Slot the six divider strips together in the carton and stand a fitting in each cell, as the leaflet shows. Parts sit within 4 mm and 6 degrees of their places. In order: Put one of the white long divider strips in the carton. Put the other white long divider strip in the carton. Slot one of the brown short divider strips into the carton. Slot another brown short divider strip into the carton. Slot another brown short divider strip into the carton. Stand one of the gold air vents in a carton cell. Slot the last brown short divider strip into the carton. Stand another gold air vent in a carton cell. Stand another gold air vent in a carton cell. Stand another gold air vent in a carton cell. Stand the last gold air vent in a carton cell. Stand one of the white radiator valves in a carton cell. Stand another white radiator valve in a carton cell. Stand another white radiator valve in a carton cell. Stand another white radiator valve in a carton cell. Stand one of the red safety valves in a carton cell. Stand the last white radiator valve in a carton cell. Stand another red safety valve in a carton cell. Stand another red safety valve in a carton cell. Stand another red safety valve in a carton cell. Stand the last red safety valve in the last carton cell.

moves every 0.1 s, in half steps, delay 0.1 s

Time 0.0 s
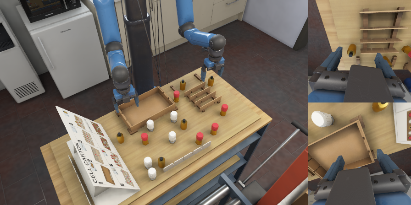C550 R455728442500600500406500466094e436692516 L569728492500600500406500466094e540695562

hold
R500494511496498499500 L508496497498506499500
R501486529491494494500 L523492490497514501500
R502476548484488491500 L538488485495524502500
R503470562478484489500 L547486480493532501500
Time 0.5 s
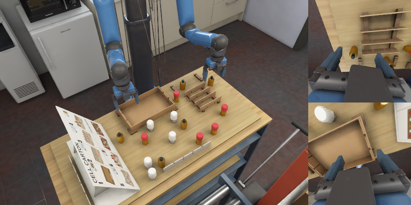C550 R455724449505599491408501460094e434695524 L575726489499600497402498480094e542694559

R505466569477484488500 L553484480491534501500
R505464573475484488500 L554482479491534501500
R504466571475484488500 L555482477493536501500
R505468567477484487500 L555482475493536501500
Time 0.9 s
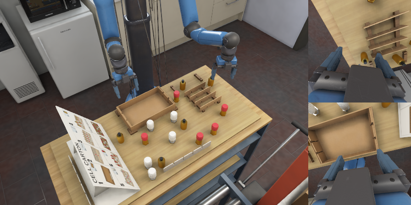C550 R456717463515596475413501450094e429698546 L585723485496600492400497503094e549690554

R504472555483486489500 L555482477491536501500
R503478542486490492500 L555482477491536501500
R503488525491494496500 L555482477491536501500
R501496509 L555482477491536501500
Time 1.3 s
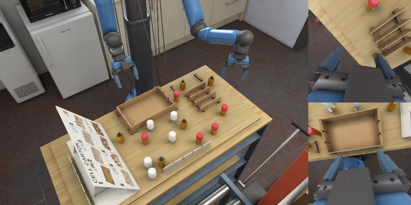C550 R457712473523591466418500443094e425698560 L597719479492599487405496531094e557685548

L555482477491534501500
L553482476493534501500
L553484476493536501500
L551484480491534501500
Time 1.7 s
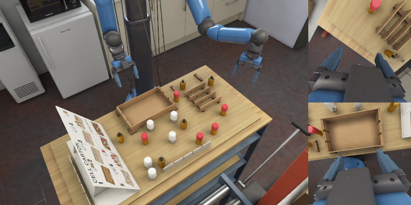C550 R457712472523591466418500443094e425698560 L611715473486598484419498559094e567678542

L543484485493528501500
L533488487496522500500
L521492491496514499500
hold
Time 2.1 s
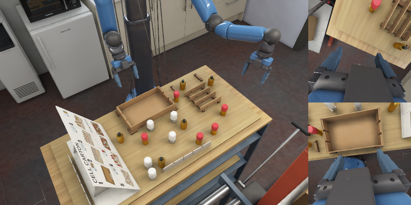C550 R457712473523591466418500443094e425698560 L617713471483597483428500569094e573672539

hold
hold
hold
B501498500
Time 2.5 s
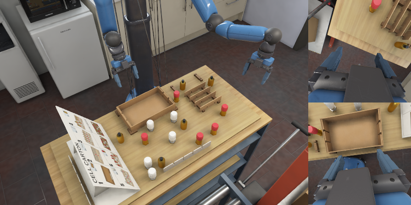C550 R457712473523591466418500443094e425698560 L617713471484597483428500569094e573672539

B502492500
B504484499
B507475499
B509468498
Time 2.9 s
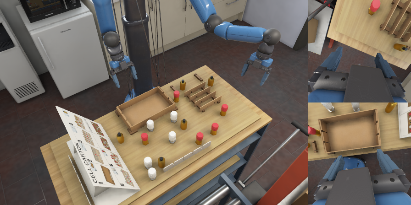C550 R452712469522591466418499443094e420698556 L613713468483597483428500570094e568672535

B511461498
B512454497
B514449498
B515445498
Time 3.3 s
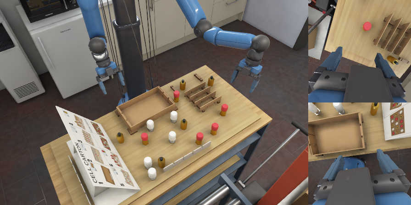C550 R431712456522591466417499444094e403698545 L591713453484597483429500570094e551672522

B516441497
B517437496
B517435497
B518433497
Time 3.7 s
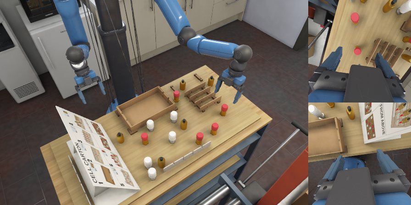C550 R409712441522591466417499445094e379698529 L570713437483597483429500571094e527672505

B518433497
B518434497
B517436497
B517438496
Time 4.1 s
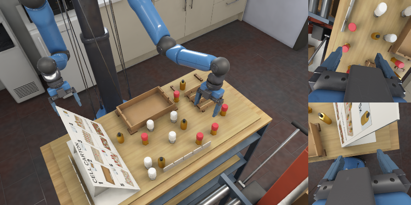C550 R382712424522591466416500446094e354698513 L543713418483597483430500571094e501672487

B516442497
B514446497
B513452498
R503498503 B512458498
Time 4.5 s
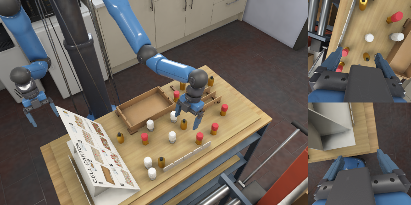C550 R360713411522591466416500446094e332698499 L520713403483597484431500572094e479672473

B510464498
B507471498
B506479499
B504487500
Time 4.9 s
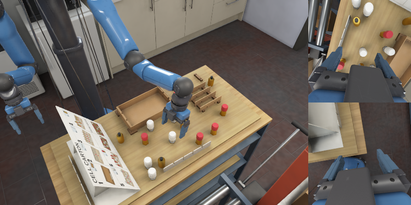C550 R348713403522591466415500447094e321698492 L508713395483597484431500572094e468672465

B502494500
hold
hold
hold
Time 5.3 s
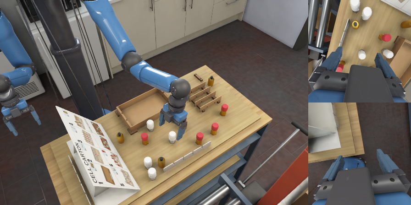C550 R347712403521591465415500447094e319698491 L507713395483597484431500572094e466672464

hold
hold
hold
R500508500e500508500 L500508500e500508500
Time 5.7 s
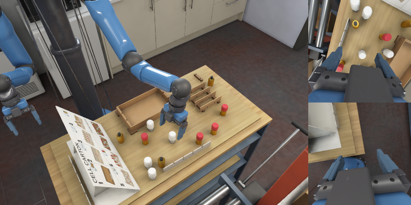C550 R347712403521591465415500447094e319698491 L507713394483597484431500572094e466672464

R502524501e500524500 L502524501e500524500
R502538501e499538502 L501540503e500538500
R500548500e499542504 L500548500e499544502
R500550500e499542504 L500550500e499544502
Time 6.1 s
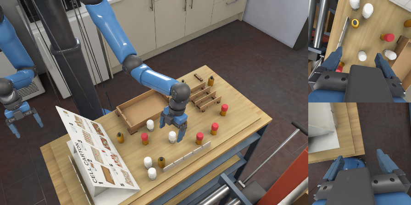C550 R347720403521591465415499447094e319705492 L507721395483597484431500572094e466679464

R498544499e499542502 L500542500e500542500
R498530499e502542494 L500530500e501540498
R499512502e503528492 L500512500e501524498
hold
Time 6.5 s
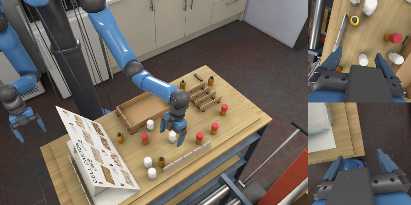C550 R347727403521591465415500447094e319713491 L507728394483597484431500572094e466687464

hold
hold
hold
R523500483501500498460 L511488493497504497460
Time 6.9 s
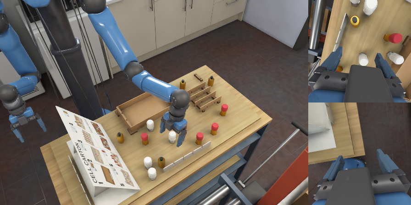C550 R347727403521591465415500447094e319713491 L507728395483597483431500572094e466687464

R549498464501500496460 L525476483494508494460
R569496448503500497460 L542478470489514490460
R582496438504500495460 L554492462486520486500
R589496434504500495460 L556500461484520484460
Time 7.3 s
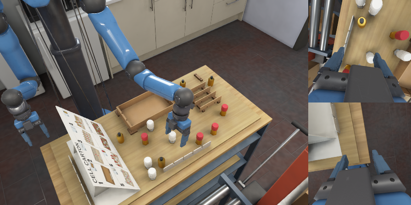C550 R363727390524591468415504447050e323713476 L517724388489597476441513580062e471681461

R589496434502500494469 L553504464486518486461
R589494436502498494500 L544504473489514490500
R589494436503498492500 L530502481491510490500
R586494437503500492500 L515502488494506494500
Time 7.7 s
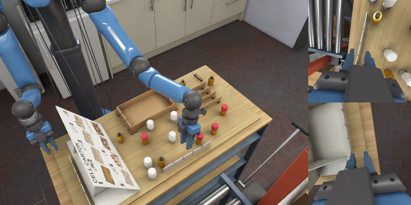C550 R381726378528591470416508446024e333710458 L525725382493595470450523584031e475675458

R581496440502500494500
R564496451501500496500 L500500500
R546496465501500496500
R523498483
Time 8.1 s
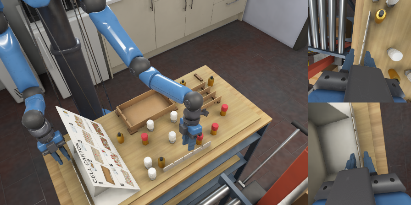C550 R396725367530591472416511447024e341705447 L526725382494595469451524584031e475675458

hold
hold
hold
R500500500
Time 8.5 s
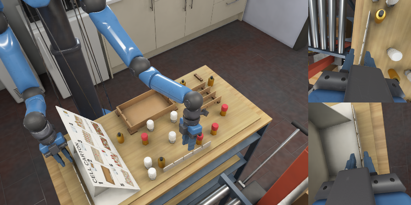C550 R396725366531591471416512447024e342704446 L526725382494595469451524584031e475675458

R504510501 L502512501
R507530505 L503532503
R507544505 L502548505
R501548503 L501552503
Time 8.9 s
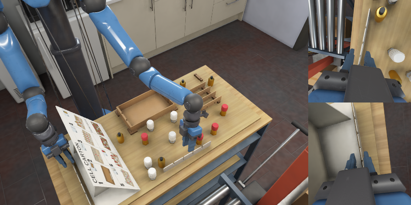C550 R397731367531591471416512447024e341705448 L526731382494595469451524584031e475675459

R500550500 L499552502
R498550499 L498552499
R500548500 L500550500
R500542500 L500542500
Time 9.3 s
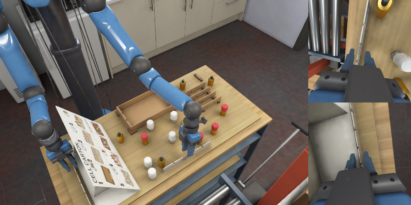C550 R397742367531591471416512447024e340706450 L526743382494595469451524584031e476674458

R499530502 L499530502
L499514502
R499502502
hold
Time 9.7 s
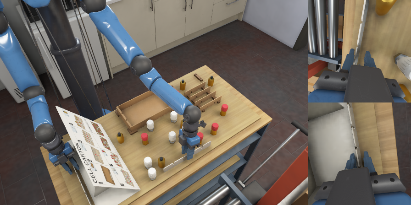C550 R397746367531591471416512447024e339707451 L526747382494595469451524584031e477672457

R500500500500500500476 L500498500500500500469
hold
hold
hold
hold
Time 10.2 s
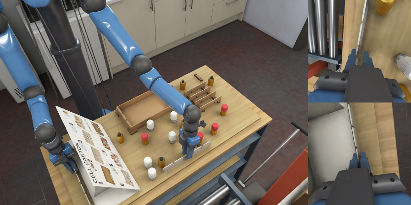C550 R398746367531591471416512447002e339707451 L526747382494595469451524584008e477672457

hold
R500484500 L500486500
R500458500 L500460500
R498432499 L499434502
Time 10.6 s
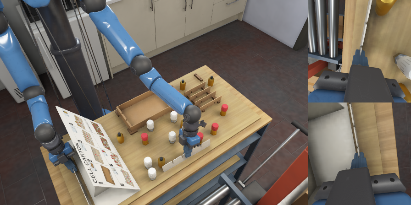C550 R398742367531591471416512447002e339707451 L526743382494595469451524584002e476674458

R496410499 L499412502
R489398494497500501500 L493404513504496506500
R476400483494502504500 L485412535508492513500
R475400474491500507500 L479438554512488521500
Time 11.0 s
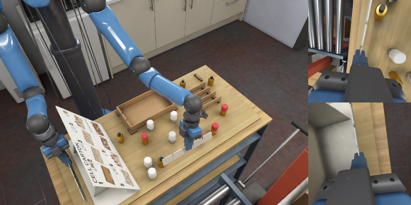C550 R396724366530590470416510447002e342704445 L525726384492595471449521583002e475677460

R482398472488498509500 L477468564514486526500
R498398476485494507500 L479492560515486524500
R518398479483488505500 L483504549512490519500
R539400486484484503500 L489504532508494513500
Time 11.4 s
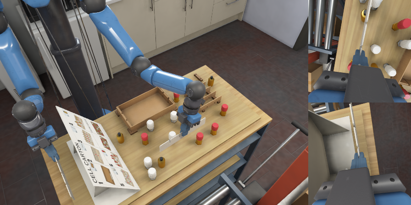C550 R393701360527588462418500443002e347698436 L521720397479595479438504579002e476679464

R554406492485482501500
R565414497485480501500
R573420505485478501500
R578426513485476499500
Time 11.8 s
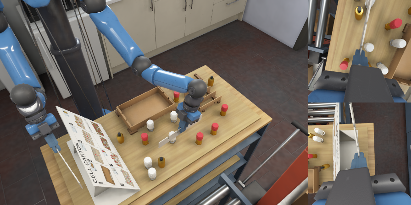C550 R406681358531584456427492433002e358689429 L520720400475595480437500578002e477680465

R585432524487472500500 L499500502
R587448537489470500500 L499500502
R586468552490466503500
R580490562492464506500
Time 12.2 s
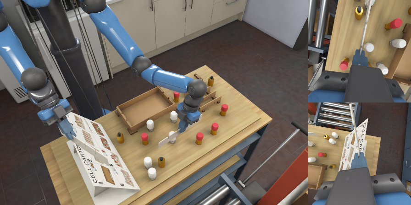C550 R427668366542580457446484417002e368682430 L520720400476595480437500578002e476680465

R573512570495464507500
R564532576499466508500
R555548579500466511500
R543558581500466511500
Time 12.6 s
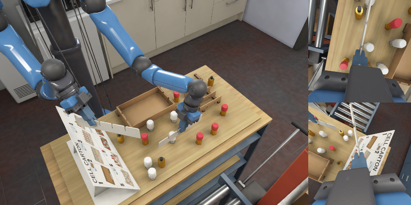C550 R440672381546582465468479408002e373684437 L520720400476595480437500578002e477680465

R535566580502468511500
R531570581504468512500
R527572580504468512500
R525572579505470510500
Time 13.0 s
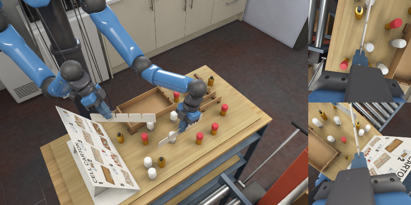C550 R448687398545587478494479402002e372690446 L520720400476595480437500578002e477680465

R527570580507468509500
R531570581507468509500
R533568580507468509500
R536566578510466508500
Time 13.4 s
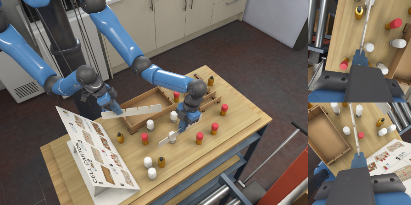C550 R456705418541591495522485404002e372694453 L520720400476595480437500578002e476680465

R540566578511466506500
R543562577511470504500
R543558575514472503500
R539548563512476502500
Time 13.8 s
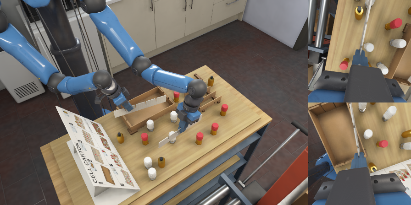C550 R464718433537592511542493410002e375693457 L520720400476595480437500578002e476680465

R532532547511482500500
R519518530508488501500
R506506513
hold
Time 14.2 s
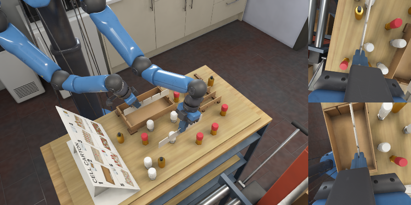C550 R470724442534592522554500416002e378690458 L520720400475595480437500578002e477680465

R498500499
hold
hold
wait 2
L501498503
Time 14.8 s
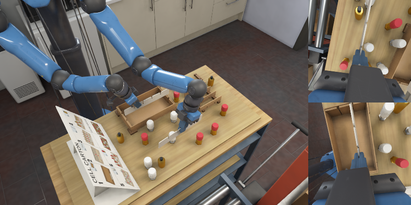C550 R470725442534592522553500415002e378691458 L520720400475595480437500578002e477680465

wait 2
L500500500
R500502500
R498518499497500503500
R496534499495500507500
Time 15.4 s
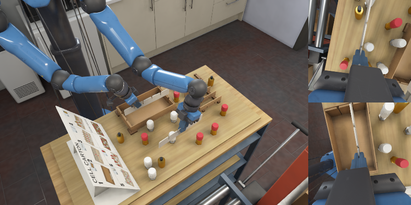C550 R470725442534592521553500415002e378691458 L520720400475595480437500578002e477680465

R496536499496500505500
R500528500
R503518503
R504510506
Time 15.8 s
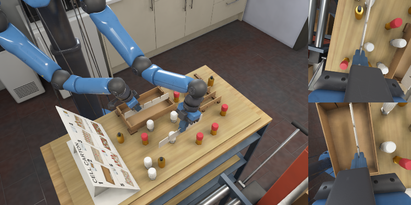C550 R469732442531593519553500415002e378691459 L520720400476595480437500578002e477680465

R503512503501500496500
R502518501505500493500
R496526499504500495500
R496532499501500496500
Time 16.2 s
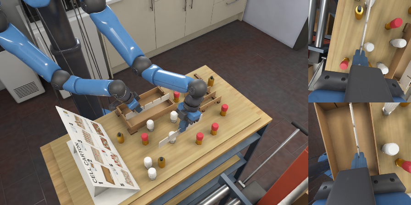C550 R470736443534592521554500416002e376692459 L520720400476595480437500578002e477680465

R496534499
R498532499
R500526500
R500520500
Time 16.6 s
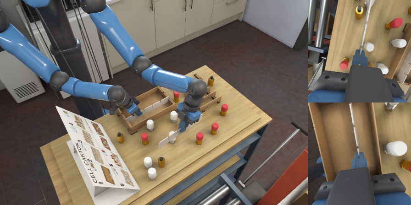C550 R470744442535591522554500416002e375693459 L520720400476595480437500578002e477680465

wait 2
R500500500
hold
R500500500500500500514
hold
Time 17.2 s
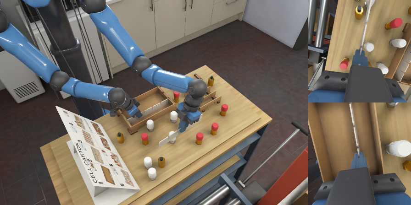C550 R470745442535591522554500416002e375693459 L520720400476595480437500578002e477680465

hold
hold
R500496500
R500476500
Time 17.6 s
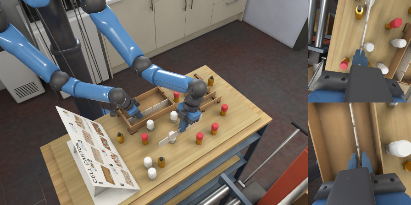C550 R470745442535591522554500416016e375693459 L520720400475595480437500578002e477680465

R500452500
R500434500
R499428502
R499442502
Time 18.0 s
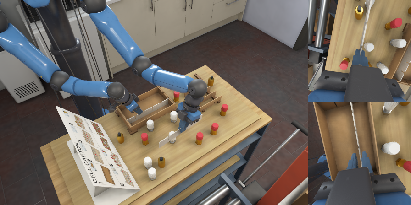C550 R470732442535591521554499416016e376692459 L520720400475595480437500578002e477680465

R500464500
R500484500
hold
hold
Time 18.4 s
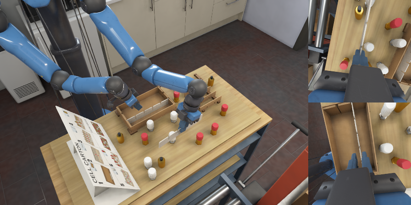C550 R470727442535591522554500416016e377692459 L520720400476595480437500578002e477680465

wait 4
R500494500 L500494500
R499482502e500482500 L498482499e498484499
R499466502e500464500 L498466499e497466501
R499454502e500456500 L499454502e500458500
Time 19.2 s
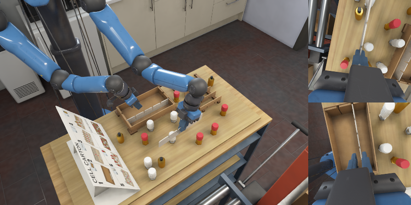C550 R470723442535591522554500416016e377688459 L520716400476595480437500578002e477676465

R499448502e503458499 L499448502e500458500
R500452500e503458499 L500450500e500460500
R500460500e500460500 L500460500e500462500
R500462500e498462499 L500464500e499462502
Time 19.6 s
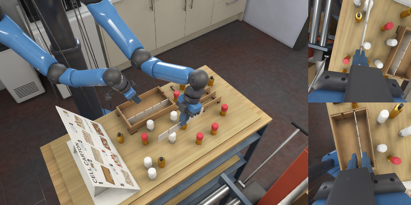C550 R470713443535591522554500416016e377679458 L520706400476595480437500578002e477667465

R500468500e498462499 L500468500e497464501
R500482500e498470499 L500482500e497472501
hold
hold
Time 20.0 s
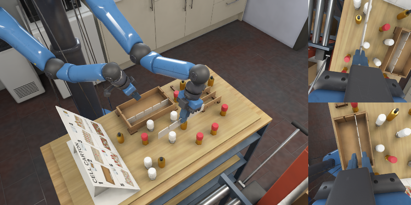C550 R470709443535591522554500416016e377673459 L520702400476595480437500578002e477661465

L500498500
hold
B500501500
B500503501
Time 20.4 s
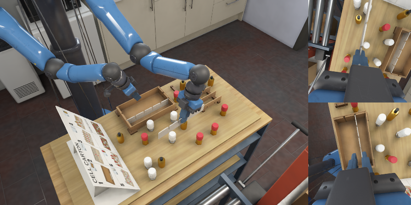C550 R470709443535591522554500416016e377673459 L520702400476595480437500578002e477661465

B500509504
B500517509
B500525513
B500531516
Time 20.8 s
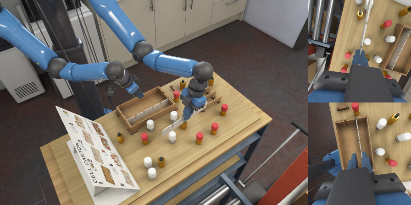C550 R477708447535591523556499417016e385673461 L528701405477595480435500576002e484661469

B500538518
B500543521
B500546523
B500548524
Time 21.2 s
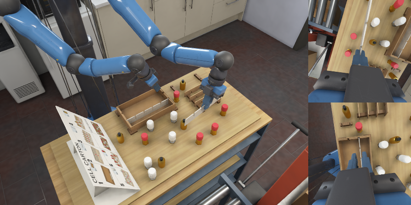C550 R500709460533591525561500421016e406673468 L553702422477595478430500572002e505661483

B500550525
B500551525
B500550525
B500548524
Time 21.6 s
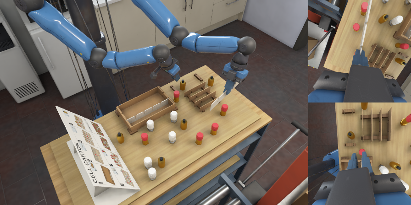C550 R525709477531591527567500426016e431673478 L581702444479595477425500566002e528661500

B500544523
B500539520
B500534517
B500528514
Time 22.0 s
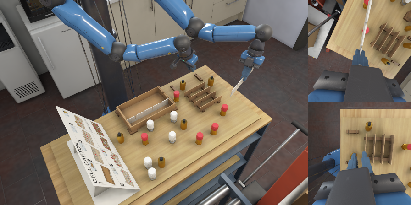C550 R545709493529591529571500430016e450673488 L603702463480595475421500561002e546661516

B500521511
B500513507
hold
hold
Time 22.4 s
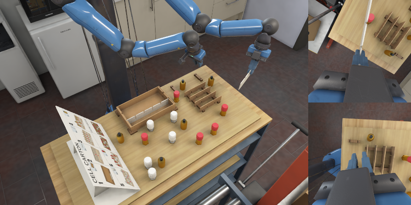C550 R551709500528591529573500432016e457673492 L611702471481595475420500560002e552661522

hold
hold
hold
hold
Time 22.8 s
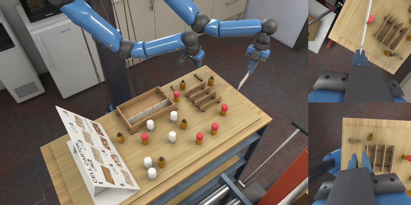C550 R550708498528591530573500431016e456673491 L609701469481595475420500560002e551661522

R501506498497506505508 L511502527 B500500500
R494516491493512507500 L515502549
R489532488491516511500 L518512570
R486548486489520512500 L522524585
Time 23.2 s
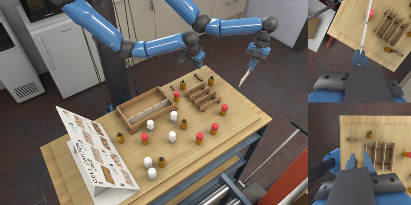C550 R549714496525594522566500425024e456673492 L613704482481595475420500560002e552663527

R488556485488522514500 L527534593
R490556486488520514500 L530538595
R492544490491516511500 L530540595
R494532491494512506500 L530540592
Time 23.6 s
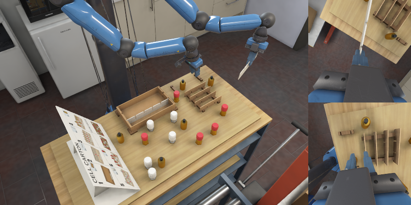C550 R547725494519598512555500416024e456673494 L619712502481595475420500560002e553665537

R494516494498506503500 L526538587
L523532580
L519526566
L514518548
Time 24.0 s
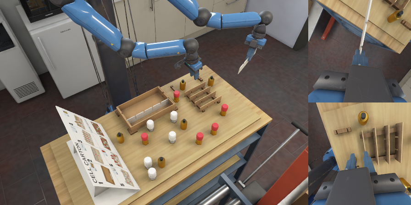C550 R546726493518598511553500415024e456673494 L624719517481595475420500560002e556664545

L508510524
R500500500
L500500500
hold
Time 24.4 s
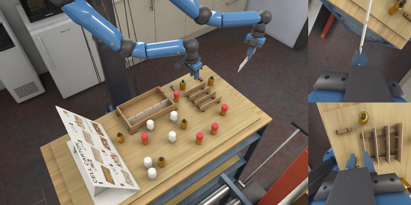C550 R546726493518598511554500416024e456673494 L625720521481595475420500560002e557664546

hold
hold
L498498499
hold
hold
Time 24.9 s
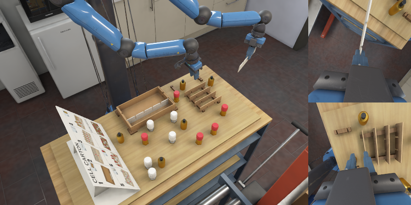C550 R546726493518598511554500416024e456673494 L625720520481595475420500560002e557664546

hold
R503518492
R507538483
R507550478
R507554478
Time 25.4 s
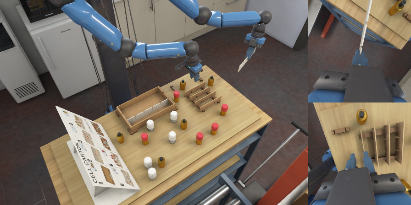C550 R547732491518598511554500416024e458672492 L625720520481595475420500560002e557664546

R503554485
R499548494
R500540500
R500534500
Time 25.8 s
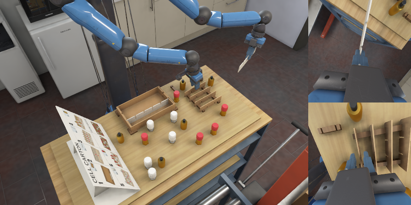C550 R548743488518598511554500416024e460669491 L625720520481595475420500560002e557664546

R500518500
R500504500
hold
R497500501500500500476
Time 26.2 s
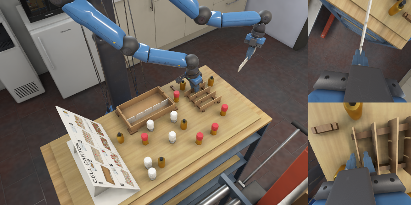C550 R548747488518598511554500416024e461668491 L625720520481595475420500560002e557664546

hold
hold
hold
hold
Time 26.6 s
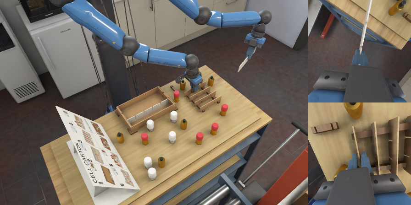C550 R548747488518598511554500416003e461669491 L625720520481595475420500560002e557664546

hold
R500494500 L497496498
R500470500 L481488485499502497500
R500444500 L462480470498504496500
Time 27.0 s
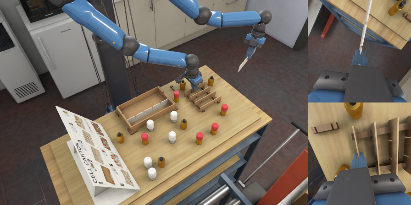C550 R548746488518598511554500416002e460670491 L624720520481595475420500560002e555666546

R498418499 L440486453498504496500
R493400496500502500500 L424496437496506495500
R474402485500510500500 L416504432496508492500
R451418469500520500500 L414504430496508492500
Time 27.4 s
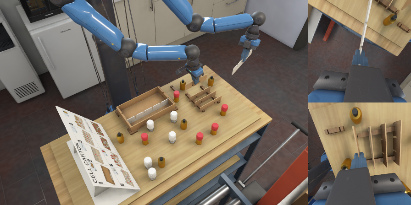C550 R547727488519598511552499415002e456673491 L611718508485595474423505563002e541677542

R431446456500530500500 L414504430496506495500
R417470447500536500500 L416504432496506495500
R413490444500538500500 L413504437496508495500
R413500444500540500500 L410504440496508495500
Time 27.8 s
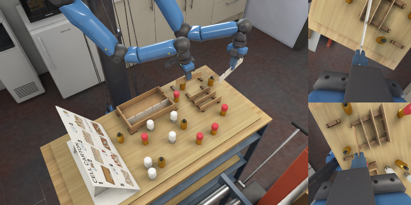C550 R531716478522597506531499405002e442683489 L592719493488595472426511567002e526685539

R413506444502540501500 L407504445498508496500
R413508444500538500500 L404504450499506497500
R413508444499538502500 L402504456501506498500
R413508444499540502500 L400506459501508498500
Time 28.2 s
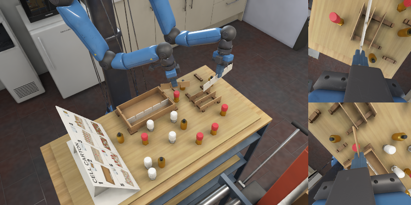C550 R512717465523597500502499400002e426689489 L571720481490595472430514570002e512690540

R413508444500538500500 L396506464502508501500
R414508445498538499500 L397506467502506501500
R414506445498538499500 L396506469503506499500
R413506444500538500500 L395506473504508501500
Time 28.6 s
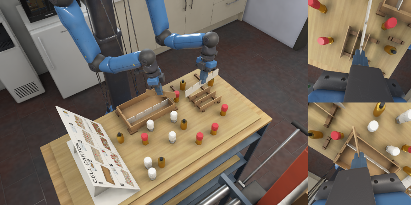C550 R490719451522597492469499405002e413693491 L545721473490596475435513575002e501693543

R413508444500538500500 L394506475503508502500
R414508445500538500500 L394506475503506502500
R414506445498538499500 L395506478503506502500
R414506445497538501500 L392506481505506503500
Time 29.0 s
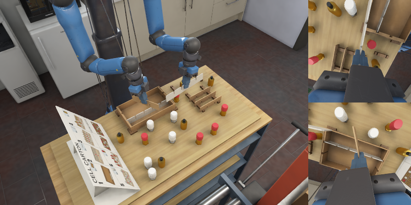C550 R471720439520597486443500418002e403694494 L522723467488597478439510578002e494694546

R413506447499538502500 L391506483505506503500
R411508445500538500500 L393506484505508503500
R414508445498538499500 L393506484505508503500
R419506448498536499500 L392506485507506504500
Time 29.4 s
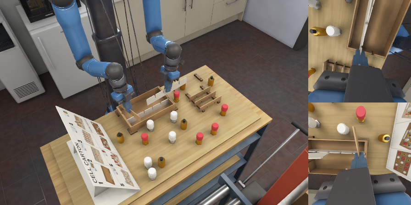C550 R454722428516597482424500435002e398695498 L501724464486597482442506581002e491694547

R436504459499528502500 L396504486507506504500
R454504472499520502500 L404504489505506503500
R477502484500510500500 L423504492505504503500
R493500496500504500500 L444504494
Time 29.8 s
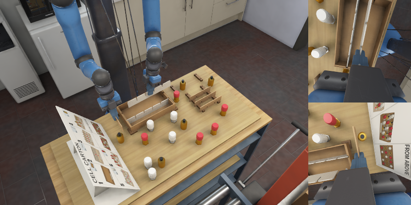C550 R441723420512597478413500451002e398695498 L478725462484598487446502584002e489694544

L472502495501502503500
hold
L500498500
hold
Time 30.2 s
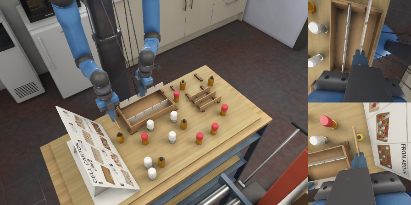C550 R441723420512597478412500452002e398695498 L473725461482598488446500584002e488694543

L500504500501500498500
L503522499503500495500
L504538501504500493500
L503540499503500495500
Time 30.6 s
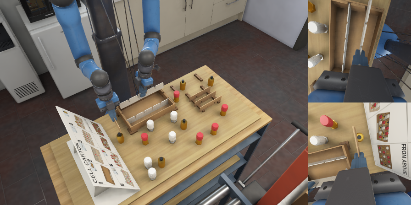C550 R441723420512597478412500452002e398695498 L473729461485598490446500584002e488694543

L502532501
L498520499
L493510496
L495510497498500503500
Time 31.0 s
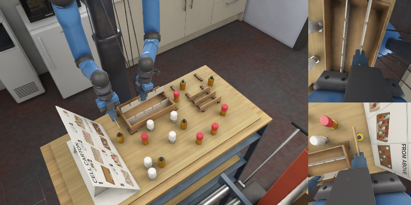C550 R441723420512597478412500452002e398695498 L473735461486599491446500584002e488694544

L500514500497500505500
L502522501497500505500
L503528502497500505500
L502534504
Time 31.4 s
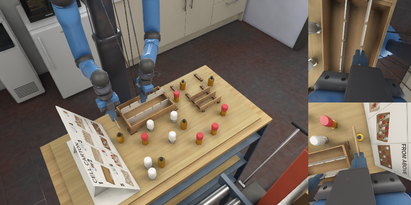C550 R441723420512597478412500452002e398695498 L473739460483598489446500584002e488694546

L501534503
L500526500
L500518500
L500510500
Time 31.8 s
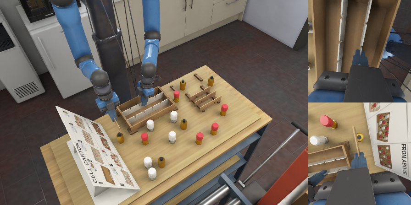C550 R441723420512597478412500452002e398695498 L473745461482598489446500584002e489694547

hold
hold
L500502500499500502514
hold
hold
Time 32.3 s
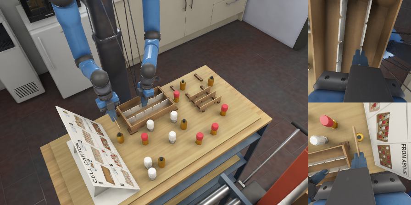C550 R441723420512597478412500452002e398695498 L473746461482598489446500584002e488694547

hold
hold
hold
R509496508 L500484500500500500500
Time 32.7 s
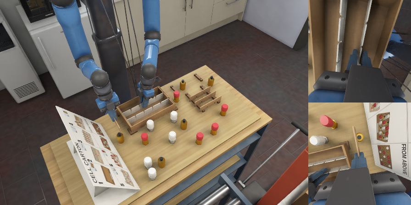C550 R441723420512597478412500452002e398695498 L473746461482598488446500584016e489694547

R527488525502498501500 L500458500
R546488543 L507434500
R564496560502498501500 L522418500
R573504571502496501500 L548422501500500500508
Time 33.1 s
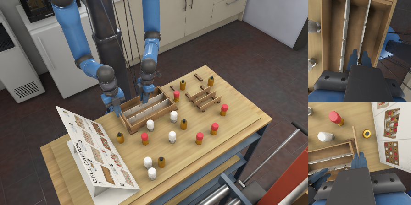C550 R451721429511597479413499451002e397695499 L475733461482598488446500584016e489694546

R576506573503496499500 L577442504
R579508572503496499500 L596464504
R577510571503496499500 L603480504
R576512570504496501500 L606494504
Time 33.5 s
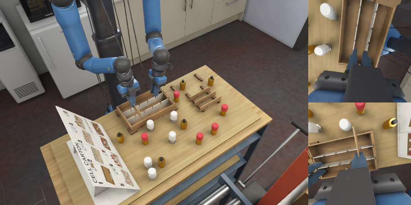C550 R467723445511597480414499448002e399695498 L495724462482598488446500584016e491694542

R574510569 L606502504
R564508560503498499500 L608504505501500498500
R549506545503498499500 L608504505
R530504527 L608504505
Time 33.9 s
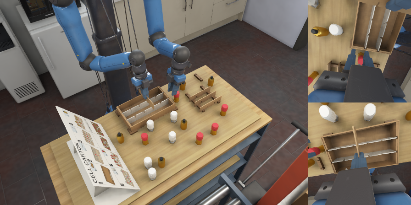C550 R481725457511598482415500447002e405694496 L518724462482598488446500584024e497693538

R512502511 L608506505501500498500
R503500502 L606506504
L606504504
L606504504
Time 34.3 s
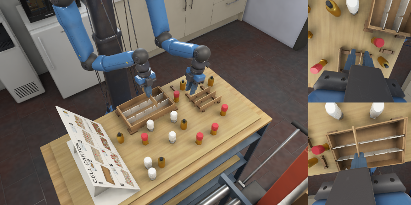C550 R483725459511598483415500447002e406694496 L542725463482598489447500585024e507690532

L602504503
L586504505
L565502503
L540500501
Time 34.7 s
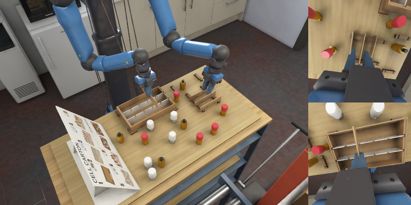C550 R483725459511598483415500447002e406694496 L562726464482598489446500584024e517685527

L516498501
hold
hold
hold
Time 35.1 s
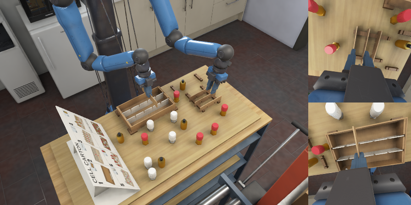C550 R483725459511598483415500447002e406694496 L563726464482598489446500584024e518685526

hold
R500522500 L504516493
R500544500 L508530488
R498544499 L507538486
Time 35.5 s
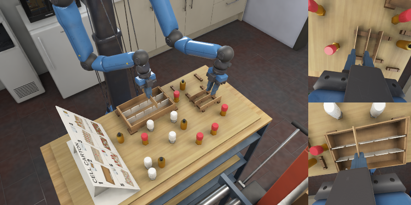C550 R483730459511598483415500447002e404694496 L564729463482598489446500584024e519684525

R500536500 L508542484501500498500
R500532500 L509542487
R500530500 L507540490
R499532502 L502540497
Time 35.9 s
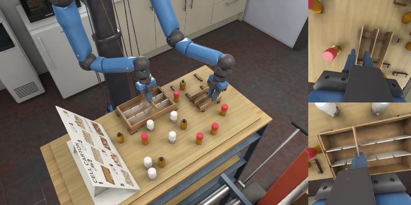C550 R483738459511598483415500447002e403695497 L566739460482598490446499584024e520683523

R499534502 L500536500
R500534500 L500532500
R500532500 L500526500
R500520500 L500516500
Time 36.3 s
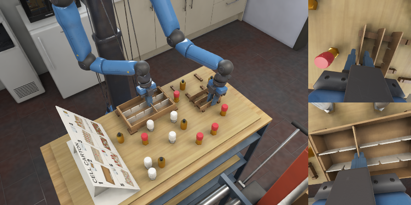C550 R483745459511598483415500447002e402695497 L566746460483598490447500584024e520683523

hold
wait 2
R500500500500500500514 L500500500500500500476
hold
hold
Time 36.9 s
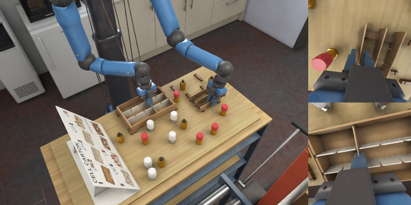C550 R483746459511598483415500447002e402695497 L566747460483598489446500584024e520683523

hold
hold
hold
R500484500 L499484502
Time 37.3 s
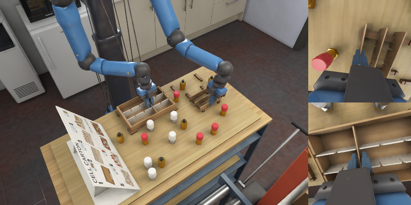C550 R483746459511598483415500447016e402695497 L566747460483598489446500584002e520683523

R500458500 L499458502
R485438497 L494432501500496500500
R459428489 L483414501500490500500
R430438482 L466418501500480500500
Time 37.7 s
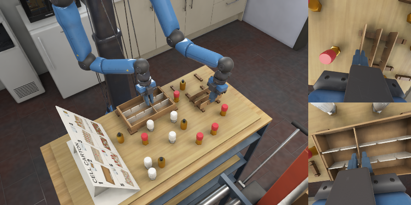C550 R480736458511598483415500447016e400695498 L565736460483598489444500583002e519684524

R407460476 L450440503500470500500
R395478473 L439464505499464502500
R394490472 L437478504499462502500
R394496472 L439488505502462501500
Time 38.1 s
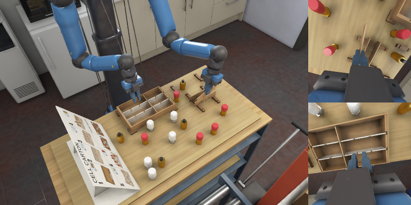C550 R460728453512598483416501446016e388694505 L554724461487598484427501568002e511688529

R395500470 L442494504502464501500
R396502471499500502500 L442498504499464502500
R398502473 L440500503499462502500
R412500477 L439502505500462500500
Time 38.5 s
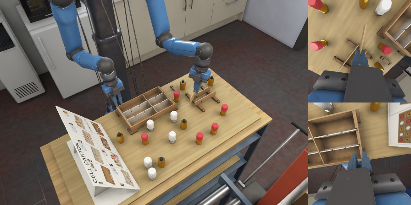C550 R438728447512598483416501446016e383691519 L541723462491598481410500544002e502692536

R430500482 L439502505500462500500
R456502487 L442502504500462500500
R482502495 L442504504500464500500
L441504506499464502500
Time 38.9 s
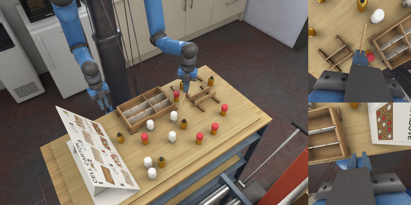C550 R425728443512598483416501446016e386690524 L527724463497598480401501517002e495694543

L441504506499462502500
L441502506500462500500
L441502506500462500500
L441504506499462502500
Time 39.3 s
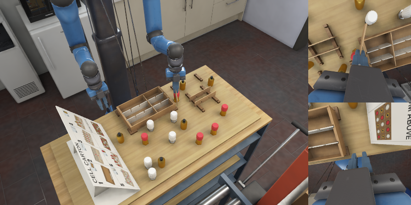C550 R425728443511598483416500446016e386690524 L514724464503598480401501488002e491694549

L441504506499464502500
L442502504500464500500
L443502505500464500500
L451502505501468503500
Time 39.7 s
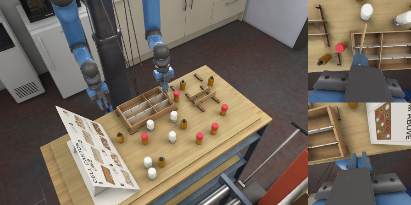C550 R425728443511598482416500446016e386690524 L501725465509598481408501461002e489695552

L462502503501476503500
L476502503500486500500
L492500502500494500500
hold
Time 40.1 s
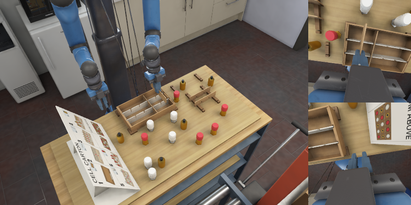C550 R425728443511598482416500447016e386690524 L494725466512598483415501447002e489695552

L500500500
hold
hold
hold
R498500499
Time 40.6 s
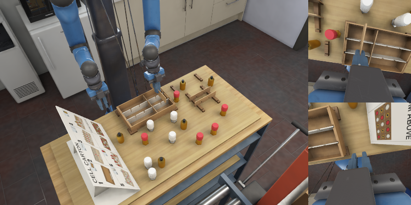C550 R425728443511598482416500447016e386690524 L494726466511598483415500447002e489695552

hold
hold
hold
L500522500
L500542500
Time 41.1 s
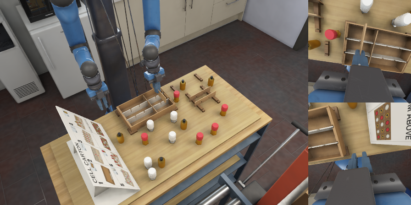C550 R424728443511598482416500447016e386690524 L494727466511598483415500447002e489695552

L500544500
L500536500
L500532500
L500530500
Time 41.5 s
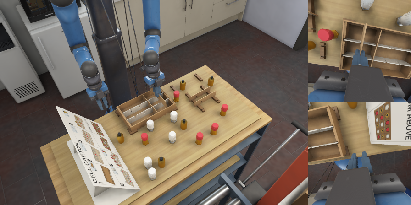C550 R424728443511598482416500447016e386690524 L494735466511598483415500447002e489695554

L500532500
L500534500
L501534503
L501532503
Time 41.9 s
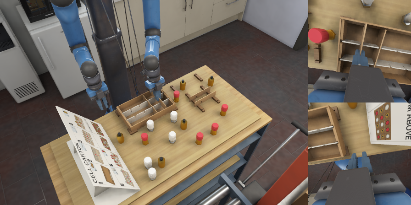C550 R424728443511598482416500447016e386690524 L494743466511598483415500447002e489695556

L500520500
hold
hold
hold
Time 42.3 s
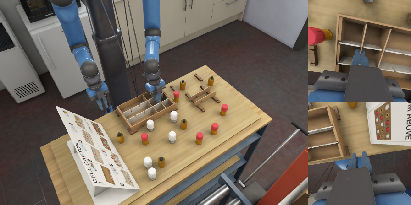C550 R424728443511598482416500446016e386690524 L494746466511598483415500447002e489695556

L500502500498500499514
hold
hold
hold
hold
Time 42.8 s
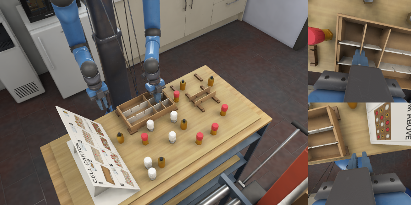C550 R424728443511598482416500447016e386690524 L494746466511598483415500447015e489695556

hold
L500484500
L500458500
L507434500500494500500
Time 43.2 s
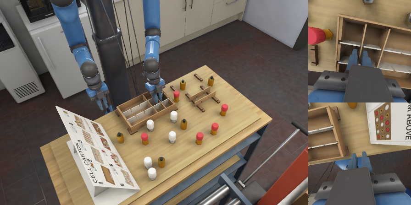C550 R424728443511598482416500447016e386690524 L494742466512598482415500447016e489695556

L521420502500484500500
L534430503500476500508
L544452506502468501500
L553470507502464501500
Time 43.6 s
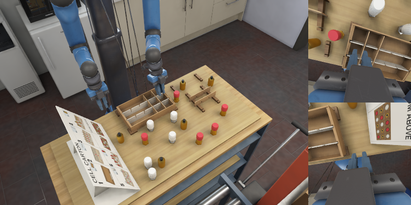C550 R424728443511598482416500447016e386690524 L502727467514598485428500430016e489695552

L553482507500464500500
L553490507501462498500
R500498500 L553492507501462498500
L550494507500464500500
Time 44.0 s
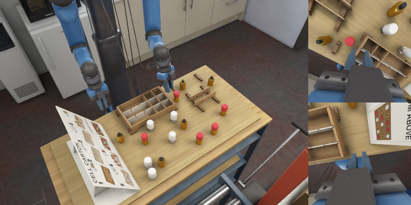C550 R424728443511598483416500447016e386690524 L513725468518598489448500415024e490695549

L550498507500464500500
R500500500 L550500507501462498500
L553500507499462497500
L552502508498464499500
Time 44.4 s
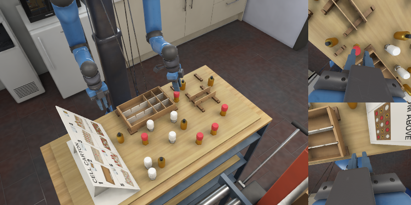C550 R424728443511598482416500447016e386690524 L524725470520598495474500403024e492694545

L550502507500464500500
L550502507500462500500
L550502507500462500500
L550502507500464500500
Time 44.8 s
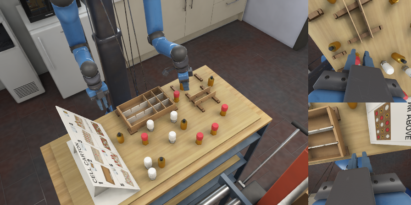C550 R424728443511598482416500447016e386690524 L535725472521598501503500400024e495693541

L550502507501464498500
L550502507501464498500
L549502506500464500500
L549502506500464500500
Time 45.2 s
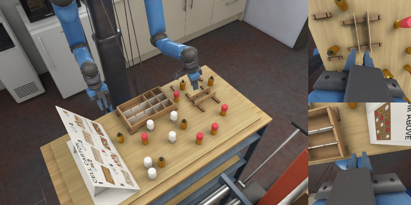C550 R424728443511598482416500447016e386690524 L547726473520598507530500405024e499692536

L548502508500464500500
L542500506498470499500
L530500506499478497500
L519500503501486498500
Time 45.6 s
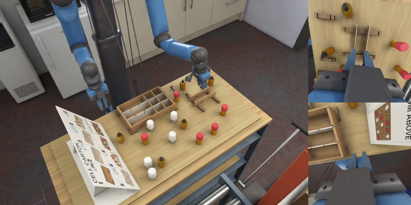C550 R425728443511598483416500446016e386690524 L556726474518598511551500414024e503691533

L508500503500494500500
hold
hold
hold
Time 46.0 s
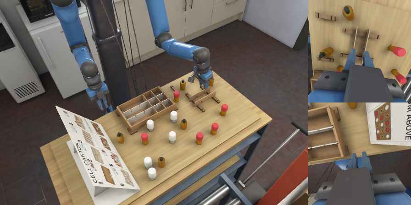C550 R424728443511598482416500447016e386690524 L557726475518598511554500416024e504691533

L494518506
L491536513
L487550520
L487554520
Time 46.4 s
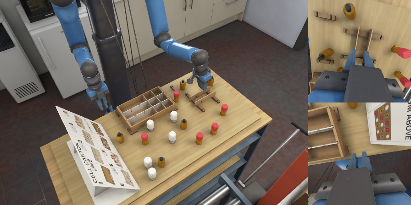C550 R425728443511598483416500447016e386690524 L555733477518598511554500416024e502692536

L491554513
L497548505
L500542500
L501534498
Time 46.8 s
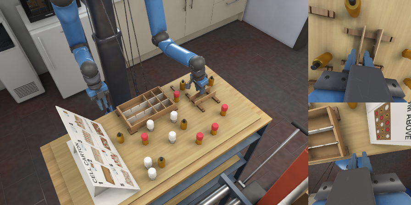C550 R424728443511598482416500447016e386690524 L554744479518598511554500416024e500693539

L500520500
hold
hold
L500498500500500500476
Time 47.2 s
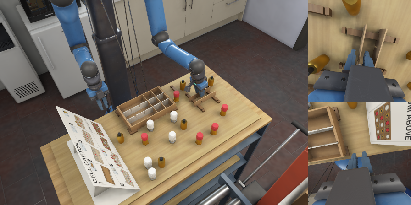C550 R425728443511598482416500447016e386690524 L554747479518598511554500416024e500693539

hold
hold
hold
hold
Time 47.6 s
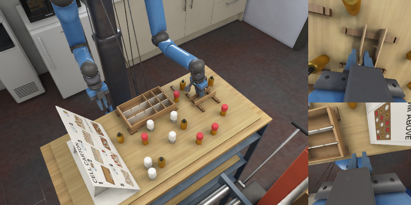C550 R425728443511598483416500447016e386690524 L554747479518598511554500416007e500693539

hold
L500494500
L500472500
L498444499
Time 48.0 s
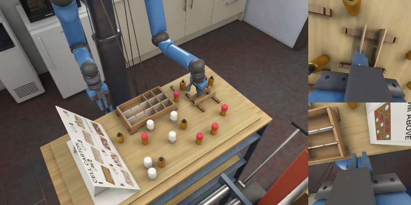C550 R425728443511598482416500447016e386690524 L554744479518598511554500416002e500693539

L488422497500506500500
L474412492500514500500
L454428486500526500500
L438452480502534501500
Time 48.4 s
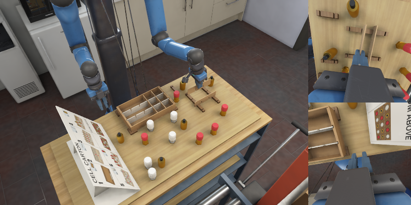C550 R425728443511598482416500447016e386690524 L548727477519598508544499410002e499693538

L432474479502538501500
L432486476502538501500
L432492476500538500500
L433496477500536500500
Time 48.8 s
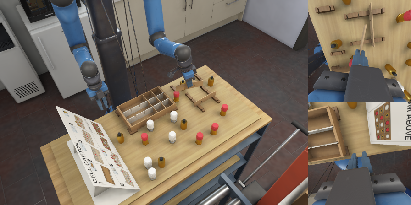C550 R424728443511598483416500447016e386690524 L531723471521598503513500401002e495693540

L433500477499536502500
L431502478499538502500
L431504478500538500500
L431504478500538500500
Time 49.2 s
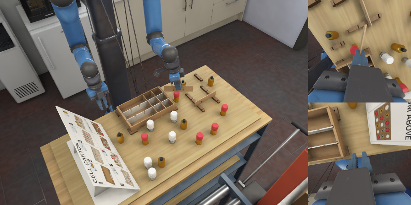C550 R424728443511598482416500447016e386690524 L516724466522598497484500401002e491694542

L432502476502538501500
L432502476501538503500
L432504476499538502500
L432504479499538502500
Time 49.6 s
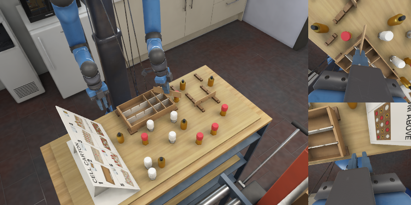C550 R425728443511598482416500447016e386690524 L503724462520598492459500409002e489694542

L432502479500536500500
L431502478500536500500
L431502478500538500500
L431502478501538503500
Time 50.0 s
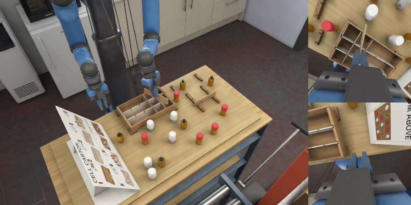C550 R424728443511598482416500447016e386690524 L486725456516598486432501426002e487693540

L432502479501536503500
L437502479500534500500
L449502483500528500500
L465502488499520502500
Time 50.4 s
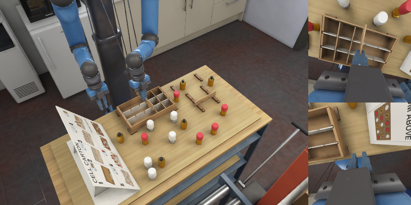C550 R424728443511598482416500447016e386690524 L474725452513598483418501443002e484693536

L482500495499510502500
hold
hold
hold
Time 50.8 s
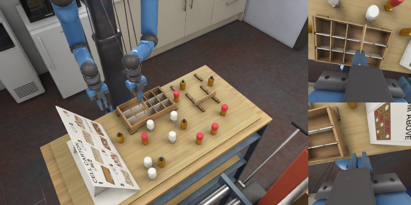C550 R424728443511598482416500447016e386690524 L472725452511598482416500446002e484692536

L500500500
L500512500
L500534500
L499544502
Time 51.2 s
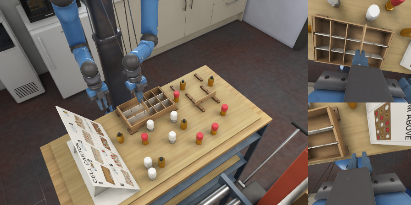C550 R424728443511598483416500447016e386690524 L472729452511598483416500446002e484693537

L500538500500502500500
L500532500
L502530501
L502532501
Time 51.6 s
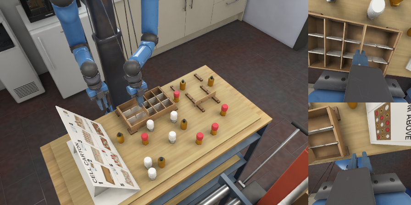C550 R425728443511598482416500447016e386690524 L472737452511598483415500447002e485693538

L500534500
L499536502
L499534502
L500524500
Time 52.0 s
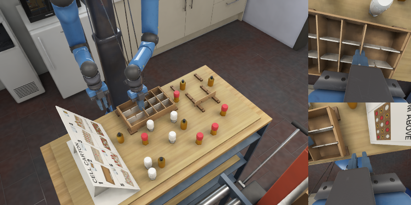C550 R424728443511598482416500447016e386690524 L472745452511598483415500447002e485693539

L500510500
L500502500
hold
hold
L500502500500500500514
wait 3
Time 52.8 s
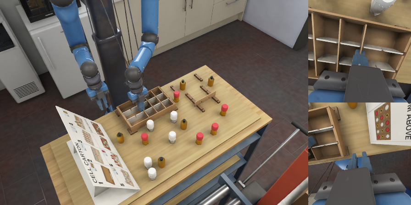C550 R424728443511598482416500447016e386690524 L472746452511598482415500447002e485693540

hold
hold
L500484500
L500458500
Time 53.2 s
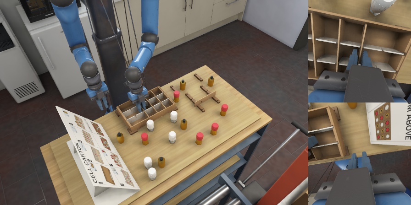C550 R424728443511598483416500447016e386691524 L472745452511598482415500447016e485693540

R513496499500500500517 L509434501500504500500
R535488495 L526420505503512499500
R561486488500498500500 L544426510506522499508
R586490483 L560448514506532499500
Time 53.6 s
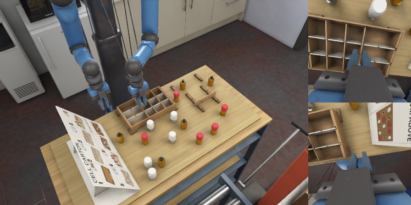C550 R430726442511598482416500446029e386692517 L475731453510598482412501453016e486693539

R600496480 L570470518506536499500
R604502481 L571484516506536499500
R603504483500498500500 L571492516507536497500
R603504483 L570496518507538497500
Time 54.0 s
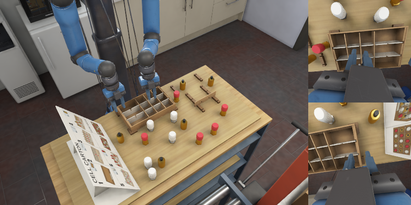C550 R452726438511598482416500446033e395695501 L490725456506599484402502478024e489694541

R603504483 L569500520506538499500
R603504483 L570502518504536498500
R604504481501498498500 L570502518505536496500
R603504480 L572502519507538497500
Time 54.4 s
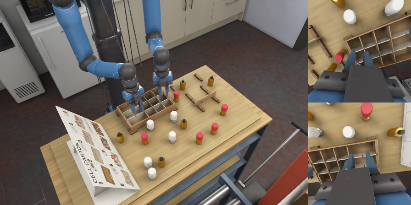C550 R475727434511598483416499445033e410693489 L506725460503599487400504506024e492694542

R603504480498498499500 L570502518506538499500
R602504481498498499500 L570502518506536499500
R603504483 L570502518507536497500
R603504483501498498500 L570502518507538497500
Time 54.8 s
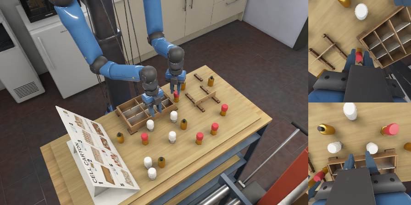C550 R497728430511598483417499444033e427688480 L521726464501600491406504534024e495693540

R602504481 L570502518506538499500
R597504481 L570502518504536498500
R583504484498498499500 L572504519505536496500
R563502489 L572502519507538497500
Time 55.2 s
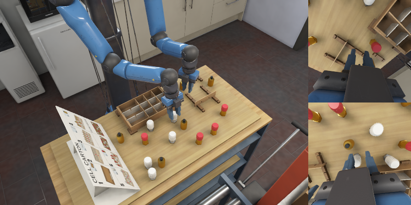C550 R522730426511598483418499443033e445677473 L539726469500600495422503562024e500692537

R538502494 L567502518506536499500
R515500496 L565500517504534498500
L557500516504530498500
L544500513504524498500
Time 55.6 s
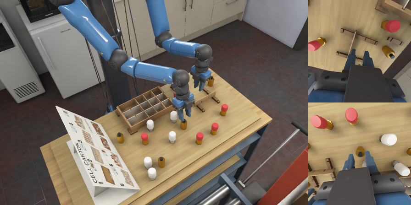C550 R527730425511598483418499443033e449674472 L552727472499600498438501579024e506690534

L527500506504516498500
L511500502
hold
hold
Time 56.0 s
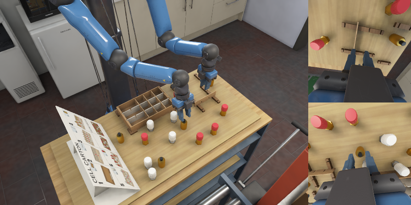C550 R527730425512598482418499443033e449674472 L557727473500600500446500584024e508690532

hold
R499506502 L504518493
R500514500 L509538487
R500518500 L512550482
R500518500 L512554482
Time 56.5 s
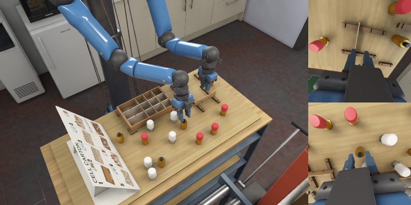C550 R527732425512598482418500443033e449674472 L559734471500600501446499584024e509689531

R500518500 L506552487
R500514500 L501546496
R499512502 L500540500
R499512502 L499534502
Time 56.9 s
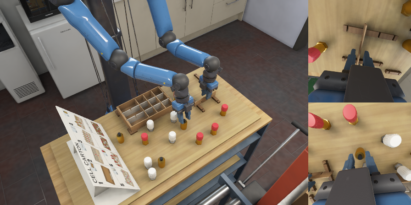C550 R527736425512598483418499443033e449674472 L560744469500600501446499584024e509689531

L499520502
hold
hold
R500500500501500498467 L500498500500500500476
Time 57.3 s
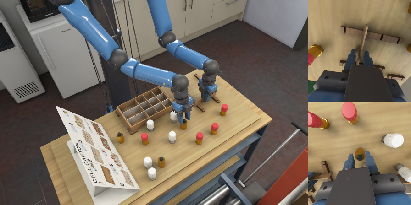C550 R527737425512598482418499443033e449674472 L560748469500600500446500584024e509689531

hold
hold
hold
hold
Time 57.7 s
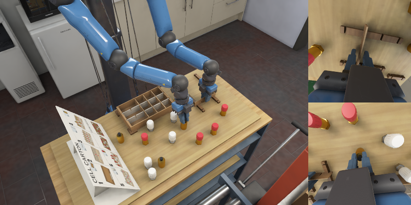C550 R527737425512598483418500443013e449674472 L560747469500600501446500584008e509689531

hold
R500494500 L500496500
R500472500 L500472500
R498444499 L496446499
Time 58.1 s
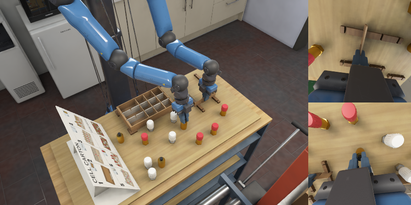C550 R527736425512598483418500443013e449674472 L560747469500600501446499584002e509689531

R495418497 L479426496498492499500
R486406488 L458420491500480500500
R465416467497502501500 L437436487502472501500
R444436443497504501500 L421458481500466500500
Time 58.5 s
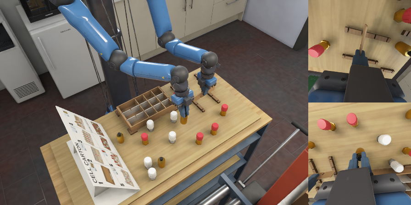C550 R525718423513598483418500443013e447674470 L554731468501600500438501579002e506690531

R430452432497506501500 L416476478499462502500
R425460428496506499500 L416488478501462503500
R423464432497504498500 L418494479502462501500
R422462433497504498500 L419496481500464500500
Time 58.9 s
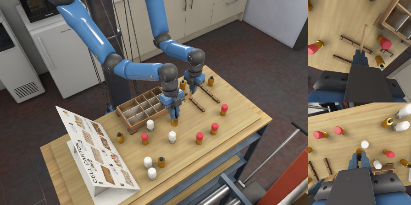C550 R509708408512597480416499446013e440676465 L536726463500600500419500558002e500691531

R420458437494504498500 L419498481499464502500
R420458439494504498500 L419500481499462502500
R421458442494504498500 L419500481500462500500
R419454441492504497500 L417500480500462500500
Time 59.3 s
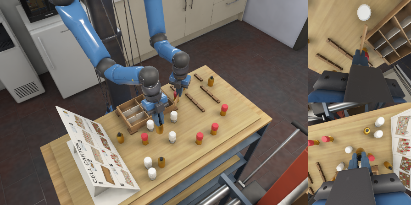C550 R489698392514596475414499449013e433678459 L515726458501600500405501530002e495691532

R418454443492504497500 L418500479499464502500
R420452444492502497500 L418500479499464502500
R421450445491502499500 L420500480499462502500
R421448445489502498500 L420498480499462502500
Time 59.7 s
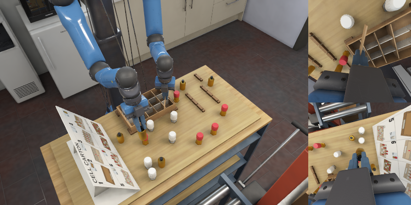C550 R473689381516594470413498450013e426677453 L499726454501600500400501506002e491691530

R421446445489500498500 L419498481500462500500
R421444445489500498500 L417500480500462500500
R422444443488500497500 L418500479499464502500
R424446444488500497500 L420500480499464502500
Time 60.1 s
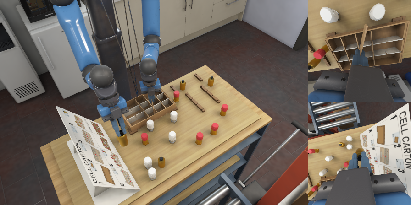C550 R456677369517591462413496451013e420674446 L481726450501600500403501477002e486690526

R422448443488500499500 L421500481499464502500
R420452444489498502500 L427498483500466500500
R416464442491498503500 L441498487500472500500
R412482441493498503500 L458500491499480502500
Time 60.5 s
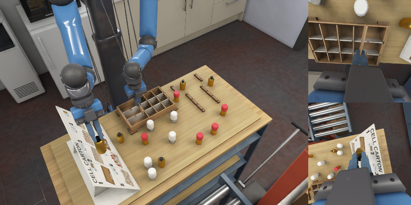C550 R438666356518588455414492450013e412669437 L464726446501600500412501452002e481687521

R410504447499498504500 L477500494499490502500
R412524451503498507500
R418546457507498507500
R424564466510498507500
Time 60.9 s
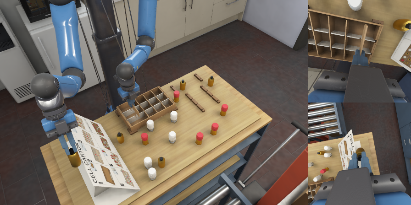C550 R417671343515589457415489448013e403666432 L460726445500600500415500447002e480687520

R433580477514498504500
R441588487517496504500
R449594497517496504500
R456598504517498504500
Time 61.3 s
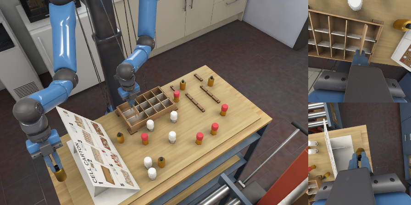C550 R405687339514593467417493445013e396665432 L460726445500600500415500447002e480687520

R462598510517498504500
R467590517518498502500
R476572518513498502500
R484550513509498501500
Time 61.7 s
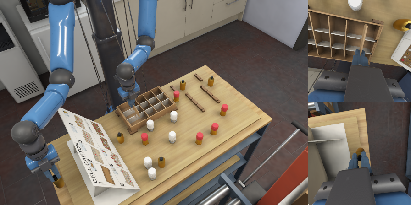C550 R396709341512597480418499443013e393666432 L460726445500600500415500447002e480687520

R492526509
hold
hold
hold
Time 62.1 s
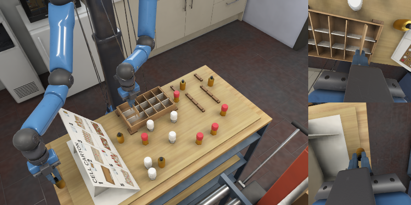C550 R395714343512598483418500443013e393666432 L460726445500600500415500447002e480687520

hold
hold
L500520500
L500542500
L500544500
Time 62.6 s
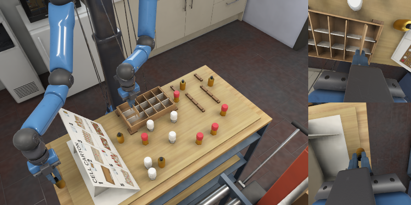C550 R395714343512598483418500443013e393666432 L460729445500600500415500447002e480687520

L500536500
L500532500
L499530502
L499532502
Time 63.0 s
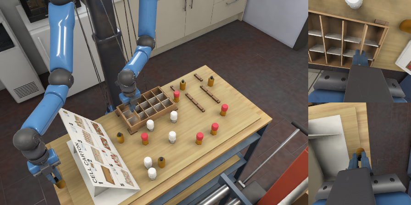C550 R395714343512598483418500443013e393666432 L460738444500600500415500447002e480688522

L500534500
L500534500
L502532501
L501518503
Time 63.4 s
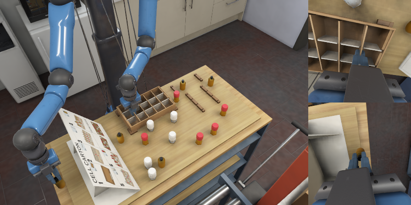C550 R395714343512598483418500443013e393666432 L460746444500600500415500447002e480688522

hold
hold
L500504500498500499514
hold
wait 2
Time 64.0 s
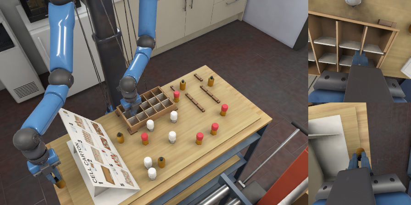C550 R395713343512598483418500443013e393666432 L460746444500600500415500447002e480688522

hold
hold
R503482499496502499500 L499484502
R509456501486502503500 L501458503
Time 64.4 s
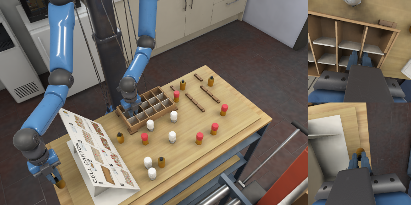C550 R395713343512598482418500443013e393666433 L460747444500600500415500447016e480688522

R516428506478504504500 L512438508
R522406507471506504500 L530424516
R526396515466506504500 L553432526498498499517
R531396526464508503500 L575452536497498498500
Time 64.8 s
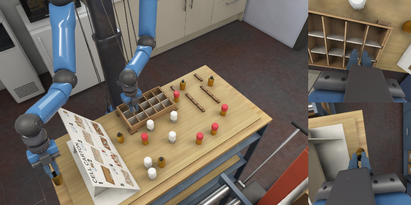C550 R399693344508592461416485448013e396673440 L466731447501600498416500446016e482689525

R535402538467508499500 L590472546498498496500
R538410552471508497500 L595486549498500496500
R540422566473506494500 L595496549497500498500
R542434574476506493500 L594502546495498497500
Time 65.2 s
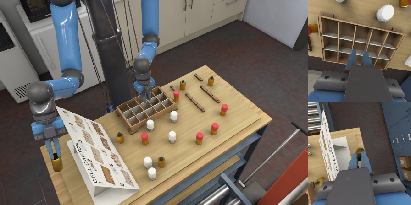C550 R406676353506581442413475457013e400681450 L484727456502600496416500446033e488693536

R545446581480506491500 L594502546496498495500
R549460588483506489500 L593502548496500495500
R551476592488504485500 L593504548496500495500
R554494596494502484500 L596504547498498496500
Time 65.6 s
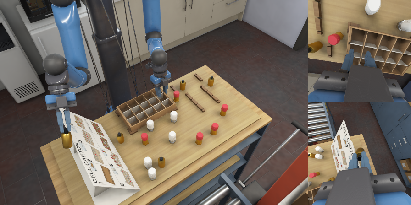C550 R417665372509571430409476465013e404687463 L505728467504600493416500445033e490694547

R555512594500500486500 L596504547498498496500
R557528591507500486500 L594504546495498497500
R557544587513500487500 L594502546495498497500
R558558582519498489500 L594502546496500495500
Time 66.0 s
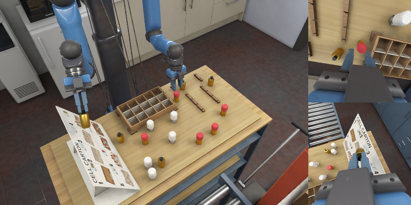C550 R429668392516571431407487465013e404692479 L525729477506599489417499444033e490695553

R556566581523496491500 L594504546498500496500
R555568580523494494500 L595504545498498496500
R555566580523492498500 L597502546496498495500
R554564582523492501500 L597502546496498495500
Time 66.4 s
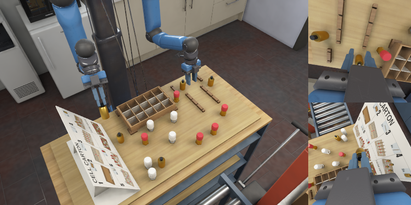C550 R441682410522580444408498462013e401694492 L546729487508599487417500444033e492695553

R552562583523490501500 L595502545496498495500
R551560585522486503500 L591502544
R552558588522484507500 L578502538498500496500
R551556589521482509500 L559502527
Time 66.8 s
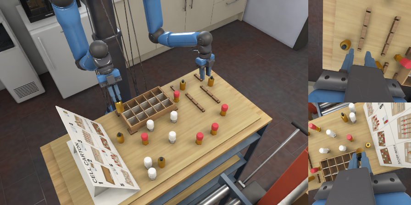C550 R452696429524588459411503454013e397695499 L566729497511598484418500443033e497694550

R548554590519478511500 L537502517498498499500
R547552592517474511500 L516500508
R547548592515474513500
R542544591514472514500
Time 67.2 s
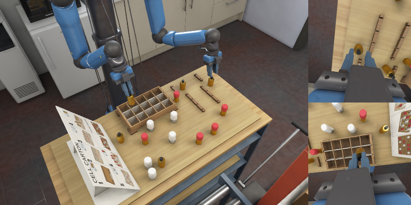C550 R464709451520595477421501438013e394695501 L573730500512598483418500443033e499694549

R538536581511474512500
R529526561508480510500
R518516538506486506500
R508506517
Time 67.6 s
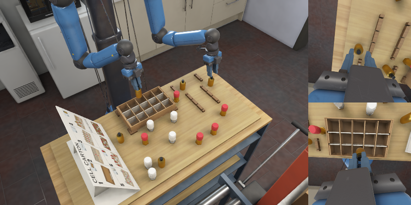C550 R470715464515598485431499428013e395695499 L573730500512598483418500443033e499694549

hold
hold
R501522498 L500506500
R501546498 L500514500
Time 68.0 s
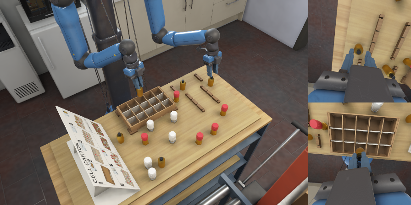C550 R471716466516598486432500426013e395695500 L573730500512598483418500442033e499694549

R500560500 L500518500
R500564500 L499516502
R500556500 L499516502
R500542500 L502514501
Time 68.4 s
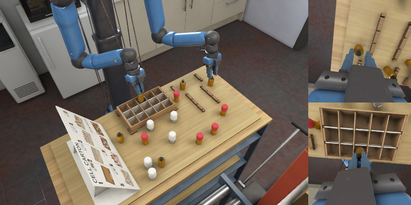C550 R471730465515598486432500427013e390694501 L573734500512598483418500443033e498694550

R499530502 L502512501
R499522502 L500512500
R500512500 L500508500
hold
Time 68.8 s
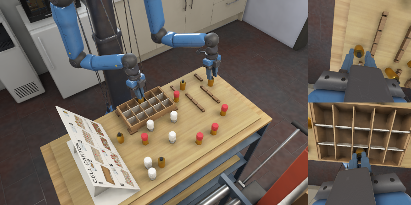C550 R471736466515598486432500426013e389694502 L573737500512598483418500443033e498694550

hold
R500500500500500500511 L500500500500500500467
hold
hold
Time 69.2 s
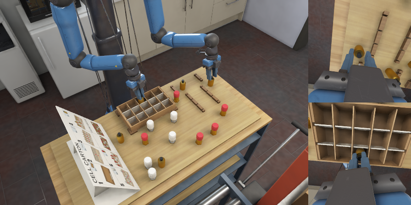C550 R471736466515598486432500426013e389694502 L573737500512598483418500443033e498694550

hold
hold
hold
hold
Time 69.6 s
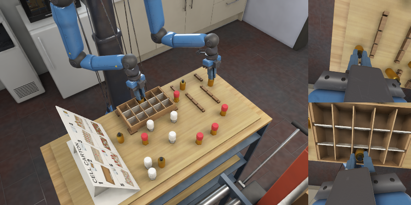C550 R471736466515598486432500426024e389694502 L573737500512598483418500443013e498694550

hold
R499496497 L499494502
R503478492 L499470502
R505458482500500500510 L498444499
R513460451 L491420492
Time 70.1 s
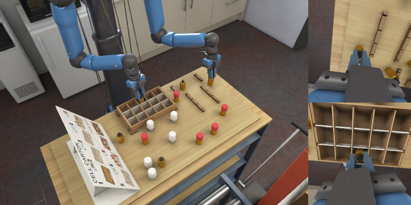C550 R471733464515598486432500426024e391695501 L573733501512598483418500442013e499694550

R524472422500498500500 L475410483500502500500
R526486407 L450426467
R527494402 L427448451
R528498401 L414470442500502500500
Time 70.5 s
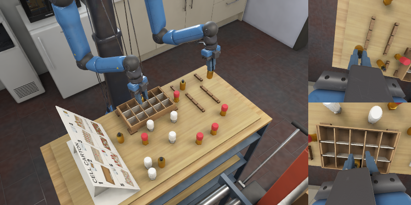C550 R476728447516598486433500426034e404694494 L565716495512598483418500443013e499694548

R528500401500498500500 L408484440
R527502402 L406496439
R529502404 L406502439499502502500
R529502404 L408504440
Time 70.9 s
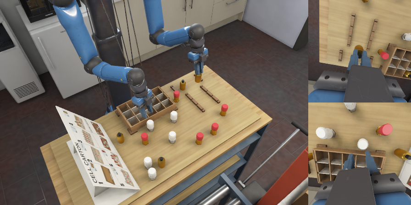C550 R482728425515598487434501425034e417691482 L545713482513598483417501444013e495694548

R529502404498498499500 L409506439499502502500
R528502401 L407506438
R528502401 L406506439499502502500
R529504404499498502500 L406504439
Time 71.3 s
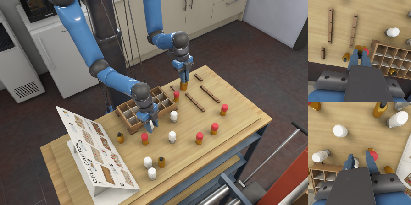C550 R490729400516598487434501424034e427684466 L522714467512598483417501445013e493694545

R527504405 L407504438500502500500
R528502408 L410506440500502500500
R526502414 L414504445499502502500
R522500431498498499500 L431502456499502502500
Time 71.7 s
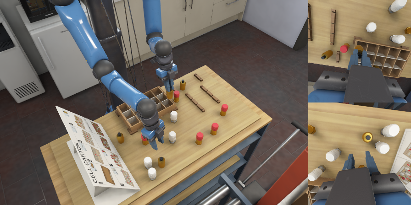C550 R495730382515598487435500424034e436670450 L505715456512598483416501446013e490693536

R515500452 L451502469
R508500477498500499500 L474500485
L491500496
hold
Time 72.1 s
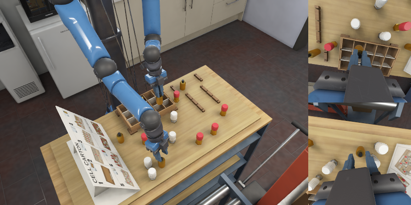C550 R497730373516598487436500423034e440663444 L496716450512598483416500446013e489692533

hold
hold
hold
hold
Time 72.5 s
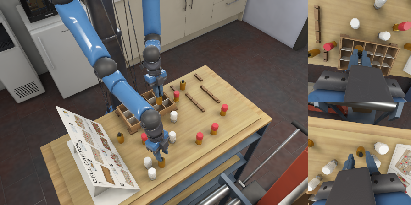C550 R498730373516598487436500423034e440663444 L496716450511598482416500446013e489692533

L501500498
hold
hold
hold
R498506499 L499522502
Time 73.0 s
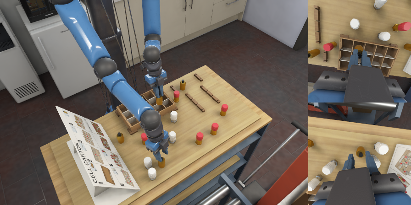C550 R498730373516598487436500423034e440663444 L496716450511598482416500446013e489692533

R498514499 L498546503
R498518499 L499560502
R498516499 L499564502
R500514500 L500554500
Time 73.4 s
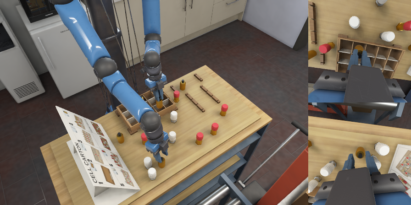C550 R497733373516598487436500423034e440662443 L496726450512598483416500446013e489693537

R500512500 L500542500
R500512500 L499530502
R499512502 L499522502
R499508502 L500512500
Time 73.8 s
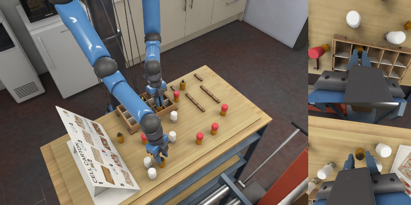C550 R497736373516598487436500423034e440661443 L496735450511598483416500446013e489693539

L500502500
hold
R501500498500500500466 L500502500500500500511
hold
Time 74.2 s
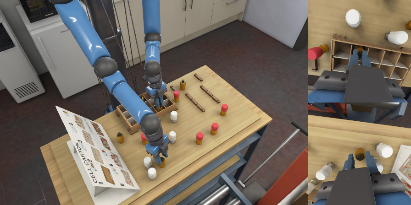C550 R497737373516598487436500423034e441661443 L496736450511598482416500446013e489693539

hold
hold
hold
hold
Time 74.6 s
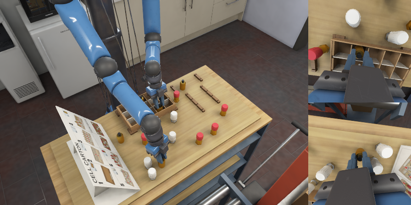C550 R497737373516598487436500423013e441661443 L496736450511598482416500446024e489693539

hold
hold
R499494502 L501494503
R499472502 L506476509500502500500
R499444502 L517460521500504500510
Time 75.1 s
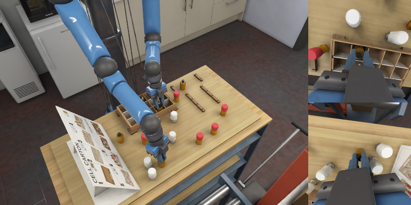C550 R497735373516598487436500423013e440662443 L496734451511598482415500447024e489693540

R495418511 L537466549500506500500
R488408528 L556480574500510500500
R477424559 L566492588500512500500
R468446584500502500500 L568500589500512500500
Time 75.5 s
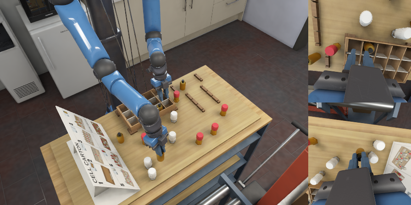C550 R495719377516598486436500423013e436670450 L506729462510598481412500452033e490695552

R460470599 L568502589501512498500
R458488602 L566502588501512498500
R457500604502502501500 L564502584501512498500
R457504604 L563502578501512498500
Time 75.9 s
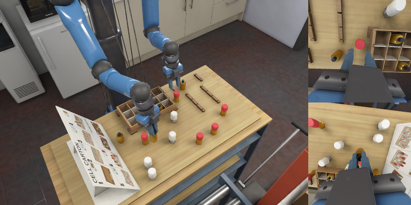C550 R487713398516598486435500424013e426683466 L521729482508598481408500460034e484694565

R457506604502502501500 L551502563501508498500
R459508605 L536502546501506498500
R460508603 L519502525
R458506602502502501500
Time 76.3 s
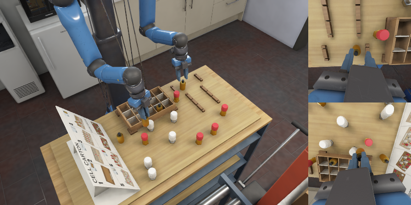C550 R477714421515598486434499425013e415691482 L530730494507598480406500466034e480693568

R459506600
R461506594
R469504575501502498500
R478504555
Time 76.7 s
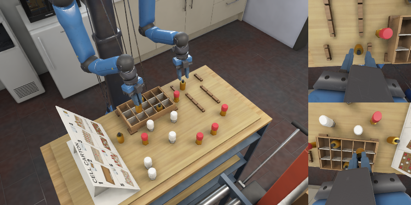C550 R469715442515598486433500426013e402695495 L530730494508598481406500466034e480693568

R490502529
R499502509
hold
hold
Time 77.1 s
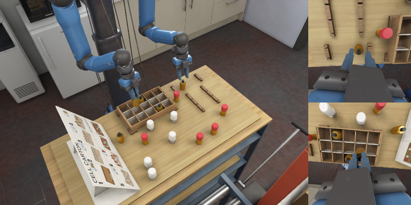C550 R467715447516598486432500426013e400695497 L530730495508598481406501466034e480693568

hold
R499498502
L501498503
R501498503
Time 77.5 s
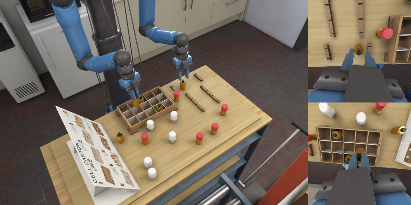C550 R467715447516598486432500426013e400695497 L531730494508598481406501466034e480693568

hold
hold
hold
R500522500 L499508502
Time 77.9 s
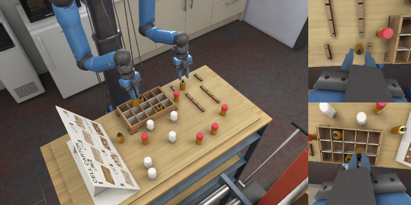C550 R467715447516598486432500426013e400695497 L531730495508598481406501466034e480693568

R500546500 L499514502
R500560500 L499516502
R500564500 L500516500
R500556500 L500516500
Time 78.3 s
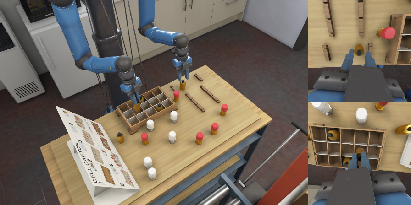C550 R467728447515598486432500426013e396695500 L531733495508598481406501466034e479693568

R500542500 L500514500
R499530502 L499514502
R499522502 L499514502
R500512500
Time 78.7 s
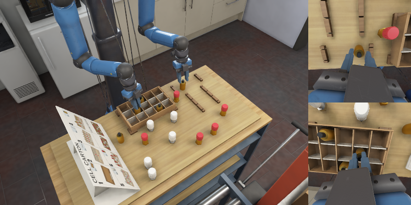C550 R467736447516598486432500426013e394695501 L530737495508598481406501466034e479693569

hold
hold
R500500500500500500511 L500500500499500502466
hold
L500500500500500500500
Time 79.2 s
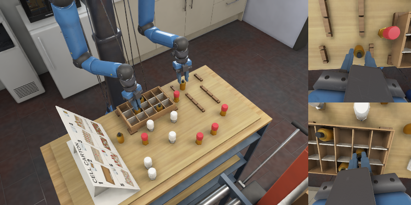C550 R467736447516598486432500427015e394695501 L531737495507598480406500466034e478693569

hold
hold
hold
R498496499 L498494499
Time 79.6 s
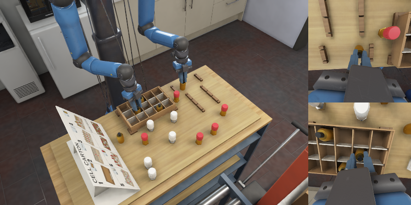C550 R467736447516598486432500426024e394695501 L530737495507598480406500466013e478693569

R494476491 L491476492
R487456477500498500510 L481456482
R474460446 L458446465500502500500
R459478417500498500500 L437448446
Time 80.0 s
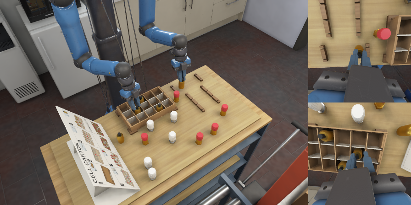C550 R464729441516598486433500426032e396695499 L526729491507598480406500466013e481694568

R452492403 L427454437500504500500
R449500401499496502500 L423458432
R452506403 L423462432501504503500
R455508409499498502500 L429466438
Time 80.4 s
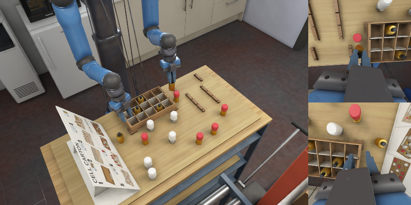C550 R452729417516598487435500424034e402694492 L507719475507598481405501469013e488695559

R462506427500498500500 L441474451499502502500
R473502451 L457480467
R485500476 L480490484500502500500
L495496497
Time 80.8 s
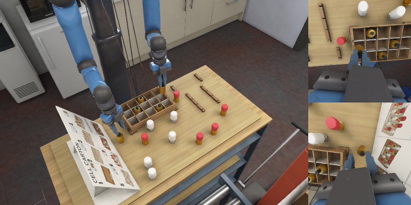C550 R447730408516598487435501424034e404694485 L500716468507598481405501470013e489695551

R502500501
hold
L500500500
hold
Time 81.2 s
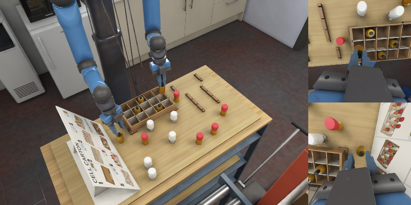C550 R447730408516598487435500424034e404694485 L500715469506598480405500470013e489695551

L499500497
R501500498 L499500497
hold
hold
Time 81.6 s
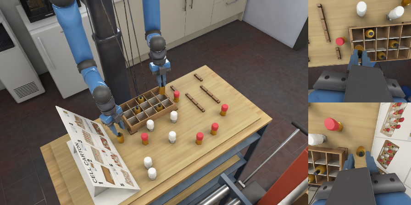C550 R447730408516598487435500424034e404693485 L500716468506598480405500470013e489695551

hold
R498508499 L499522502
R499516497 L499546502
R499518497 L499560502
R499516497 L500564500
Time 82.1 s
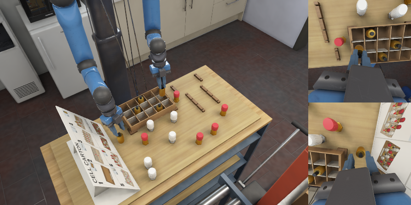C550 R447732407516598487435500424034e404694485 L500722468506598481405500470013e489695554

R498514499 L499556502
R499514502 L499542502
R500514500 L500530500
R500512500 L500522500
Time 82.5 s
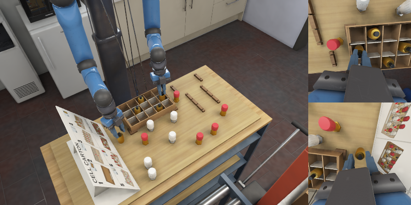C550 R447736407516598487435500424034e404694486 L500735468506598480405500470013e489695557

R500508500 L501512503
hold
hold
R500498500499498502466 L500502500500500500511
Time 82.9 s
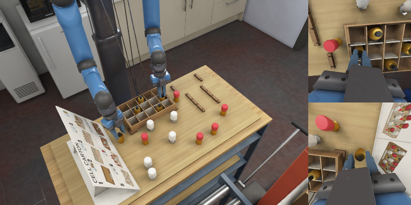C550 R447737407516598487435500424034e403694486 L500736468506598480405500470013e489695558

hold
R500498500500500500500
R500500500
hold
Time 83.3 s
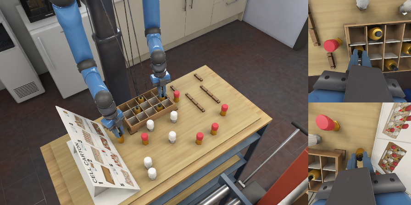C550 R447737407516598487436500423013e404694486 L500736468506598480405500470017e489695558

hold
R500496500 L500494500
R500472500 L501472496
R502444504 L503450485500502500532
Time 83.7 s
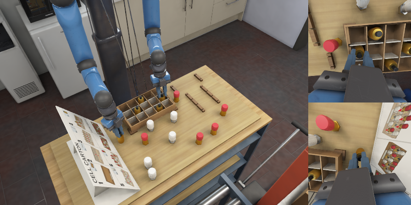C550 R447735407516598487436500423013e404694485 L500734468506598480405500470024e489695557

R506424523 L507446454500504500500
R510420546500502500500 L512456421500508500500
R518436570500504500500 L518474401502510501500
R525458589 L518492394502510501500
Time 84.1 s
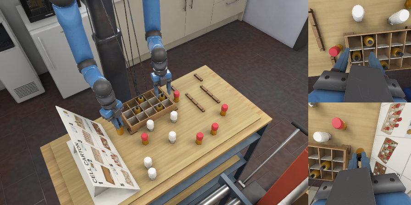C550 R449719417516598486435499424013e404694488 L502725453505598480403500476056e491693540

R525476599501504498500 L516504393500510500500
R524488598 L518510394498510499500
R520496581502502501500 L518512394498510499500
R514500558502502501500 L516514393498510499500
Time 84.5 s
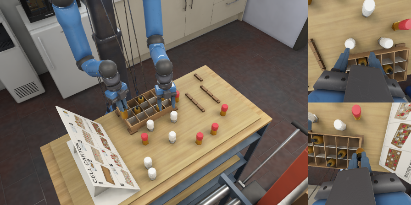C550 R454715435515598485433499426013e398695498 L506726432504598480402500482056e494687518

R507500529 L517514396498510499500
L516514400499510502500
L512512421499508502500
L510508446498506499500
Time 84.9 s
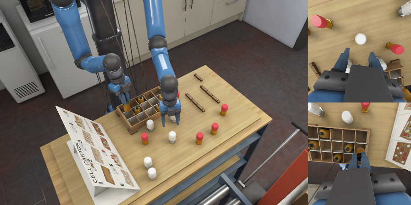C550 R455715440515598486432500426013e397695499 L509729410502598480401500490056e497675499

L503502473
R501498503 L500498493
hold
hold
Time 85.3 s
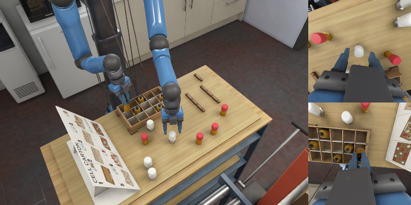C550 R456715440515598486432500426013e397695499 L510730404502598480400500491056e498672496

hold
R500500500
R500512500 L500506500
R499534502 L500514500
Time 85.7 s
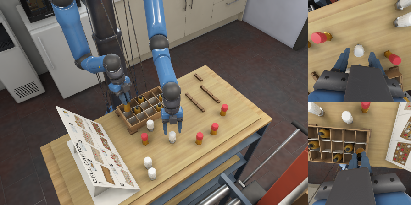C550 R456716440515598486432500426013e397695499 L510730404502598479400500491056e498672496

R499552502 L499520502
R500562500 L499520502
R500560500 L500520500
R500548500 L500520500
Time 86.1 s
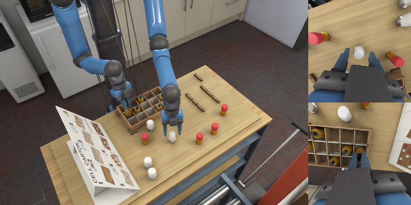C550 R456728440515598486432500426013e393695503 L510735405502598479400500491056e498672495

R500536500 L500520500
R502528501 L502518501
R501518503 L500512500
R499506502
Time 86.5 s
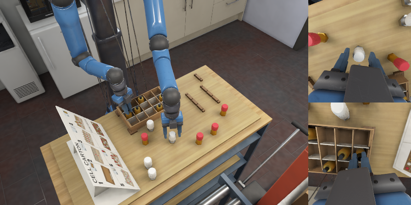C550 R456736440515598486432500426013e392694504 L510739404502598480400500491056e498671495

hold
hold
R500500500500500500511 L500500500500500500460
L502500501500500500460
L502500501500500500460
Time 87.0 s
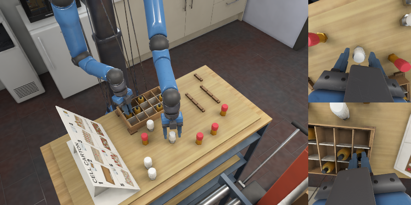C550 R456736440515598486432500426013e392694504 L510739404502598479400500491056e498671495

hold
L500498500500500500460
R500500500 L500498500500500500466
hold
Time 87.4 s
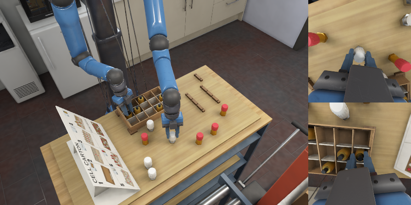C550 R456736440515598486432500426024e392694504 L510739404502598480400500491033e498671495

hold
R500486500 L499484502
R501460496 L500460500
R509446475498502499532 L498434506500502500500
R523448443497504498500 L499414516
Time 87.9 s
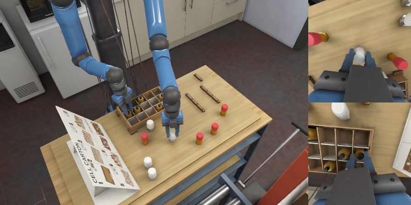C550 R457729438516598485432500427024e394695502 L510731405502598479400500492033e498672496

R531460417495506497500 L498416539500506500500
R536478404496508495500 L495438569502512501500
R538494400496508495500 L494462592502516501500
R540502401493508496500 L493480604500518500500
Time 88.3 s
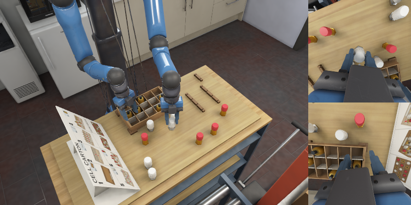C550 R463724420518597482429500430056e407694487 L509718416500598479400500498033e497680507

R540506401492508494500 L491492607500518500500
R538508400492508494500 L492502608502518501500
R538510400493508496500 L492506605503518499500
R538510400493508496500 L493508601503516499500
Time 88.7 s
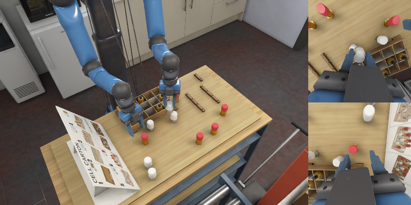C550 R472725398520595476425499434056e416689473 L508716439497598479401500512033e495690526

R537510397494508494500 L494508588502514501500
R539510399493508493500 L495506569500512500500
R537510402492508494500 L495504543500508500500
R536508406493508496500 L498502518
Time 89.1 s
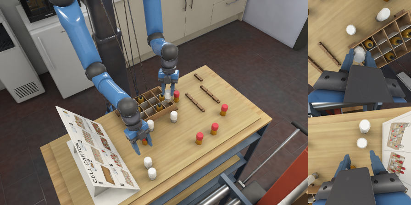C550 R481728373522593470420500440056e425680457 L506718457495598479402500522033e493693540

R533508419493506496500
R523506436495504497500
R514504461497504498500 L500498500
hold
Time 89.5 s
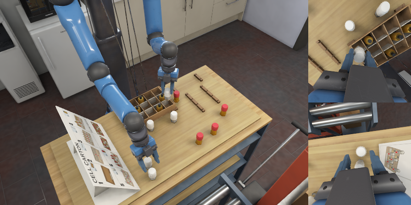C550 R486729359523592467418500442056e431670446 L506718457495598480402500522033e493693540

hold
hold
R500500500
hold
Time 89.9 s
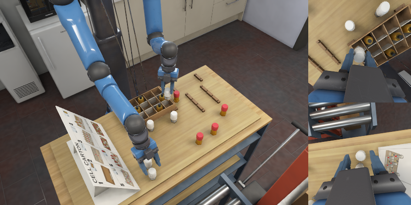C550 R487729359523591466418500443056e431670446 L506717457495598480402500522033e493693540

hold
hold
hold
hold
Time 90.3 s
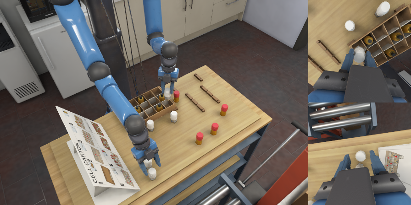C550 R487729358523591466418500443056e431670446 L506718457495598480402500522033e493693540

hold
R499508502 L501522503
R500518500 L501546503
R500522500 L499560502
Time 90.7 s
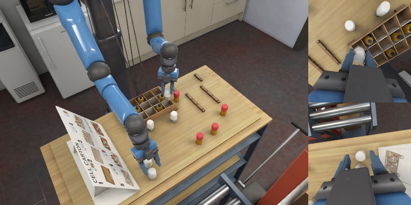C550 R487731359523591466418500443056e431670446 L506721457495598480402500522033e492694542

R500520500 L499562502
R499520502 L499554502
R499518502 L501542503
R500518500 L500530500
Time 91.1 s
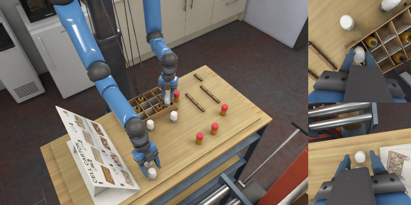C550 R487735358523591466418500443056e431669445 L506734457495598480402500522033e491694546

R500516500 L500522500
R500508500 L499512502
R500502500
hold
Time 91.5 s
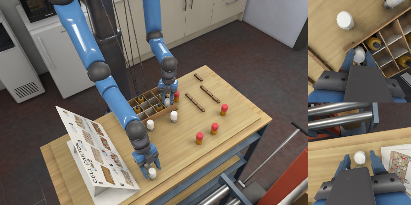C550 R487738358523591466418500443056e431668445 L506738457495598480402500522033e491694546

R499498502500500500460 L500498500500500500510
R499498502500500500460 L500500500500500500508
R500500500500500500460
hold
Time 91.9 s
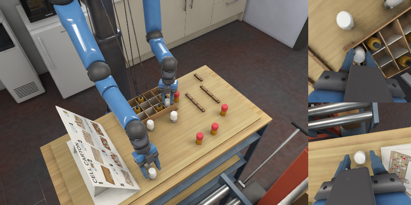C550 R487738359523591466418500443043e431669445 L506738457495598480402500522033e491694546

R500498500500500500460
R499500502500500500490
R500500500500500500490
R500500500500500500490
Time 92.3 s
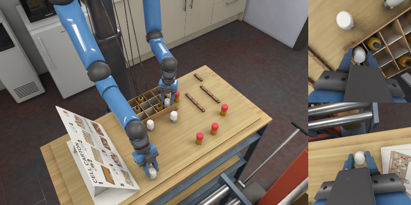C550 R487738359523591466418500443034e431669445 L506738457495598480402500522041e491694546

R500494500 L500494500
R500472500 L501476498
R500444500 L503458492
R501416503 L510456468500498500500
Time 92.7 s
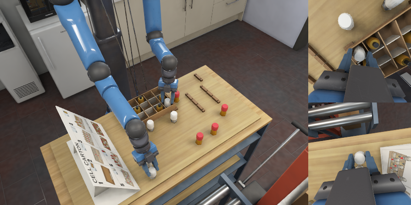C550 R487730359523591466418500443034e431670446 L507732456495598480402500522041e492694545

R498402511500496500500 L520464438500496500514
R488410535500488500500 L527482424500496500500
R478430562500480500500 L527498424500496500500
R471458586500474500500 L520504438500496500500
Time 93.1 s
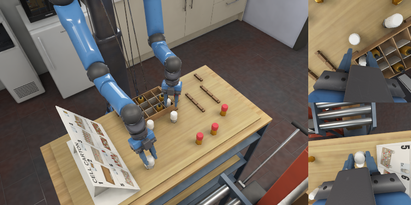C550 R484714366526591468423500436034e427676451 L512729441496598480402500519055e496691529

R466478600502470501500 L512504457
R465496606503468499500 L506502480498498499500
R465506606501468498500
R464512608500468500500
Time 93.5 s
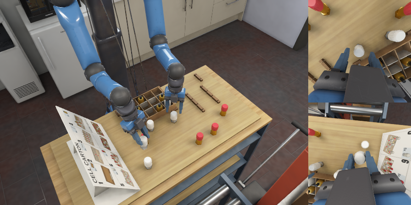C550 R477711388533591475439500420034e418686466 L514730436496598479402500518055e497689524

R466514608500468500500
R466514605502468501500
R465514606502468501500
R466514605500468500500
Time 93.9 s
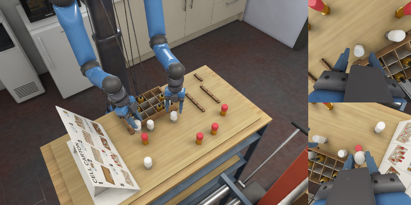C550 R469714411537591483460500408034e408693483 L514730436496598479402500518055e497689524

R468512599500470500500
R474510579502476501500
R482508555503484499500
R490504529501490498500
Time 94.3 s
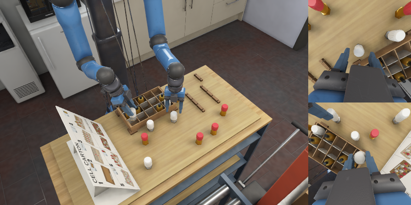C550 R463716428540591490477500403034e400695495 L514730436496598479402500518055e497689524

R497500508500496500500 L501500498
R500500500
hold
R500504500 L500500500
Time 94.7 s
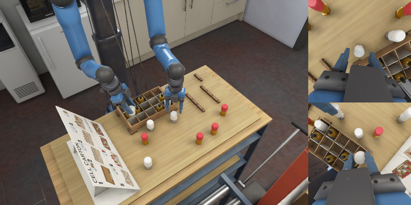C550 R463717429540591491478500402034e399695496 L514730435496598479402500518055e497689524

R499522502 L499508502
R499544502 L499518502
R500558500 L499522502
R501564498 L500520500
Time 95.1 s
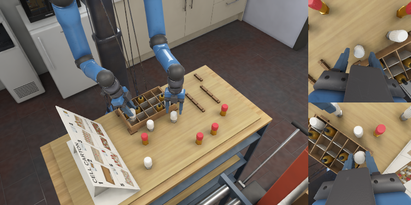C550 R463725429540591491479500402034e397695498 L514733436496598479402500518055e497689524

R500556500 L500520500
R500542500 L500518500
R499530502 L500518500
R499522502 L499518502
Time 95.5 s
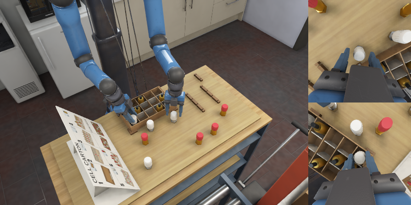C550 R463736429540591491479500402034e396695500 L514738435496598479402500518055e497689525

hold
R499502502
R500500500500500500510 L500500500500500500460
R502500501500500500507 L500500500500500500460
L500500500500500500460
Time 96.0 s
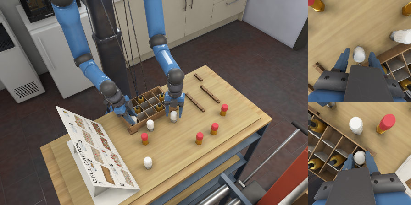C550 R463737429540591491478500402034e396695501 L514739436496598479402500518055e497689525

R500500500 L500498500500500500460
L502498501500500500465
hold
R500494500 L500494500
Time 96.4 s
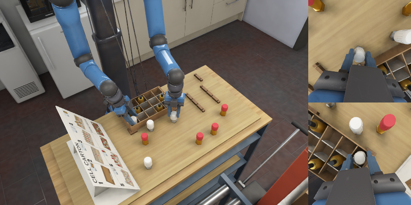C550 R463737429540591491478500402041e396695501 L514739436496598479402500518033e497689525

R500472500 L500474500
R503448492500502500515 L497450501
R512442465502508504500 L494426506500498500500
R522448435503516507500 L487414515502494501500
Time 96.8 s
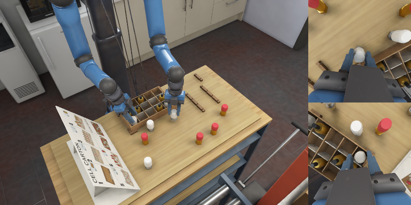C550 R463730428539592491477500403041e399695496 L513732436496598479402500517033e497689524

R529468414504520508500 L469426535502486501500
R532490401506522509500 L452446554500480500500
R532502399505524511500 L439468570500474500500
R534508400503526509500 L434484576500472500500
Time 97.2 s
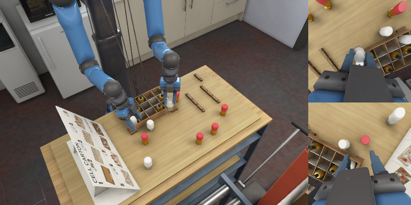C550 R470725408532594489462502407056e411691477 L506717445499598479400500506033e493692532

R532512401503526509500 L432496580502472501500
R532514401503524509500 L433502578502472501500
R531516403503522509500 L437506573500472500500
R530514409502522508500 L440508568500474500500
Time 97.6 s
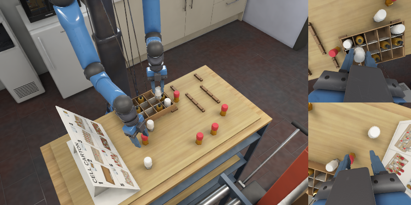C550 R477728386522597487446502416056e423681458 L491716462504598479401500484033e489694548

R523512426503518507500 L452506554502480501500
R516508448501512506500 L466504540502486501500
R508504474499506502500 L483502522
L494500508500498500500
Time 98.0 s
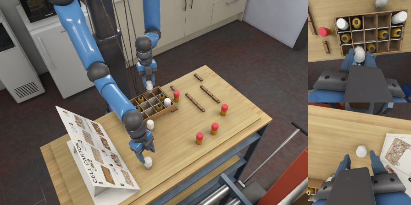C550 R482730372516598487436500423056e430671447 L482718472506598480404500471033e489695555

R500500500
hold
R500502500 L498502499
R500510500 L498522499
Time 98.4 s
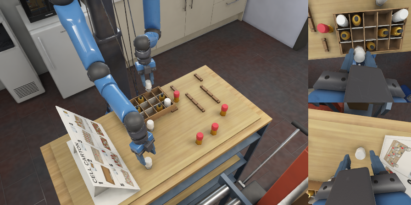C550 R482730371516598487436500423056e430671447 L482718473506598480405500470033e489695555

R499518502 L500544500
R499520502 L501558503
R499520502 L501564503
R500520500 L499556502
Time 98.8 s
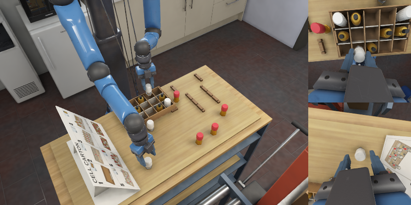C550 R482734372516598487436500423056e430671447 L482728473507598480404501470033e490695560

R500518500 L499542502
R498518499 L499530502
R498516499 L500522500
R499508502
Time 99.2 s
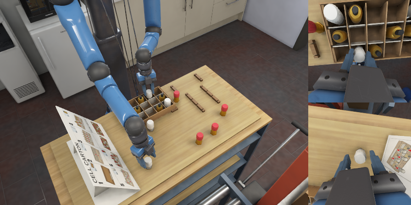C550 R482738371516598487436500423056e430671446 L481737473507598480404500470033e490695562

R500502500500502500500 L500502500
hold
R500498500500500500460 L499500502500500500510
R500498500500500500460 L499500502500500500507
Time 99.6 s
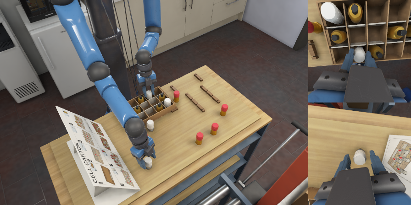C550 R482739371516598487435500424056e430671446 L482738473506598480404500470033e490695562

R500500500500500500460
R500500500500500500460 L500500500
R499498502500500500461
hold
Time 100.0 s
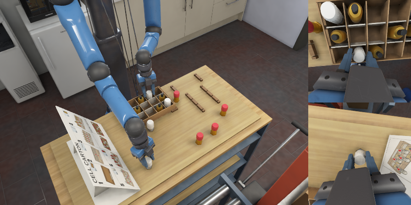C550 R482739371516598487435500424034e430671446 L481738473506598480404500470040e490695562

R500494500 L500494500
R500472500 L501472498
R501444503 L510452492500500500512
R497420512 L539452473
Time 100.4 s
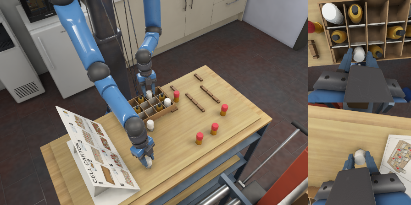C550 R482735371516598487435500424033e430671447 L482734472506598480404500470040e490695560

R494410527500502500500 L567464454500498500500
R487424556500506500500 L581478444
R479448582502508501500 L588490441500498500500
R475470599502510501500 L589498439
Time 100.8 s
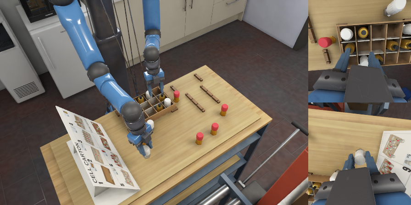C550 R480718380516598486433500426033e426679456 L497727462506598480405500470052e490694548

R474486603502510501500 L589502439
R472498606502510501500 L589502439
R472502606502510501500 L589502439500498500500
R472504606500510500500 L587504438
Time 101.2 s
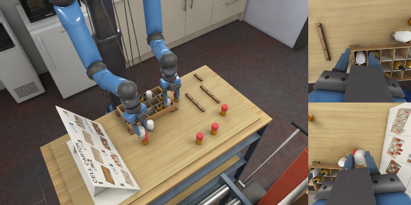C550 R474715403515598485428500431033e418688472 L516728448506598481405499469052e495692532

R472506606500512500500 L587504438499498497500
R472506606502512501500 L587504438
R474506608502510501500 L589504439498498499500
R472506606502510501500 L589502439
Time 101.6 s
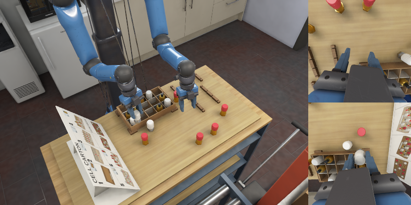C550 R468716426513598483422500437033e408694489 L536729435506598481405500468052e505685517

R473506605502510501500 L586502440
R474506603500510500500 L583504440
R474506596501510498500 L578504444500498500500
R479504578503508499500 L563502453
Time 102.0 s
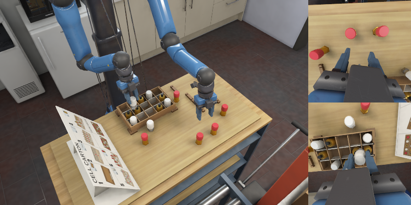C550 R462717448512598482418500443033e394695501 L555730422506598481406499467052e517672502

R485502555502506501500 L544500467
R492502530 L521500483
L504500493
hold
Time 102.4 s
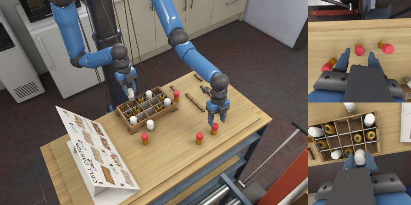C550 R459717458511598482416500446033e389694503 L564730416506598481406499467052e521665497

hold
hold
hold
R500522500 L500510500
R502546501 L500518500
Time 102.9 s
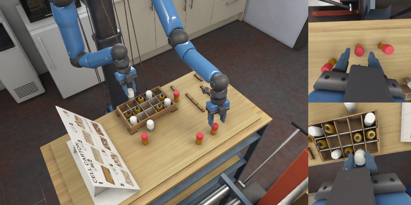C550 R459718458511598482416500446033e389694503 L563730415506598481406499466052e521665497

R499560502 L498522499
R499564502 L497520501
R500556500 L498518499
R500542500 L500518500
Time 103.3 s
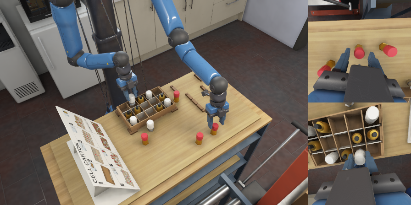C550 R460732458511598482416500446033e385694505 L563735415506598481406499466052e522664496

R500530500 L500518500
R500522500 L500516500
R499510502 L500508500
R499502502
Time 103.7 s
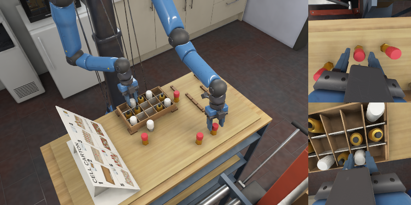C550 R460738458511598482416500446033e384693506 L563739415506598481406499466052e522663495

hold
R500500500500500500510 L499500502499498497460
R500500500500500500508 L500500500499498497460
L500500500500500500460
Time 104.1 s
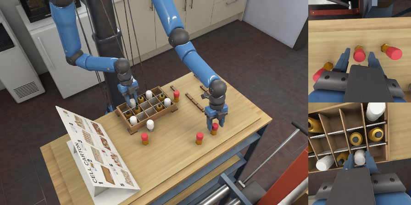C550 R459738458511598482416500446033e384693506 L563739415508598480406500466052e522664495

hold
L500500500500500500460
L500500500500500500469
R500494500 L500496500
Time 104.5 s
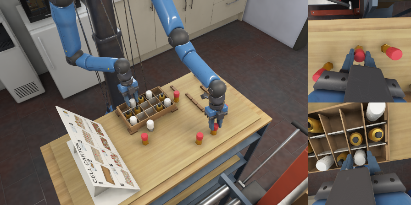C550 R460738458511598482416500446041e384693506 L563739415507598481406500466031e522664495

R503474495 L500472500
R513454485 L500444500
R532458456500498500500 L500420500
R551476428500498500514 L499410502
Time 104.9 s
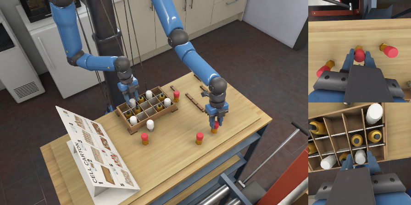C550 R462732455511598482416500446041e390694503 L563731415507598480406500466030e521666497

R561488413500498500500 L500422500
R563496410500496500500 L501444498
R560500410500496500500 L501470498
R557500415
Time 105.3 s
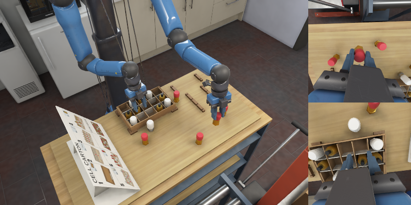C550 R475730436512598483417500444054e408694490 L563716415507598480406500466030e521666497

R546500435498498499500
R533500455
R517500478 L499496502
hold
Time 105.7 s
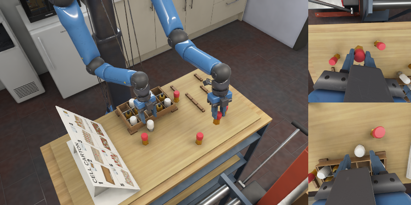C550 R484730423512598483418500443055e417691482 L563716415507598481406500466030e521666497

hold
hold
hold
hold
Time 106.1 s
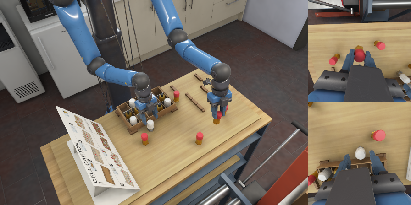C550 R484730423512598483418500443055e417691483 L563715415507598480406500466030e521666497

R500518500
R500536500
R497540501500498500500
R497534501
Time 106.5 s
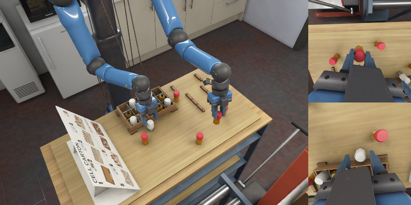C550 R484736423512598483418500443055e416691483 L563716415507598481406500466030e521666497

R500520500500500500500
R500506500
hold
R500500500500500500460
R500498500500500500460
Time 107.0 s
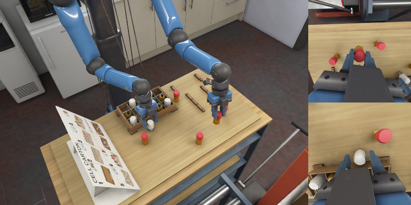C550 R484739423512598483418500443055e416692483 L563716415507598481406500466030e521666497

R499498502500500500460
hold
R500500500500500500460
R500500500500500500465
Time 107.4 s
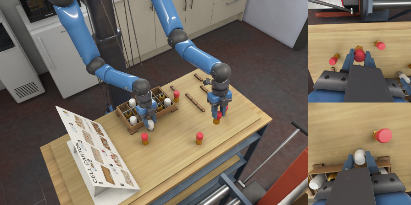C550 R484739423512598483418500443034e416691483 L563716415507598481406500466030e521666497

R500494500
R500472500
R501444503
R498418513
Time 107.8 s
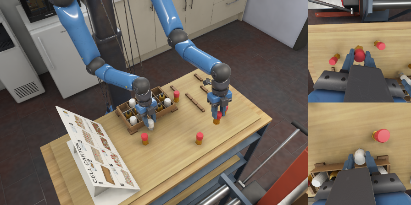C550 R484733423512598483418500443034e417691483 L563716415507598481406500466030e521666497

R493408532500502500500
R487426563
R482454591500504500500
R480478602500504500500
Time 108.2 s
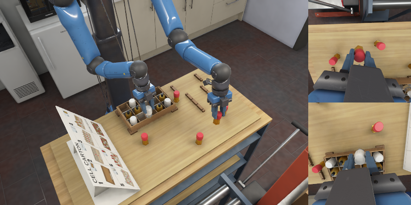C550 R482717435512598482417500444034e414692487 L563716415507598481406500466030e521666497

R479494599500504500500
R483502580
R487506559502502501500
R493504532
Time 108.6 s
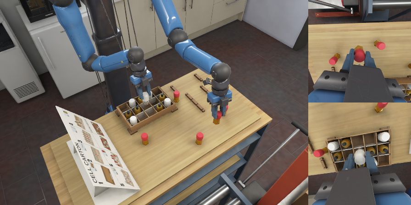C550 R478717454511598482416500446034e406694494 L563715415507598480406500466030e521666497

hold
hold
hold
R499522502
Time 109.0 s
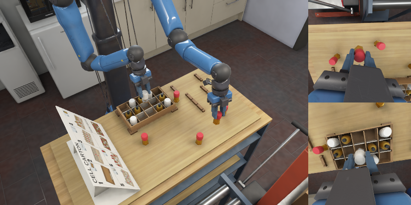C550 R478717454511598483416500446034e406694495 L563716415507598481406500466030e521666497

R499546502
R499562502
R499564502
R499554502
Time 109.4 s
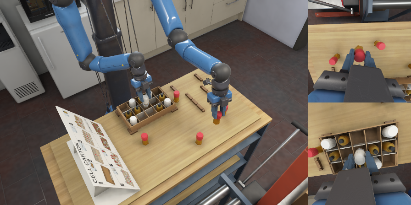C550 R478732454511598483416500446034e402695497 L563716415507598481406500466030e521666497

R500540500
R500530500
R499524502500500500510
R499512502500500500507
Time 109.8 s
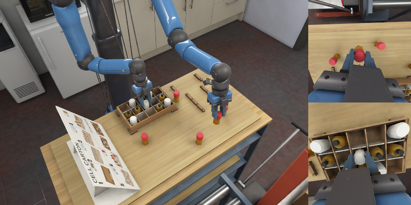C550 R478738454511598483416500446034e400695497 L563716415507598481406500466030e521666497

hold
hold
R500496500 L496498502
R498474499 L481492511
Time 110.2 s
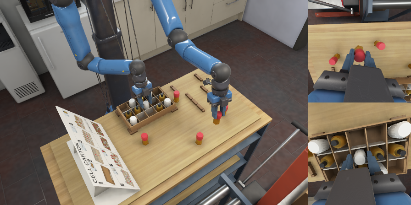C550 R478738454511598483416500446041e400695497 L563715415507598480406500466030e521666497

R498448492500500500512 L462484525500498500500
R498440463 L440486539500494500500
R499448430500498500500 L424494548500492500500
R499470408 L415500551500492500500
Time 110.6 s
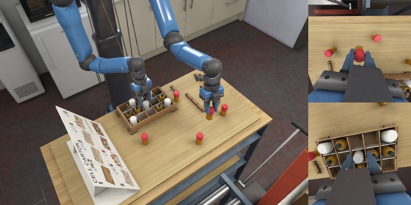C550 R478726446511598483416500446041e405694494 L551713423508598480407500463030e513675505

R500492396500498500500 L414504553502492501500
R499506391 L414506553502494501500
R500512392500498500500 L414506553502494501500
R500516396498496499500 L413506555502492501500
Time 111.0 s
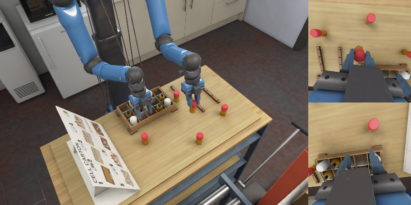C550 R478727422512598484417501444053e414692484 L532714435509598481409500458030e502685517

R497516404 L414506553500492500500
R498512424497498501500 L412506552500494500500
R501508445 L413506555502492501500
R502504472 L413506555501492503500
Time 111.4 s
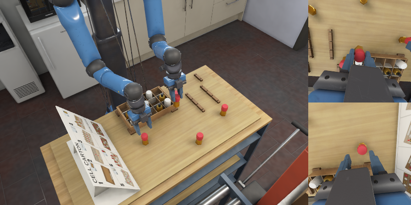C550 R477730405512598483418500443053e419689474 L513716447510598482412501452030e494691529

R500500493500500500500 L414506553499494502500
L418506551500494500500
L423506550500494500500
L438504538502494501500
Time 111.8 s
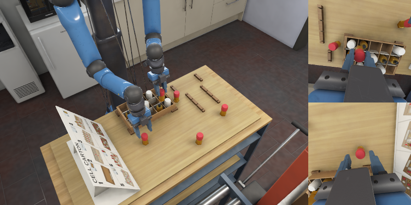C550 R477730404512598483418500443053e419688473 L495717458511598482414500448030e489694541

L456502526502496501500
L478500512
hold
hold
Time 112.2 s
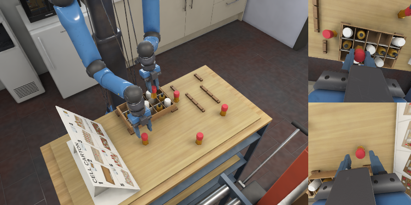C550 R477730404512598483418500443053e419688473 L489717461511598483415500447030e488694544

hold
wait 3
R499500502
hold
hold
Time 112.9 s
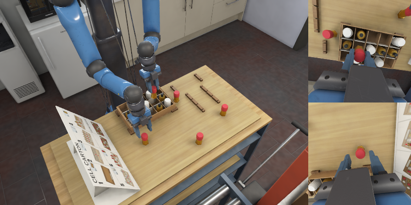C550 R477730404512598483418500443053e419688474 L489717461511598483415500447030e488694544

hold
R500508500 L499522502
R500518500 L499548502
R500522500 L499562502
R500520500 L499562502
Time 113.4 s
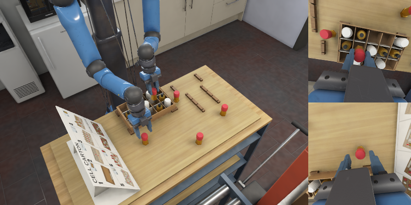C550 R477733404512598483418500443053e419689474 L489724461511598483415500447030e488694547

R498520499 L499554502
R498518499 L500542500
R500518500 L500532500
R500516500 L499522502
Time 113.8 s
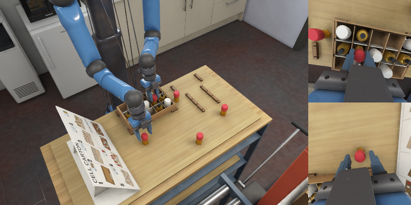C550 R477737404512598483418500443053e418689474 L489736461511598483415500447030e489695550

R500510500 L499510502
L500502500
hold
R500498500500500500460 L500500500500500500510
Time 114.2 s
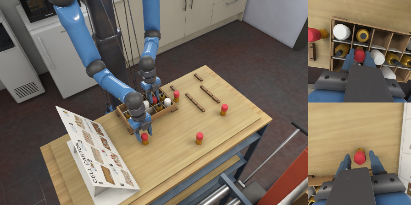C550 R477739404512598483418500443053e418689474 L489738462511598483415500447030e489695550

R500498500500500500460 L500500500500500500507
R500498500500500500460
R500500500
R500500500500500500460
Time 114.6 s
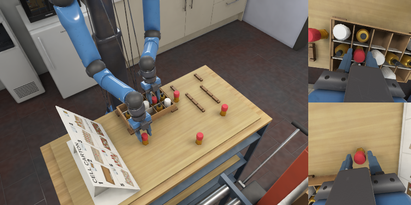C550 R477739404512598483418500443032e418689474 L489738462511598483415500447037e489695550

R500500500500500500468
R500496500 L500496500
R500472500 L503474499
R501446503 L509454497
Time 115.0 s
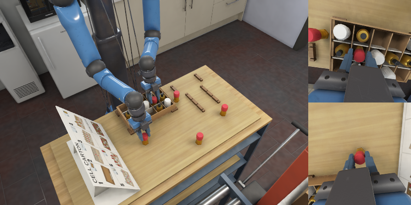C550 R477737404512598483418500443031e418689474 L489736462511598483415500447037e489695550

R498426521 L541452493
R495418543500502500500 L573464489500498500515
R491434571 L592478485
R489456591500504500500 L600488483
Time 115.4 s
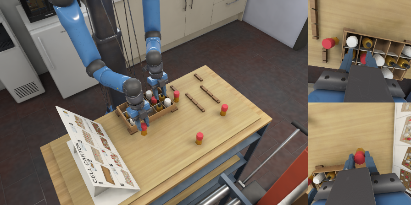C550 R476720415512598483417500444031e417690478 L506728458511598483416500446037e490694545

R489474599 L602498484
R489488596502504501500 L600500483500498500500
R489496577502504501500 L599502482
R491500557 L600504480499498497500
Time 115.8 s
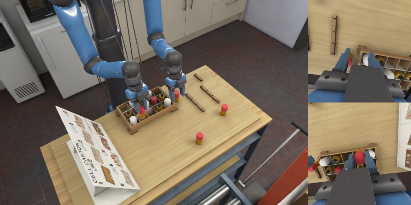C550 R474717432511598482416500446031e411693488 L525728455510598483416499445052e495693538

R496502531 L602504481
L602504481
L602504481500498500500
L602504481
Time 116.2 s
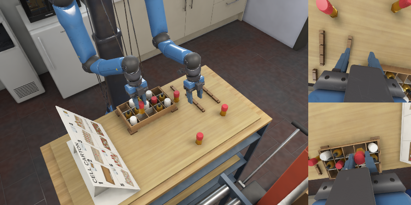C550 R473717436511598483416500446031e409694490 L548729451511598483417499444052e504690529

L599502482
L598502484499498497500
L595502484
L588502484500498500500
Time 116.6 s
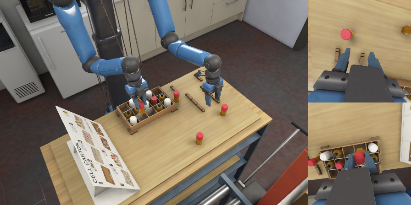C550 R473717436511598483416500446031e409694490 L572730447511598483418500443052e515683520

L571502487
L552500491
L525500495
L506498499
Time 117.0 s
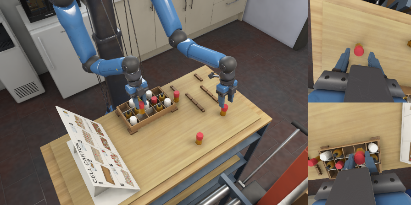C550 R474717436511598483416500446031e409694490 L582730445511598483418500443052e523678515

hold
hold
hold
hold
hold
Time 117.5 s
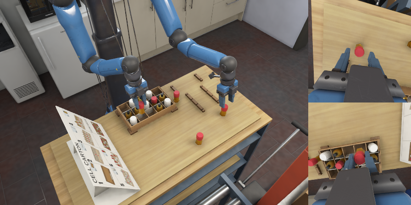C550 R473717436511598483416500446031e409694490 L581730445512598483418500443052e523678516

hold
R500498500
hold
hold
R500522500 L500508500
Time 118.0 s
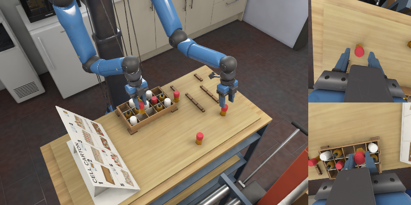C550 R474717436511598483416500446031e409694490 L581730445512598483418500443052e523678516

R502548501 L497518501
R499560502 L497522501
R499562502 L497522501
R499556502 L497520501
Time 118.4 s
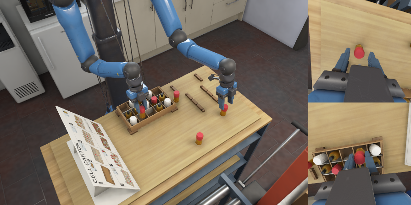C550 R474730436511598483416500446031e406694492 L581735445511598483418500443052e523679516

R500542500 L500518500
R500530500 L500518500
R500522500 L500516500
R499512502
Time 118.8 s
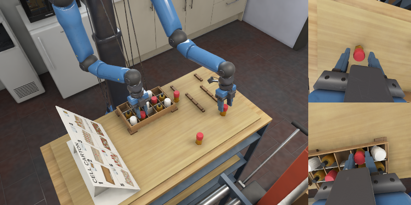C550 R474738436511598483416500446031e404694493 L581739445511598483418500443052e523678516

hold
hold
R499502502500500500510 L500500500500500500460
R500502500500500500507 L500500500500500500460
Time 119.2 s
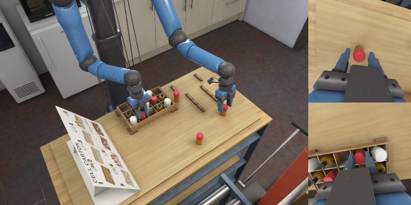C550 R474738436512598482416500446031e404694494 L581739445511598483418500443052e522678516

L500500500500500500460
hold
R500498500 L500500500500500500460
L500498500500500500466
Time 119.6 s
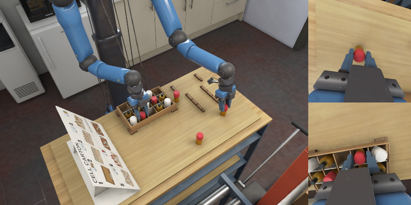C550 R474738436511598482416500446038e404694494 L581739445511598483418500443031e523679516

R500494500 L500494500
R500474500 L500470500
R495452497 L496444502
R474448485 L479424510
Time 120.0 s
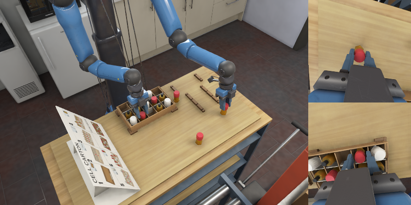C550 R473731435512598482416500446038e405694493 L580731445511598483418500443031e522679516

R453458473 L456418519
R450480471 L429434527
R458498477 L409456535
R477504487 L401476540500502500500
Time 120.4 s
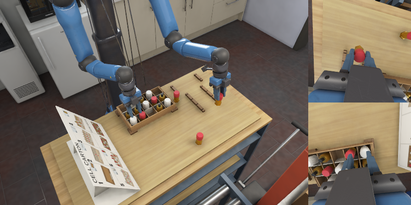C550 R464728430512598483416501446038e403694494 L567719451512598483418500443031e514685522

L398488540
R500500500 L398496540
L398500540502502501500
L396502541
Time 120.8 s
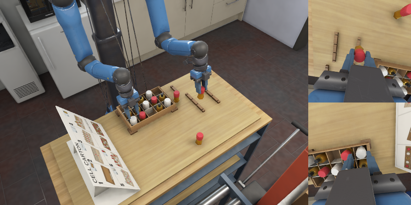C550 R463728429511598482416500446038e402694494 L545717459512598483417500444031e501691534

L394502540500502500500
L396500541
L396500541501502503500
L396500541501502503500
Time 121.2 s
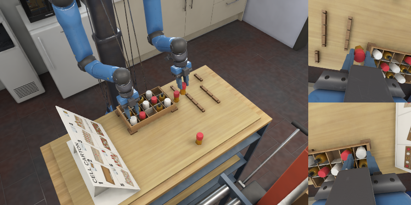C550 R463728429511598482416500446038e402694494 L522717468512598483417500445031e492694547

L398500540
L401502540500502500500
L405502537
L422500530
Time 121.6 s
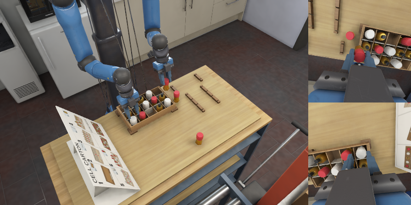C550 R463728429511598482416500446038e402694494 L500717477512598482416501446031e489695559

L445500521501502503500
L472502510
L492500502
hold
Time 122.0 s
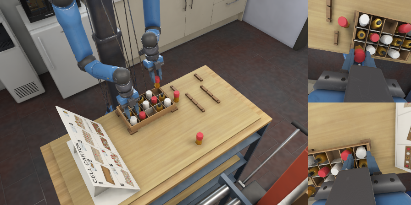C550 R463728429511598482416500446038e402694494 L493718480511598482416500446031e489695562

hold
L499522502
L496546502
L498562503
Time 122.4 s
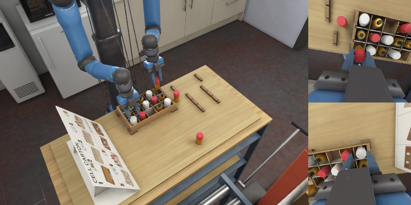C550 R463728429512598482416500446038e402694494 L493723480511598483416500446031e489694564

L500564500
L500556500
L500542500
L500530500
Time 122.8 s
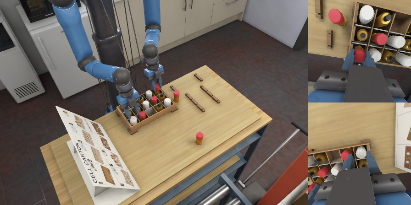C550 R463728429511598482416500446038e402694494 L493736480511598482416500446031e489694568

L499522502500500500510
L499512502500500500507
hold
hold
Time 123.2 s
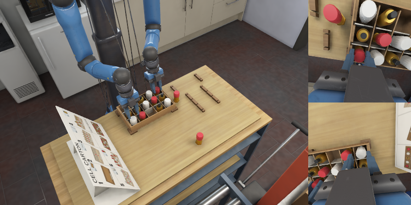C550 R463728429512598482416500446038e402694494 L493738480511598483416500446035e489694569

hold
hold
R503498499500500500515 L500496500
R524492492498500499500 L503474499
R550486483495500497500 L514450497500500500515
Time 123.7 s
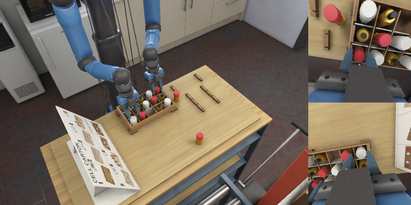C550 R465727429512598482416500446039e404694492 L493736480511598483416500446038e489694568

R576488474492500494500 L549454485500498500500
R596494468490498493500 L583472474500496500500
R605500465488498492500 L598490472500496500500
R605502465488498492500 L595500473500496500500
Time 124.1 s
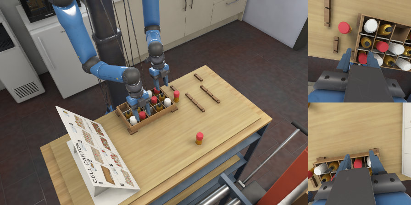C550 R482726423516596476416500446053e415692485 L505729476511598482416499445053e488695561

R604504466488498492500 L579504476501496498500
R604504466487498491500 L556506485
R604504466488498489500 L529504493499498497500
R604504466488498489500
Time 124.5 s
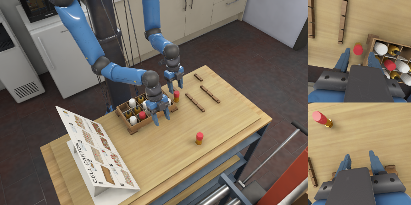C550 R505727415521592468417500445053e429686478 L521730472511598483418500443053e489695554

R603504465488498492500
R604504464488498492500
R603504465488498492500
R596504468488498492500
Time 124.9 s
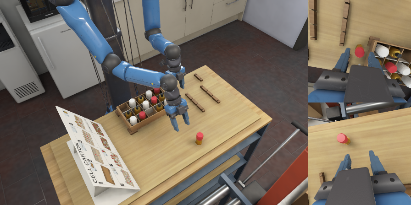C550 R528728408527588460417500444053e445676471 L521730472512598483418500443053e489695554

R577502475491498492500
R554502484494498494500
R526500491
R507498497498500499500
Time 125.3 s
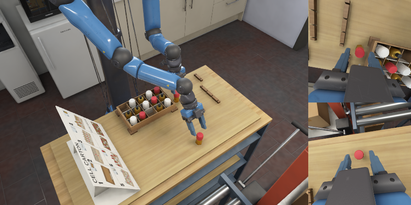C550 R543729403531584456418500443053e456665467 L521730472512598483418500443053e489695554

hold
hold
hold
hold
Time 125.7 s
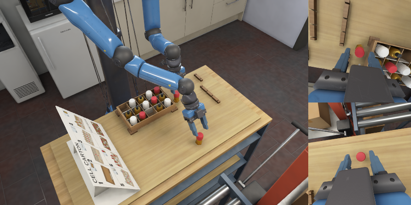C550 R543729403531584455418500443053e456665467 L521730472512598483418500443053e489695555

R498520499 L497518501
R498538499 L493536503
R498540499 L493542503
R500532500 L497536501
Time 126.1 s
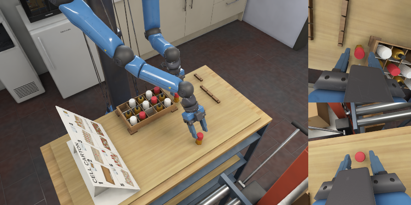C550 R543735402531584455418500443053e458663466 L520736472512598483418500443053e489695556

R499520502 L500520500
R502506501
hold
R500498500500500500460 L500500500500500500460
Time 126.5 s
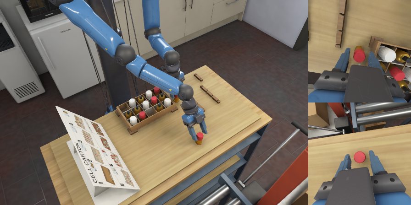C550 R543738402531584455418500443053e459661465 L520739472512598483418500443053e489695557

R497500501500500500460 L500500500500500500460
R497500501500500500460 L500498500500500500460
R500500500500500500460
R501498498500500500466 L500500500500500500460
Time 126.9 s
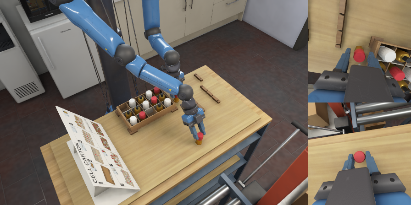C550 R543738402531584455418500443031e459662465 L520739472512598483418500443036e489695557

L500500500500500500464
hold
hold
R499494502 L499496502
R500472500 L500472500
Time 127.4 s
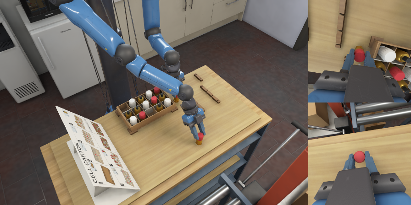C550 R543738402531584455418500443031e459662465 L520739472512598483418500443030e489695557

R499446502 L500446500
R484430509 L498428499
R466426518 L497418501
R445436528 L499424502
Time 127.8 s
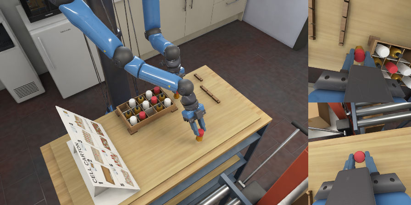C550 R541726404531584456418500443031e451671469 L520727472512598483418500443030e490695553

R423452540500502500500 L500438500
R408472547 L500462500
R404484549500502500500 L500484500
R402494550
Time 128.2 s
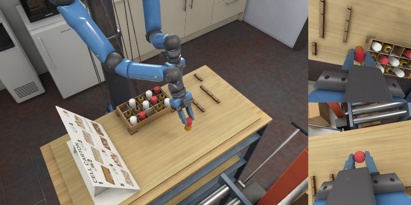C550 R524717413531584455418500443031e435684478 L520716472512598483418500443030e491695549

R402500550499502502500
R401502551
R401500551500502500500
R402500550
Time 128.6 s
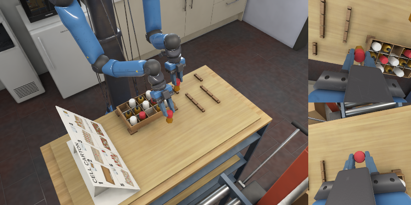C550 R502716424530584455417500444031e415692489 L520716472512598483418500443030e491695549

R402502550500502500500
R402502550
R403502551
R402502552499502502500
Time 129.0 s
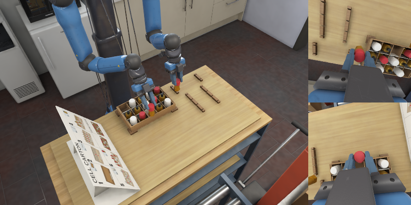C550 R481716435530584455417500445031e395695500 L520716472512598483418500443030e491695549

R401502551
R404502549500502500500
R407500549
R422500541500502500500
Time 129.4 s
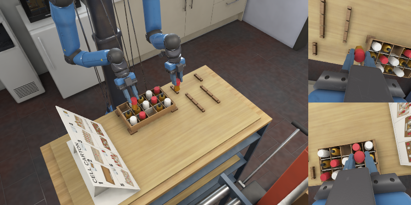C550 R459716446530584454416500446031e373690513 L520716472512598483418500443030e491695549

R441500530
R464500517
hold
R499500502
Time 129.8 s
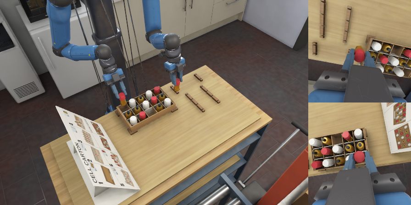C550 R448716452529584454416500446031e364686518 L520715472512598483418500443030e491695550

R500500500
hold
R499514502
R499536502
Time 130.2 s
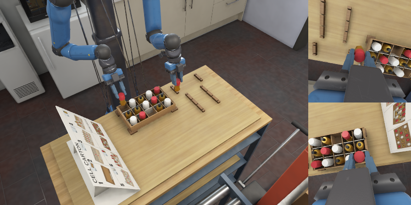C550 R448717451529584454415500447031e364686518 L520716472512598483418500443030e491695549

R500554500
R500564500
R500560500
R499548502
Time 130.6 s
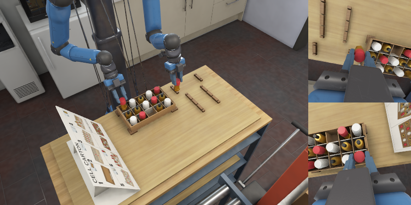C550 R448729452529584454416500447031e362685519 L520716472512598483418500443030e491695550

R499534502
R499526502500500500510
R500516500500500500507
R500506500
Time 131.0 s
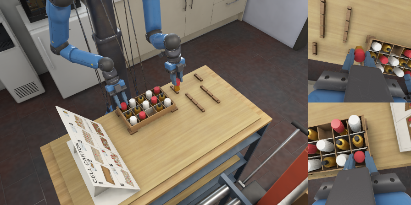C550 R448737452529584454415500447031e362685519 L520716472512598483418500443030e491695550

hold
hold
R501482498 L487494491
R502456494501502498500 L468488476499502502500
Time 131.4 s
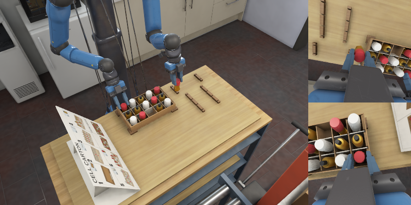C550 R448737452529584454416500447038e362685519 L520716472512598483418500443030e491695549

R509440472501506496500 L449490458
R517434442499512490500 L432496443500502500500
R523432419500516486500 L423504436500504500500
R521432411500516486500 L419508434
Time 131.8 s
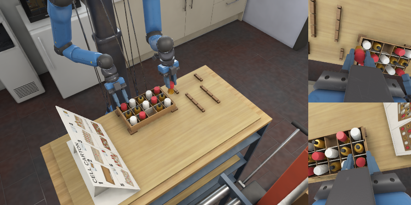C550 R451723443531582452412505452038e373689519 L507714462512598483417500444030e491694541

R514432411497514486500 L419510434499502502500
R504434411496514488500 L423510436499502502500
R491432412495512489500 L435508447499504502500
R481432413492510490500 L449504461
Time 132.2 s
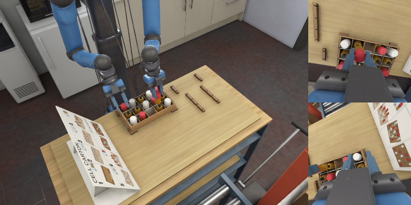C550 R453709423534578447409514462038e389694510 L490717447511598483416500446030e487691530

R470434415491510492500 L470502477
R461436418493510493500 L489500491
R453438423493508496500
R445442424491506499500
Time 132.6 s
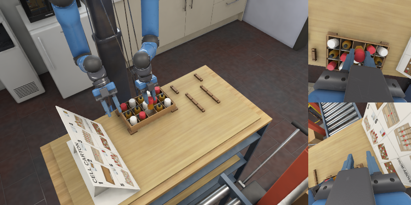C550 R446694404534573441407517467038e398695498 L485717443511598482416500446030e486690527

R434446429492504502500
R425452433491504503500
R418458440491504506500 L499498502
R410464447492502509500
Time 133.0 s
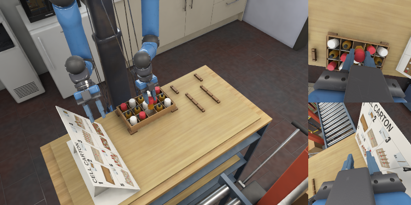C550 R430683389532569435406514469038e400694485 L485717443511598482416499446030e486690527

R403472454493500510500
R397482463495500511500
R395494470498498513500
R394506479500496514500
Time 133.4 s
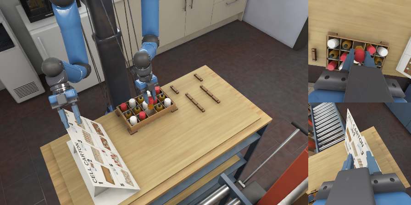C550 R409678379527569433405505468038e395692476 L485717443511598482416499446030e486690527

R394520489501494513500
R396534500503494514500
R403548512506494513500
R413562521509492511500
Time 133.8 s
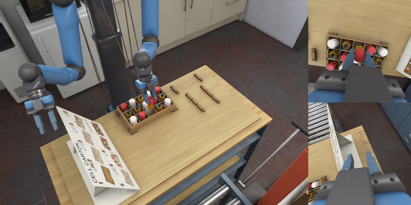C550 R383685378522573436407496463038e390691475 L485717443511598482416500446030e486690527

R425574529511490509500
R438582535510490507500
R449588543509490504500
R459590547511490502500
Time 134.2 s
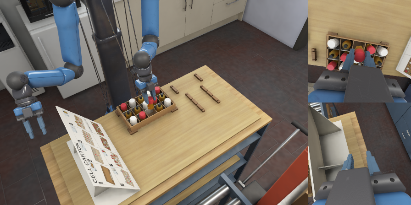C550 R370701384523578442410494456038e388693482 L485717443511598482416500446030e486690527

R471592550512490501500
R480590552512490501500
R488576547510492499500
R494556537508494498500
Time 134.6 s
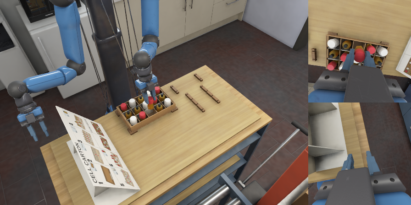C550 R364721395528583451414498449038e390694489 L485717443511598482416500446030e486690527

R497532522
R499512509
hold
hold
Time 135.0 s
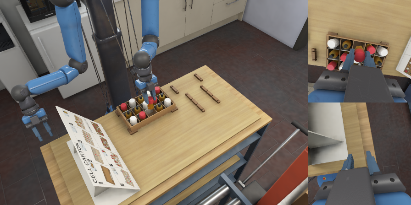C550 R363727399529584454415500447038e391694490 L485717443511598482416500446030e486690527

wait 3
R498498499
hold
hold
L500502500
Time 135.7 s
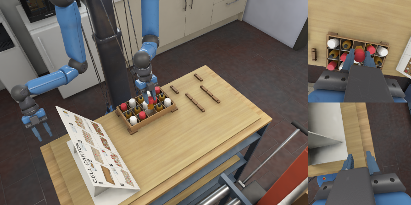C550 R363727399529584454415500447038e391694490 L485717443511598482416500446030e486690527

L500522500
L500544500
L500560500
L499564502
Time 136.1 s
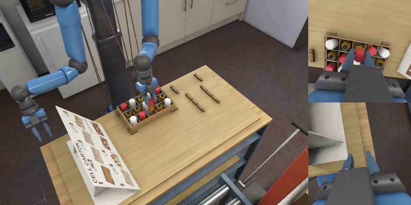C550 R363727399529584454415500447038e391694490 L485726443511598482416500446030e486691530

L499556502
L500542500
L500530500
L499522502500500500510
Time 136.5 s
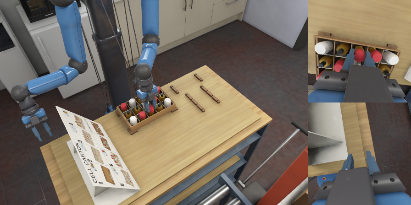C550 R363727399529584454415500447038e391694490 L485736443511598482416500446030e487692532

L499512502500500500508
hold
hold
hold
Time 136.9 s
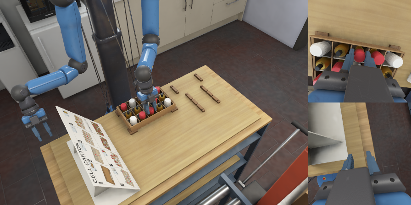C550 R363727399529584454415500447038e391694490 L485738443511598482416500446040e487692532

hold
R500500500500500500540 L500496500
R500500500500500500540 L500474500
R500498500500500500540 L498446499500500500540
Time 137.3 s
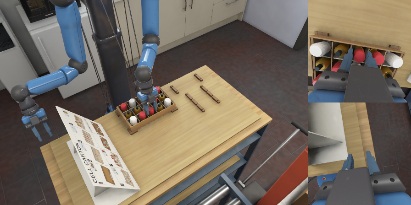C550 R363727399529584454415500447038e391694490 L485736443511598482416499446038e487692532

R500498500500500500540 L490424493501500498540
R500500500500500500540 L478412486501500498540
R500500500500500500540 L463414475500500500540
R500500500500500500529 L451428469500500500540
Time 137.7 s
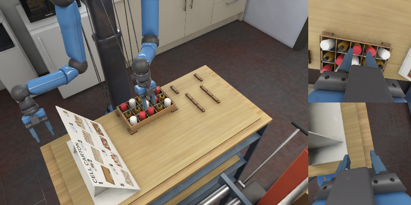C550 R363727399529584454415500447072e391694490 L481720441511598482416500446043e484689524

L454450472500500500540
L462468477502500501529
L479484488
hold
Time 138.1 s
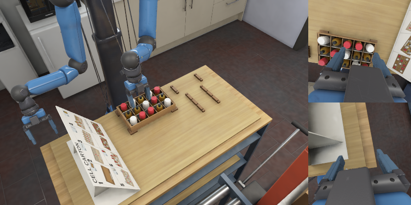C550 R363727399529584454415500447094e391694490 L472710435511598483416500446085e481686516

hold
hold
hold
hold
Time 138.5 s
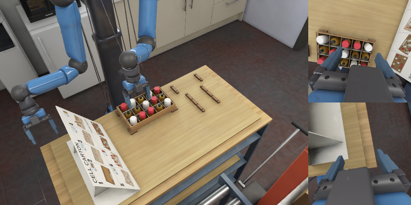C550 R363727399529584454415500447094e391694490 L472710435511598483416500446094e481686517

hold
hold
hold
hold
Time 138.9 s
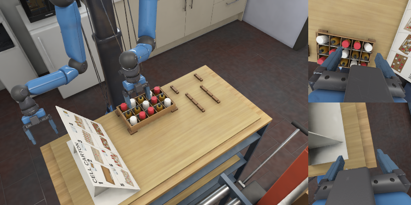C550 R363727399529584454415500447094e391694490 L472710435511598483416500446094e481686517

hold
L500500500
hold
hold
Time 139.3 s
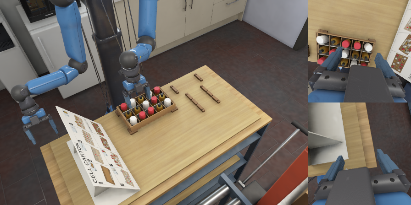C550 R363727399529584454415500447094e391694490 L472710435511598483416500446094e481686517

hold
hold
hold
hold
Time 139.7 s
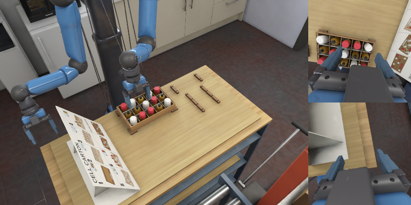C550 R363727399529584454415500447094e391694490 L472710435511598483416500446094e481686517

done
